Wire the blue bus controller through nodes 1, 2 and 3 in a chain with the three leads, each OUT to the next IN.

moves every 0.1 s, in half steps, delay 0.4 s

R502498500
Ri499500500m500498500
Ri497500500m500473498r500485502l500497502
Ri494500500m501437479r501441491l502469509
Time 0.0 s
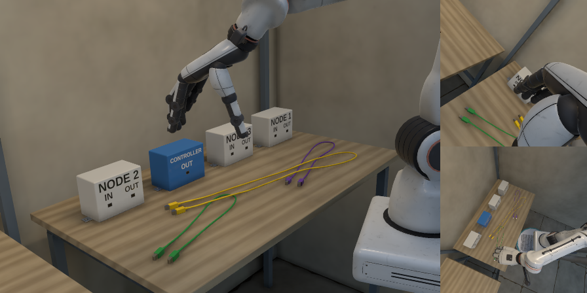C518 R487571494501600500409501540136t521485675i530648677m506649678r482650673l460647646e622498493

R501500502i493500499m502425446r502417458l509424494
Rm503448440r503433425l510416454
Rm502480460r502472437l506450436
Rr501496469l501488453
Rm500499491r501500493l500502480
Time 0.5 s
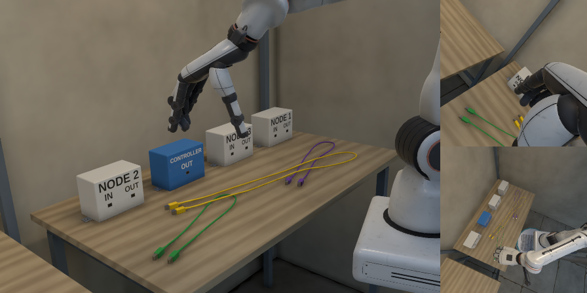C518 R487571494501600500409501540125t521485675i526648677m506613673r482623674l461636651e622498493

Ri500501500r500500497l501501494
R508504510t500506501i500496500l501501496
R518512525t500511501i500490500
R528520544t500514501i500488500
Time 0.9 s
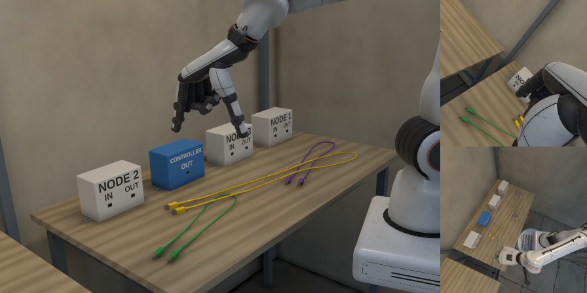C518 R487571494501600500409501540097t521484675i522643678m509562612r485557597l469554592e622498493

R539526559498502501500t500513500i500489500
R546534570t500512500i500488500
R554538580498502501500t500512500i500489500
R555540584495504503500t500512500i500489500
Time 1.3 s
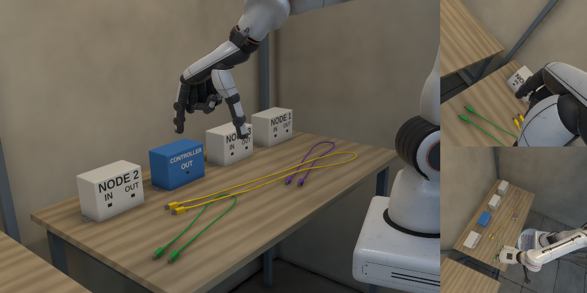C518 R489573496501600500408501540087t522491676i522637678m509562606r486557594l470556585e624498493

R555540584495504503500t500511500i500488500
R555542582498504501500t500510500i500488500
R557544583498504501500t500510500i500488500
R555544584497504503500t500510500i500488500
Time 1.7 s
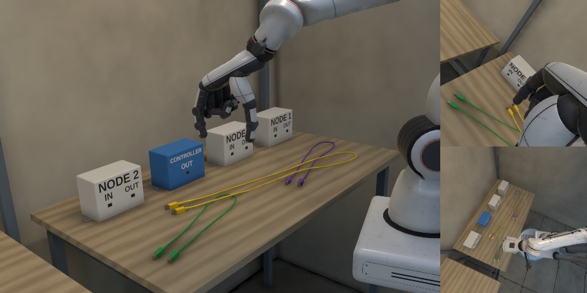C518 R498580510500600498409501541062t522508677i522621678m509562606r486557594l470556585e632500489

R555544584497504503500t499510500i499495500
R555544582496504501500t499510500i499494500
R553546582496504501500t500499500
R553546582496504501500t501501500i501492499m500501497r500501497l500500498
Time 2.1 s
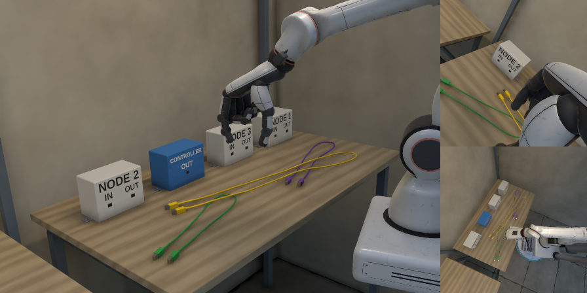C518 R510589528497600493410500543041t522522677i522606678m509561606r486557594l470556585e635502479

R554548580496504501500t500504500i500498500m500501500r501500500l501500500
R555548582496504501500t500505500r500500501
R554548580496504501500t500501500i499501500
R554550580498504501500t500502500i499500500
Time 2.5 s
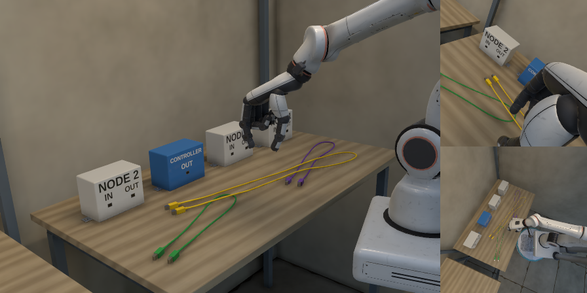C518 R522599546494599488411500546027t521532677i521598678m509561606r486557594l470556585e625500474

R552550579498502501500
R552552577496502501500
R552554577496504501500
R551558575498504501500
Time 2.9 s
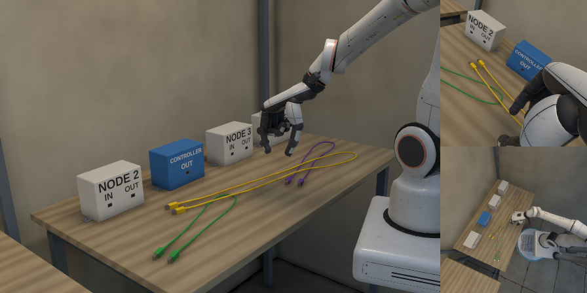C518 R534609563491598484413500549023t521534677i522596678m509562605r486557594l470556585e613497482

R548558572498502501500
R540550560498502500500
R526534537
R518536527
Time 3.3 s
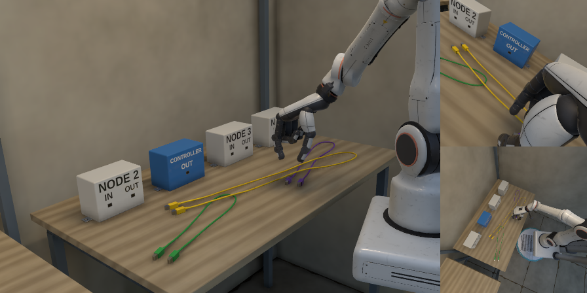C518 R545621581488597480414500551022t521536677i521597679m509562605r486557594l470556585e605497502

R518550527500502498500i501500500
R517544523500502500500
R508520510
hold
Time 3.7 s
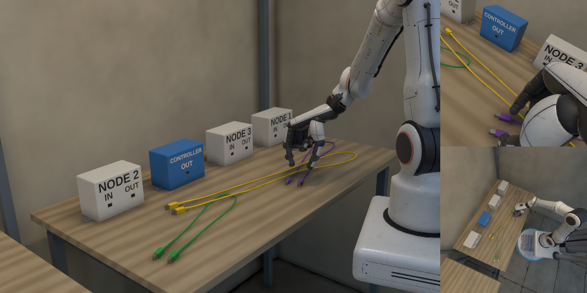C518 R554631593486596477415500552022t521536677i521597679m509562605r486557594l470556585e604501520

Ri499500500
hold
hold
R499498498
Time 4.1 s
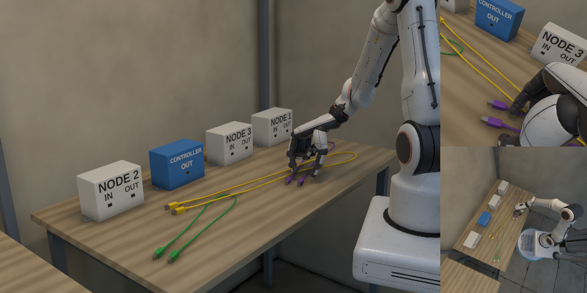C518 R557640598486596477415500553022t521536677i522597679m509562605r486557594l470556585e604504529

R499496498
hold
hold
Rt500501500i500497500
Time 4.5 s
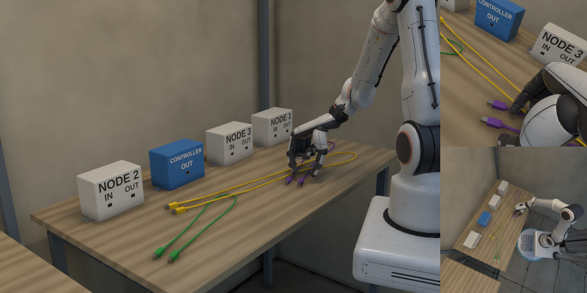C518 R557639598486597478415500553022t521536677i522597679m509562605r486557594l470556585e604504528

R497500495500496500500t500505500i500493500
R496502493500492500500t500505500i500493499
R492504492500490500500t500505500
R491504494500488500500t500502499i500496499
R491504494500488500500t500502499i500496499m500500497r500501497l500500497
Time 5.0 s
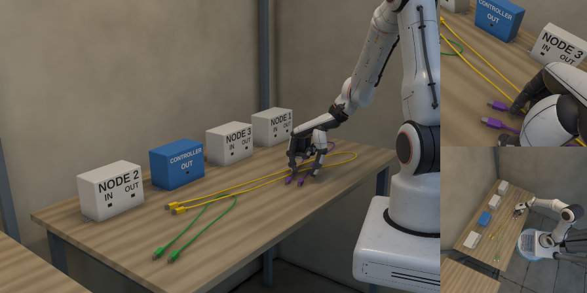C518 R556639598486597478415500553022t521536677i522597679m509562605r486557594l470556585e604504528

R492504492500488500500t499500500i500501500m500499500r500500501l500499500
R494504490500490500500t500503500i500499500m500500499r500500499l500500499
R496506493m500500497r500500497l500501498
R498508493t500499500i499502500m500500499r500500499l501500500
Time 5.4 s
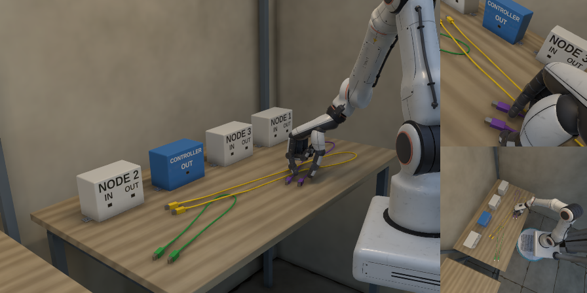C518 R555640597488597477411500546012t522542677i522589678m509562605r486557594l470556585e603505530

R498508493t500499501i499502501m500500502r500500502l501500502
R498508493i500502501m499500503
R500510494l500500501
R499510498
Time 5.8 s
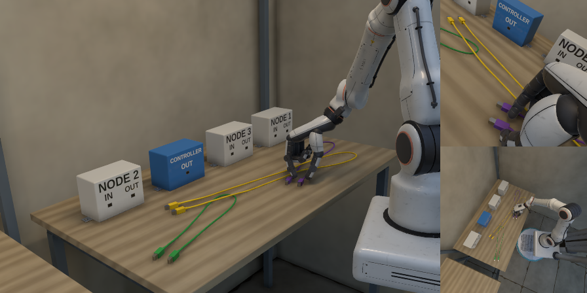C518 R554641595490597476408500540009t522544676i522587678m509562603r486557591l469556583e602506531

R498510500
R500498498t499501499
R501498496
hold
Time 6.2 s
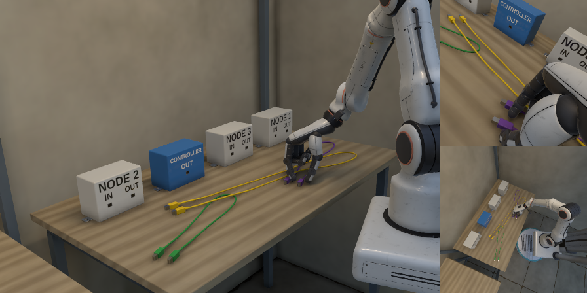C518 R553643594490597476408500540011t521543677i522589678m508562605r486557593l470556584e602506532

hold
hold
Rm499500500
Rt500503501i501495500
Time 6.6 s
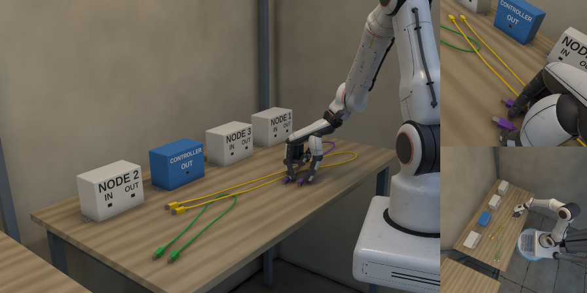C518 R553643594490597476408500540010t521544676i522589678m508562605r486557593l470555584e602506532

Ri501494500
Rt500505500i501494500
Rt500506500i501494500
Rt500506500i501494500
Rt500501499i500498499
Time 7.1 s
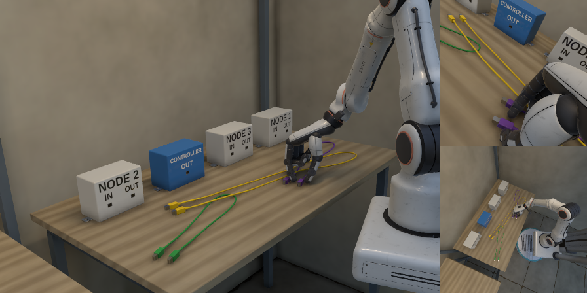C518 R553644594490597476408500540008t521545677i523587679m507562605r486557593l470555584e602506532

Rt501507497i501493497m500500499r500500499l501500499
Rt501512495i501488495m501500495r500500496l501501496
Rt502516495i502485495
Ri501486495m501500495r500500496l501501496
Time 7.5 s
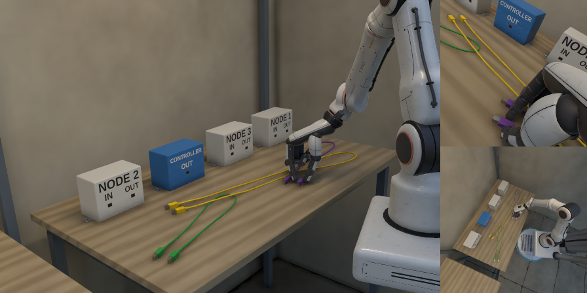C518 R553643594489597476408500540001t521549678i524581679m507562605r486557593l470555584e602506532

Rm501500496r500500496l501501497
Rt502514496m501500496r500501496l501501497
Rm500500496r500501496l500501497
Rm500500496r500501496l500501497
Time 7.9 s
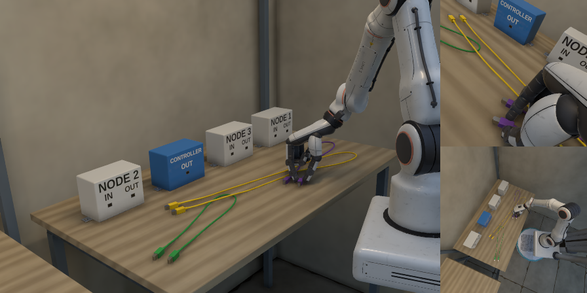C518 R553644594490597476408500540000t521551676i525580678m508562601r486557590l470556581e602506532

Rm500500496r500501496l500501497
Rm500500496r499501496l500501497
Rm500501496r499501497l500501497
hold
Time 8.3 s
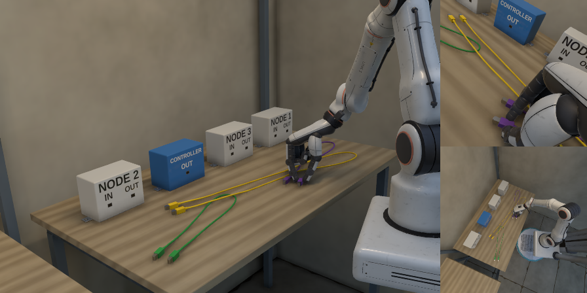C518 R553644594490597476408500540000t521550676i524580678m509562595r486558585l470558576e602506532

Rm500501498r500502499
hold
hold
Rt501511498
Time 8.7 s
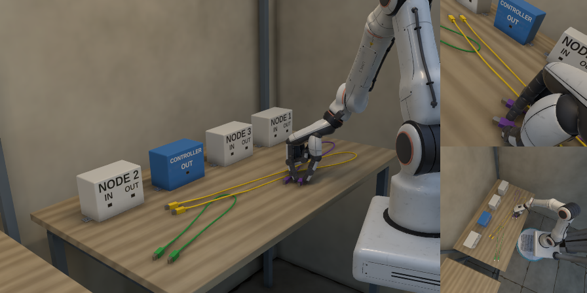C518 R553644594490597476408500540000t521550676i524580678m509563590r486559580l469559573e602506532

Rt503516495
hold
hold
hold
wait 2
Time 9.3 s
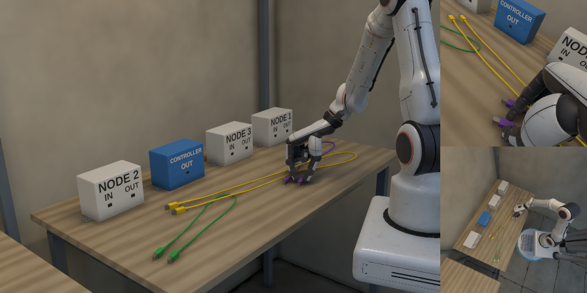C518 R553644594490597476408500540000t520550677i524580678m509564589r486560580l469559572e602506532

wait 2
R499478498
R499456498498502500500
R494442499492508498500
R490440499484518496500
R485440500479524495500
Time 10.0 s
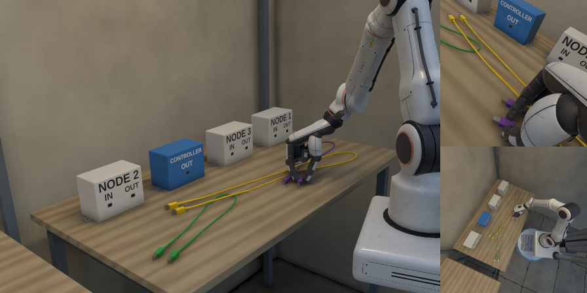C518 R553644594490597476408500540000t521551676i524580678m509564589r486560580l469559572e602506532

R482442499476526496500
R478448496474526496500
R476454496475528494500
R473462493475528494500
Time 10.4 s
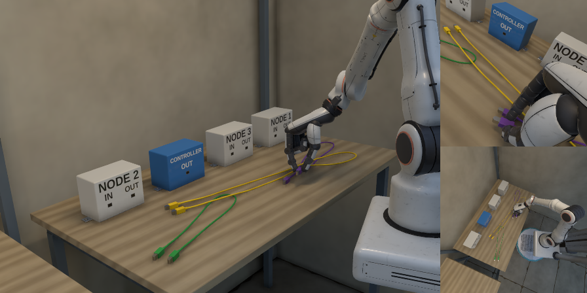C518 R552633594489595471412504547000t521551676i524580678m509564589r486560580l469559572e603503525

R469466492474528496500
R465474491476526496500
R463478491477526494500
R464484489475528494500
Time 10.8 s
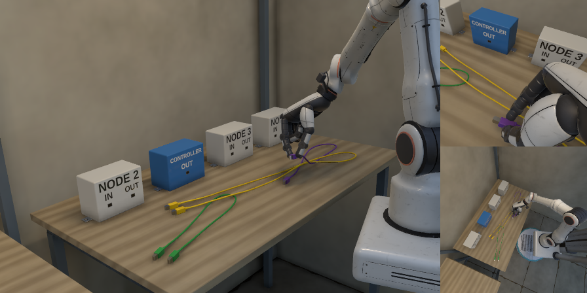C518 R547621592485589456423518562000t521551676i524580678m509564589r486560580l469559572e602501520

R464488489474528496500
R462490488476528496500
R462492488477528494500
R462494488477528494500
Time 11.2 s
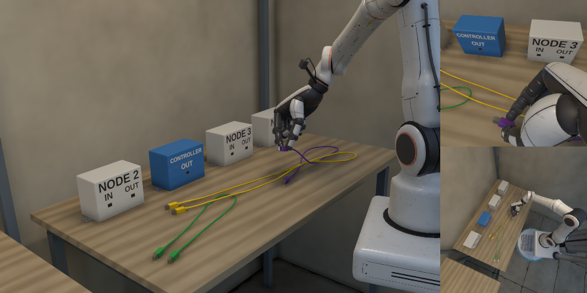C518 R539614590479580444438533571000t521551676i524580678m509564589r486560580l469559572e600501519

R464498489476528496500
R462502486476528496500
R462502486476528496500
R463502484477528494500
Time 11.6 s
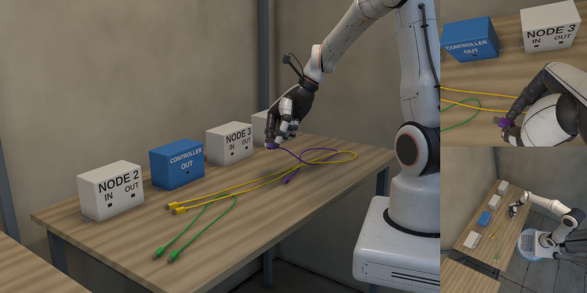C518 R531612587469570435456550575000t521551676i524580678m509564589r486560580l469559572e598501520

R465504485477528494500
R463508484476528496500
R461510484474528496500
R461512484474528496500
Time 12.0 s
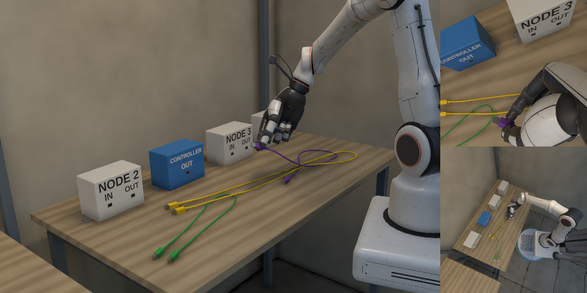C518 R521612585457558431474565572000t521551676i524580678m509564589r486560580l469559572e596502522

R461514484477528494500
R459520483477528494500
R459524483476526496500
R460532486474528496500
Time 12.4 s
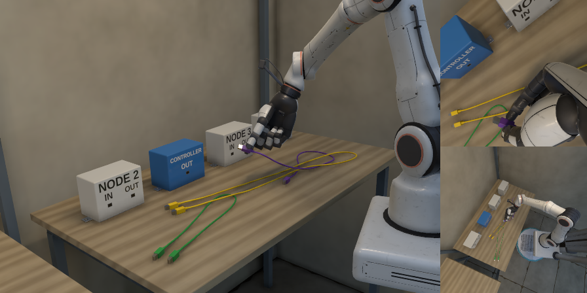C518 R512613581444547432492579561000t521551676i524580678m509564589r486560580l469559572e593503524

R464536489477526494500
R471532493483520496500
R480524499488514497500
R478528507490514499500
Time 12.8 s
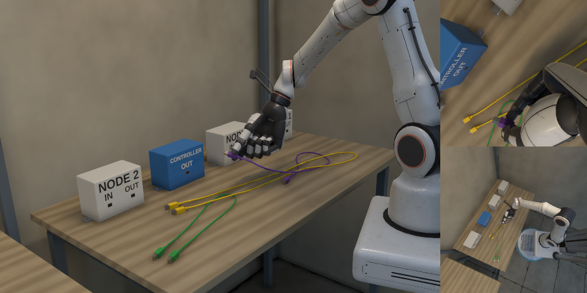C518 R502617578432538437507589545000t521551676i524580678m509564589r486560580l469559572e589505526

R472534513490514499500
R481526510492510498500
hold
hold
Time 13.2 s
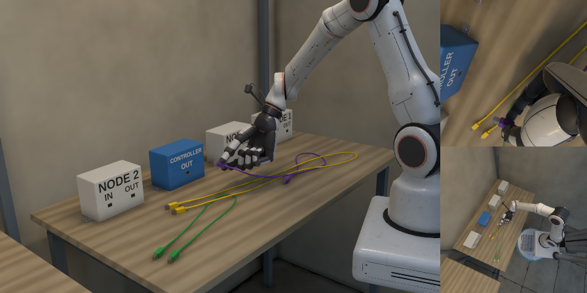C518 R495624577424532443516594530000t521551676i524580678m509564589r486560580l469559572e584509531

hold
hold
hold
hold
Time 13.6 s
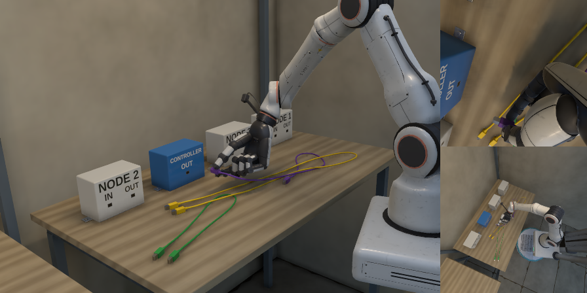C518 R491629580420529447519595523000t521551676i524580678m509564589r486560580l469559572e581512535

R502498500
hold
R502498499
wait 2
Rt505524493
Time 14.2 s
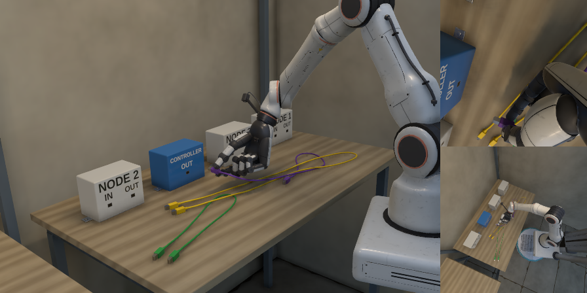C518 R491629580420529447519595524000t521551676i524580678m509564589r486560580l469559572e581512535

Rt506531489
hold
Rt505526490i503481493
Rt504522491i503477492
hold
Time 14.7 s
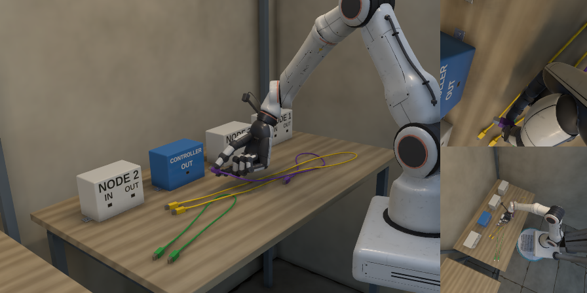C518 R491629580420529447519595524000t521552676i524581678m509564589r486560580l469559572e581512535

hold
hold
hold
Rt505527488
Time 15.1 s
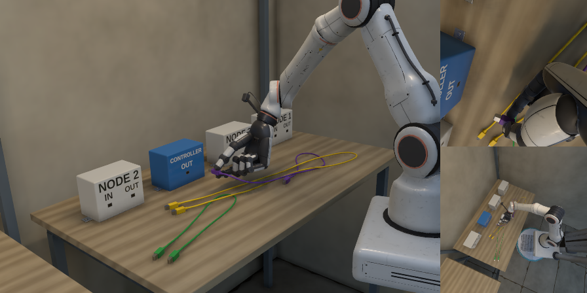C518 R491629580420529447519595524000t522558675i523586679m509564589r486560580l469559572e581512535

Rt506530486
hold
Rt506528487
Rt505526488i503474491
hold
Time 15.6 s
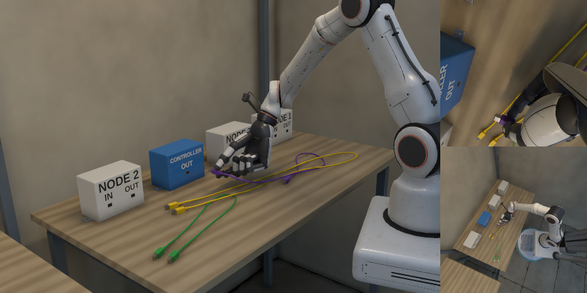C518 R491629580420529447519595524000t522558675i523586679m509564589r486560580l469559572e581512535

Ri504474491
hold
hold
R484512514500502500500
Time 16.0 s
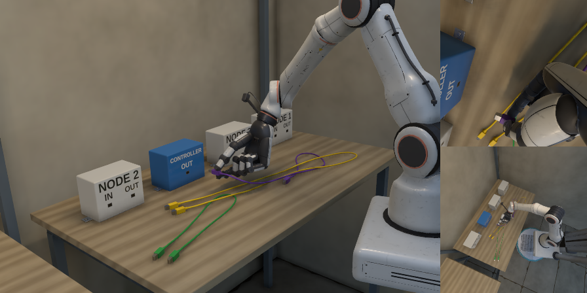C518 R491629580420529447519595524000t522560674i522588680m509564589r486560580l469559572e581512535

R465526530500504502500
R447534544500506502500
R441532553500508502500
R455520540500506502500
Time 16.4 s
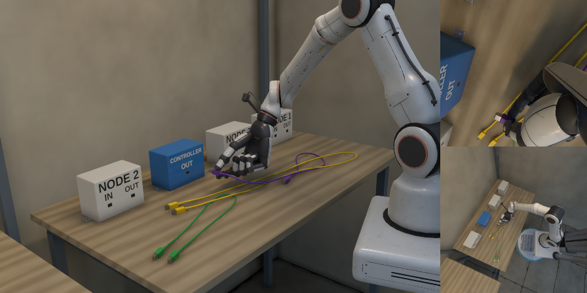C518 R491629580420529447519595524000t522560674i522588680m509564589r486560580l469559572e581512535

R473508524
R476498521
R474498522
R482500514
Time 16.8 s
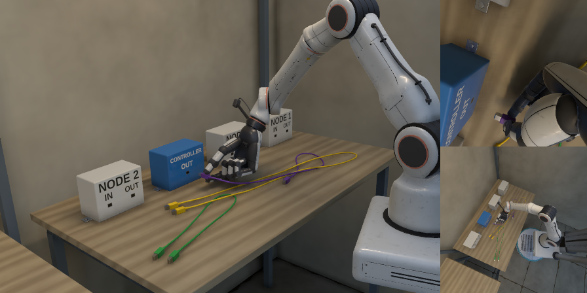C518 R480635589418528449519596523000t522560674i522588680m509564589r486560580l469559572e574520543

R495500505
hold
hold
R500496502501502502500
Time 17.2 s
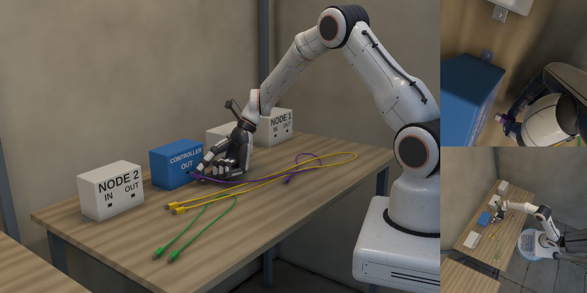C518 R474637595418528450519596522000t522560674i522588680m509564589r486560580l469559572e571525547

R497494503
R497494503
R495498503
R495498503
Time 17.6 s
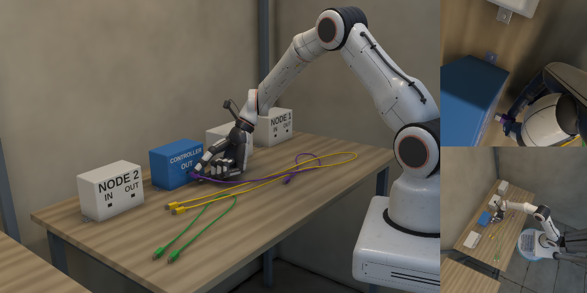C518 R473637595418528451519596522000t522560674i522588680m509564589r486560580l469559572e570526547

R497498503
hold
R500498500
hold
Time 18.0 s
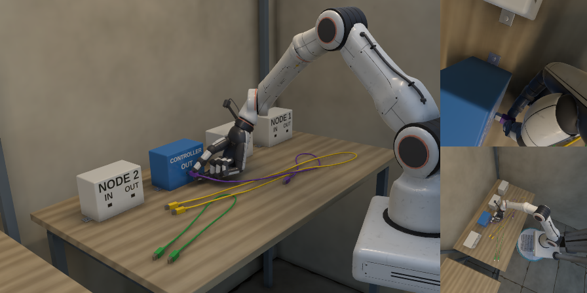C518 R472636597417527451518596523000t522560674i522588680m509564589r486560580l469559572e570526547

hold
R498496501499502498500
R493496502497504497500
R491496504497506497500
R490494506499506498500
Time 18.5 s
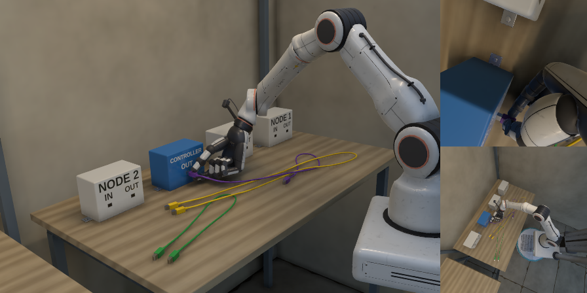C518 R472636597417527451518596523000t524561674i522589680m509564589r486560580l469559572e570527548

R491494504
R493494502500502500500
hold
hold
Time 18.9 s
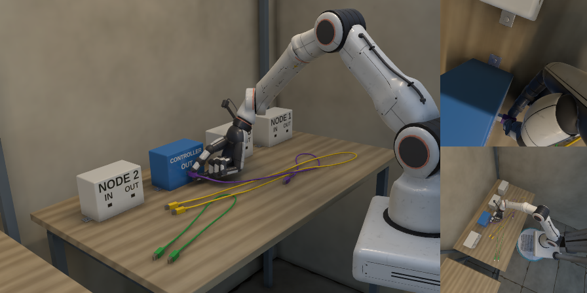C518 R471637598417528453521596520000t522562673i521590680m509564589r486560580l469559572e569527548

R492492500495508495500
R488490499490516489500
R485490502492516492500
R484490504493510494500
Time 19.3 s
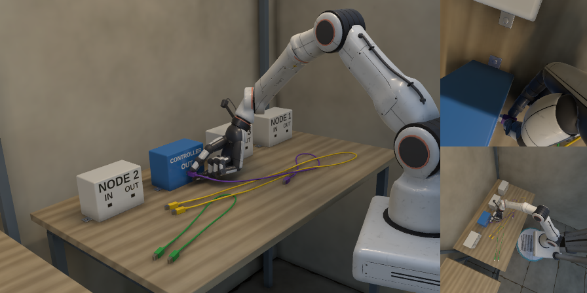C518 R471636598416529454522596519000t522562673i521590680m509564589r486560580l469559572e569527548

R484492506495506495500
R484492506497506495500
R484492506499506498500
R484492506500504500500
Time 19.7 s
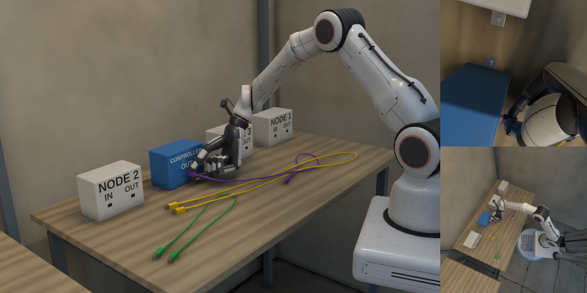C518 R470636598414531459529595511000t521563673i521591680m509564589r486560580l469559572e568527547

R484492506
R486494507501502502500
R486494505
hold
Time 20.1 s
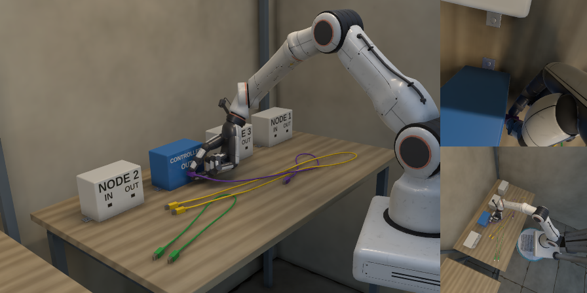C518 R469636599414534461535594506000t519565672i521593680m509564589r486560580l469559572e567528547

hold
R487492501500504500500
R485492500498510500500
R485490502497506497500
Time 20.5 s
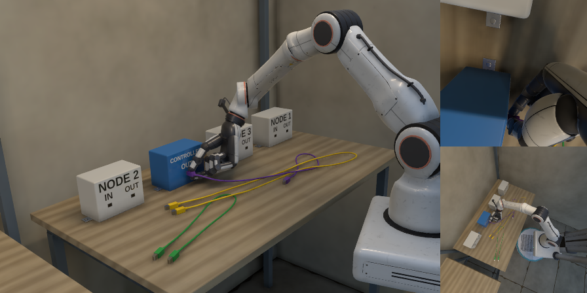C518 R468635599414534462535593505000t518566671i521593680m509564589r486560580l469559572e567528547

R484490506495500497500
R485492509498494500500
R487494509503490505500
R486494507506494510500
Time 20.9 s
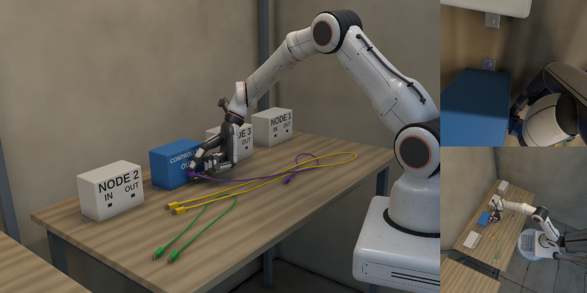C518 R468635599413535464536593503000t518567671i521593680m509564589r486560580l469559572e567528546

R487496503510500511500
R489494501507504506500
R487492503502506500500
R487492503500504500500
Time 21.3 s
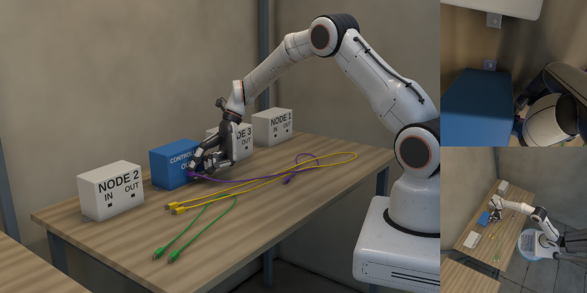C518 R467635600416536460538592502000t517568671i521594680m509564589r486560580l469559572e565530548

hold
hold
R484492504500504500500
R484492504498506500500
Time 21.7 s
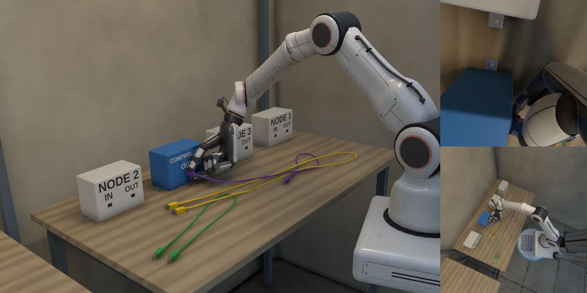C518 R467635600414535462536593504000t517568670i521594680m509564589r486560580l469559572e566529547

R484494506503502505500
R484496506508496510500
R485494509504494507500
R485494509500496502500
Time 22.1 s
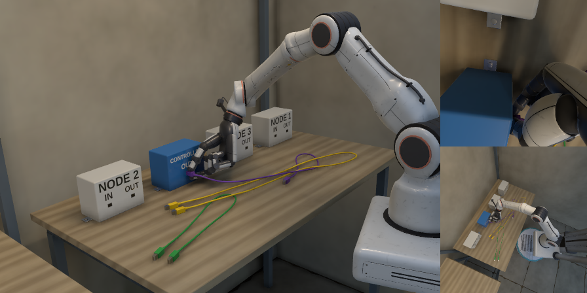C518 R467635600414536463538593503000t517568670i521594680m509564589r486560580l469559572e566529547

hold
R484492504503504503500
hold
hold
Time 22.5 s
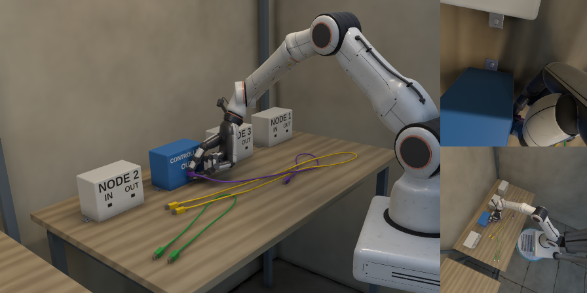C518 R467635600414535461536593504000t516568670i521594680m509564589r486560580l469559572e566530548

R493498504510492511500
R500502502516484519500
R502502500516484519500
R504504501514486516500
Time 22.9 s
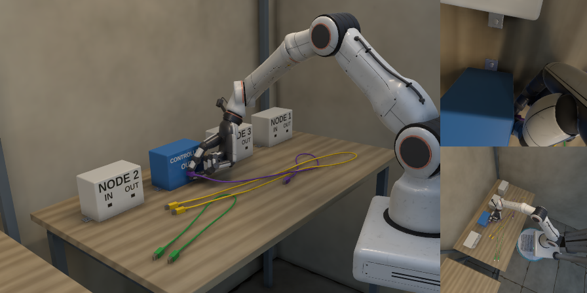C518 R467635600415535462537593503000t516568670i521594680m509564589r486560580l469559572e566530548

R506504501513486514500
R506504500512488511500
R506504500509492506500
hold
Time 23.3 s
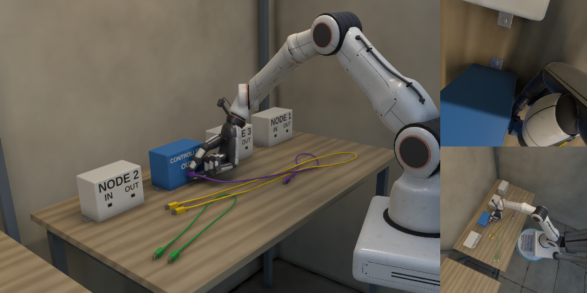C518 R468635600415530457528595513000t518567671i521594680m509564589r486560580l469559572e567529548

hold
R501502502500500500500t504516493i503477494
Rt502506498i501492498
R500500502t501500500i500501500
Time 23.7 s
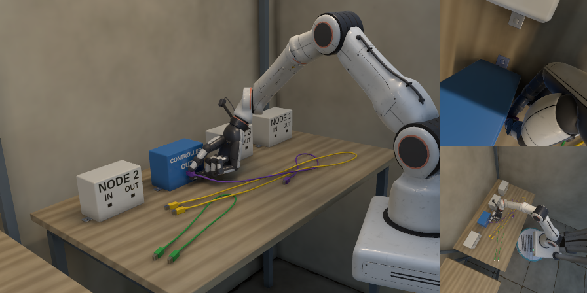C518 R469636599417527451518596522000t521564672i522592680m509564589r486560580l469559572e568529549

R500500502t501499500i500502500
Rt501499500i500502500
R504498501t501499499i500502499
R510496502t501493500i499504499m500499502r501499502l500499502
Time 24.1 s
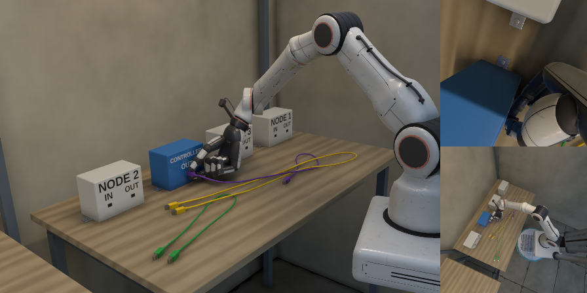C518 R469636599417527451518596522000t520563672i522592680m509564589r486560580l469559572e568529549

R515496506t501481502i499505498m500500503r501496504l499499502
R520496509t500479504i499503499m500498510r500498508l500497507
R522496512i500500499m500499506r499499506l501499504
R515496508m500499510r499499504l502498507
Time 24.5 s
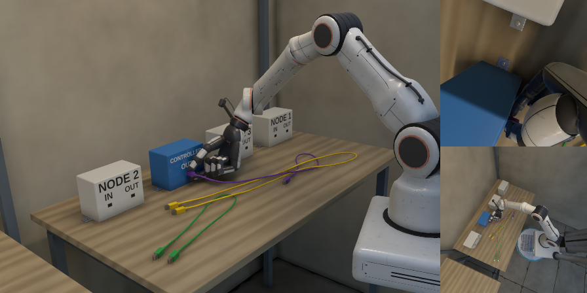C518 R469636600417527451518596522000t520560673i522594680m509564589r486560580l469559572e568529549

Rt500497501r500500503l501499506
Ri500499500m499500507r500500503l501499505
Ri500499500r500500503
R505496497m500501502r500500503
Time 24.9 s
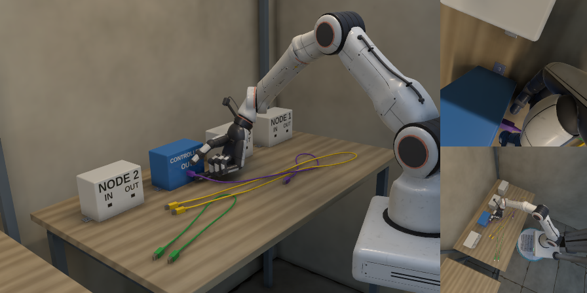C518 R472636602417527451518596522019t521539676i521599678m509562597r486558587l469557578e570529550

R521490499r500500503l500500501
R537482501502498500500
R545476501508492502500i500499500
R546474497514484502500
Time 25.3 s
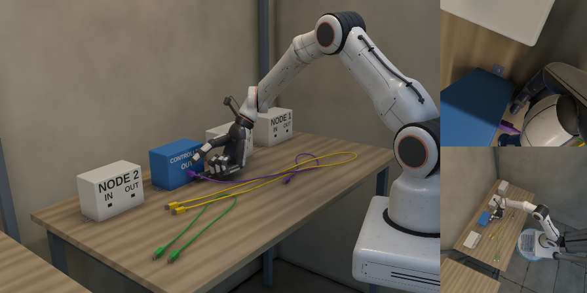C518 R473636603417527451518596522022t521536677i521598678m509561605r486557591l470555584e570529550

R548476498520478503500i500499500
R548480500522474504500
R543484501524472504500
R541486500524472504500
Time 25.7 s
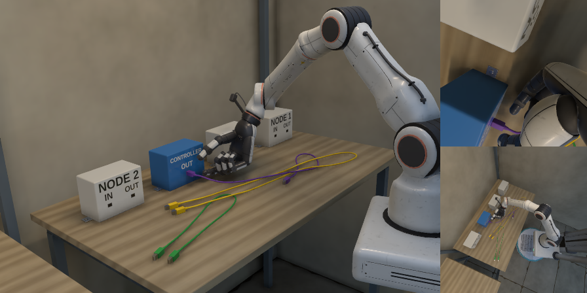C518 R479633603418528450517595525022t521536677i521598678m509562605r486557594l470555585e574525549

R537486499524472504500
R537488499524472504500
R535488501524474504500
R535490501524474504500
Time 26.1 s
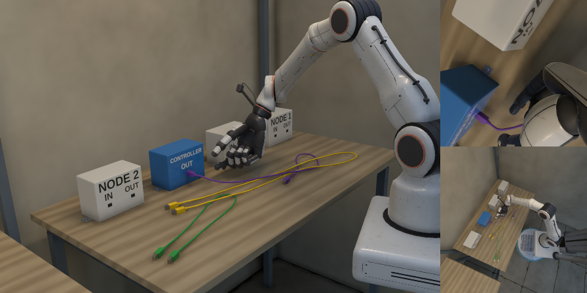C518 R490629602427535441508590543022t521536677i522597678m509562605r486557594l470555585e579521546

R533492500524474504500
R533492500524474504500
R533492500524472504500
R533492498524474504500
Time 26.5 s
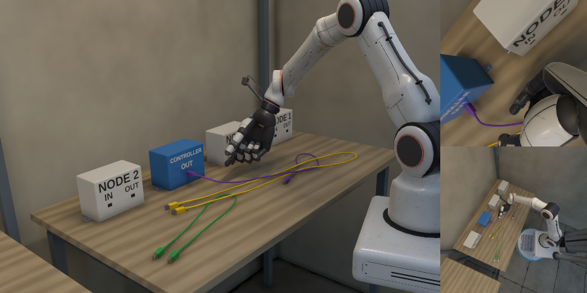C518 R499627603439544434495580559022t521536677i522597678m509562605r486557594l470555585e582518544

R532492498524474504500
R532492498524474504500
R531494500524472504500
R532494498524472504500
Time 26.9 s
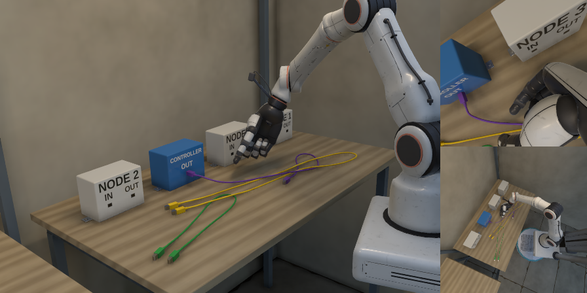C518 R507626603451555432479568570022t521536677i522597678m509562605r486557594l470555585e585515542

R532494498524474504500
R534496496524474504500
R534498496524474504500
R534498496524474504500
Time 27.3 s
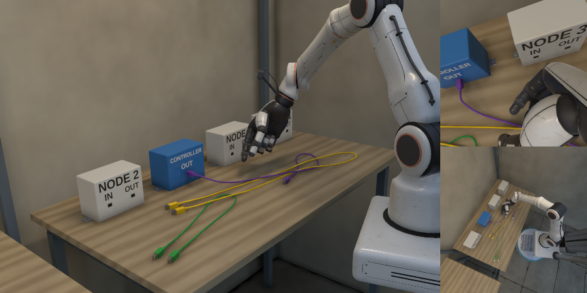C518 R514626603463566435462553576022t521536677i522597678m509562605r486557594l470555585e588513540

R534498496522474504500
R534498496522474504500
R536502497524472504500
R538504497524472504500
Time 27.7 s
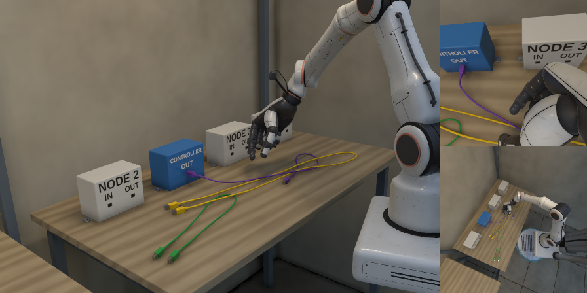C518 R522626603474577442445537574022t521536677i522597678m509562605r486557594l470555585e591510536

R538506495522474504500
R540510496522474504500
R542514496524472504500
R541518494524474504500
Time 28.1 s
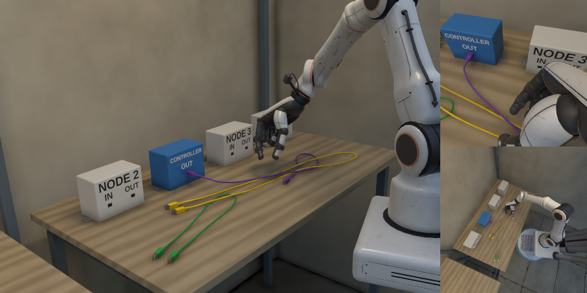C518 R530627603482586452429522567022t521536677i522597678m509562605r486557594l470555585e595508534

R530518495516482504500
R521518497510486502500
R519532499508488500500
R517544496508490500500
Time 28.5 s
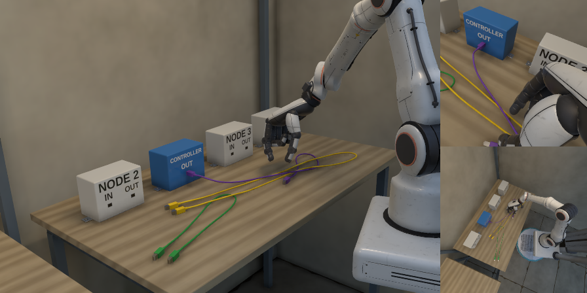C518 R539629603488593466416509553022t521536677i522597678m509562605r486557594l470555585e598506532

R511530497506494501500
hold
R502498499
hold
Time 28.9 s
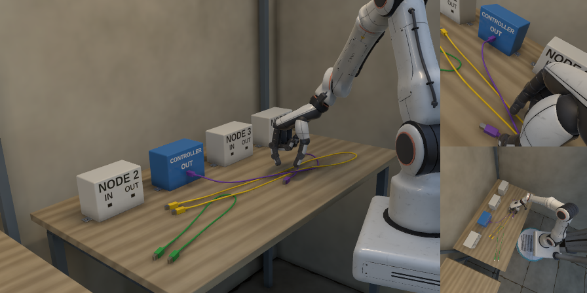C518 R544635604489596474410502543022t521536677i522597678m509562605r486557594l470555585e599507533

R499500498t501505500i500497500
R497500495500502500500t501507500i500494500
R496502491500506500500
R495502488500506500500t500502499i500498499
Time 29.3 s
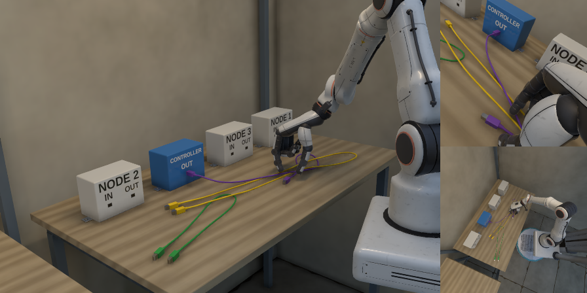C518 R546639603489597476409500541022t521536677i522597678m509562605r486557594l470555585e600508535

R495502488500506500500t500505499i500495499m500500498r500500498l500500498
R494502490500506500500t500501500i500498500m499500500r499500500l501500500
R494504490500506500500t500502500i500499500m500500499r500500499l501500499
R494502490500506500500t500502499i500498499m500500497r500501497l500501497
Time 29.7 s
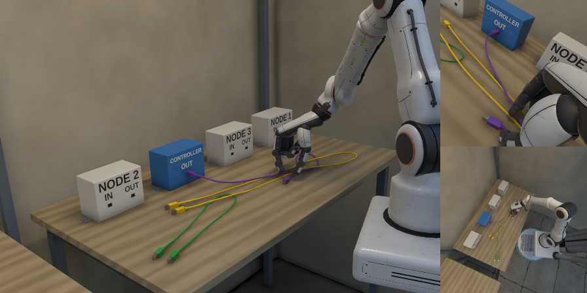C518 R545639602489597477410500543013t522543677i522592678m509562605r486557594l470555585e599508535

R496504491502506500500t500499500i499500500m500500501r500500501l500500501
R498506491
R498508491
R498508493
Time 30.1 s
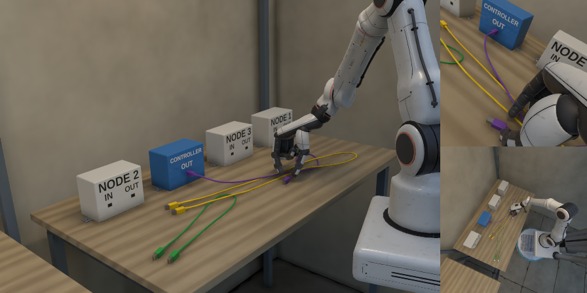C518 R544640600488596477412500547009t522545676i522589678m509562604r486557593l470556584e599507533

R500510494
R499510496
R499510498i501500500m499500500
R496508499
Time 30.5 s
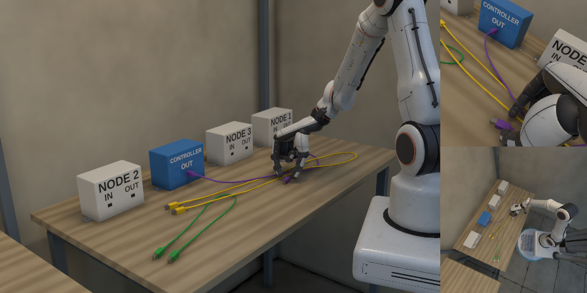C518 R543642599487597478413500549010t522544676i522590678m509562605r486557594l470555585e599506532

R500498498
Rt499500500
hold
hold
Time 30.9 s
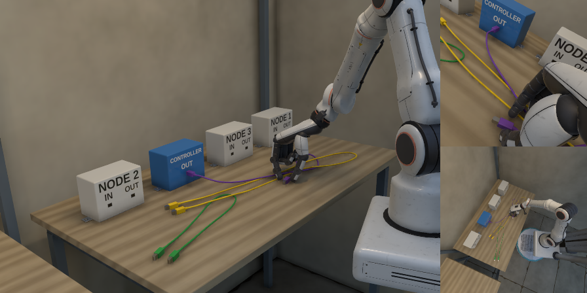C518 R543644599487597478413500549011t522544677i522590678m508562605r486557594l470555585e598507533

hold
Rm499500500
Rt500503500i501498500
Rt500505500i501496500
hold
Rt499505500i500496500
Rt499504500i500496500
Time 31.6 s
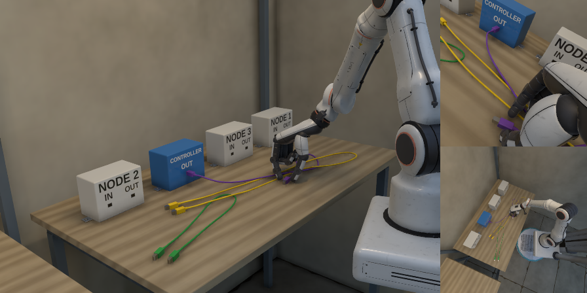C518 R543644598487597478413500549011t521544677i523590678m508562605r486557594l470555585e598507533

Rt500504500i501496500
Rt500505500i501496500
Rt500504499i500497499r500500499l500500499
Rt501509497i500492497m500500496r500501496l500500497
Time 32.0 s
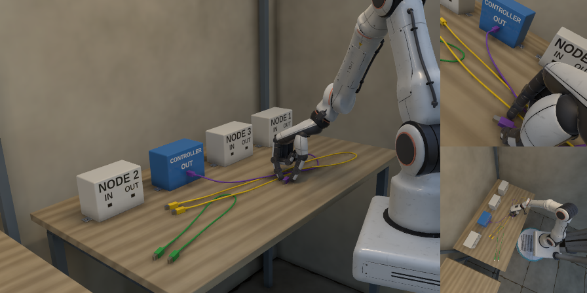C518 R543644598487597478413500549004t522549677i524586678m507562605r486557594l470555585e598507533

Rt501514495i501486495m501500495r500500496l501500496
Rt502514495r500500496l501501496
Rt502515495i501486495m501500496r500500496l501501496
Rm500500496r500500496l501501496
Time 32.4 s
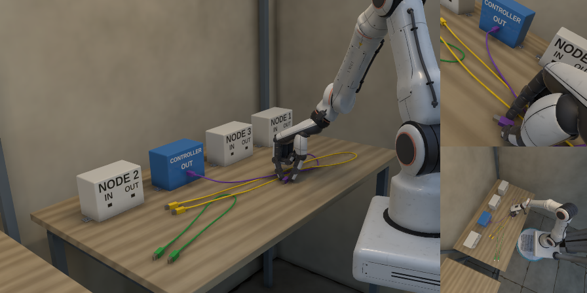C518 R543644598487597478413500549000t521551677i525583679m507562605r486557594l470555585e598507533

Rt502514496m501500496r500501496l501501497
Rm501500496r500501496l500501497
Rm501500496r500501496l500501497
Rm500500496r500501496l500501497
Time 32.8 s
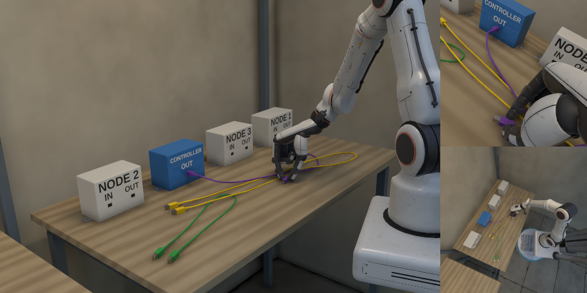C518 R543644598487597478413500549000t521553676i524582678m508562600r486557588l470556580e598507533

Rm500500496l500501497
Rm500501496r499502498l500501498
hold
hold
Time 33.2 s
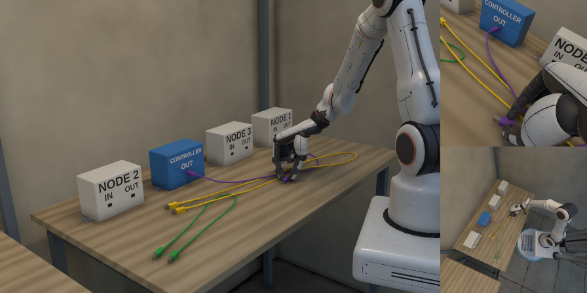C518 R543644598487597478413500549000t520552676i523582678m509562594r486558583l470558575e598507533

Rt502513496m500501499r500502499
Rt503516494
hold
Rt503516495
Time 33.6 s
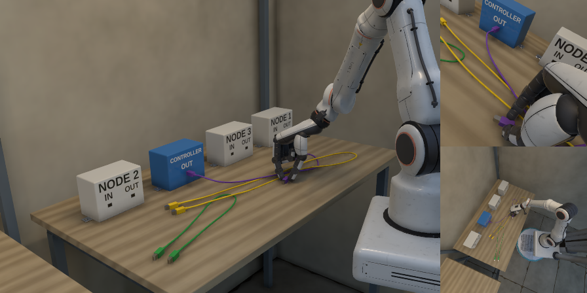C518 R543644598487597478413500549000t520552676i523582678m510563589r486560580l469559572e598507533

hold
hold
hold
hold
hold
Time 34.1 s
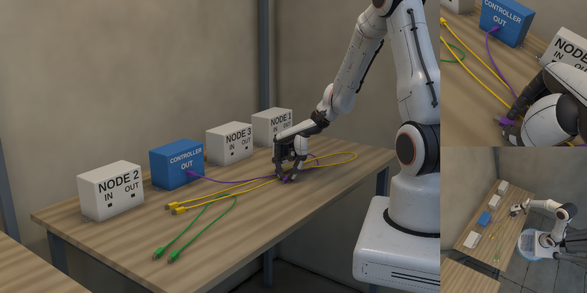C518 R543644598487597478413500549000t521553676i523582678m510564589r486561579l469559572e598507533

R500478498
R500460500498502500500
R501452502492508498500
R501456504484516496500
R500460506481520495500
R500460508478524496500
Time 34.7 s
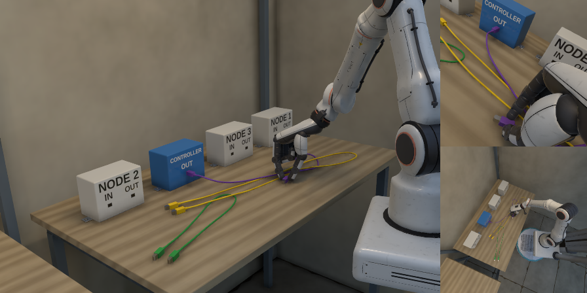C518 R543642598487597478413500549000t521553676i523582678m510564589r486561579l469559572e599506532

R502464509476526496500
R502466507476526496500
R500468506476524496500
R499470506476524496500
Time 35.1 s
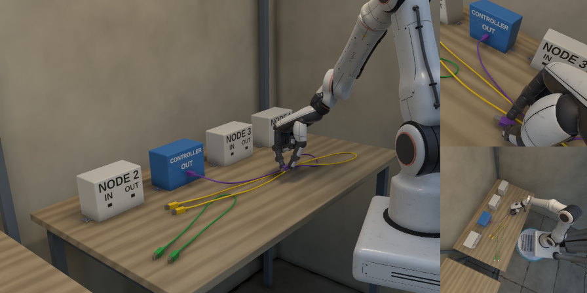C518 R543632599486594470419507558000t521553676i523582678m510564589r486561579l469559572e600504527

R499470506476524496500
R499470506476526496500
R499470506476526496500
R499470504476524496500
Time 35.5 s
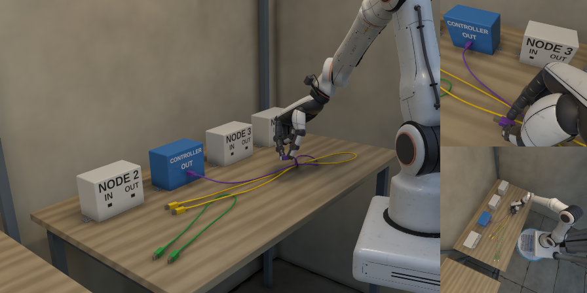C518 R543625600482588456432521570000t520553676i523582678m510564589r486561579l469559572e600504526

R497468503477524494500
R493468504479524495500
R491476502484518498500
R491482502488512499500
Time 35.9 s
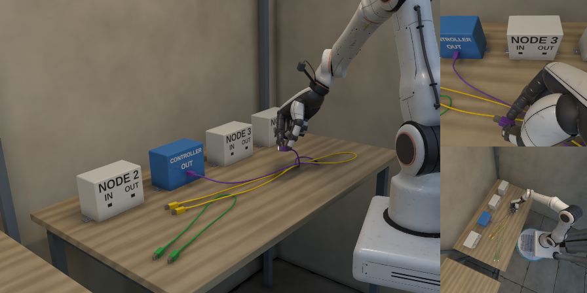C518 R542618601474579445447536577000t520553676i523582678m510564589r486561579l469559572e600504527

R481480501488510497500
R473478501488510497500
R480486499
R494494499498502500500
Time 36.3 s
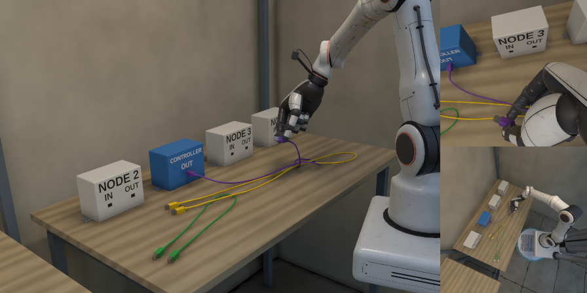C518 R541611602466571438462550578000t520553676i523582678m510564589r486561579l469559572e600504527

hold
hold
hold
B499495500
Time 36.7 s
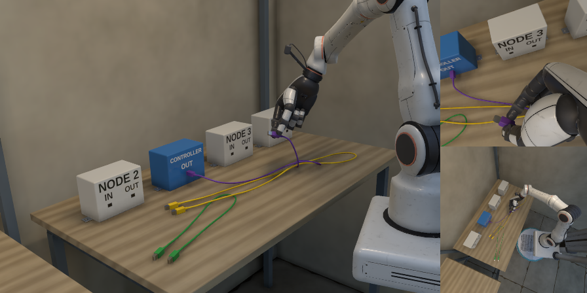C518 R536608602463567436468556576000t520553676i523582678m510564589r486561579l469559572e598504528

B496485500
B493472500
B490461500
B488453500
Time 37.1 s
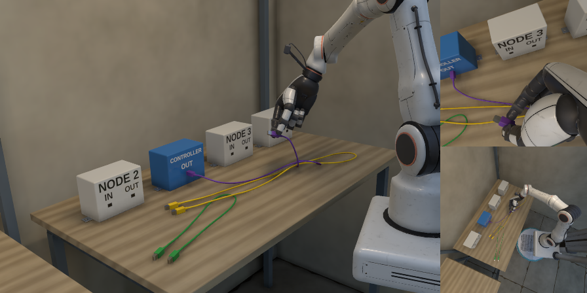C518 R536607602463567435469556576000t520553676i523582678m510564589r486561579l469559572e599504528

B486446500
B485441499
B484438499
B484438500
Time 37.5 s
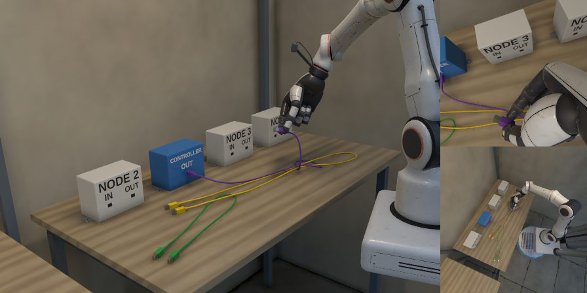C518 R544607613463567436469556577000t520553676i523582678m510564589r486561579l469559572e605504536

B485440500
B486444500
B488451500
B490460500
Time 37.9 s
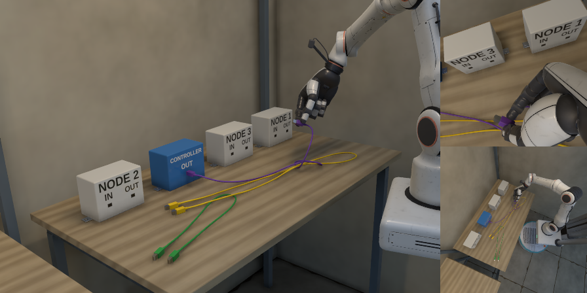C518 R562608635463567436469556576000t520553676i523582678m510564589r486561579l469559572e622504557

B493470499
B495481499
hold
hold
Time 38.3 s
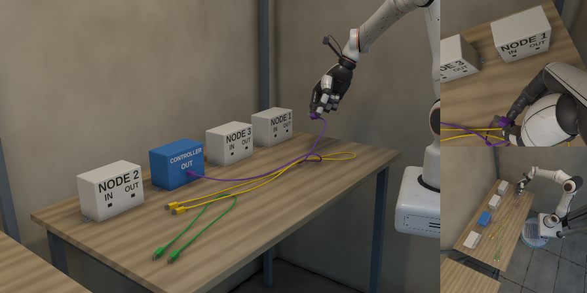C518 R577608654462566435469556576000t520553676i523582678m510564589r486561579l469559572e638504577

hold
hold
hold
hold
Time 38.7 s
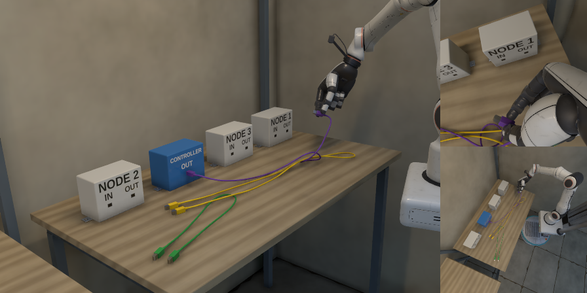C518 R581607659462566435469556576000t520553676i523582678m510564589r486561579l469559572e644504584

hold
R494500499496506499500
R485504500490512498500
R481510501484516498500
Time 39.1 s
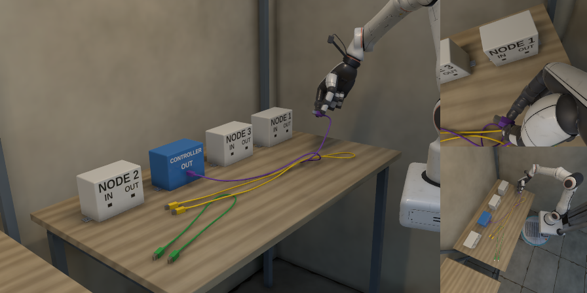C518 R581608659463567436469556576000t520553676i523582678m510564589r486561579l469559572e643504584

R483514504480520497500
R486520507478524496500
R490524508476526496500
R494526507476528496500
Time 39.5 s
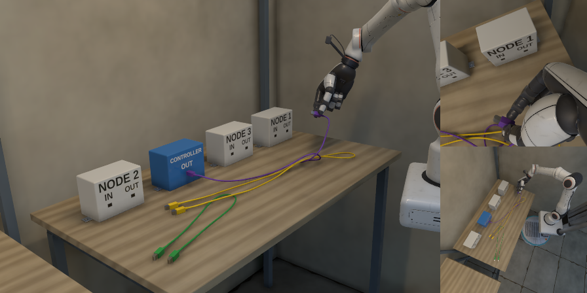C518 R579608659459564435474561575000t520553676i523582678m510564589r486561579l469559572e643505585

R498526508476528496500
R499524506476526496500
R500524506476526496500
R500524508476528496500
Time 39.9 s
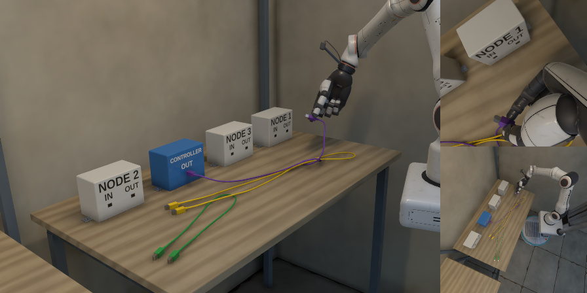C518 R575612661449553433489574566000t520553676i523582678m510564589r486561579l469559572e641508591

R500526508474528496500
R500526508476526496500
R500526508478526496500
R499518506482520497500
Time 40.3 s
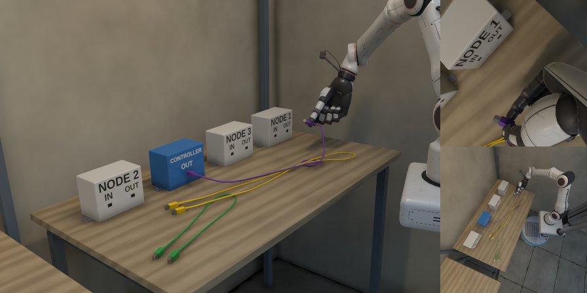C518 R574618663436542436504585552000t520553676i523582678m510564589r486561579l469559572e640511597

R499514506488512499500
R493522511490512498500
R488530515490512498500
R491520510494508499500
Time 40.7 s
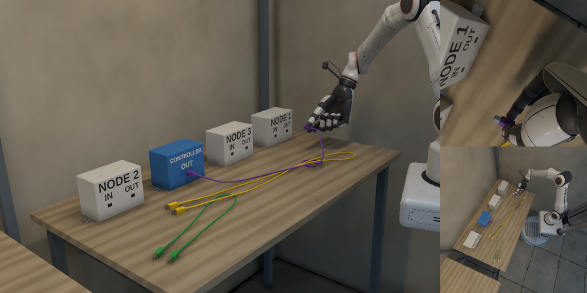C518 R573623665425533443516593533000t520553676i523582678m510564589r486561579l469559572e640515602

hold
R500496498
R500498498500500500500
hold
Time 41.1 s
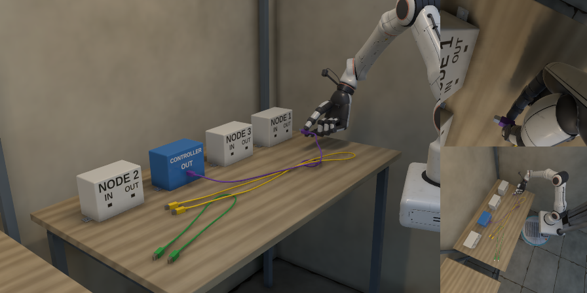C518 R571628669421530447519595524000t520553676i523582678m510564589r486561579l469559572e639519607

R500498498
hold
hold
hold
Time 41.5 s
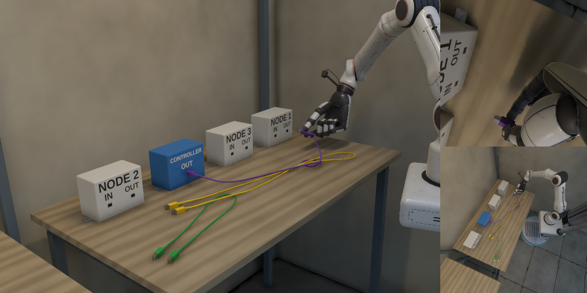C518 R571628669420529447520595524000t520553676i523582678m510564589r486561579l469559572e639520607

R499496498
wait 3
Rt506529489
Rt507532487
Rt506530488i502484495
Rt505524490i503479493
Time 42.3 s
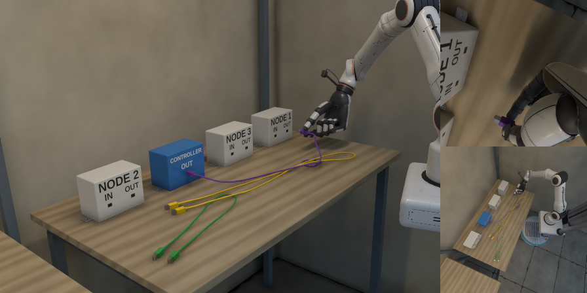C518 R571628669420529447520595524000t520553676i523582678m510564589r486561579l469559572e639520607

Rt504522491i503477492
Rt504521491
hold
hold
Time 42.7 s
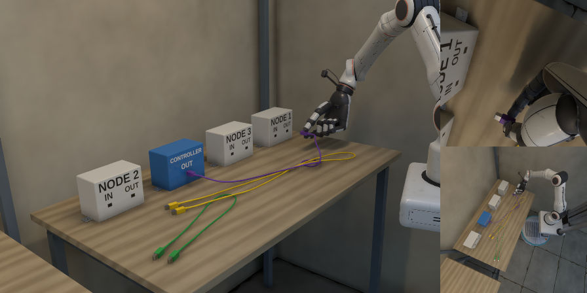C518 R571628669420529447520595524000t522560674i522589679m510564589r486561579l469559572e639520607

hold
R484512514498500501500
R463528532495498503500
R442538549493496502500
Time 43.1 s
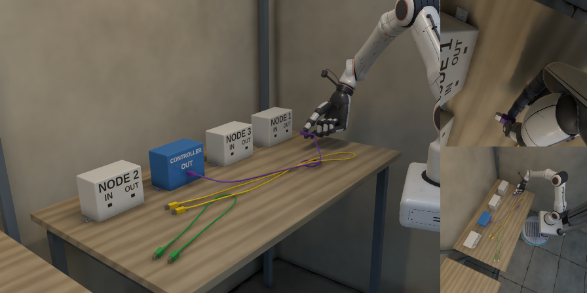C518 R571628669420529447520595524000t522559674i522588679m510564589r486561579l469559572e639520607

R436536558493498502500
R452524541495500503500
R472508522
R476498521
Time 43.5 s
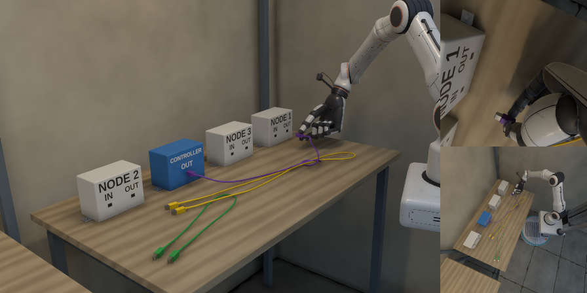C518 R565632674421527445518596521000t521559674i522588679m510564589r486561579l469559572e636525612

R473498524
R481500516
R493498504
R500496498
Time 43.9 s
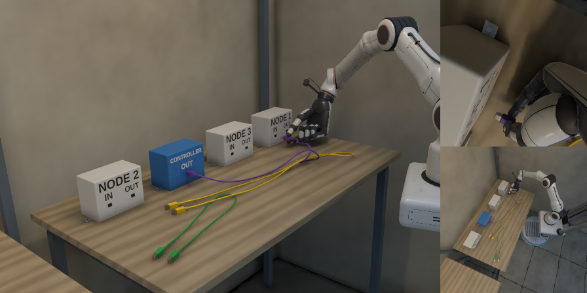C518 R556636682421524443517597518000t522559674i522588679m510564589r486561579l469559572e631538621

hold
hold
hold
R498498501
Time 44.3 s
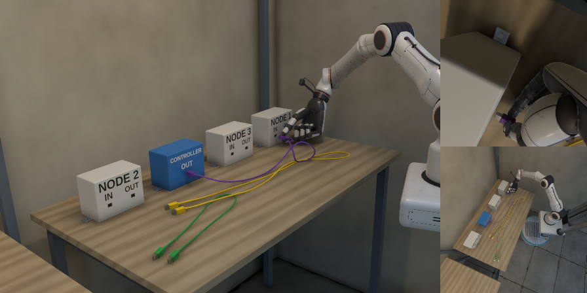C518 R552637686421524444517597519000t522559674i522588679m510564589r486561579l469559572e629542623

R495496505502500500500
R495498503
R496498501
R496498501
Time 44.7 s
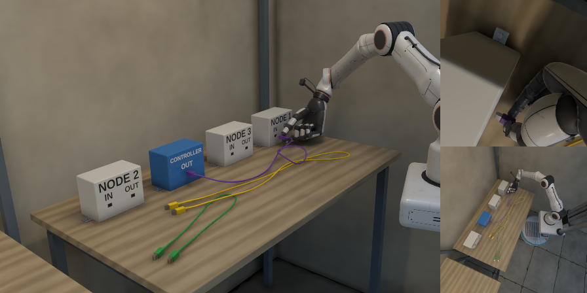C518 R552637686421524444517597518000t522559674i522588679m510564589r486561579l469559572e629542623

R497496503
hold
hold
hold
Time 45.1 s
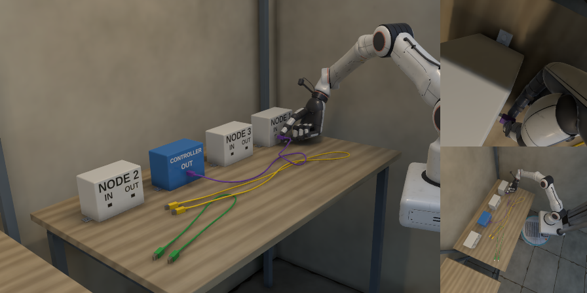C518 R551637687421525444517597519000t521559674i522588679m510564589r486561579l469559572e629543624

R496496499499502498500
R493496502497504497500
R491494502497504497500
R489494503499504498500
hold
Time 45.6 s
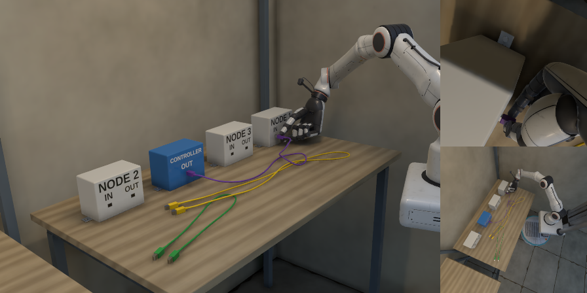C518 R551637687421525444517597519000t521559674i522588679m510564589r486561579l469559572e628544624

R494496499500502500500
R496496499
R496496499500500500500
hold
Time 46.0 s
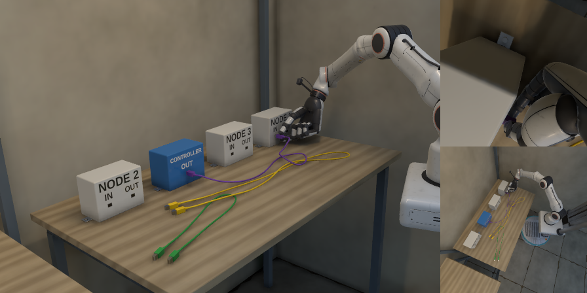C518 R550636688420526446520597516000t520560674i522589679m510564589r486561579l469559572e628545624

hold
R492496498500506500500
R490494499497512497500
R487492501497510497500
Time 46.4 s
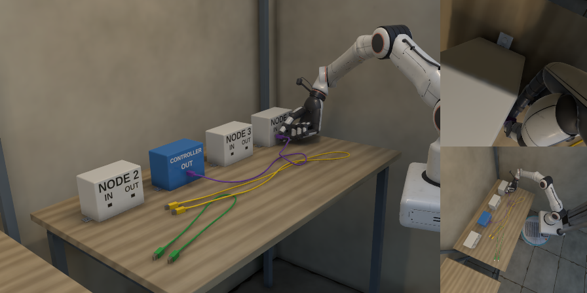C518 R550636688420526446521597516000t520560674i522589679m510564589r486561579l469559572e627545624

R485492502497506497500
R484492504499506498500
R484492504499506498500
R483492504499504498500
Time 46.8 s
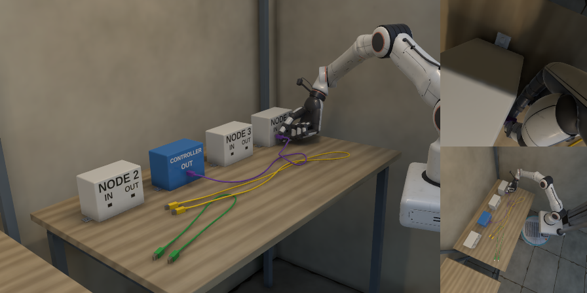C518 R549637688418526449523596513000t519560674i521589679m510564589r486561579l469559572e627544623

hold
hold
hold
R486492498500512500500
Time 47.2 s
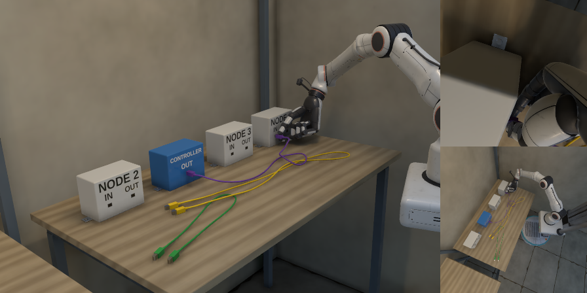C518 R549636689417528452527596510000t517562673i521590679m510564589r486561579l469559572e627544623

R484492496499520498500
R484490496497512497500
R485490500495502497500
R489494503498494500500
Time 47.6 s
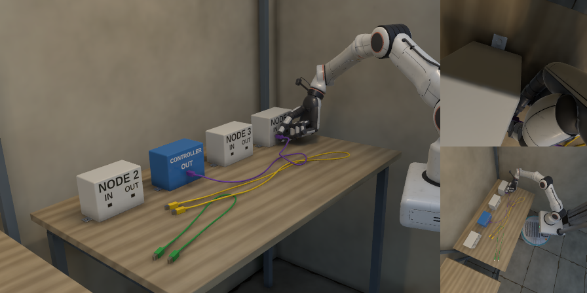C518 R548636689417528452528596509000t516562673i521590679m510564589r486561579l469559572e626544623

R491494504503490505500
R491496502508494508500
R492498500510500511500
R490496498505504505500
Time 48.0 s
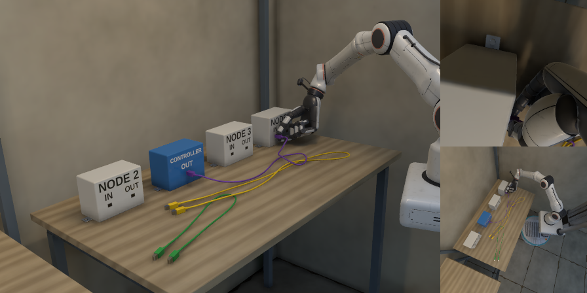C518 R547636689414530458532595503000t516563672i521591679m510564589r486561579l469559572e626542622

R490494498499506498500
hold
hold
R494496499506492508500
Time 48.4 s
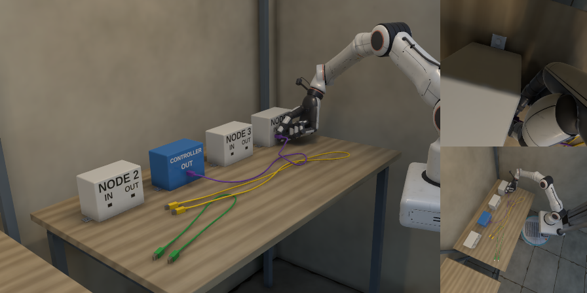C518 R547636689415528455528596508000t517563673i521591679m510564589r486561579l469559572e627542622

R499500498513484514500
R504502501513476516500
R506502501511472513500
R506502500506482508500
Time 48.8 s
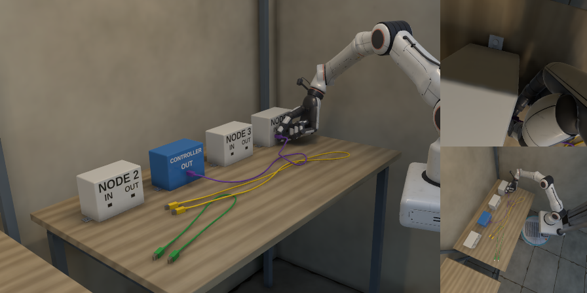C518 R547636689414529457530595506000t517563673i521591679m510564589r486561579l469559572e626542622

hold
hold
R502498499t504515494i503482495
R500498500t501505498i501494498
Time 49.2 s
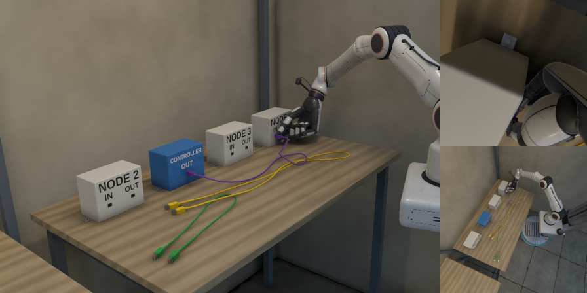C518 R548636689420525446518597518000t520562673i522590679m510564589r486561579l469559572e627546624

Rt500499500i500501500
Rt500499500
R502498500t500499500i499502500
Rt501498500
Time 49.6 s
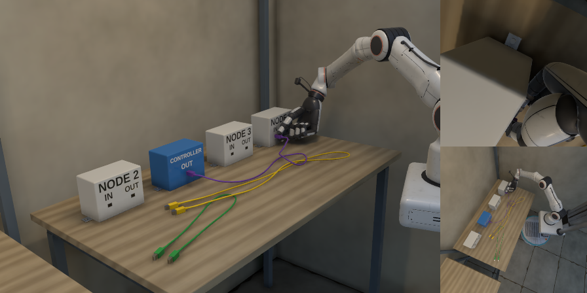C518 R548636689421525444517597519000t520561674i522590679m510564588r486561579l469559572e627547625

R508496502t501492500i499504499m500499502r500499502l500499502
R515494506t501480501i500508499m500500503
R520494509t501482502i500505499m499498510r500497508l501497507
R522496510i500501500m499499508r500498505l501498505
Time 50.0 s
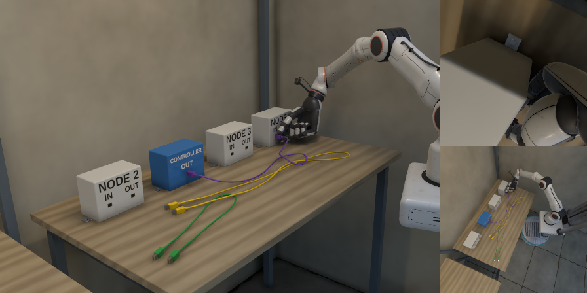C518 R548637689421525444517597519000t520558674i522592679m510564589r486561579l469559572e627547625

R515496506t500496501i500498500m500499506r500496506l501497505
Rm500500503r500497505l501498504
Rm500500503
Rm500500503r500500503l501500502
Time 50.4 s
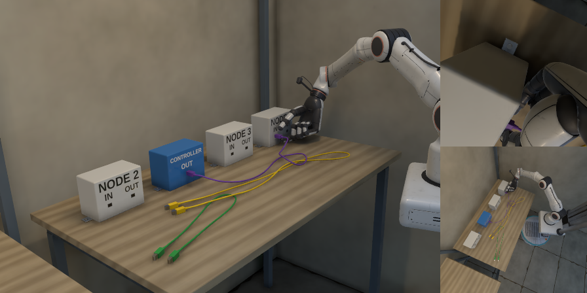C518 R551636691421525444517597519018t521541675i521599678m509563593r486559583l469557576e628548626

R503496497m500500503r500501502l500501502
R513488489m500500503
R522478479502498500500m500500503r500501502
R509472457506496500500m500500503l500501501
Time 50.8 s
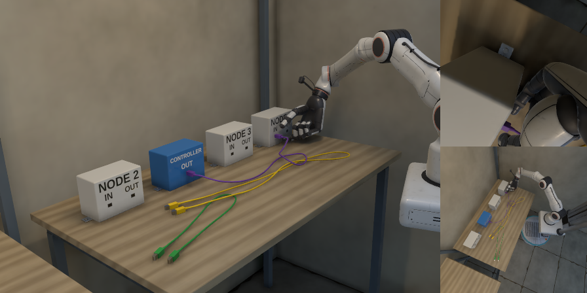C518 R553636692421525444517597519021t521537676i521598678m509562600r486555591l470554582e629548626

R486472434511492499500
R466476417515486500500
R453480410519482499500l501500500
R442482396519480499500t500499500i499495499
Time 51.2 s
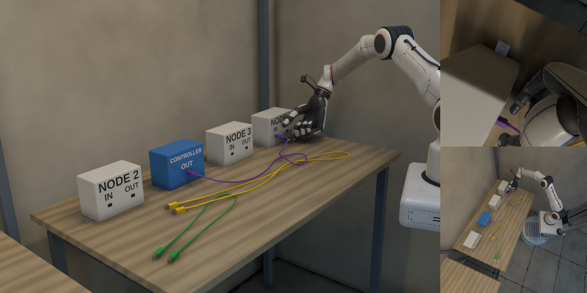C518 R555634690421525444516597519021t521537676i521598678m509561604r486556593l470555584e630544625

R428488376516478500500i498487498
R428486393522478502500i500488499
R442488411525478500500i500497500
R444488413525478498500i500501500
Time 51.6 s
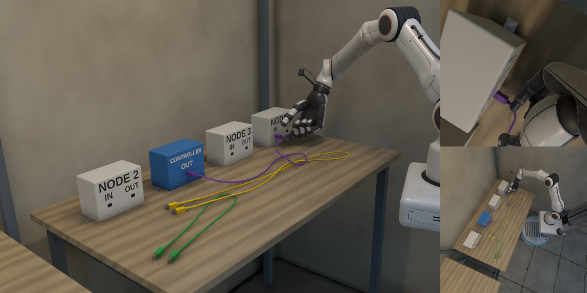C518 R552629678425533442515593534026t521537676i523607679m509561605r486557594l470556585e629529613

R442488411527478499500i500502500
R442488413529476499500
R445490416527478499500
R445490416527478501500
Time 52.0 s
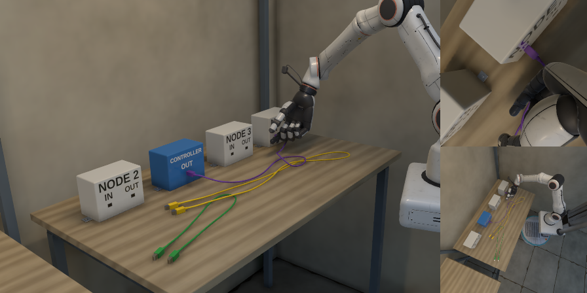C518 R537627654435544437509586551020t521536676i521594678m509561605r486557594l470556585e624517598

R443490415529478501500
R445492418529478499500
R445492418527478499500
R445492418527478501500
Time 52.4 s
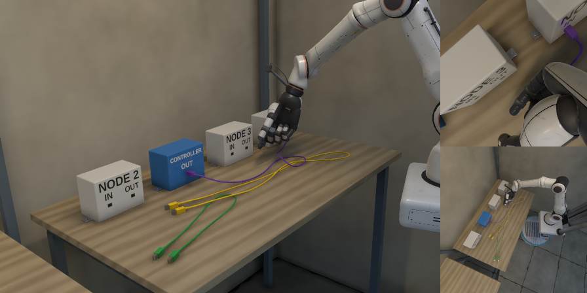C518 R525626635447558438499573568021t521536676i521596678m509561606r486557594l470556585e621510585

R445496416527478501500
R444496413529478501500
R444496413529478501500
R444498411527478501500
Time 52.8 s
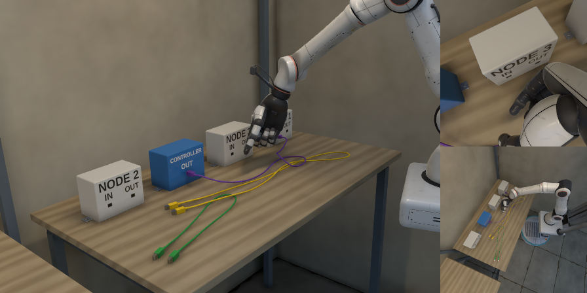C518 R513626618458571444486556582021t521536676i521596678m509561606r486557594l470556585e619507574

R442500411527478501500
R441502409527478501500
R441504409527480501500
R443508409525482500500
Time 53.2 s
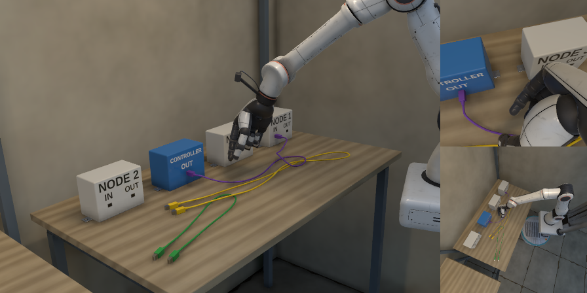C518 R501626600467583454472538588021t521536676i521596678m509561606r486557594l470556585e615506565

R444510411522482502500
R446514414520482501500
R447518416518484501500
R460516438514488502500
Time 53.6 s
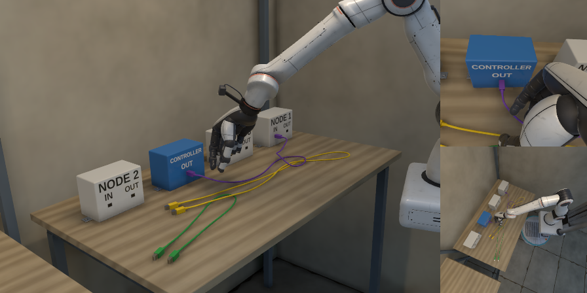C518 R488627581475591468457519588021t521536676i521596678m509561606r486557594l470556585e608508558

R475514461508492502500
R479526468505494503500
R480540466506496501500
R488530476
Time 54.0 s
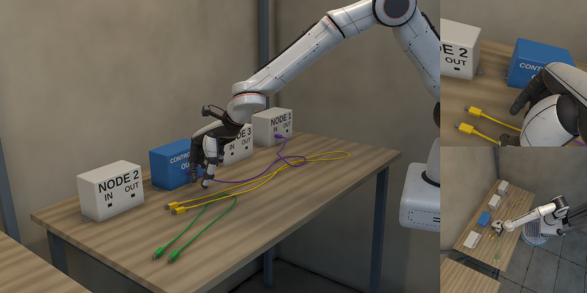C518 R475631562479596480446505584021t521536676i521596678m509561606r486557594l470556585e599514549

hold
R503496503
hold
Rt501502500i500498500
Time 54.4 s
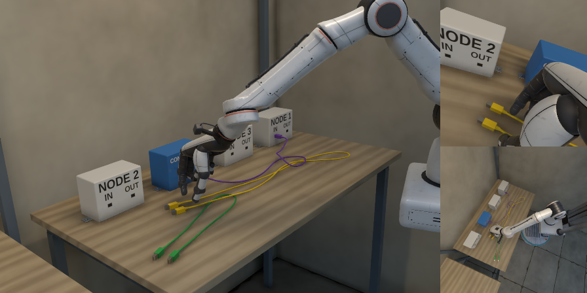C518 R470638553480597485442500581021t521536676i521596678m509561606r486557594l470556585e592520545

R498500500t500504500i500496500
R494502499
R492502498t500504500i500496500
R492500498t500503500i500497500
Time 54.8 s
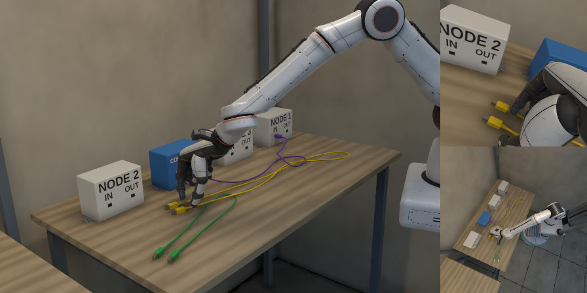C518 R469639552479597485442500581021t521536676i521596678m509561606r486557594l470556585e591521545

R493500496500500502500t500503500
R493504496i500497500m499500499r500501499l500500499
R497506497t500500501i500499500m499500500r499500500l500499500
R499506498t500501500i500498500r499500500l500500499
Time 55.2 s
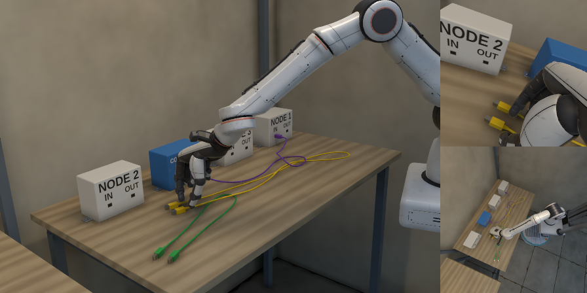C518 R467640552479597485442500581015t521540676i522592678m509561605r486557594l470556585e590522544

R499506498t500501500i500501500l500500501
R497506497
R499508498
R500508500
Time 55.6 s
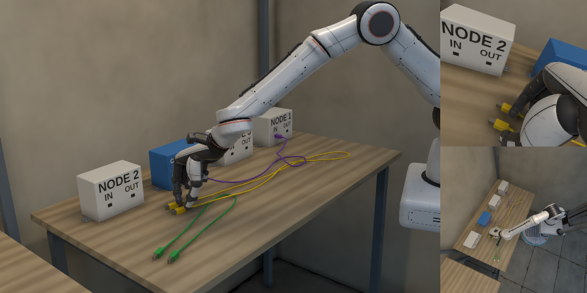C518 R466641551479597485442500581011t521543677i522589678m509561605r486557593l470555584e589523544

R501510504
R501508504
R502498500
hold
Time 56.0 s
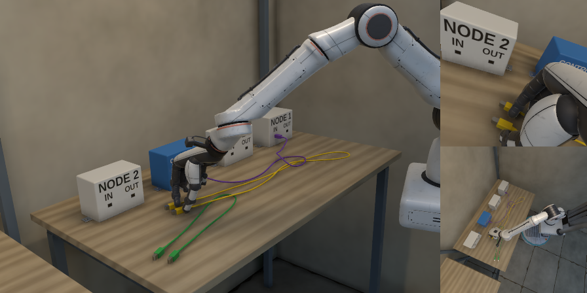C518 R465643550479597485442500581010t521544677i522589678m509561605r485557594l469555585e587525544

Rm499500500
R504498501i501500500
hold
hold
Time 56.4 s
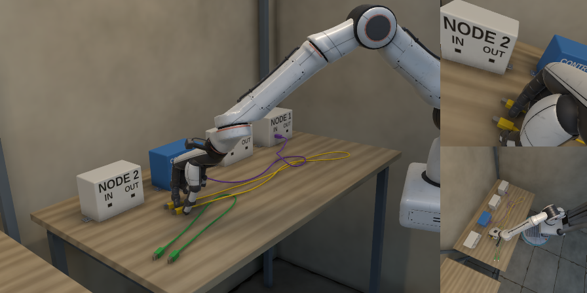C518 R464644551479597485441500581011t522543677i522589678m509561605r485557594l469555585e587525544

Rt500501500i500499500
Rt499505500i500496500
R501496502m499500500
Rt500505500i501496500
Rt500504500i501496500
Rt500504500i500496500
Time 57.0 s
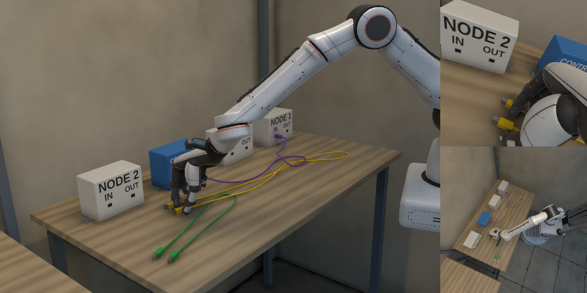C518 R464644550479597485442500581010t522544677i523589678m508562606r485557594l469555585e587525544

Rt500505500i500496500
Rt501503499i500497499m501500499l501500499
Rt501509497i500492497m501500496r500501496l501501497
Rt501514495i501486495m501500495r500500496l501501496
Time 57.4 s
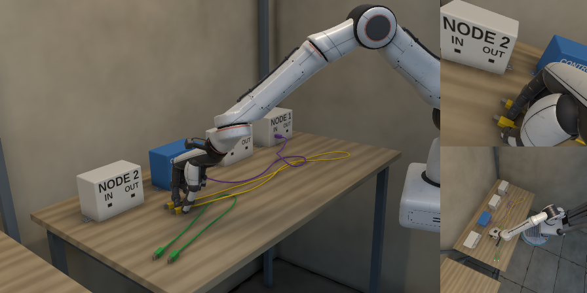C518 R464644551479597485442500581002t521550677i525584678m507561605r485557594l469555585e587525544

Rm501500495r500500496l501501496
Rt502514495i502486495m501500495r500500496l501501496
Ri501486495m501500496r500501496
Rm500500496r500501496l500501497
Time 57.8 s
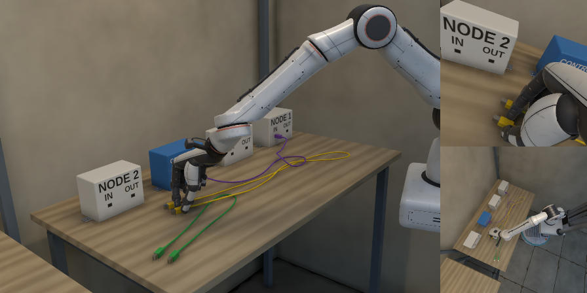C518 R464644551479597485442500581000t521551677i524582678m508562604r486557593l470556584e587525544

Rm500500496r500501496l500501497
hold
Rt503514496m500500496r500501496l500501497
hold
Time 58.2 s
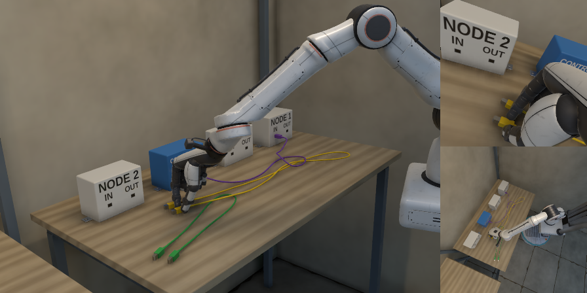C518 R464644551479597485442500581000t520552676i523582678m509562597r486557587l470557578e587525544

Rm500501496r500501497l500501497
hold
Rm500501498r499502499
hold
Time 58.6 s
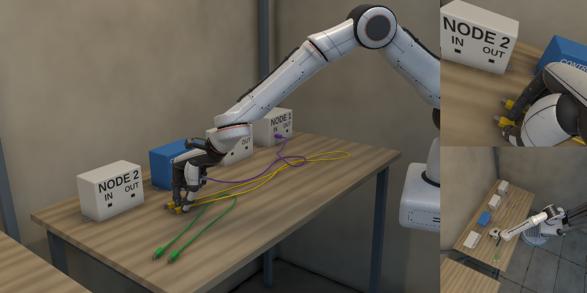C518 R464644551479597485442500581000t520552676i523582678m509562593r486558583l469559575e587525544

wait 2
R504498501
R506498501
R505498503
hold
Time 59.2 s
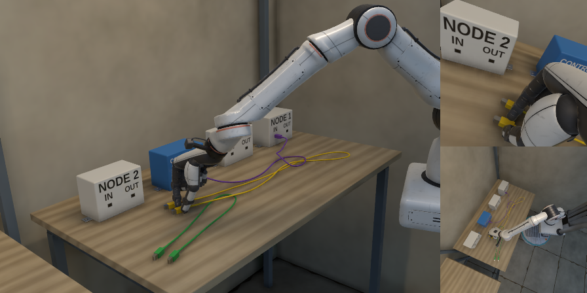C518 R464644551479597485442500581000t520552676i523582678m509564589r485560580l469560572e587525544

hold
hold
Rt502513496r500501499
Rt503516494
hold
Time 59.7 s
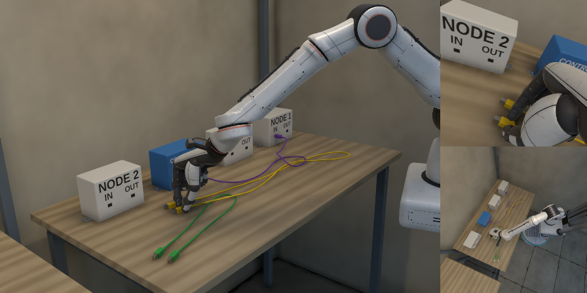C518 R465644551479597485442500581000t520552676i523582678m509564589r485560580l469560572e587525544

hold
hold
Rt503515495
hold
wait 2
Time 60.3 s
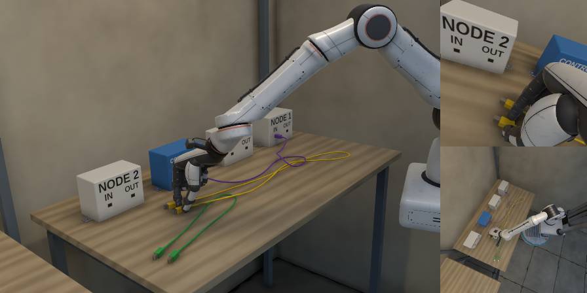C518 R465644551479597485442500581000t520552675i523582678m509564589r486561579l469560572e587525544

R502476500
R502456500498502500500
R500446500489508501500
R500448500481514501500
R500450502475520500500
R498452500473522501500
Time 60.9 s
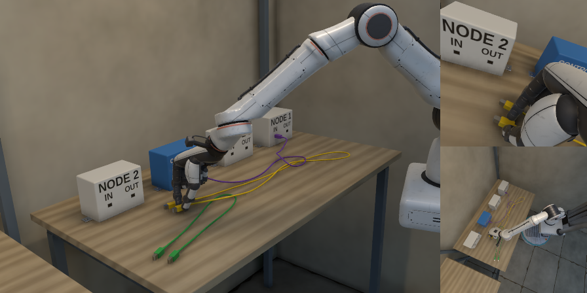C518 R465641551479597485442500581000t520552675i523582678m509564589r486561579l469560572e588524544

R499456498473522501500
R498460493473522501500
R494462490471522501500
R492468490471522499500
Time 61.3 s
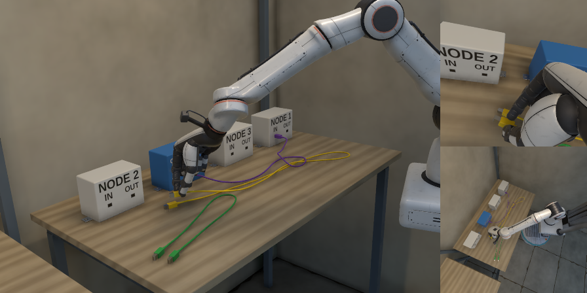C518 R464630550475593474452512587000t520552675i523582678m509564589r486561579l469560572e591520545

R491472487473522499500
R492478483473522501500
R490482481471522501500
R489484479471522501500
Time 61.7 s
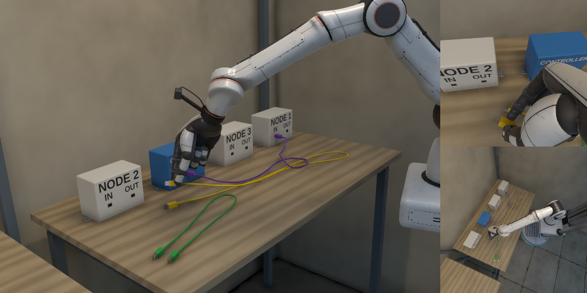C518 R462622547468586460468530590000t520552675i523582678m509564589r486561579l469560572e593519547

R488488476473522501500
R488492476473522501500
R488494476472522503500
R488498474470522503500
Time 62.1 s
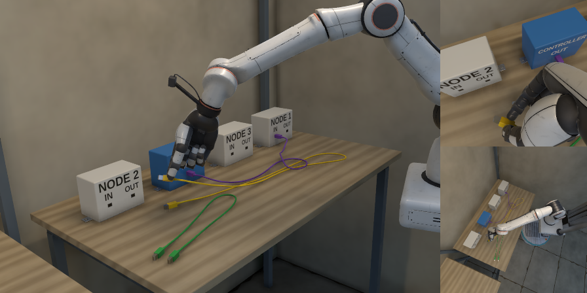C518 R459617543460576449483549586000t520552675i523582678m509564589r486561579l469560572e593519548

R487500472471522501500
R487502472473522501500
R487504472473522501500
R485508471471522501500
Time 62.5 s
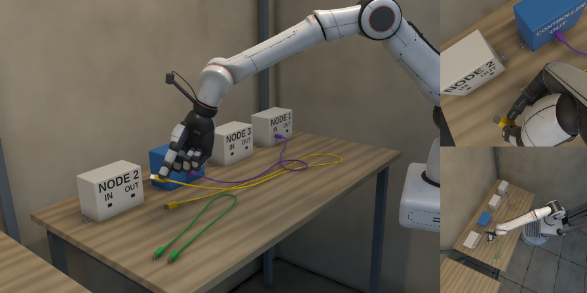C518 R455615537449564443497565576000t520552675i523582678m509564589r486561579l469560572e591521548

R485514469470522503500
R485518469472522503500
R484524473473522501500
R485530478473520501500
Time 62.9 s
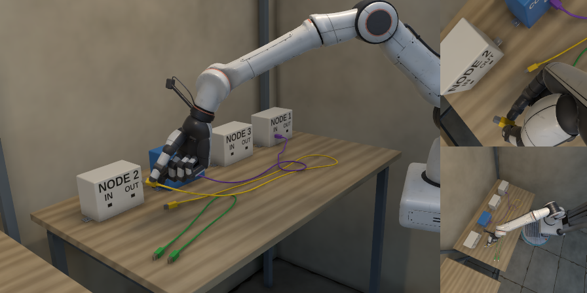C518 R450616530438551440509580560000t520552675i523582678m509564589r486561579l469560572e589523548

R488526489479516501500
R490520499487512501500
R485524511487510503500
R480532515485510502500
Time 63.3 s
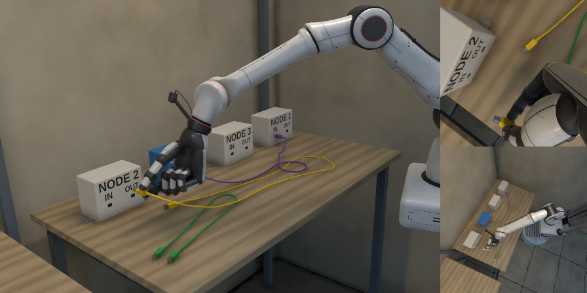C518 R445620523427538443517590539000t520552675i523582678m509564589r486561579l469560572e586526547

R486522515
R497504505498502501500
R504496501
hold
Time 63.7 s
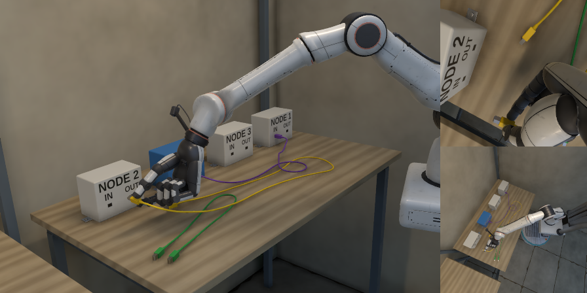C518 R441626523421531446519595526000t520552675i523582678m509564589r486561579l469560572e583530547

Rt501504500
Rt506530489
hold
hold
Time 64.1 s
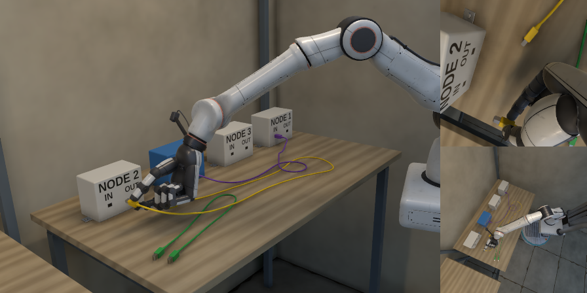C518 R440628524420529447519595523000t520552675i523582678m509564589r486561579l469560572e581532548

Rt505523491i503481493
Rt505520492i504478493
hold
hold
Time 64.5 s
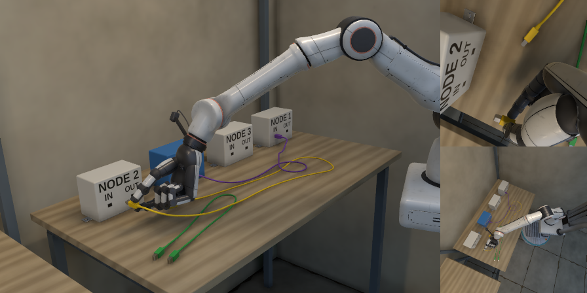C518 R440628525420529447519595524000t521558675i522587679m509564589r486561579l469560572e581532548

hold
hold
Rt504517494
Rt506527489
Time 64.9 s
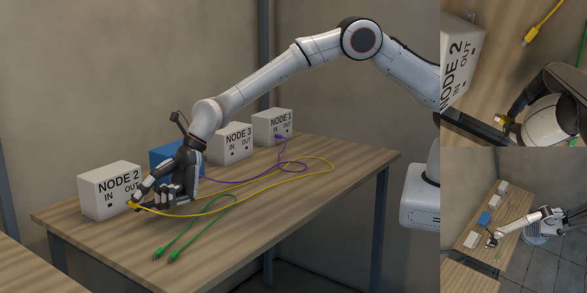C518 R440628524420529447519595524000t521558675i523587679m509564589r486561579l469560572e581532548

Rt506527488
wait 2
Rt505525489
Ri503476492
hold
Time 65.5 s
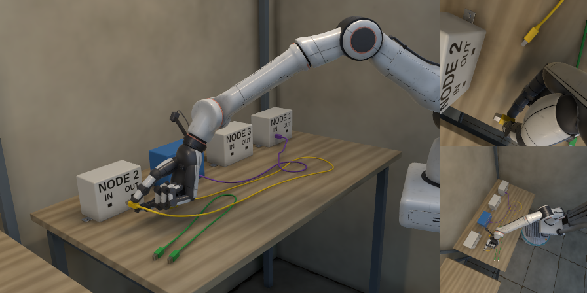C518 R440628524420529447519595524000t522559675i523588679m509564589r486561579l469560572e581532548

hold
R490512514498502500500
R474530530
R459542547497504497500
R451536554
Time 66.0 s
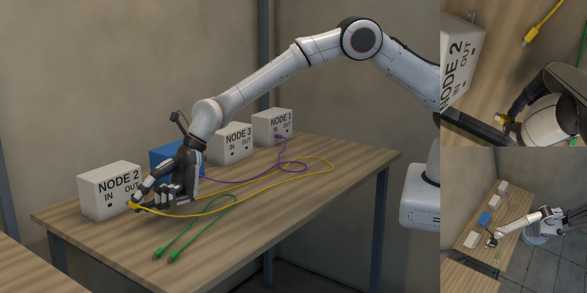C518 R440628524420529447519595524000t522560674i523589679m509564589r486561579l469560572e581532548

R462522542498502500500
R479508526
R480498520
R478498523
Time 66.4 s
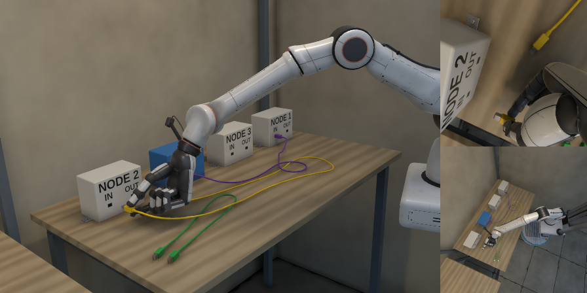C518 R434634530420529448521595522000t522560674i522589679m509564589r486561579l469560572e576540551

R485498519
R496498507500502502500
hold
hold
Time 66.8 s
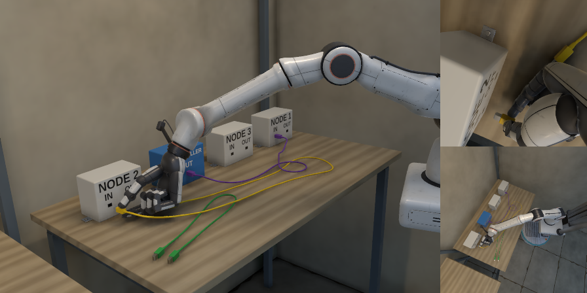C518 R427637537420529448521595521000t522560674i522589679m509564589r486561579l469560572e571549554

R499494504
R497492505
R496494507
R499498506
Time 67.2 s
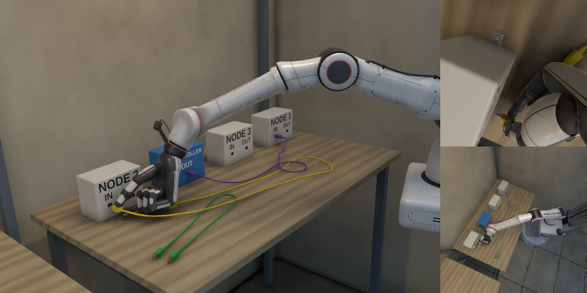C518 R425637539419529449521596520000t522560674i522589679m509564589r486561579l469560572e570552555

R499498506
R497496503
hold
R501496502502500500500
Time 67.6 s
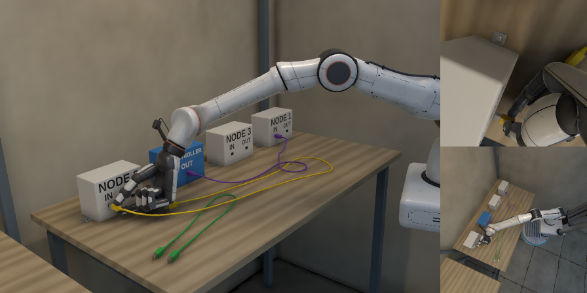C518 R424637540419529449521596521000t522560674i522589679m509564589r486561579l469560572e569553555

hold
hold
R497496503498502500500
R495496505497504497500
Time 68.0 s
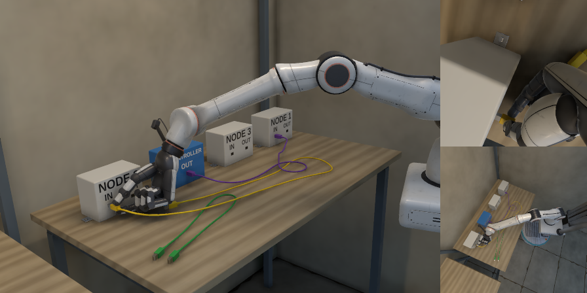C518 R423637541419529449521596520000t522560674i522589679m509564589r486561579l469560572e569554555

R494494507497504497500
R494494507497504497500
R494494507
hold
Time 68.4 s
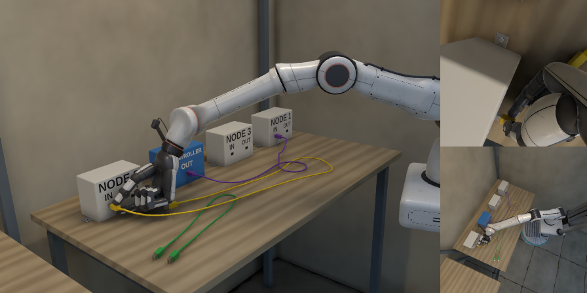C518 R423637541419529449522595521000t522560674i522589679m509564589r486561579l469560572e569555555

hold
R496496507
R492496508
R489496510500502500500
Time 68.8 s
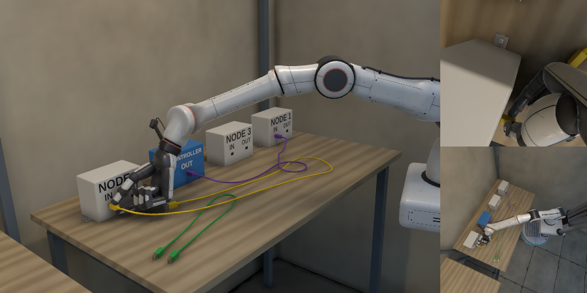C518 R422637542419531451525595518000t521560674i522589679m509564589r486561579l469560572e568557556

R489494510498506500500
R489492510496506499500
R487490511496506499500
R487492511498506500500
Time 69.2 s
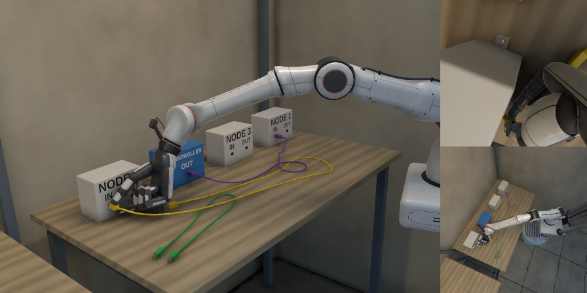C518 R421637542419531450525595518000t520561674i522589679m509564589r486561579l469560572e568558556

R489492512498504500500
hold
hold
R499496506508492510500
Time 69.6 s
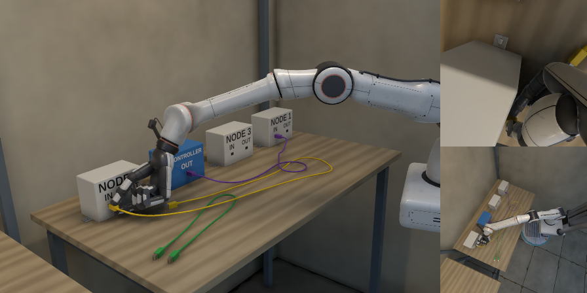C518 R420637542418532452528595514000t517563673i521591680m509564589r486561579l469560572e567562556

R503500505513486516500
R507500504509490513500
R510498501505496505500
R508498500503498503500
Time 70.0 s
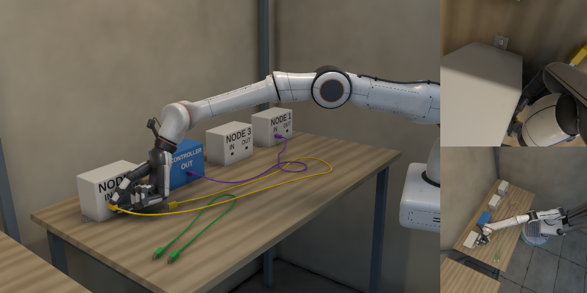C518 R420637543418532453530595513000t518563673i522591680m509564589r486561579l469560572e566564556

hold
hold
R503498503t504517493i502481495
R503498505t502506498i501493499
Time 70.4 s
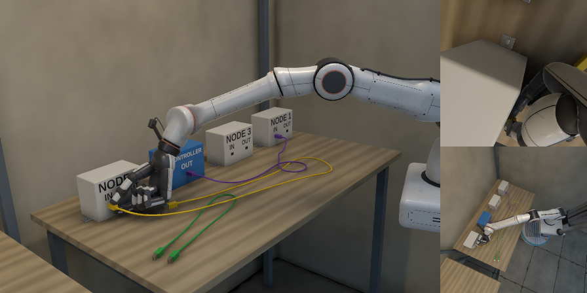C518 R421637543419529449522596520000t521562673i522590680m509564589r486561579l469560572e568558556

Rt500499500i500501500
Rt500499500
Rt501499500i500501500
R503498503t501498500i500502500r501500500l499500500
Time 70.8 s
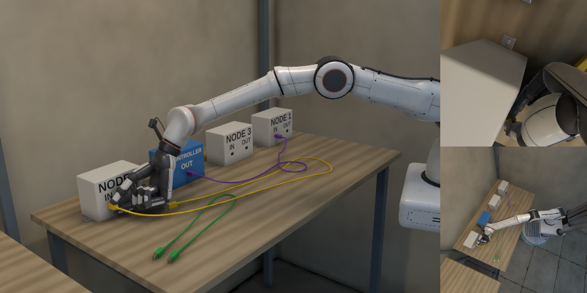C518 R421637542419529449521596521000t521562674i522590680m509564589r486561579l469560572e568558556

R509496506t501492500i499504499m500499503r501499502l500499502
R516494510t500481501i499507498l500499502
R522492512t500481502i499505499m500499510r500497508l501499506
R524494512i500501499m500499507r499498506l502497509
R516496510t500495501m500501507
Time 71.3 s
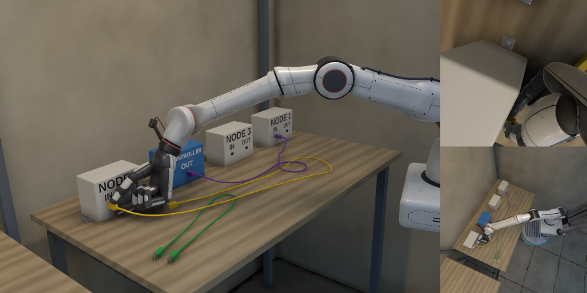C518 R421637543419529449521595521000t521558674i522593680m509564589r486561579l468560572e568558556

Rt500498501i500498500m499502505r499500503l500500502
Rm500500503r500500503l500500503
Rm500500503r500500503
R506496500m500500503r500500503
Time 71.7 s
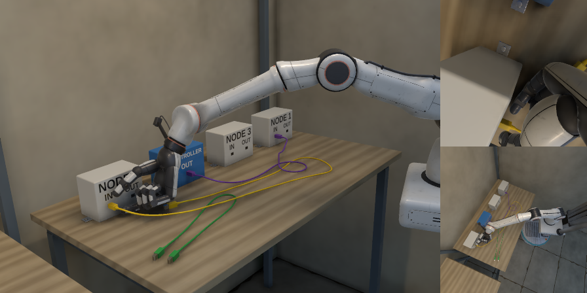C518 R424636545419529449521596521020t521539676i521599678m509562598r486558586l469557579e570552557

R520488501r500500503
R536478503m500499502
R540472506508492500500r500499502
R537474507517484498500
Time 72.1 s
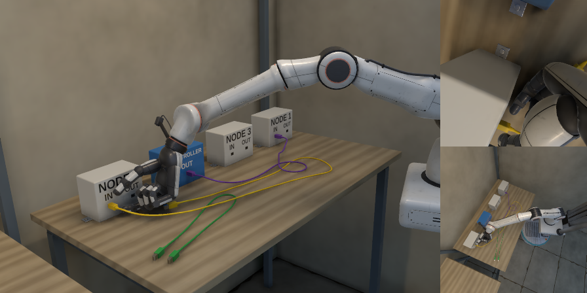C518 R425636546419529449521595521022t521537677i522598679m509562602r486558590l469556583e570552558

R533476508525480498500
R529478509528476497500
R527478509528476497500
R526480513529476499500
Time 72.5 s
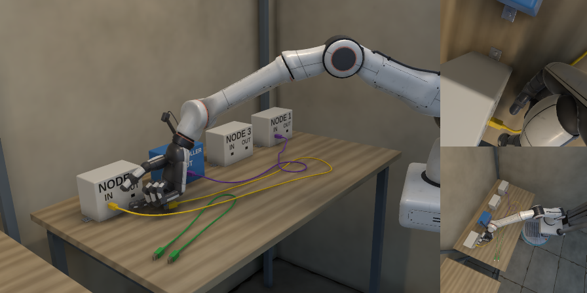C518 R431633546420530448520595524021t521537677i522597678m509562605r486557593l469556584e574543558

R526484513529476499500
R522486512530476497500
R522488512530476497500
R522488512529476499500
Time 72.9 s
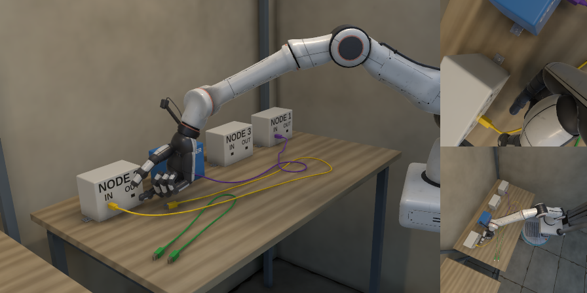C518 R438629548430542442516588545021t521537677i522597678m509561605r486557594l469556584e578537557

R521490514529476499500
R519490513529476499500
R520490511530476497500
R520492511528476497500
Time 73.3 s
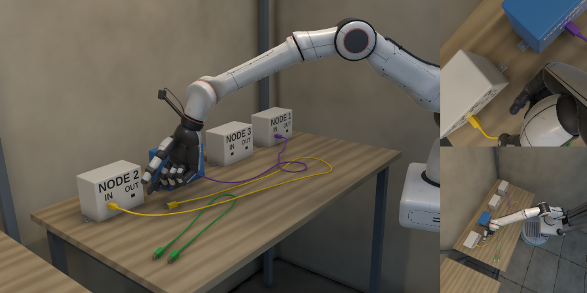C518 R443627550442555441506576565021t521537677i522597678m509561605r486557594l469556584e581533556

R520492511527476499500
R522496512529476499500
R522498510529476499500
R520496511529476499500
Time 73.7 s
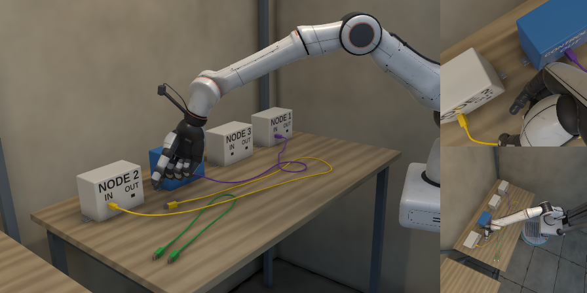C518 R448626553453569444493560580021t521537677i522597678m509561605r486557594l469556584e583530554

R520500511529476499500
R522504510527478499500
R522506510527478499500
R522510510529476499500
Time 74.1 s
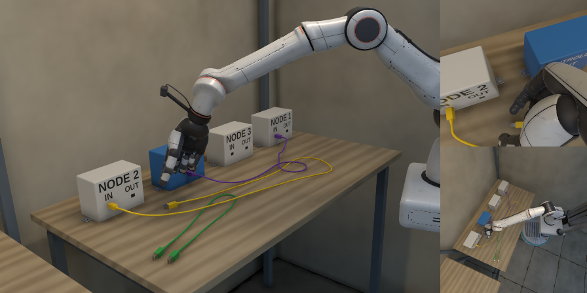C518 R453626556464580452477542588021t521537677i522597678m509561605r486557594l469556584e586526553

R520514509529476499500
R518518509527478501500
R513518505519484499500
R510516502513490499500
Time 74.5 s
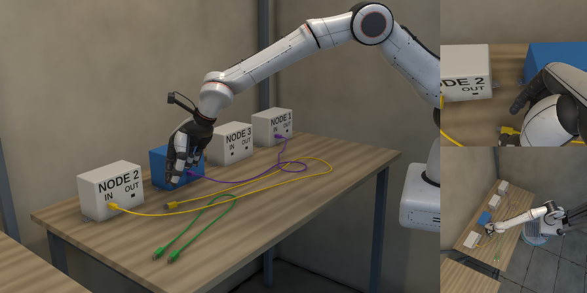C518 R458627559473590465461523589021t521537677i522597678m509561605r486557594l469556584e588523551

R510528502512490501500
R512542503510490501500
R506530501506494500500
hold
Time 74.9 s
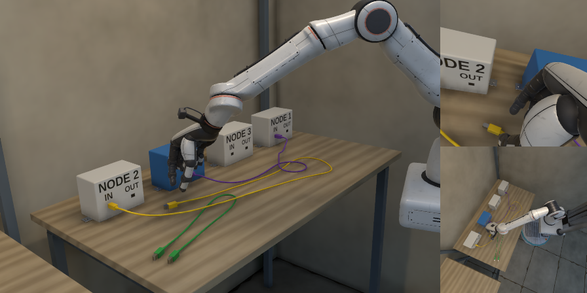C518 R462632562478595479447507584021t521537677i522597678m509561605r486557594l469556584e590522550

hold
hold
hold
hold
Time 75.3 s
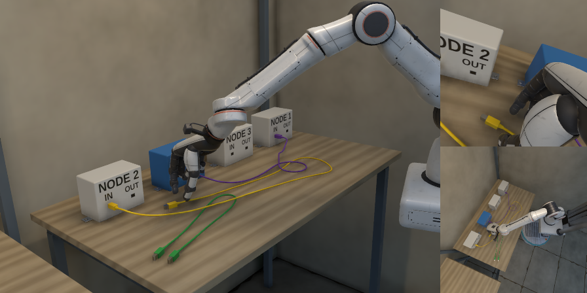C518 R463639562480597484441501581021t521537677i522597678m509561605r486557594l469556584e588524549

R503498503
R503498505
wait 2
R502496500
hold
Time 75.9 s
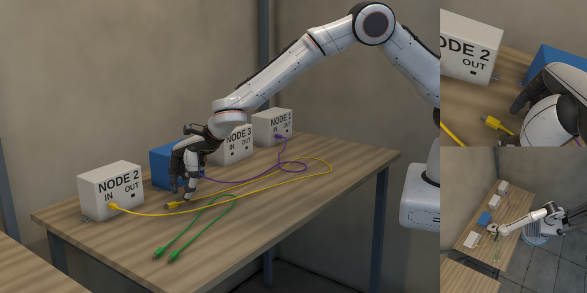C518 R463639562480597484441501581021t521537677i522597678m509561605r486557594l469556584e588524549

R500498498t501506500i500493500
R497500497500502500500
R495502497t500505500i500494500
R493504494501502502500t500504499i500495499m500500499r500500499
R493504494501504502500t500501500i500499500m500501500r500501500
R493502494500504500500
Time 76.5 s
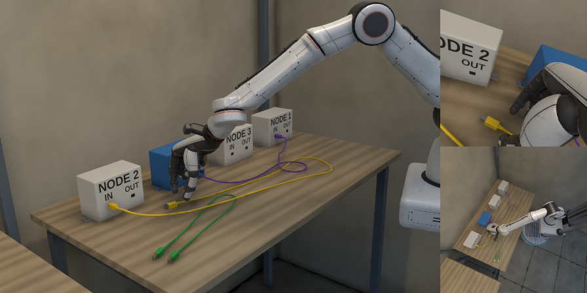C518 R463639563480597484441501581019t521538677i522596679m509561605r486557594l469556584e588524549

R493500494i500501500
R495502495500502500500
R495504495
R497506497500502502500
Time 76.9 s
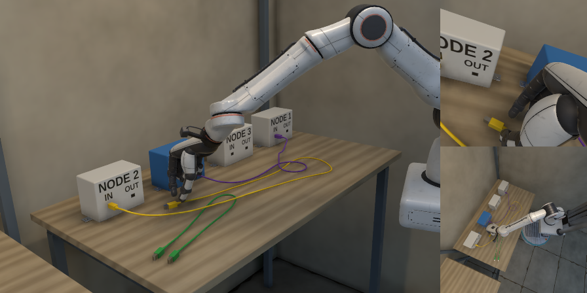C518 R461640562479597486443500582010t522544676i522589678m509562605r486557593l469556584e586526548

R499506498
R499506498
R497508497
R498508500
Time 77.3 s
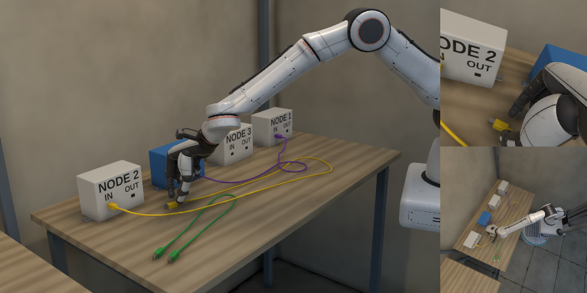C518 R459641560479597486444500583011t522543677i522589678m509562605r486558594l469556584e585527547

R500508502
R501508504500500500500
R501508504
R504498501
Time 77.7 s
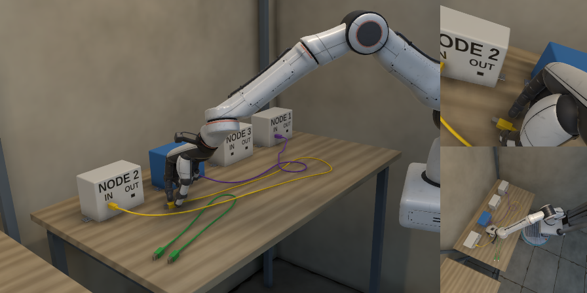C518 R458643559478597486445500583011t522543677i522589678m509562605r486558594l469556584e583529547

hold
Rt499501500
hold
hold
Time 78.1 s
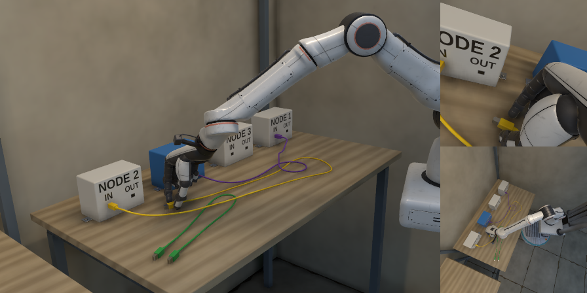C518 R457644560478597486445500583012t522542677i522589678m509562605r486558594l469556584e582530547

hold
Rt499506500i500495500
R501496502
Rt500506500i500494500
Rt500506500i500494500
Rt500506500i501494500
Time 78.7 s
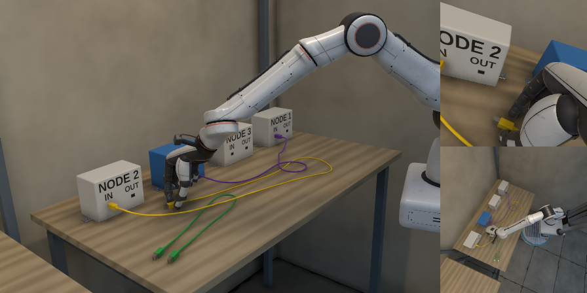C518 R458644559478597486445500583011t522544677i522589678m509562605r486558594l469556584e583530547

Rt500503499i500497499
Rt501508497i501492497m500499498r500500498l501500498
Rt501514495i502487495m500499495r500500496l501501496
Rt502516495i503485495r500500496
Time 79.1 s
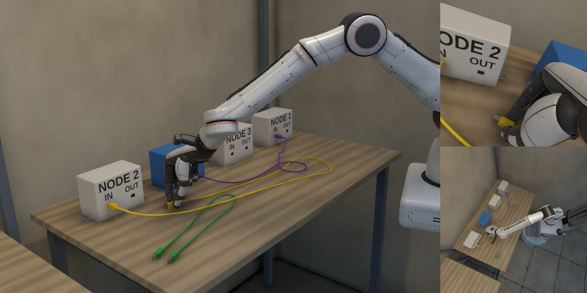C518 R458644560478597486445500583001t521550677i522583679m509562605r486558594l469556584e583530547

Rt502516495i503485495m500500495r500500496l501501496
Rm500500495r500500496l501501497
Rm500500496r500501496l500501497
Rm500500496r500501496l500501497
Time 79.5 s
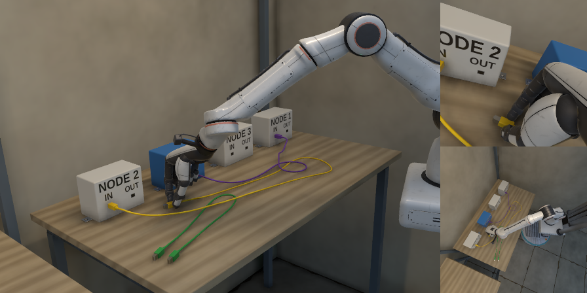C518 R458644560478597486445500583000t521551677i523581678m509562602r486558591l470557581e583530547

Rm500500496r500501496l500501497
hold
Rm500501496r499501496l500501497
hold
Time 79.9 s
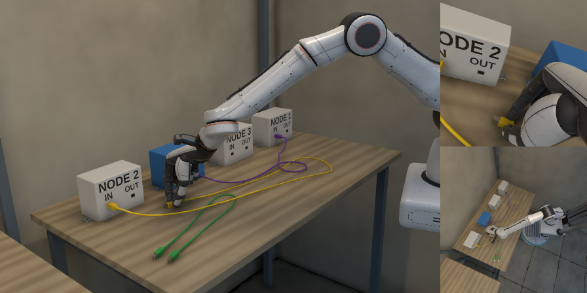C518 R458644560478597486445500583000t521552677i523581678m509562596r486558586l470558577e583530547

hold
Rt503516495m500501498r500501499
hold
hold
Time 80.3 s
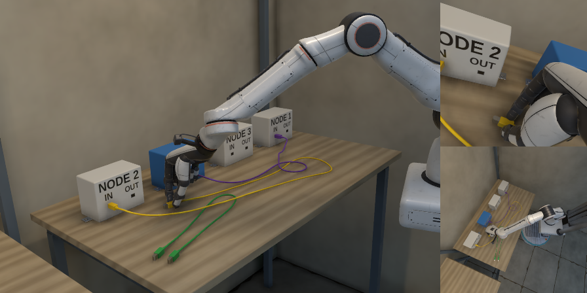C518 R458644560478597486445500583000t521552677i523581678m509563591r486559581l469559573e583530547

Rt502516495
hold
hold
hold
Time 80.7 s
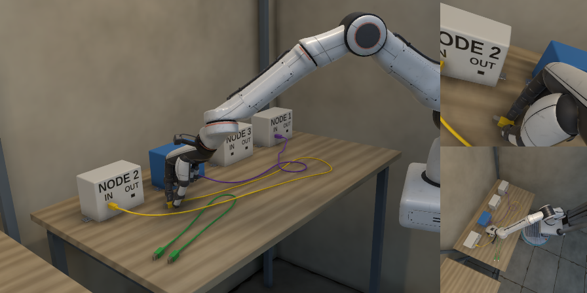C518 R458644560478597486445500583000t521552677i524581678m510564589r486560580l469560573e583530547

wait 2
R506476501
R509454504
R515434514496504501500
R523424522490508499500
R536416536485510500500
R550418546484512500500
R560426557484514500500
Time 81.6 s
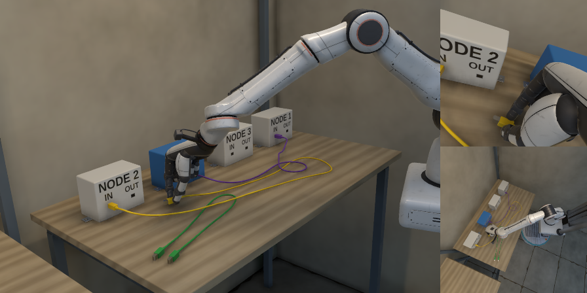C518 R458639560478597486445500583000t521552677i524581678m510564589r486560580l469560573e585527547

R567434562482514499500
R573446568480514499500
R577456571479516501500
R580466574479518501500
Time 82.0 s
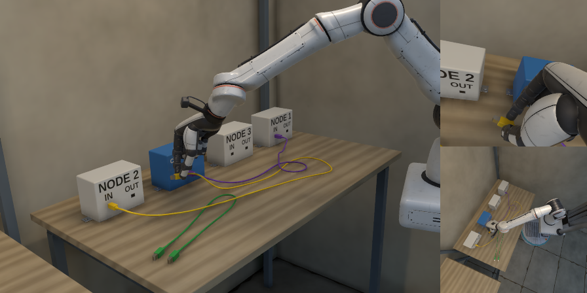C518 R465622567476595479451507587000t521552677i524581678m510564589r486560580l469560573e595517551

R582472577478518498500
R582480577476518498500
R584484577475518500500
R585486578477518500500
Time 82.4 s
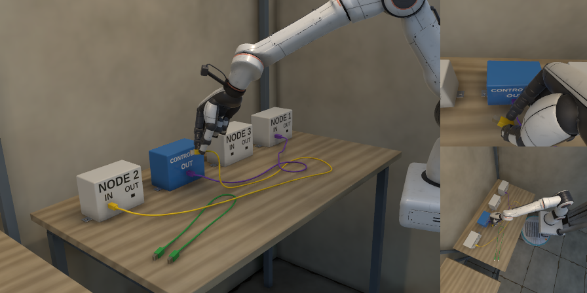C518 R480610580471590468462519590000t521552677i524581678m510564589r486560580l469560573e610507556

R585488578477520500500
R584494575475520500500
R584496575475520500500
R586500576475520500500
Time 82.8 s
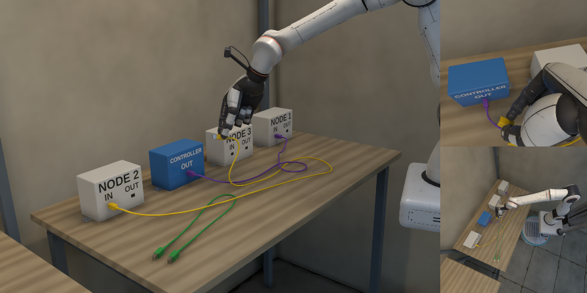C518 R497605596465583457474535590000t521552677i524581678m510564589r486560580l469560573e622502560

R586500576475520500500
R586504576475520500500
R585506573475520500500
R585508573475518500500
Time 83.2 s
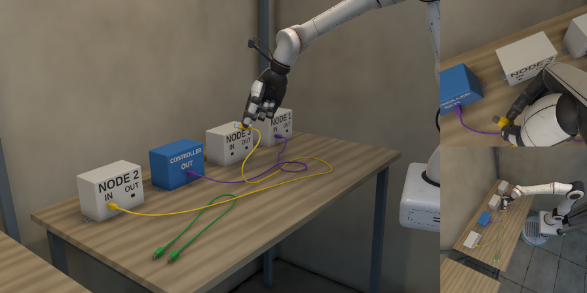C518 R515603612457574448487552585000t521552677i524581678m510564589r486560580l469560573e631500563

R583508573477518500500
R585512573478520498500
R583514571478518498500
R583516571477518500500
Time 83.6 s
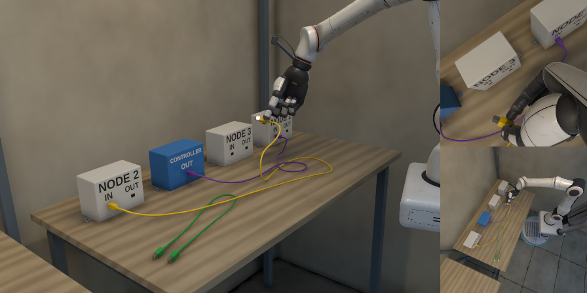C518 R533603628447563443499567574000t521552677i524581678m510564589r486560580l469560573e635500568

R582520568477518500500
R584524569477518500500
R582526568479516501500
R578532567482514499500
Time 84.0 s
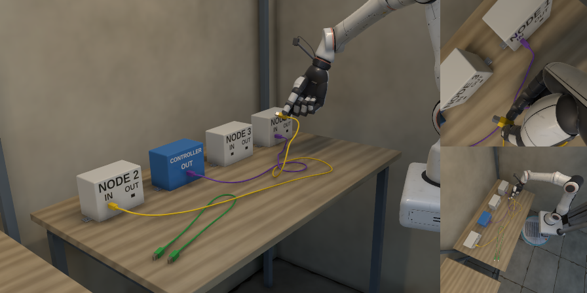C518 R550605644438552441508579561000t521552677i524581678m510564589r486560580l469560573e637503577

R578538567482514499500
R572544566483514502500
R565548562485514500500
R544542546488510499500
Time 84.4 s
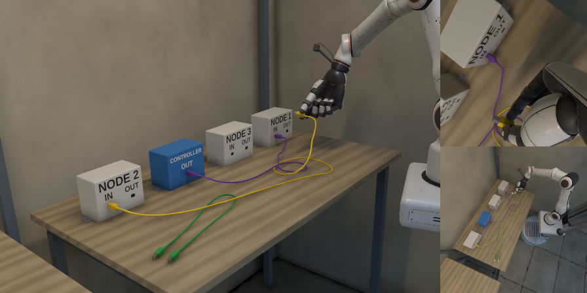C518 R568609659429541442514588544000t521552677i524581678m510564589r486560580l469560573e639508590

R523534531492506500500
R505538530496506501500
R499548537496506501500
R496532524496504499500
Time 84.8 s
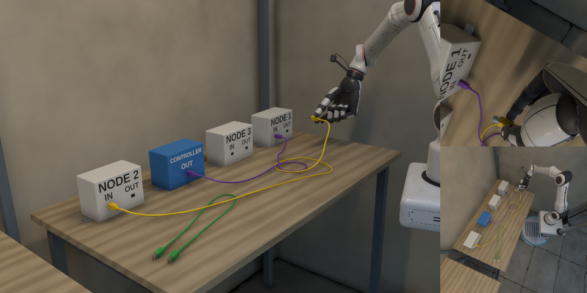C518 R583618674423532445518594530000t521552677i524581678m510564589r486560580l469560573e644518606

R499510506
R499496498
hold
hold
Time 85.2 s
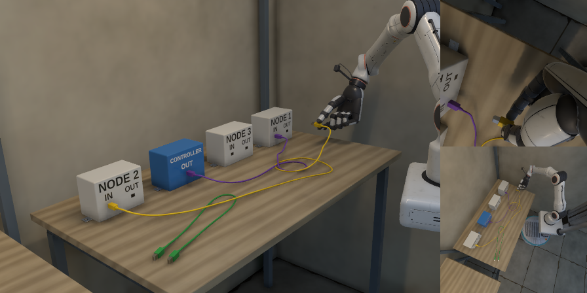C518 R586627683421529446518595524000t521552677i524581678m510564589r486560580l469560573e645527615

hold
R499498496
R498498493
hold
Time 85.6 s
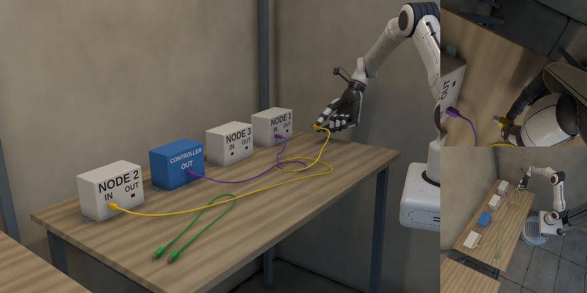C518 R586629684420529447519595523000t521552677i524581678m510564589r486560580l469560573e644528616

hold
hold
Rt504526491
Rt506533487
hold
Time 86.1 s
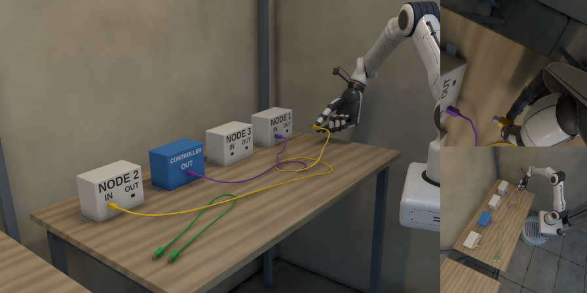C518 R585629683420529447519595523000t521552677i524581678m510564589r486560580l469560573e644528616

Rt505527488i503480493
Rt504523490i503476492
Rt504521491
hold
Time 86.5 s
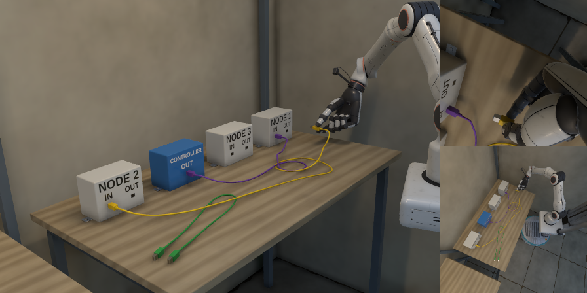C518 R585629683420529447519595523000t522558675i523586680m510564589r486560580l469560573e644528616

hold
hold
R481510516498500500500
R461524533496498499500
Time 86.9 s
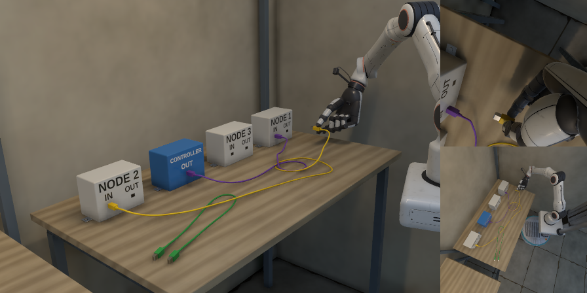C518 R585629683420529447519595523000t523559675i523588680m510564589r486560580l469560573e644528616

R445532546492496498500
R437530554490496498500
R445522544
R467512525498500501500
R477500519500502502500
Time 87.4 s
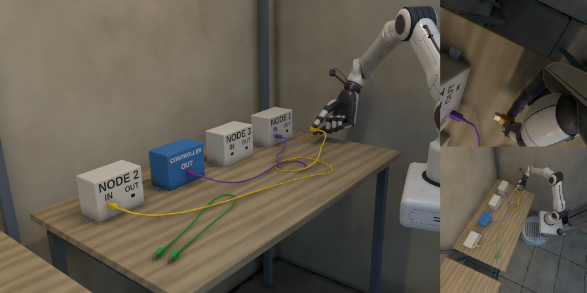C518 R581631687421529446519596522000t523559675i523588680m510564589r486560580l469560573e642533620

R471498526
R474498522
hold
R500496500
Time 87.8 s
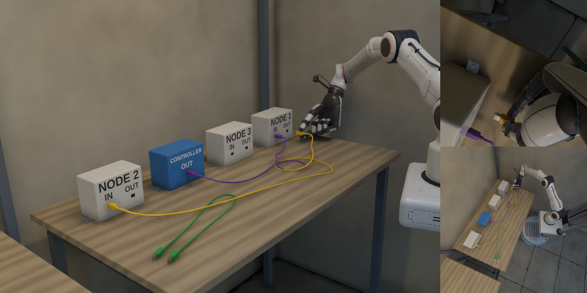C518 R571636696423527442520596517000t523559675i523588680m510564589r486560580l469560573e636550629

hold
hold
hold
hold
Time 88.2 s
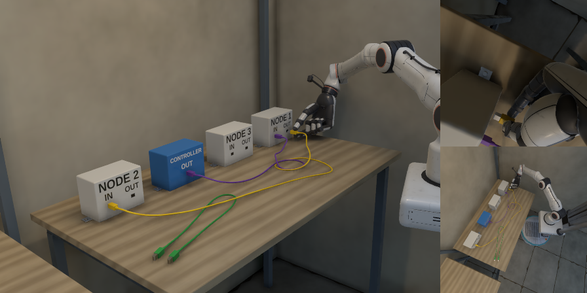C518 R566637701423527442520596517000t523559675i523588680m510564589r486560580l469560573e634557631

R503498497
hold
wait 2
R498498501
R495498505500500498500
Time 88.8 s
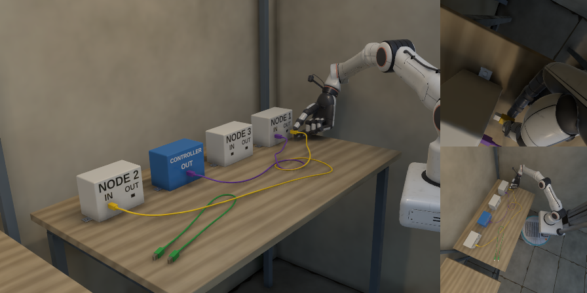C518 R566637701422526443520596517000t523559675i523588680m510564589r486560580l469560573e634557631

R493498504
R493498502
R496498501
R498496501
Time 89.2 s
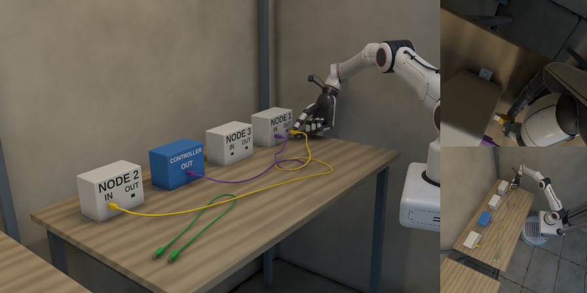C518 R566637701423527443520596517000t523559675i523588680m510564589r486560580l469560573e634557631

hold
hold
R496496501498502500500
R493496502497504497500
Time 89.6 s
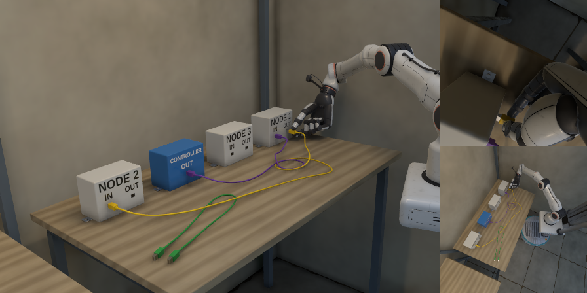C518 R564637702423527443521596517000t523559675i523588680m510564589r486560580l469560573e633560632

R491496502497504497500
R489494501497504497500
R491496502
hold
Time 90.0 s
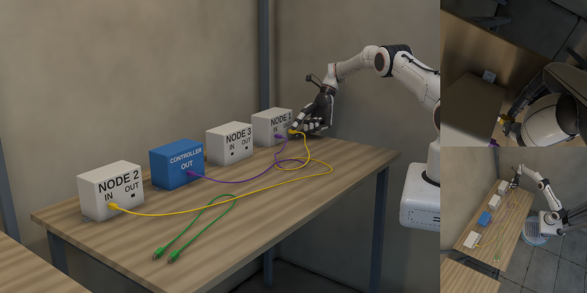C518 R564637703422527443522596516000t522559675i522588680m510564589r486560580l469560573e633561632

hold
R493496496502510500500
R489496495500518500500
R488492497499516498500
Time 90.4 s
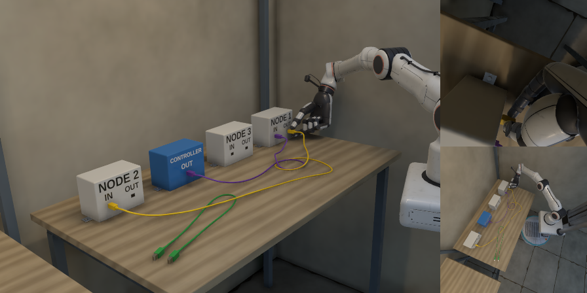C518 R563636703422528444524596513000t521559674i522588680m510564589r486560580l469560573e632563633

R487494501499508498500
R485492502499506498500
R483492504497506497500
R483492504499504498500
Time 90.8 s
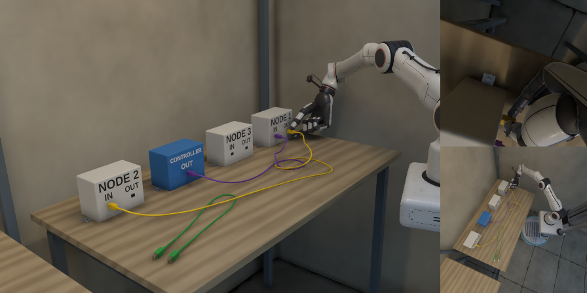C518 R563637703418528450526596511000t520560674i522588680m510564589r486560580l469560573e633557631

R485494502499502498500
hold
hold
R494498499508494510500
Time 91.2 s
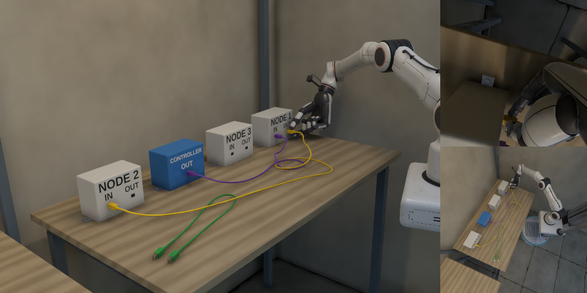C518 R561636704417529453529595507000t519561674i522589680m510564589r486560580l469560573e632556631

R498500500513486516500
R502500499510480511500
R504500499507478506500
R504500499503486505500
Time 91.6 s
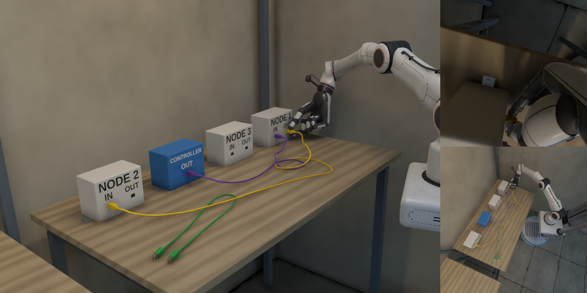C518 R561636704417530453530595507000t518561673i522589680m510564589r486560580l469560573e632558631

hold
hold
R500498498t503515494i502481494
R500498500t501505498i501493498
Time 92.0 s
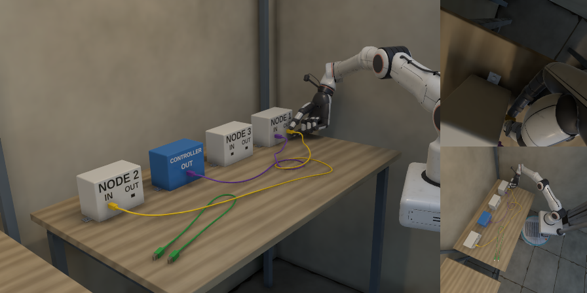C518 R562637704422527443521596517000t521560674i523589680m510564589r486560580l469560573e632562632

Rt500499500i500501500
Rt501499500
Rt501499500i500502500
R502496500t501498500i500502500
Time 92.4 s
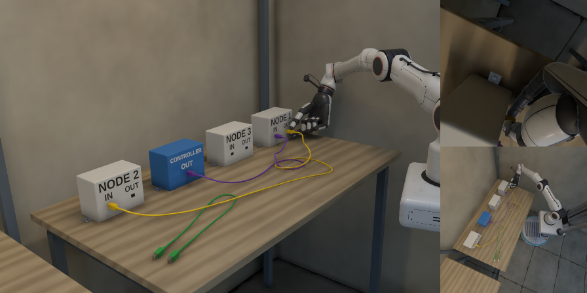C518 R562637704422526443520596517000t521560674i523589680m510564589r486560580l469560573e632564633

R508494502t500493500i499504499m500499502r501499502l500499502
R515494506t500485501i499506498m500500503l499500504
R520496509t500483502i499506499m500498510r500498508l500497507
R522496510i499503499m500499507r499499506l502496506
R516496504t500493501m499501507r499499504l502497505
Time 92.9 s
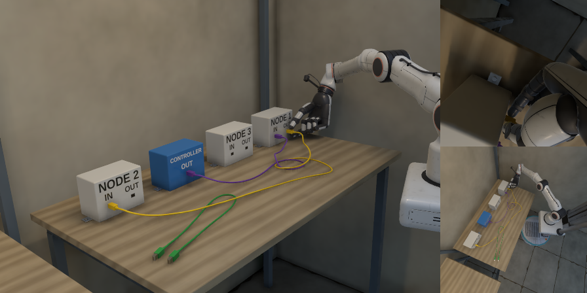C518 R562637704422526443520596517000t522557674i523592680m510564589r486560580l469560573e632565633

Ri500499500m499502505r500500503l501499504
Ri500499500r500500503
Rm500500503r500500503l500500502
R503496497m500500502r500500503l500500502
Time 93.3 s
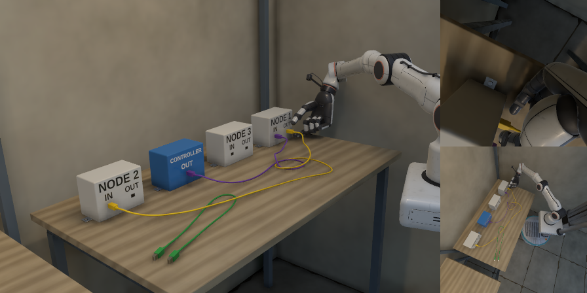C518 R566636707422527443521596517019t522540676i522598678m510562597r486557587l469556580e634568634

R511488488m500499502r500500503
R520480476502498499500m500499502
R511474457504496499500m500499502
R495478439506492501500
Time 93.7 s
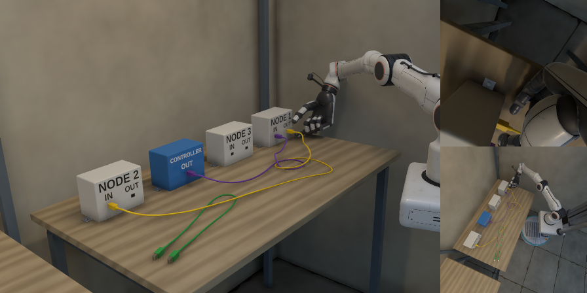C518 R566636707422526443520596517022t521537676i522598678m509563602r486557591l470555583e634568634

R479482422510488502500
R467482409514486502500
R460482399514484502500
R454484395516482504500i500497500
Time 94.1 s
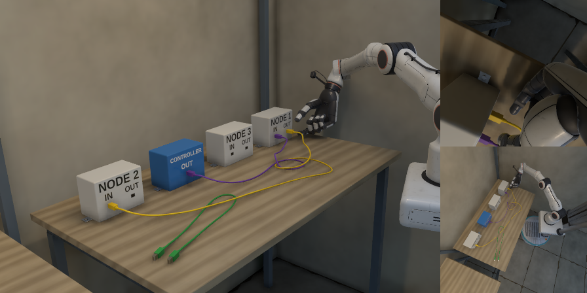C518 R569633702423527442520596518022t521537677i522598678m509562605r486557594l469555585e636556631

R455490400516480504500
R456490404516480502500
R454490404518478503500
R452490403519478505500i499500500
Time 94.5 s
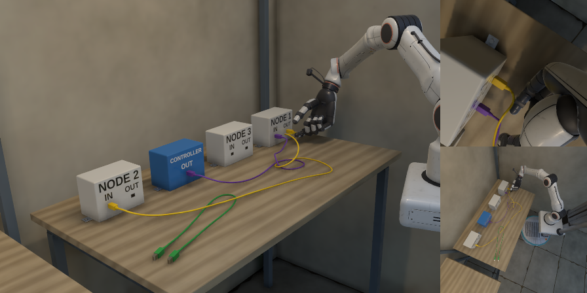C518 R563630683428531438515595529022t521537677i522598678m509562605r486557594l469555585e633535620

R452492403519478505500
R452490403519478505500
R452490403519478505500
R452492405519478505500
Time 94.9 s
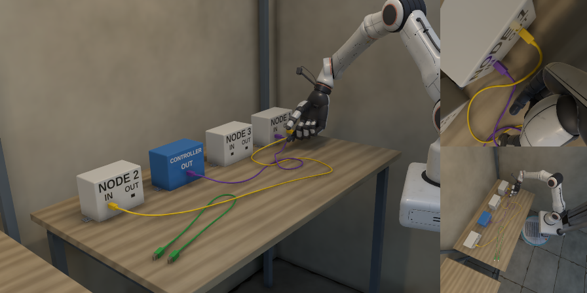C518 R553628662437537432507590543021t521537677i522596678m509562605r486557594l469555585e629522606

R451492403521476507500
R451492403521476507500
R451492403521476505500
R451494403523476506500
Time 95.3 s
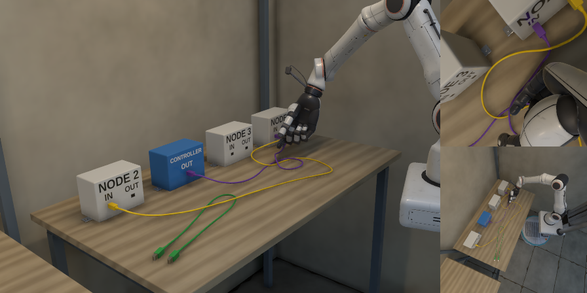C518 R543627640447545428495583556021t521537677i521597678m509562605r486557594l469555585e626513593

R451494403523476508500
R451494403521476507500
R451492403521476507500
R451494403523476508500
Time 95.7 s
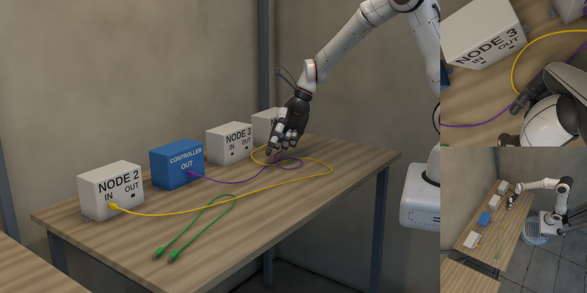C518 R532627619458555428480572567021t521537677i521597678m509562605r486557594l469555585e625507580

R451494401523476508500
R449494402521476507500
R451496403521476507500
R451498403521476507500
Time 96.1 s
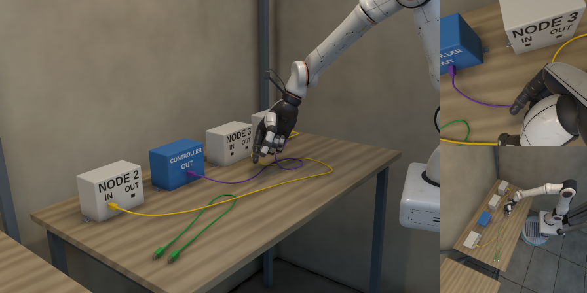C518 R521626598469566431463558573021t521537677i521597678m509562605r486557594l469555585e624504570

R451498403521478507500
R449498400521478507500i501500500m499500500
R451498401519478507500
R451498401519478507500
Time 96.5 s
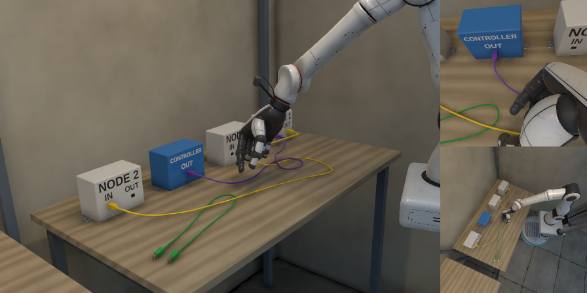C518 R510626577478576439447543573021t521537677i521597678m509562605r486557594l469555585e622503562

R452500403519478507500
R453502401517478506500
R452504399517480506500
R452504403516482508500
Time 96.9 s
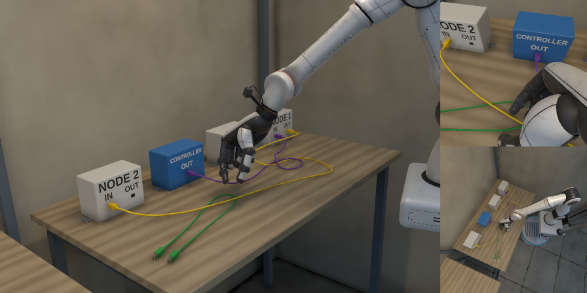C518 R500627555484585449432529568021t521537677i522597678m508562605r486557594l469555585e618504555

R454506404515482508500
R454510404515482506500
R454512406515484506500
R454514406513486505500
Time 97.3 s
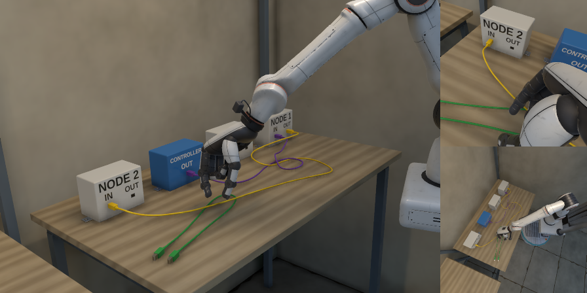C518 R489628534489591460421516559021t521537677i522597678m508562605r486557594l469555585e610507547

R464514425509488504500
R476512450507492504500
R480520464503494505500
R480534458503494505500
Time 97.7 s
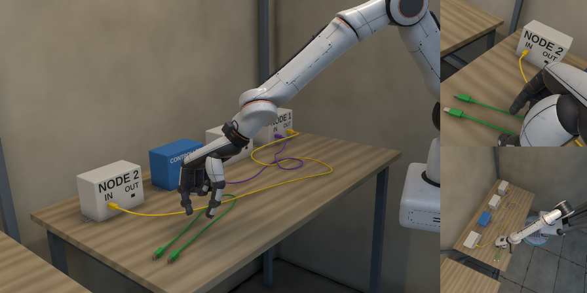C518 R478631513490595470413506548021t521537677i522597678m508562605r486557594l469555585e601513538

R484534465
R494512484
R500498502
hold
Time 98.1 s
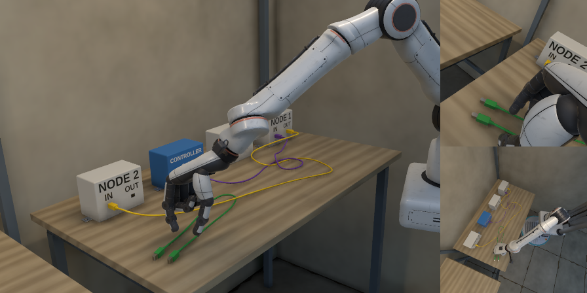C518 R471635500490596475409502542021t521537677i522597678m508562605r486557594l469555585e594520532

R501498502500500500500
hold
Rt500503500i500496500
R499498498t500505500i500494500
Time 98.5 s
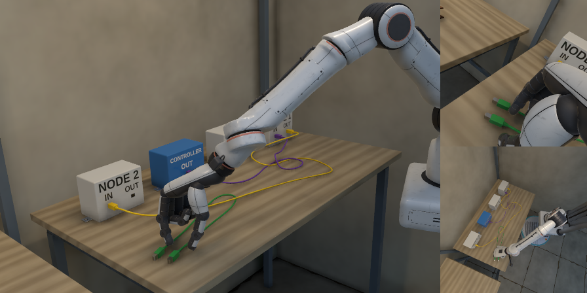C518 R469640495490597477409500540021t521537677i522597678m508562605r486557594l469555585e591524529

R495498497i500494499
R493498494500498500500t500504500
R493498494t500502499i500496499r500500499l501500499
R493498494500498502500t500502499m499500496r500500496l501501497
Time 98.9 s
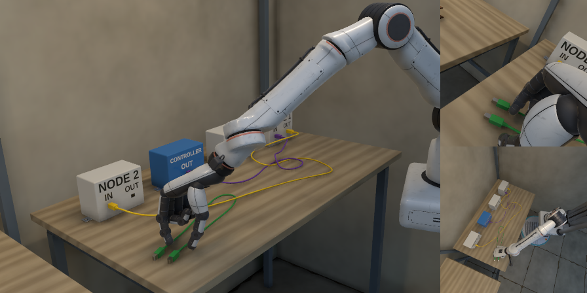C518 R469640495490597477409500540020t522537677i522596679m508562605r486557594l469555585e591524529

R495500495t500499500i500501500m499500500r499500500l501500500
R499504496t500502500i501500500m499500499r500500499l500500499
R501506496m500500497r500501498l500501498
R501508496r500500496l501500496
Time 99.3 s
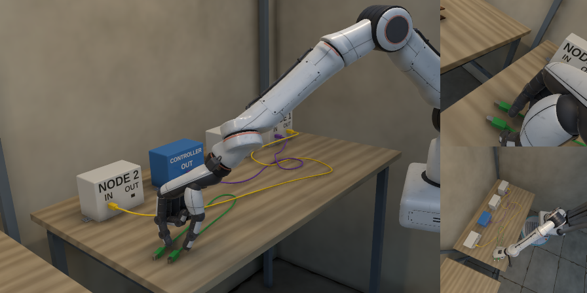C518 R467640494490597477408501540012t522543676i523590678m508561605r486557593l470555585e590525529

R499508496t499499501i499501501m499500503r500500503l500500502
R499508496t499500500i500501500m499500504r500500503
R500506498t500502500i500498500m499500500r500501500l500501500
R500506502t500499500i501500500m499501502r500500501l501500501
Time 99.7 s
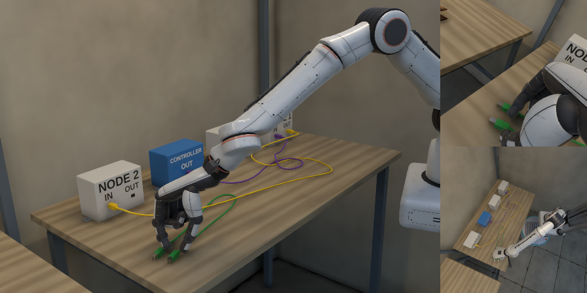C518 R466641492490597476408500539009t522544676i524588677m507562602r486557591l470556583e589527528

R499508504t500499500
R500510502i500501500
R504498501
R504498501t500500501
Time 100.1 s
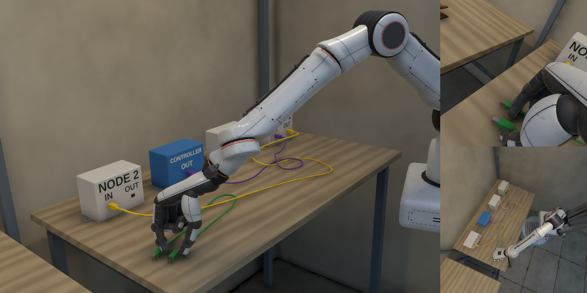C518 R465644491490597476408500539009t521545676i524589678m507561604r486558592l469556584e588528527

Rm499500500
Ri500499500
Rm499500500
Ri501500500m499500500
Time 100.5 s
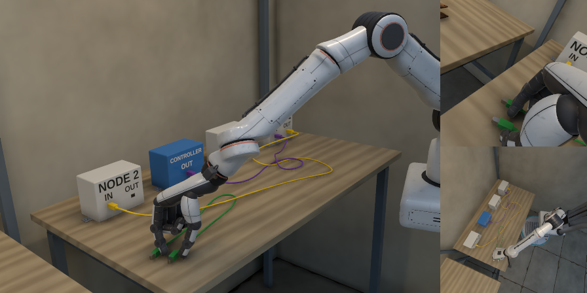C518 R465644492490597476408500539011t521544676i525590678m506562605r486557593l470556585e587529527

R501498502t500505500i501498500m499500500
Rt500506500i501496500m499500500
Rt500507499m499500500
R502496500t500506500i501496500m499500500
Rt500505500i501496500m499500500
R502496500t500504500i500496500
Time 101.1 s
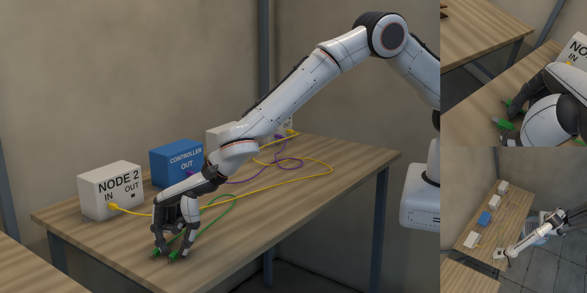C518 R465644492490597476408500539008t521546677i527588678m505562605r486557593l470556585e587529527

Rt500503498i498497498m501500500
Rt501509497i498492497m502500497r500500497l500500497
Rt502514495i499487495m503499495r500500496l501500496
Rt502514495m502500495r500500496
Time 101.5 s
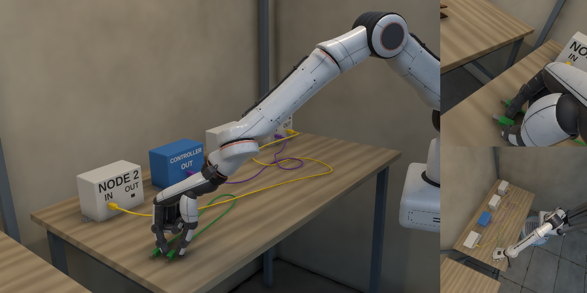C518 R465644492490597476408500539000t521552677i528585679m504562605r486557593l470556585e587529527

Ri500487496m502500495r500500496l501501496
Rt503513496m501500496r500500496
Rm501500496r500501496l500501497
Ri500487495m501500496r499501496l500501497
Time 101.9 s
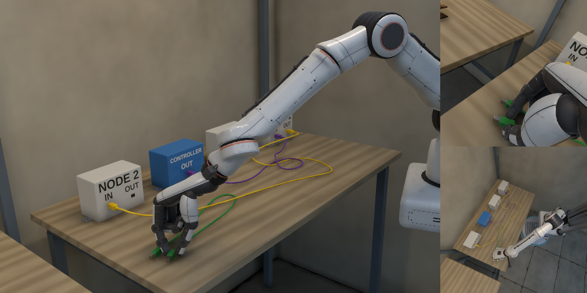C518 R465644492490597476408500539000t520554676i526583678m506561601r486557590l470556581e587529527

Rt504513496m501500496r499501496l500501497
Ri500487495m501500496r500501496l500501497
hold
R503498503i501487496m500501497r500502498l500501498
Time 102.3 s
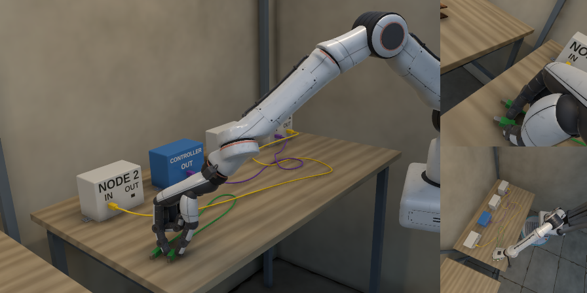C518 R465644492490597476408500539000t519554676i525583678m508562596r486558585l470557577e587529527

hold
R503496503m500502498r499502499
hold
hold
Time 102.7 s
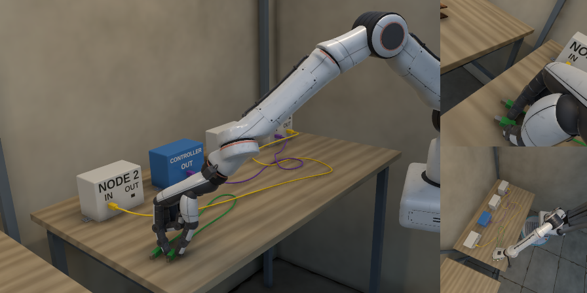C518 R465644492490597476408500539000t519553676i523583677m509562591r486559581l469558574e587529527

Rt501503500r500501499
Rt504516494
hold
Ri501489496
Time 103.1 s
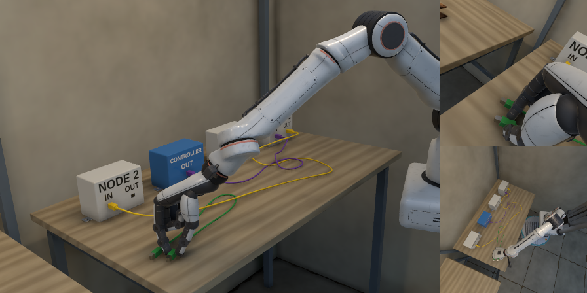C518 R465644492490597476408500539000t519554676i523583678m509564589r486560580l469559573e587528528

Rt504516495
Rt504515495i502486495
hold
hold
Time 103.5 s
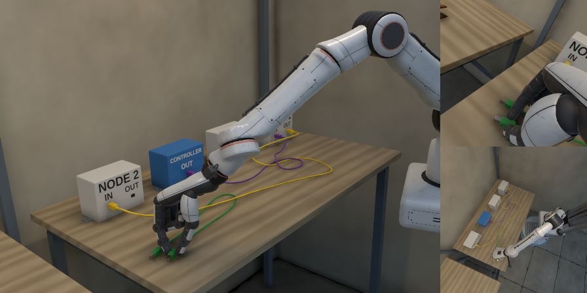C518 R465644492490597476408500539000t519554676i523583678m509564589r486561579l469559573e587528528

hold
R501476502
R501456502498502500500
R502446507492508498500
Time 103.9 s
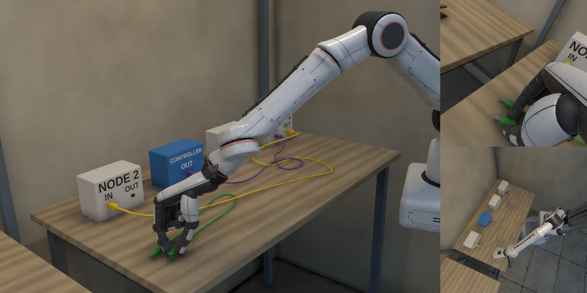C518 R465644492490597476408500539000t519554675i523583678m509564589r486561579l469559573e587528528

R503450511484518496500
R500452515479524495500
R502452517475526494500
R501456519475528494500
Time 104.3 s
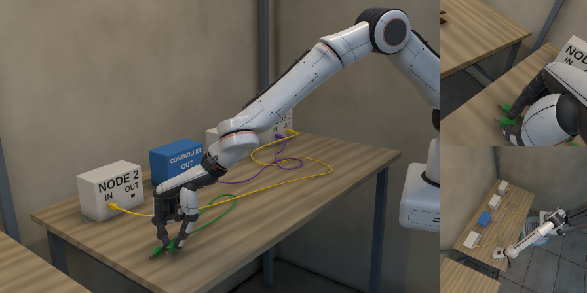C518 R465638492490596475409501540000t519554675i523583678m509564589r486561579l469559573e589526528

R501460521477528494500
R500464525477526494500
R501468527475526494500
R501472529475528494500
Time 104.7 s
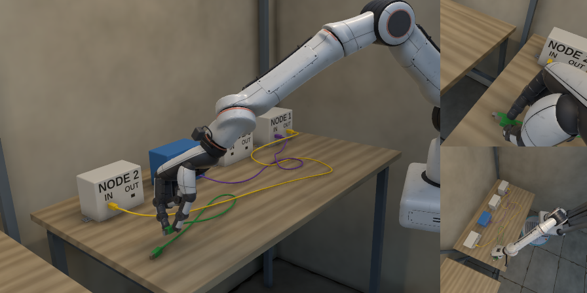C518 R465628495487591461418512556000t519554675i523583678m509564589r486561579l469559573e592522531

R500474531475528494500
R500480531475528494500
R499484535477528494500
R499486535476526496500
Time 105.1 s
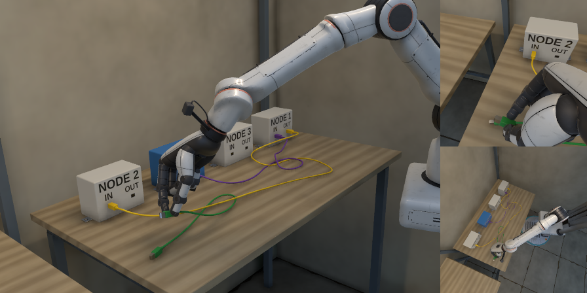C518 R464620499482583448432527568000t519554675i523583678m509564589r486561579l469559573e594519535

R499488535476526496500
R499494535475526494500
R501496537475526494500
R501498537475528494500
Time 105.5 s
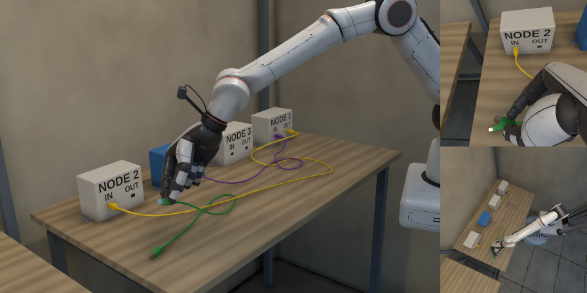C518 R463616506472574438449543575000t519554675i523583678m509564589r486561579l469559573e596517539

R501498535477528494500
R499500535477528494500
R499502537477528494500
R499504535475526494500
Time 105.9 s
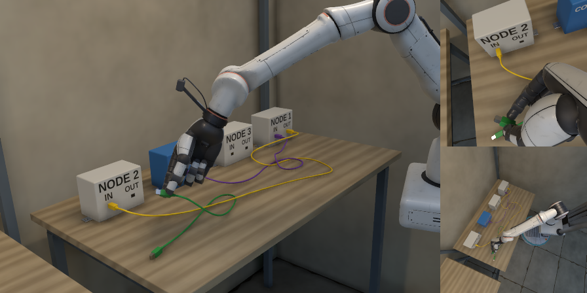C518 R462615513462562432467560573000t519554675i523583678m509564589r486561579l469559573e596516542

R501506535474526496500
R501510535476526496500
R499512535477528494500
R500516533475528494500
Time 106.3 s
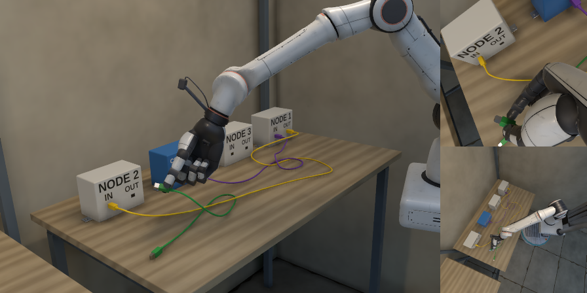C518 R460615520449552431486574566000t519554675i523583678m509564589r486561579l469559573e596516546

R499520535475528494500
R497526534477528494500
R495528530476526496500
R495524521482518497500
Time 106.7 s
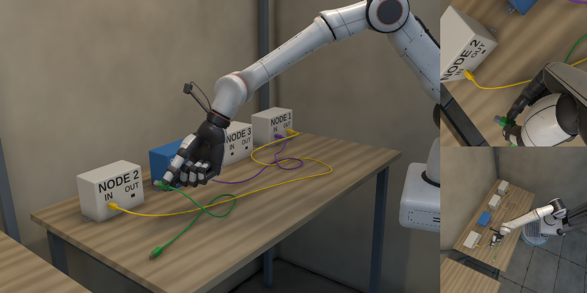C518 R459617528437541435502585552000t519554675i523583678m509564589r486561579l469559573e596517549

R496518516488512497500
R489520518488512497500
R482526522488514497500
R487520517492510498500
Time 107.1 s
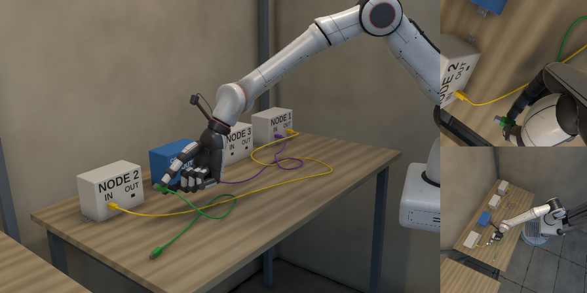C518 R457622535425533442514593534000t519554675i523583678m509564589r486561579l469559573e593519552

hold
hold
hold
Rt501502501
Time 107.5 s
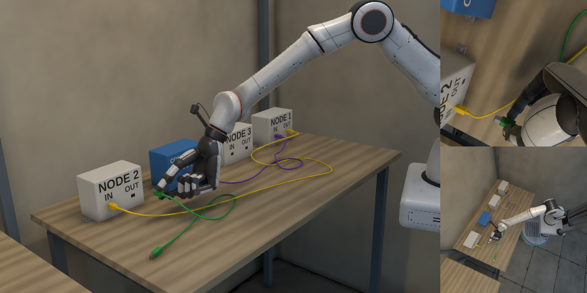C518 R453628539421530447519595525000t519554675i523583678m509564589r486561579l469559573e589523554

Rt507529489
Ri502488496
Rt507529489
Rt506522492i502481494
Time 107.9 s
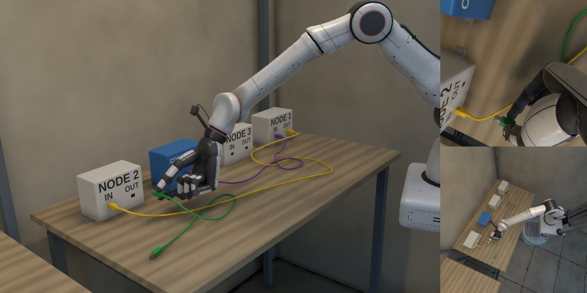C518 R453628539420530447519595524000t519554676i523583678m509564589r486561579l469559573e589523554

Rt505519492i502479493
hold
hold
hold
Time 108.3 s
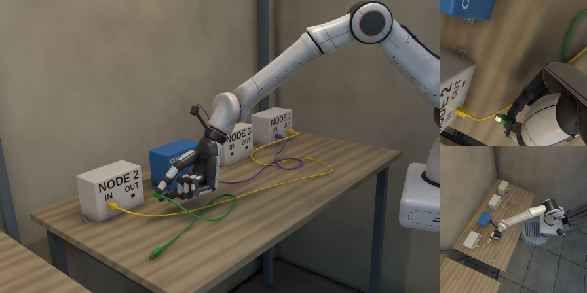C518 R453628539420530447519595524000t520560675i523588679m509564589r486561579l469559573e589523554

R490514516495502503500
R473532532491504504500
R457544549486504505500
R451540556484506506500
R463528546
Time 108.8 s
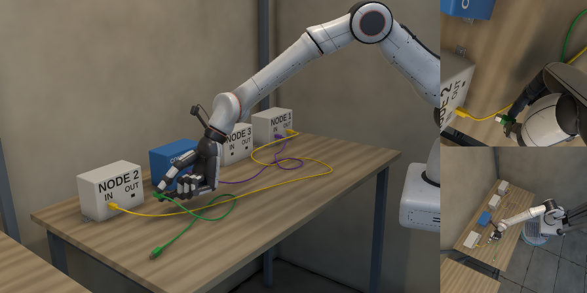C518 R453628539420529447519595524000t520559675i522588679m509564589r486561579l469559573e589523554

R479510528
R480500522
R475500527
R483500518
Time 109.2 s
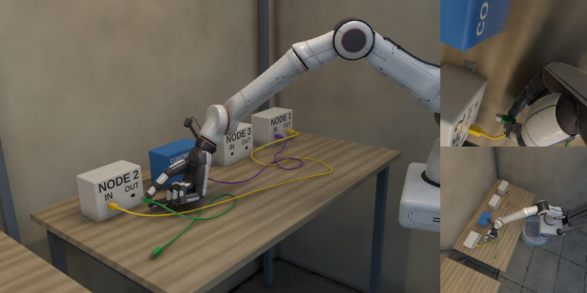C518 R443637550418522448517598514000t520559675i522588679m509564589r486561579l469559573e581534560

R496498507
hold
hold
R499494504498502501500
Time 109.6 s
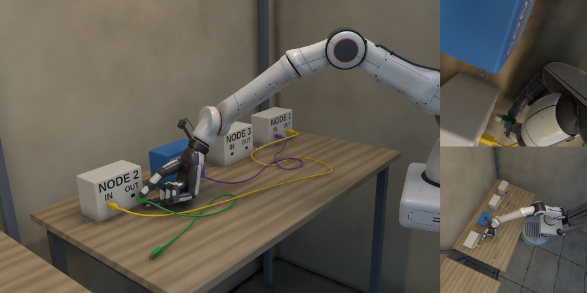C518 R438638554417521448517598513000t520559675i522588679m509564589r486561579l469559573e577540563

R497494505
R496496507
R499496506
R499496506
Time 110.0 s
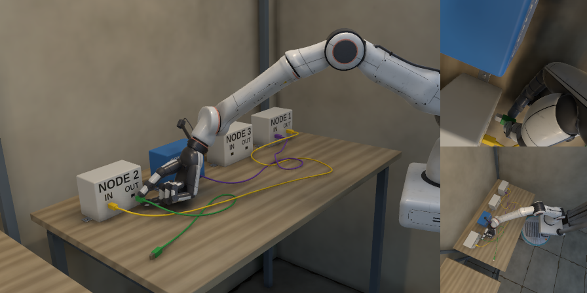C518 R437638555417521448517598513000t520559675i522588679m509564589r486561579l469559573e577541563

R499496506
R499498504
hold
hold
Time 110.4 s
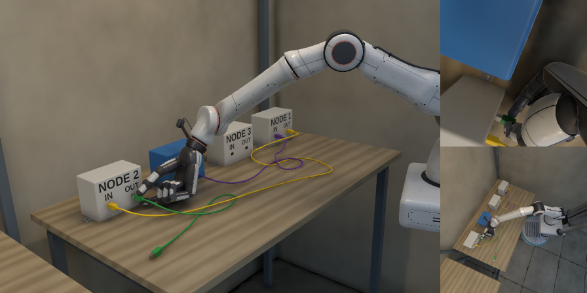C518 R436637556417520448516598512000t520559675i522588679m509564589r486561579l469559573e576542564

R500496502498502500500
R495496505497504497500
R494496507497504495500
R494496507497504497500
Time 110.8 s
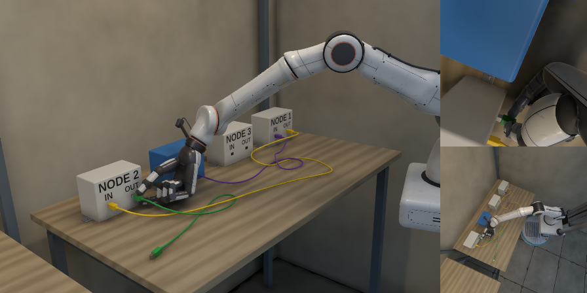C518 R436637556417520448516598512000t520559675i522588679m509564589r486561579l469559573e576542564

hold
R497496503500502500500
hold
hold
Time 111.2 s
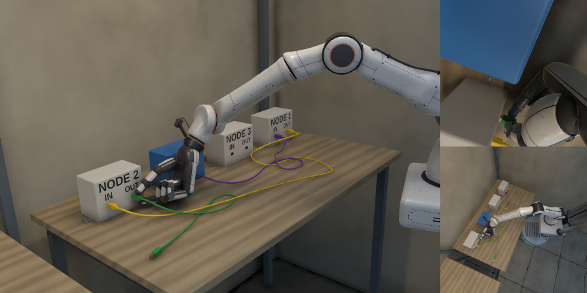C518 R435637557416522450519598510000t519559674i522588679m509564589r486561579l469559573e575543564

R495494505500502500500
R493494504498504500500
R492492506497506497500
R492492508497506497500
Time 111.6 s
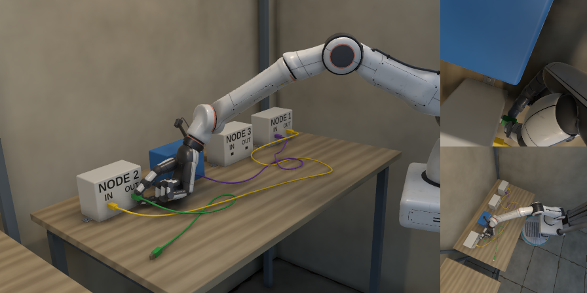C518 R435637557416522451520598509000t519559674i522588679m509564589r486561579l469559573e575544564

R490492508499504498500
R490492506498504500500
R492492506498504500500
R492492506498504500500
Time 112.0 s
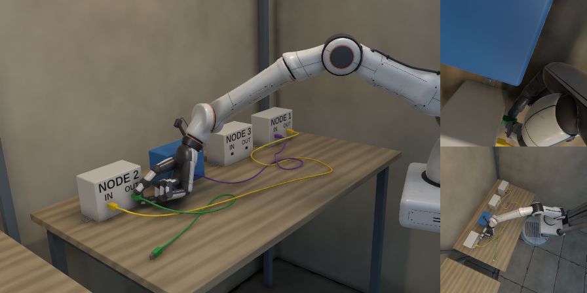C518 R434637558415523453523597506000t518560674i522588679m509564589r486561579l469559573e575544564

hold
hold
R497496505506494508500
R501498504511488513500
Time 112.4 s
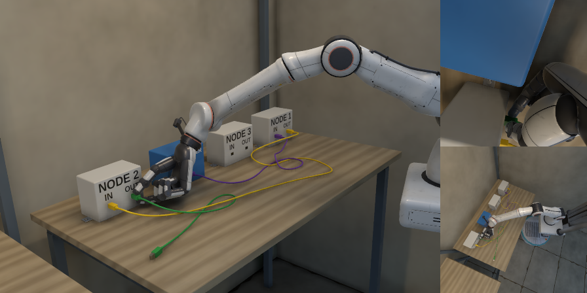C518 R433637558414524454525597504000t517561674i522589679m509564589r486561579l469559573e574545564

R504500501509488513500
R508500500508490510500
hold
hold
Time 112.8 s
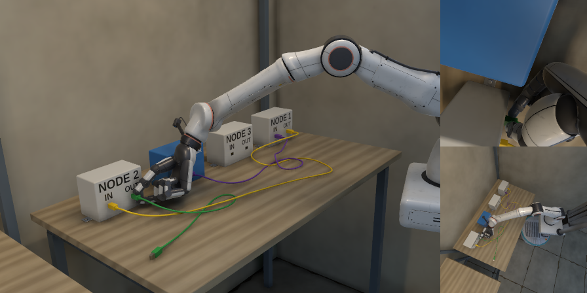C518 R433637558415523452523597507000t518560674i522589679m509564589r486561579l469559573e574545564

hold
Rt503510497i502489497
R501498502t499500500i500499500
Rt500499500i500501500
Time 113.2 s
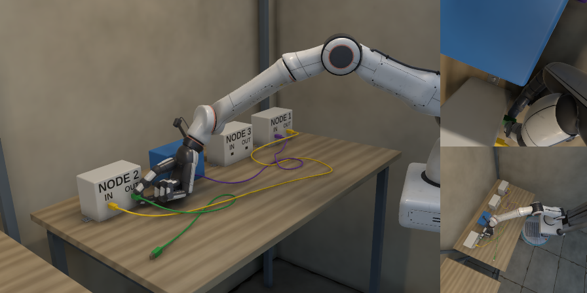C518 R434637558417520448516598512000t520559674i522588679m509564589r486561579l469559573e575544565

R501496502t500499500i499502500
Rt501499500i500502500
R503496503t501498500i500502500
R509496504t501486500i499507499m500498506r500498505l501498503
R516494508t501482501i499508499m500499506l501496505
R522494512i499504499m500499511r500498509l501498507
R523498514t501492501i500502500m499500506r500498507l500499505
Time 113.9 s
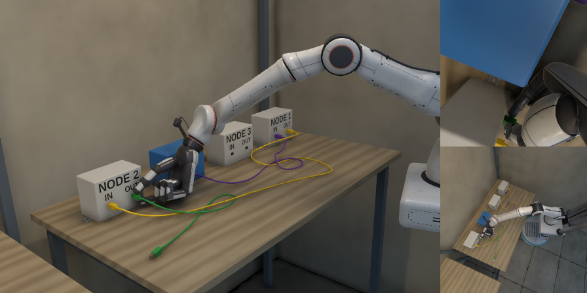C518 R434637558417521448517598512000t519557675i522591679m509564589r486561579l469559573e575544565

R516500510m499501505r500499507
Rm500500503r500500503l501500502
Rm500500503r500500503l501500502
Ri499501500m500500503l501500503
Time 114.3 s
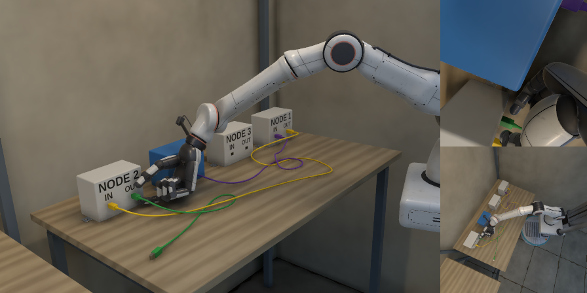C518 R436636560417520448516598512018t520540676i521597678m509562596r486559586l469556578e576542565

R506498501m500500503
R521490499m500500503l500500502
R536480495500498500500
R536472487508492502500i500499500
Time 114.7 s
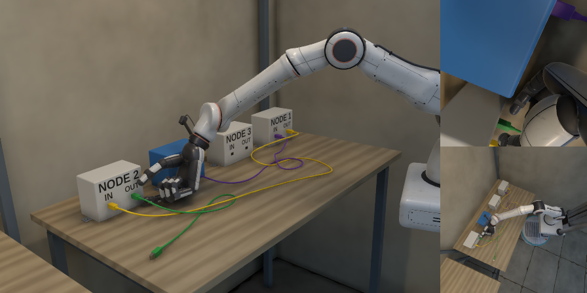C518 R438636561417521448517598513021t521537676i522597678m509562602r486557593l470556582e577540566

R531470477516484504500i500498500
R522474469521476505500
R519478466525474506500
R515482465525474506500
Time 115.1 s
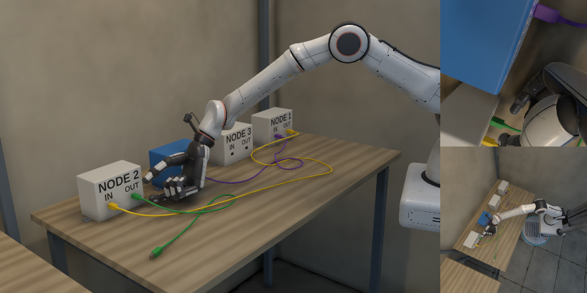C518 R443634560417521448516598514022t521537676i521599678m509562605r486557594l470555585e580536566

R513484466525474506500
R510486469526474504500
R508488467526472504500
R506486469525474506500
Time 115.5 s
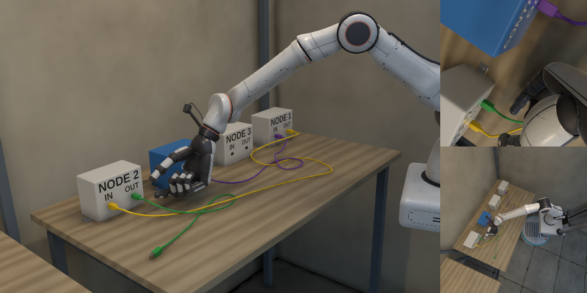C518 R448630553426527438508594532021t521537676i521597678m509562605r486557594l469555585e584530562

R506488469525474506500
R506490469525474506500
R505490470525474506500
R506490469525474506500
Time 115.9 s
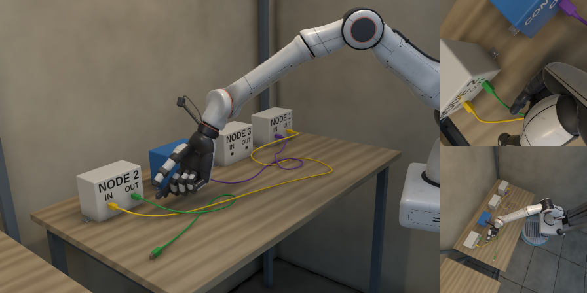C518 R451628545439538430496586550021t521537676i521597678m509562605r486557594l469555585e586527559

R505490470525474506500
R505490470525474506500
R506490469525474506500
R505492466526474504500
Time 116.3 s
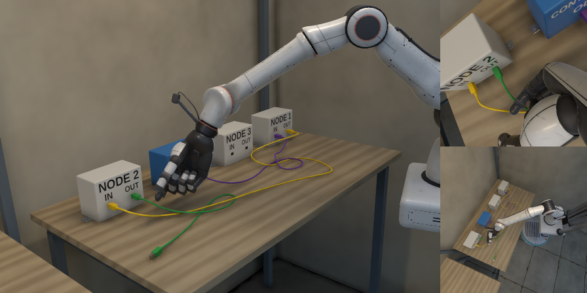C518 R452627538451549428480574564021t521537676i521597678m509562605r486557594l469555585e586526555

R504494468526474504500
R504494468525474506500
R506494467525474506500
R506494467525476506500
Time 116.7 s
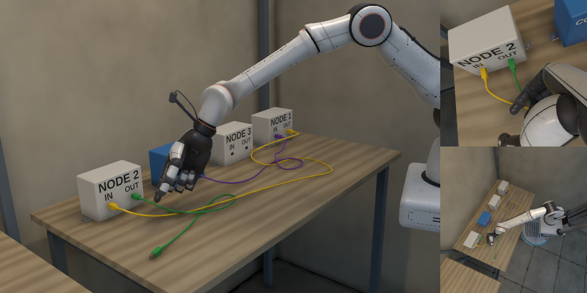C518 R454626531464561430463560571021t521537676i521597678m509562605r486557594l469555585e587525551

R505496464525474506500
R505498464525474506500
R505498464525474506500
R508498461525474506500
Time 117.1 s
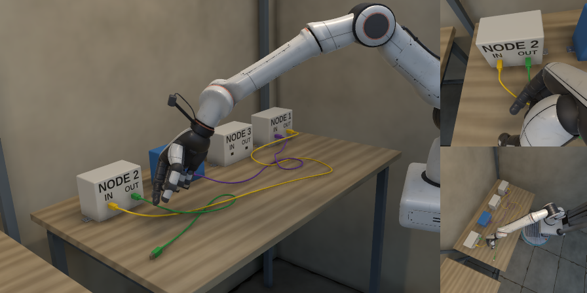C518 R455626524475573437446543572021t521537676i521597678m509562605r486557594l469555585e587524547

R508502461525474506500
R507504458525474506500
R506508460523474506500
R508512459523474506500
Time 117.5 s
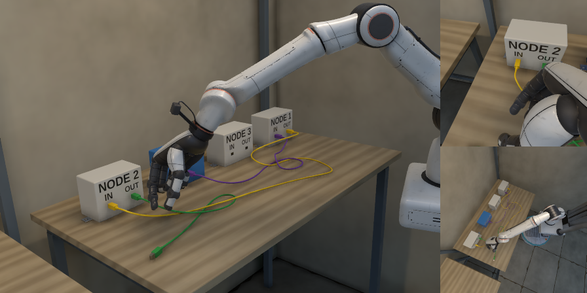C518 R456626517483584448430527567021t521537676i521597678m509562605r486557594l469555585e588524542

R508516459523476506500
R506514469519482507500
R505514481511488505500
R506528485510490502500
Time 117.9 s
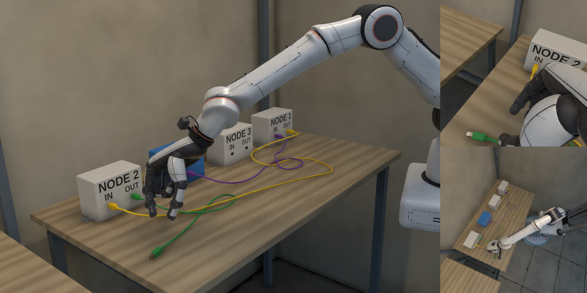C518 R457629509488592462417512555021t521537676i521597678m509562605r486557594l469555585e588525537

R506542483510490502500
R505530487
R503506497
hold
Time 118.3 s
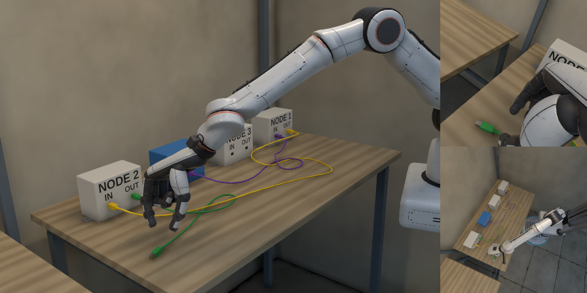C518 R458633503489596473410502544021t521537676i521597678m509562605r486557594l470555585e587526533

hold
R502498500t500501500i500497500
R499500498t500504500i500495500
R497502495i500495500
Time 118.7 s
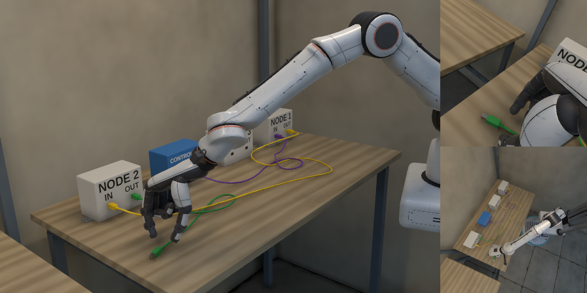C518 R458638501489597476409500541021t521537676i521597678m509562605r486557594l470555585e586529531

R496502493500502500500i500495500
R496500493t500503501i500496500
R496500493500502500500
R495504495500502500500t500502499i500496499m500500499r500500499l501500499
R496504493500502500500t500501500i500499500m499500500r499500500l501500500
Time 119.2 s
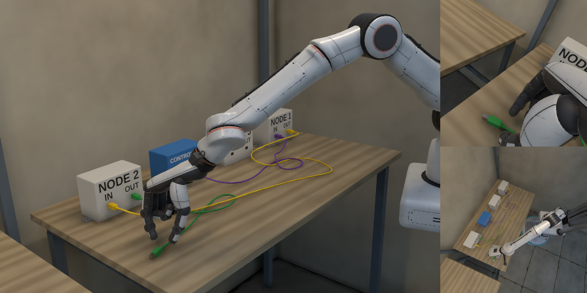C518 R458639500489597476409500541016t521540676i522593678m509562605r486557594l470555585e585530531

R496502493500502500500i500501500
R497502495m500500501r500500501
R499504496
R501508496
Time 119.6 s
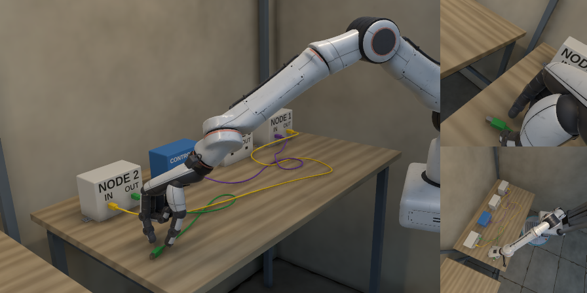C518 R456640498489597476410500543010t522543676i522588678m509562605r486557593l470555584e584532530

R501508496
R501508496
R499506498
R500508500
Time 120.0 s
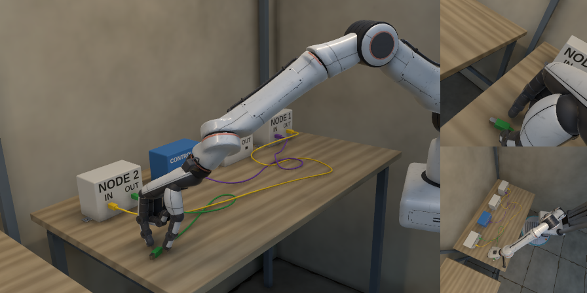C518 R455642497489597477410501543011t521543677i522589678m509562606r486557594l470555585e583533529

R500508502
R502498500
R504498501
Rt500501499
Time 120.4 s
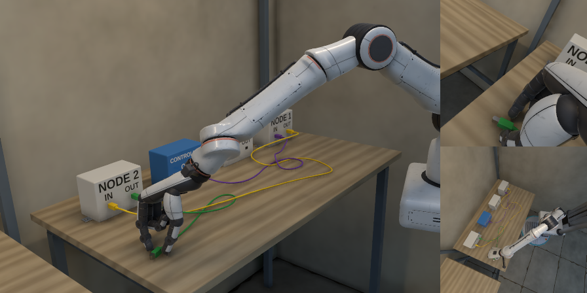C518 R455644496489597477410500543011t521543677i522589678m509562606r486557594l470555585e582535528

hold
hold
hold
Rt500499500i500499500
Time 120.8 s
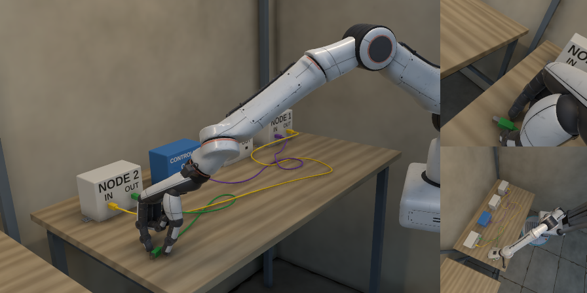C518 R455644496489597477410501543011t522543677i522589678m509562606r486557594l470555585e582535528

Rt500503500i500495500
R501494502
Ri500495500
R502496500t499503500i500495500
Ri500495500
Rt500503501i501495500
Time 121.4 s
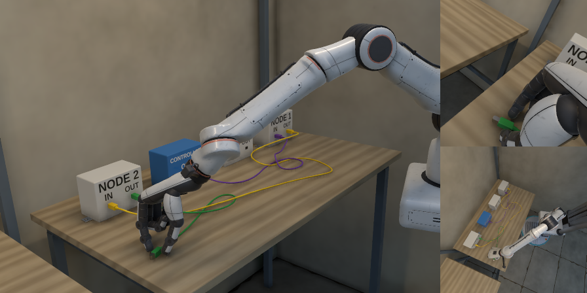C518 R455644496489597477410500543009t522544676i522588678m509562606r486557594l470555585e582535528

Rt500499500i500498499
Rt501505498i501493497m500500498r500500498l500500498
Rt501512496i502488496m500499495r500500496l500500496
Rt501515496i502487496r500500496l501501496
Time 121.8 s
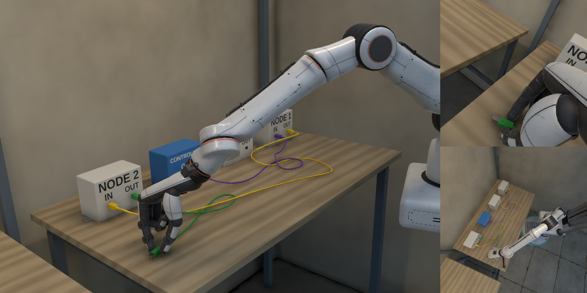C518 R455644496489597477410500543002t521548676i522582678m509562606r486557594l470555585e582535528

Rm500500495r500500496l501501496
Rt502514496i502487495m500500495r500500496l501501496
Rr500500496
Rm500500496r500501496l500501497
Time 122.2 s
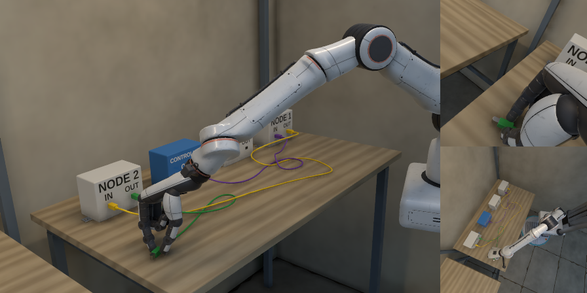C518 R455644496489597477410500543001t521548676i523579678m509562603r486557592l470556583e582535528

Rm500500496r500501496l500501497
hold
Rm500500496r499501496l500501497
hold
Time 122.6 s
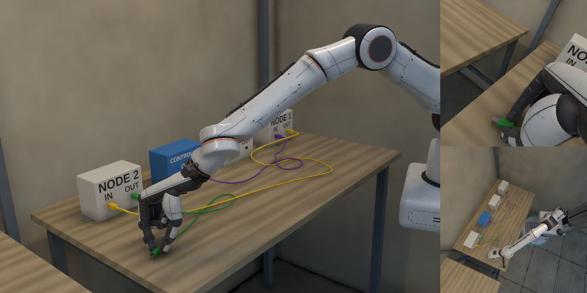C518 R455644496489597477410500543000t521549676i523579678m509562597r486557587l470557578e582535528

Rt502514496m500501497r499502498l500501498
hold
Rm500502498r500502499
hold
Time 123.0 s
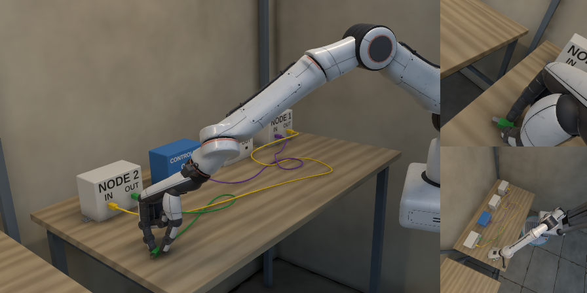C518 R455644496489597477410500543000t521549676i523579678m509562593r486558582l470558574e582535528

Rt500504500r500502499
Rt502515496
Rt502516495i502488496
hold
hold
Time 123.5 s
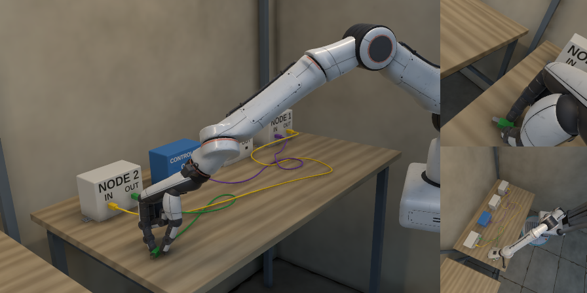C518 R455644496489597477410500543001t521549676i523579678m509564589r486560580l469559572e582535528

Rt502514496
hold
hold
hold
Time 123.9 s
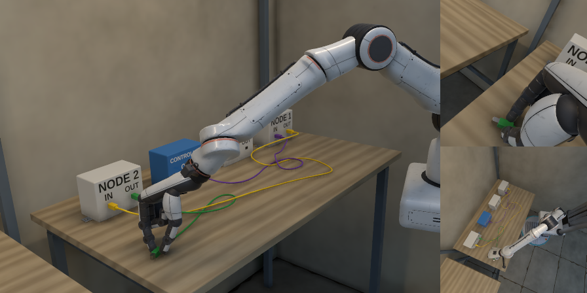C518 R455644496489597477410500543001t521549676i523579678m509564589r486561579l469559572e582535528

hold
R503476503
R507454506498502500500
R511432515494508500500
R516422525490512498500
R523414539484516496500
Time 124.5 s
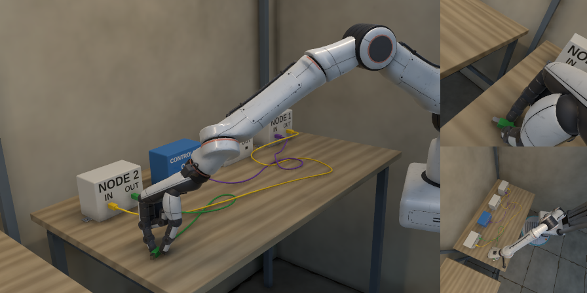C518 R455644496489597477410501543001t521549676i523579678m509564589r486561579l469559572e582535528

R532414552481520495500
R542422562479524495500
R548430572477526494500
R552444579475526494500
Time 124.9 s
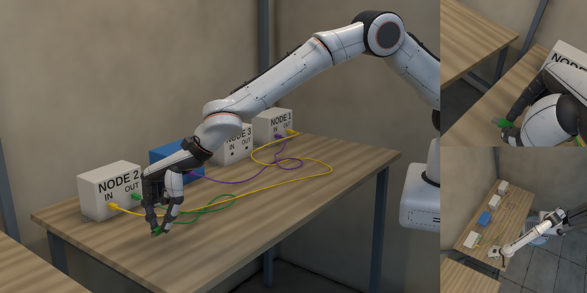C518 R457629500488595472413504550001t521549676i523579678m509564589r486561579l469559572e587528531

R553456582475526494500
R553468582475526494500
R554476580475526492500
R554482580475526492500
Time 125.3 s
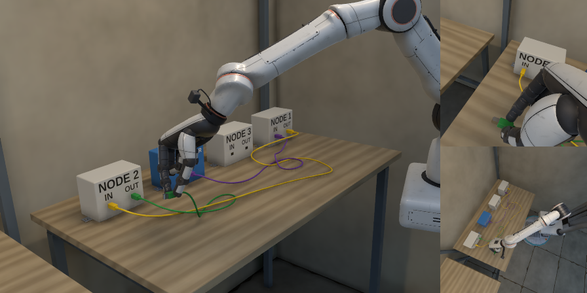C518 R465613513484590459424515563001t521549676i523579678m509564589r486561579l469559572e598516538

R554486580475526494500
R554490580477526494500
R554492580477528494500
R553494575475526494500
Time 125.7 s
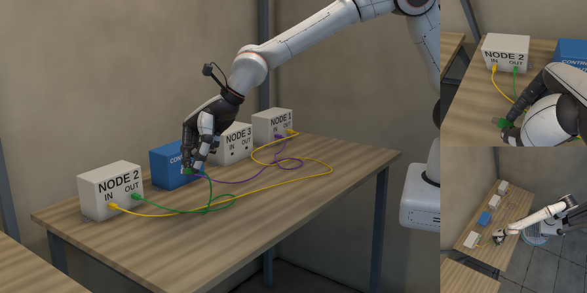C518 R476606530477581446439532573001t521549676i523579678m509564589r486561579l469559572e610507546

R553498575475526494500
R553500575477526494500
R553502574477526494500
R553504574475526494500
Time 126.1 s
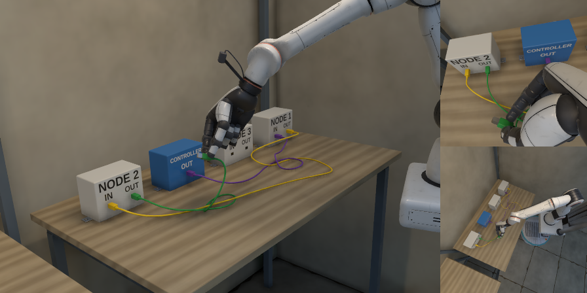C518 R487603546467571437456548576001t521549676i523579678m509564589r486561579l469559572e620503552

R553506574475526494500
R553510574477526492500
R553510574477526492500
R553512574477526494500
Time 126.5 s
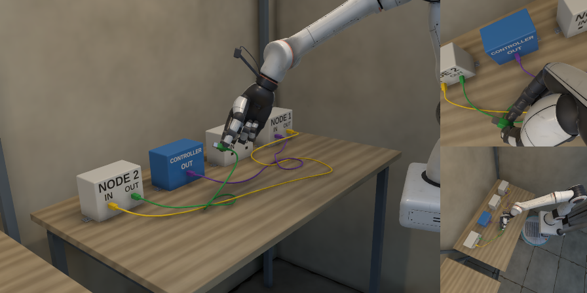C518 R498603562456559432474563573001t521549676i523579678m509564589r486561579l469559572e627500555

R555516574477526494500
R556522578477526494500
R556526578477526494500
R558532581475528494500
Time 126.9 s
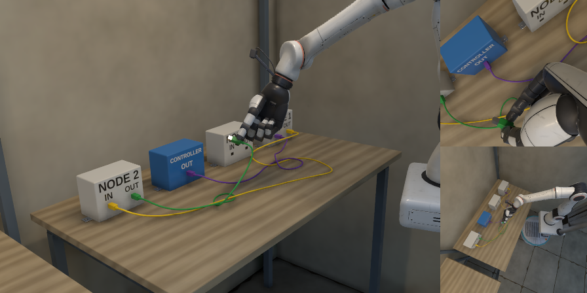C518 R508604578445549432491577563001t521549676i523579678m509564589r486561579l469559572e632499558

R556538578477526494500
R552550577479524495500
R546554572480522497500
R532546554486516497500
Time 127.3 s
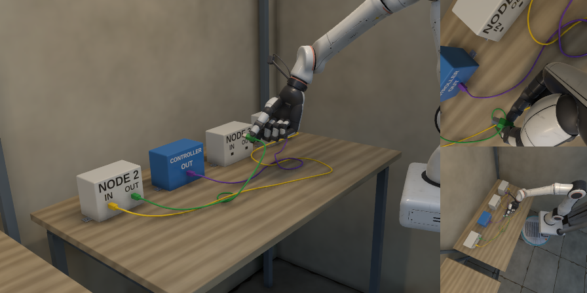C518 R520609595433539437506588548001t521549676i523579678m509564589r486561579l469559572e633500563

R516534535492510498500
R500540533492510498500
R490548539493510496500
R493532527497506497500
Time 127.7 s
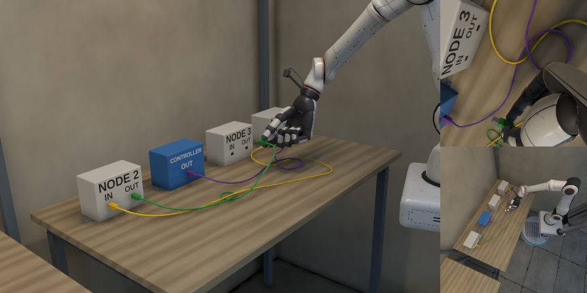C518 R530619612423531444515594530001t521549676i523579678m509564589r486561579l469559572e631503573

R498508508
hold
R501498496500502500500
hold
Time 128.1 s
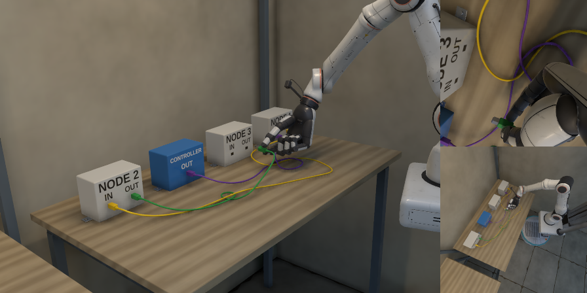C518 R529628620420529447519595524001t521549676i523579678m509564589r486561579l469559572e626507582

hold
hold
R502498500
Rt505528491
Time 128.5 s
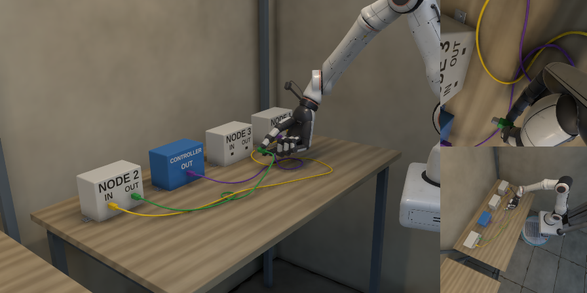C518 R529629620420529448519595523001t521549676i523579678m509564589r486561579l469559572e625508583

Rt505530490
Ri503485495
Rt503522492i503480493
Rt503520493i503478492
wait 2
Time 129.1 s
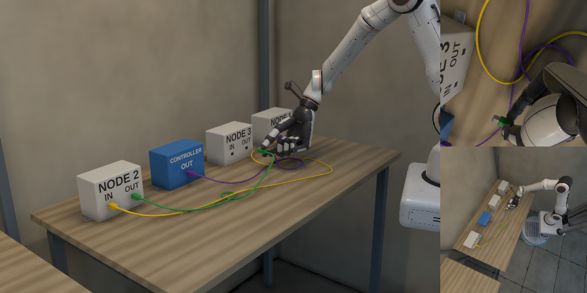C518 R529629620420529448519595523000t522555675i522584679m509564589r486561579l469559572e625508583

hold
hold
hold
hold
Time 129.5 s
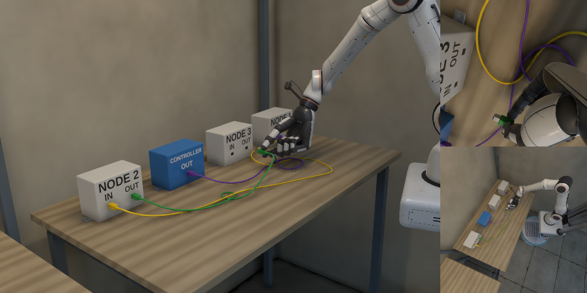C518 R529629620420529448519595523000t522556676i522585679m509564589r486561579l469559572e625508583

hold
R501498496
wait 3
Rt505527489
Rt505529488
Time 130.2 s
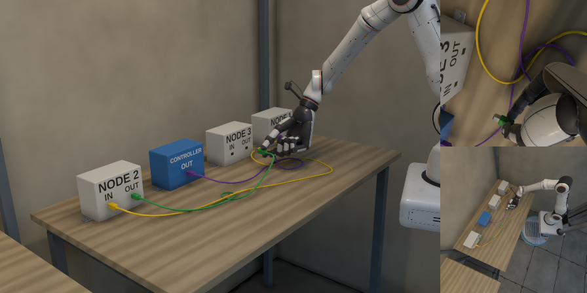C518 R529629620420529448519595523000t522556676i522585679m509564589r486561579l469559572e625508583

hold
Rt505527488i504477492
Rt504526489i504476492
Rt504525489
hold
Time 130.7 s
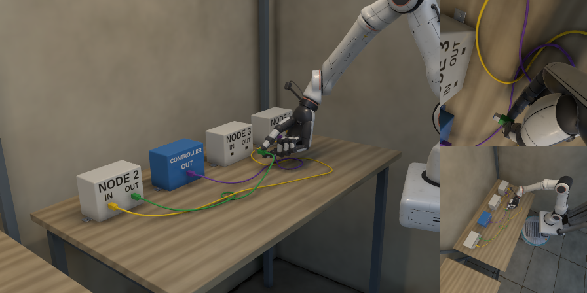C518 R529629620420529448519595523000t522558675i522586679m509564589r486561579l469559572e625508583

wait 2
R483514516500498502500
R462528534498498501500
R443538552493496502500
R436536558493496504500
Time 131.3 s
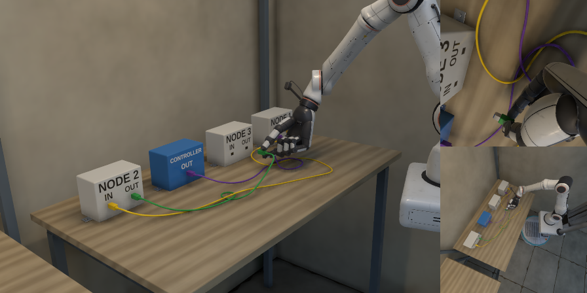C518 R529629620420529448519595523000t523559675i522587680m509564589r486561579l469559572e625508583

R452526543
R471508524499500504500
R476498521
R473498526
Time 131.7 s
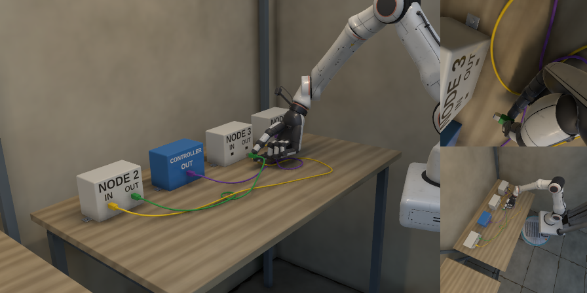C518 R520635628421526445517596520000t523559675i522587680m509564589r486561579l469559572e618515591

R481500518
hold
hold
hold
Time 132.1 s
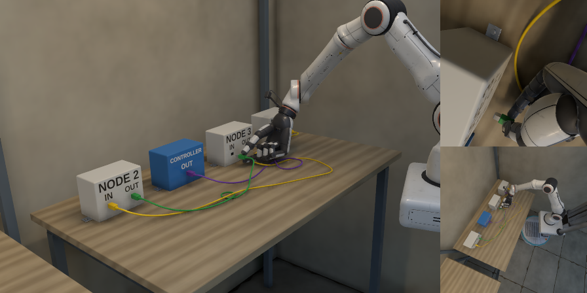C518 R512637635421523444515597519000t523559675i522587680m509564589r486561579l469559572e612524599

R500496502
R495496503
R495496505
R495498503
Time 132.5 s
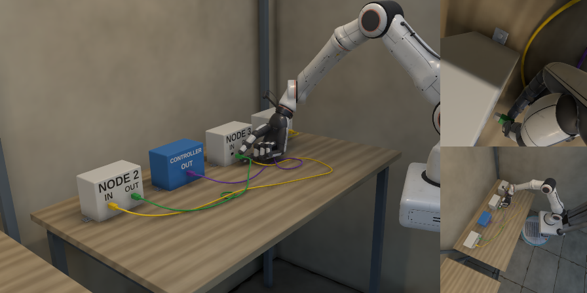C518 R510637637421523444515597519000t523559675i522587680m509564589r486561579l469559572e611525600

R497498503
R498498501
R498498501500502500500
hold
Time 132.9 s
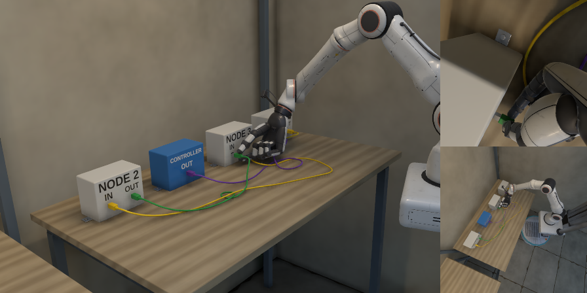C518 R509637638421524444515597519000t523559675i522587680m509564589r486561579l469559572e610526600

hold
hold
R502496499
R505496495
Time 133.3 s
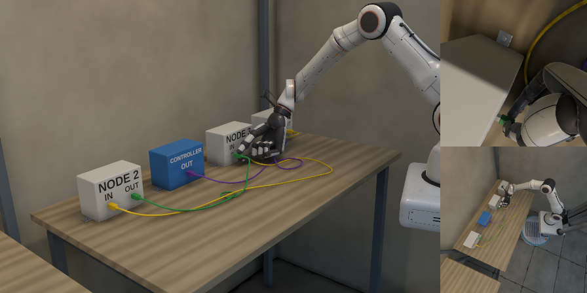C518 R509637638420524444515597519000t522559675i522587680m509564589r486561579l469559572e610526600

R507496498499500498500
R508494500495500495500
hold
hold
R498498500
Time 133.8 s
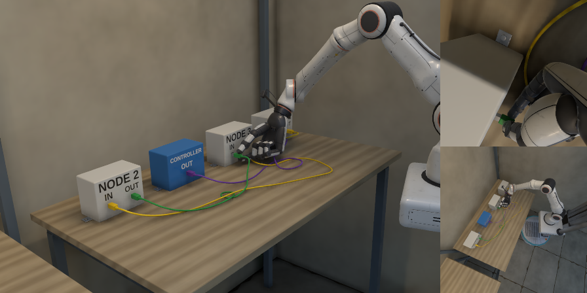C518 R509637638420524444515597519000t522559675i522587680m509564589r486561579l469559572e610526600

R496498501
R495498503
R497498503
hold
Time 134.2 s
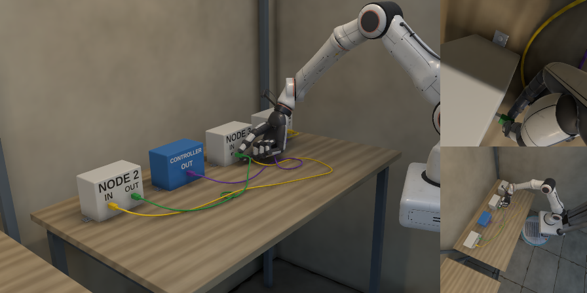C518 R510637638421524444518597517000t522559675i522587680m509564589r486561579l469559572e610526600

hold
hold
R498498501502502500500
R495500503502504500500
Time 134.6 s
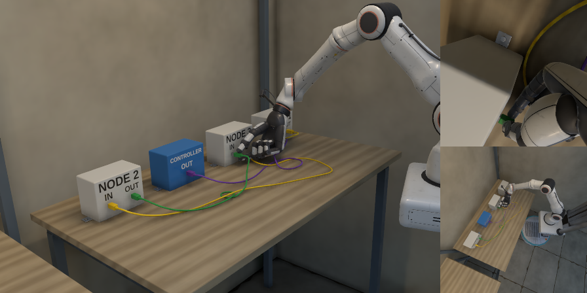C518 R509637638421524444518597517000t523559675i522587680m509564589r486561579l469559572e610527601

R493498502500504500500
R493496502499504498500
hold
R498496501
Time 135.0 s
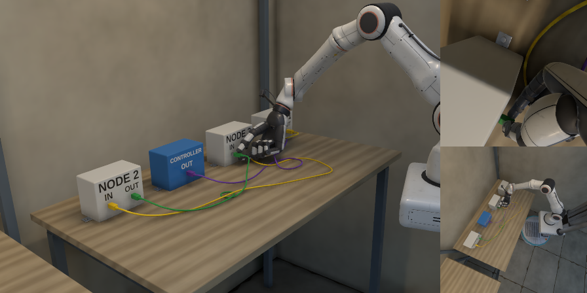C518 R509637639421525444518597517000t522559675i522587680m509564589r486561579l469559572e610527601

hold
hold
R495496503497504497500
R490494506494508492500
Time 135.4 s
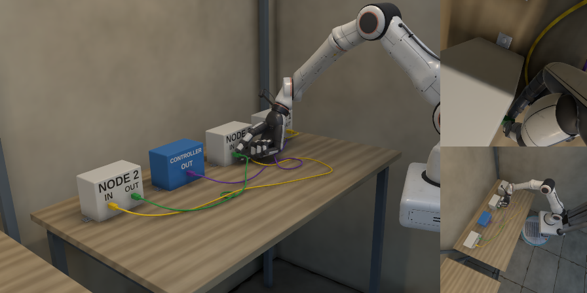C518 R508637639420525446520597516000t522559675i522587680m509564589r486561579l469559572e609527600

R488492505494508492500
R486492505495506495500
R488492505497506497500
R488492505497506497500
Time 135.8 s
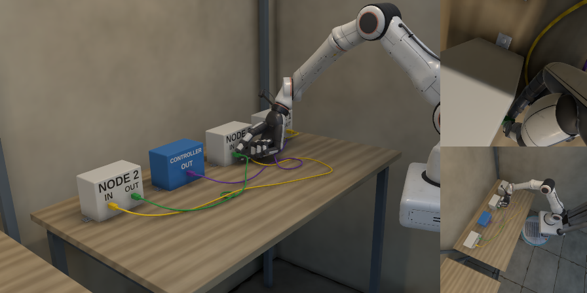C518 R508637639419526447521597515000t521559675i522588680m509564589r486561579l469559572e609527601

R488492507496504499500
R486492507498504500500
R488492505
hold
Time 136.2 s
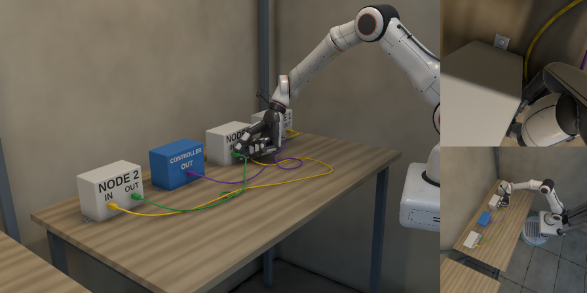C518 R506636640418528449527596509000t520560674i521589680m509564589r486561579l469559572e608528601

hold
R497496505508492510500
R501500504514484516500
R506502501516486519500
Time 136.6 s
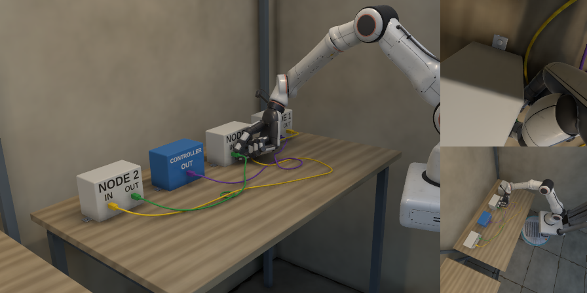C518 R505636641418529451529595506000t517562673i521590680m509564589r486561579l469559572e608529601

R511502499513490516500
R509502498508494508500
hold
hold
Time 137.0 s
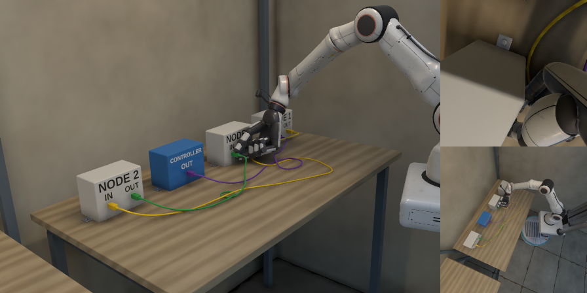C518 R506636640420527447523596513000t518562673i521590680m509564589r486561579l469559572e608529601

R504500501t500487503i501494498m500498512r500496510l501497508
R501500502500500500500t500479503i500499497
Rt501472503i500506497
Rt500481501i499511498m499500504r500500503l500500502
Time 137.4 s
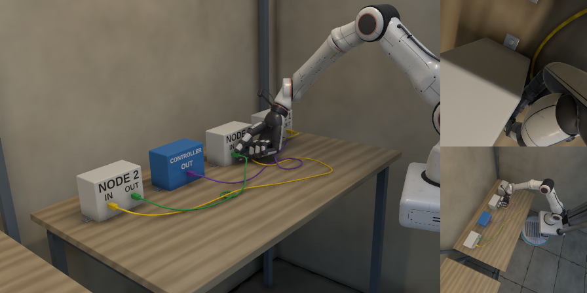C518 R507637640420524444516597520000t521561674i522589680m509564589r486561579l469559572e609528601

Rt500494500i499510499m499500504r500500503l500500502
R504498501t500502499i499508500m499500505r500500503l500500502
R511500505m500500505r500500503l501500502
R516500508t500502500i499505501m500500504l501500502
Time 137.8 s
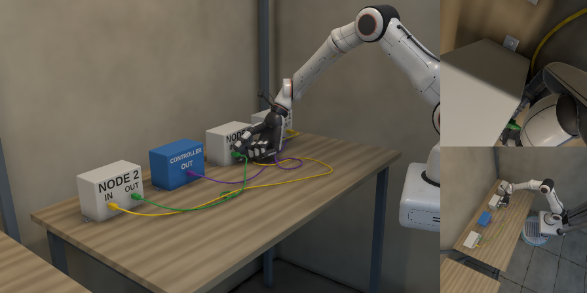C518 R507637641420524444516597519014t521541677i522589677m510562600r486557589l469556580e609528602

R522500512l501500502
R526500513i499503501
R519500507
Ri500501501m500501500
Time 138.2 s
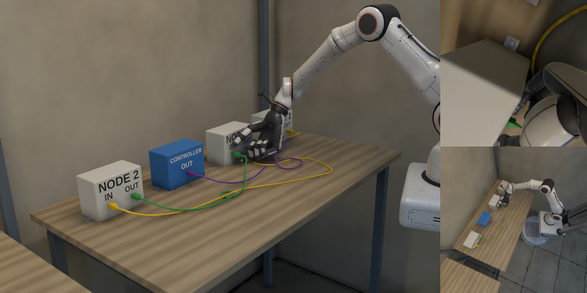C518 R507636641420525445516597520023t522535676i522597676m509562606r486557592l469556582e609528601

R502500499i500500501
Ri500499501m500501499
R505498497t500496500i500502500
R519488497t500490500i500509500
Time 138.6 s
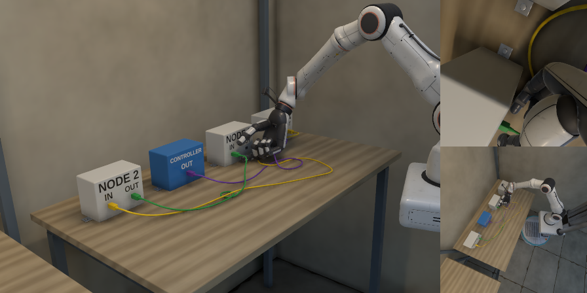C518 R511636643420524445516597520023t522536677i521600678m509561608r486558593l470556584e611527602

R536474495t500486500i500516499m499501500
R549456488t500485500i500516499m500500499
R555444479i500508500
R563432471i500501500
R565424463t500498500
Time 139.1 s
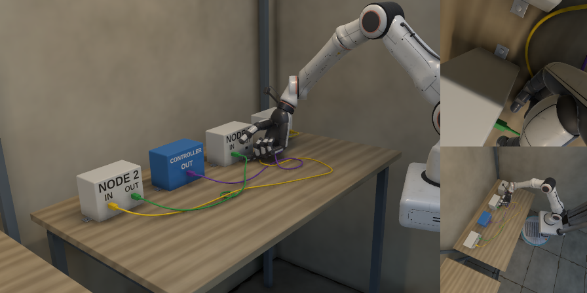C518 R514635643420524445516597520034t522529677i521606679m509562607r486558594l470556584e612526602

R564420459
R562426458
R546442466
R533460477
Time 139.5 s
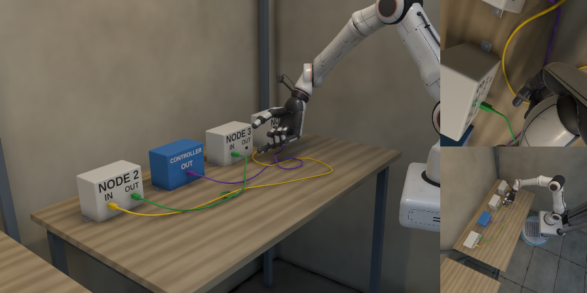C518 R526622638420524445516597520051t522517677i521617678m509562606r486558594l470556584e621516595

R533458475
R538452471
R526466478
hold
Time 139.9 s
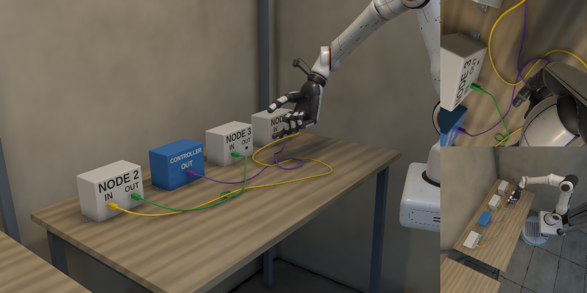C518 R538608631420524446516597520052t521516677i521617678m509562606r486558594l470556584e632505582

R500498500
hold
hold
hold
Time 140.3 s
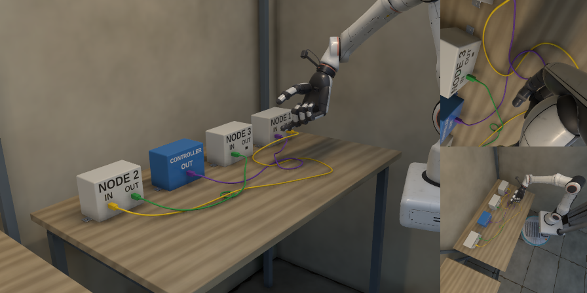C518 R544601626420524445516597520052t521516677i521617678m509562606r486558594l470556584e638501574

hold
hold
hold
hold
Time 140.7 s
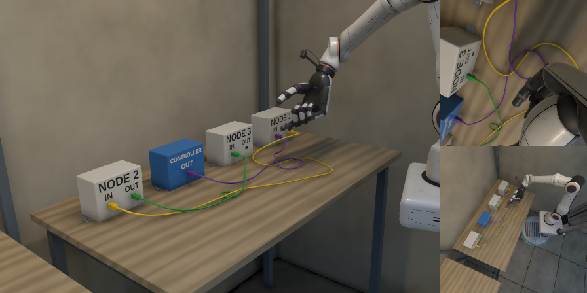C518 R544601626420524444516597520052t521516677i521617678m509562606r486558594l470556584e638501574

hold
hold
hold
hold
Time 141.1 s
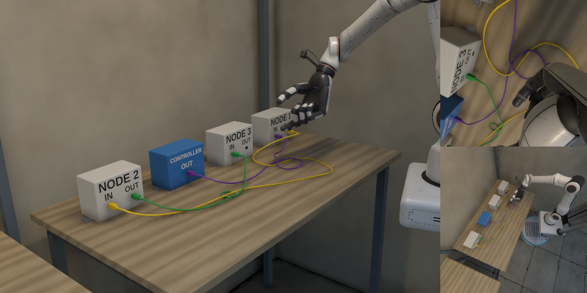C518 R544601626420524444516597520052t521516677i521617678m509562606r486558594l470556584e638501574

hold
hold
hold
hold
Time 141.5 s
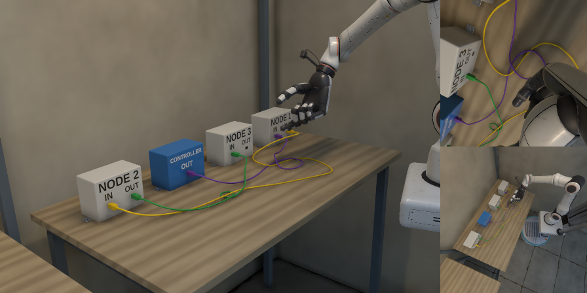C518 R544601626420524444516597520052t521516677i521617678m509562606r486558594l470556584e638501574

done
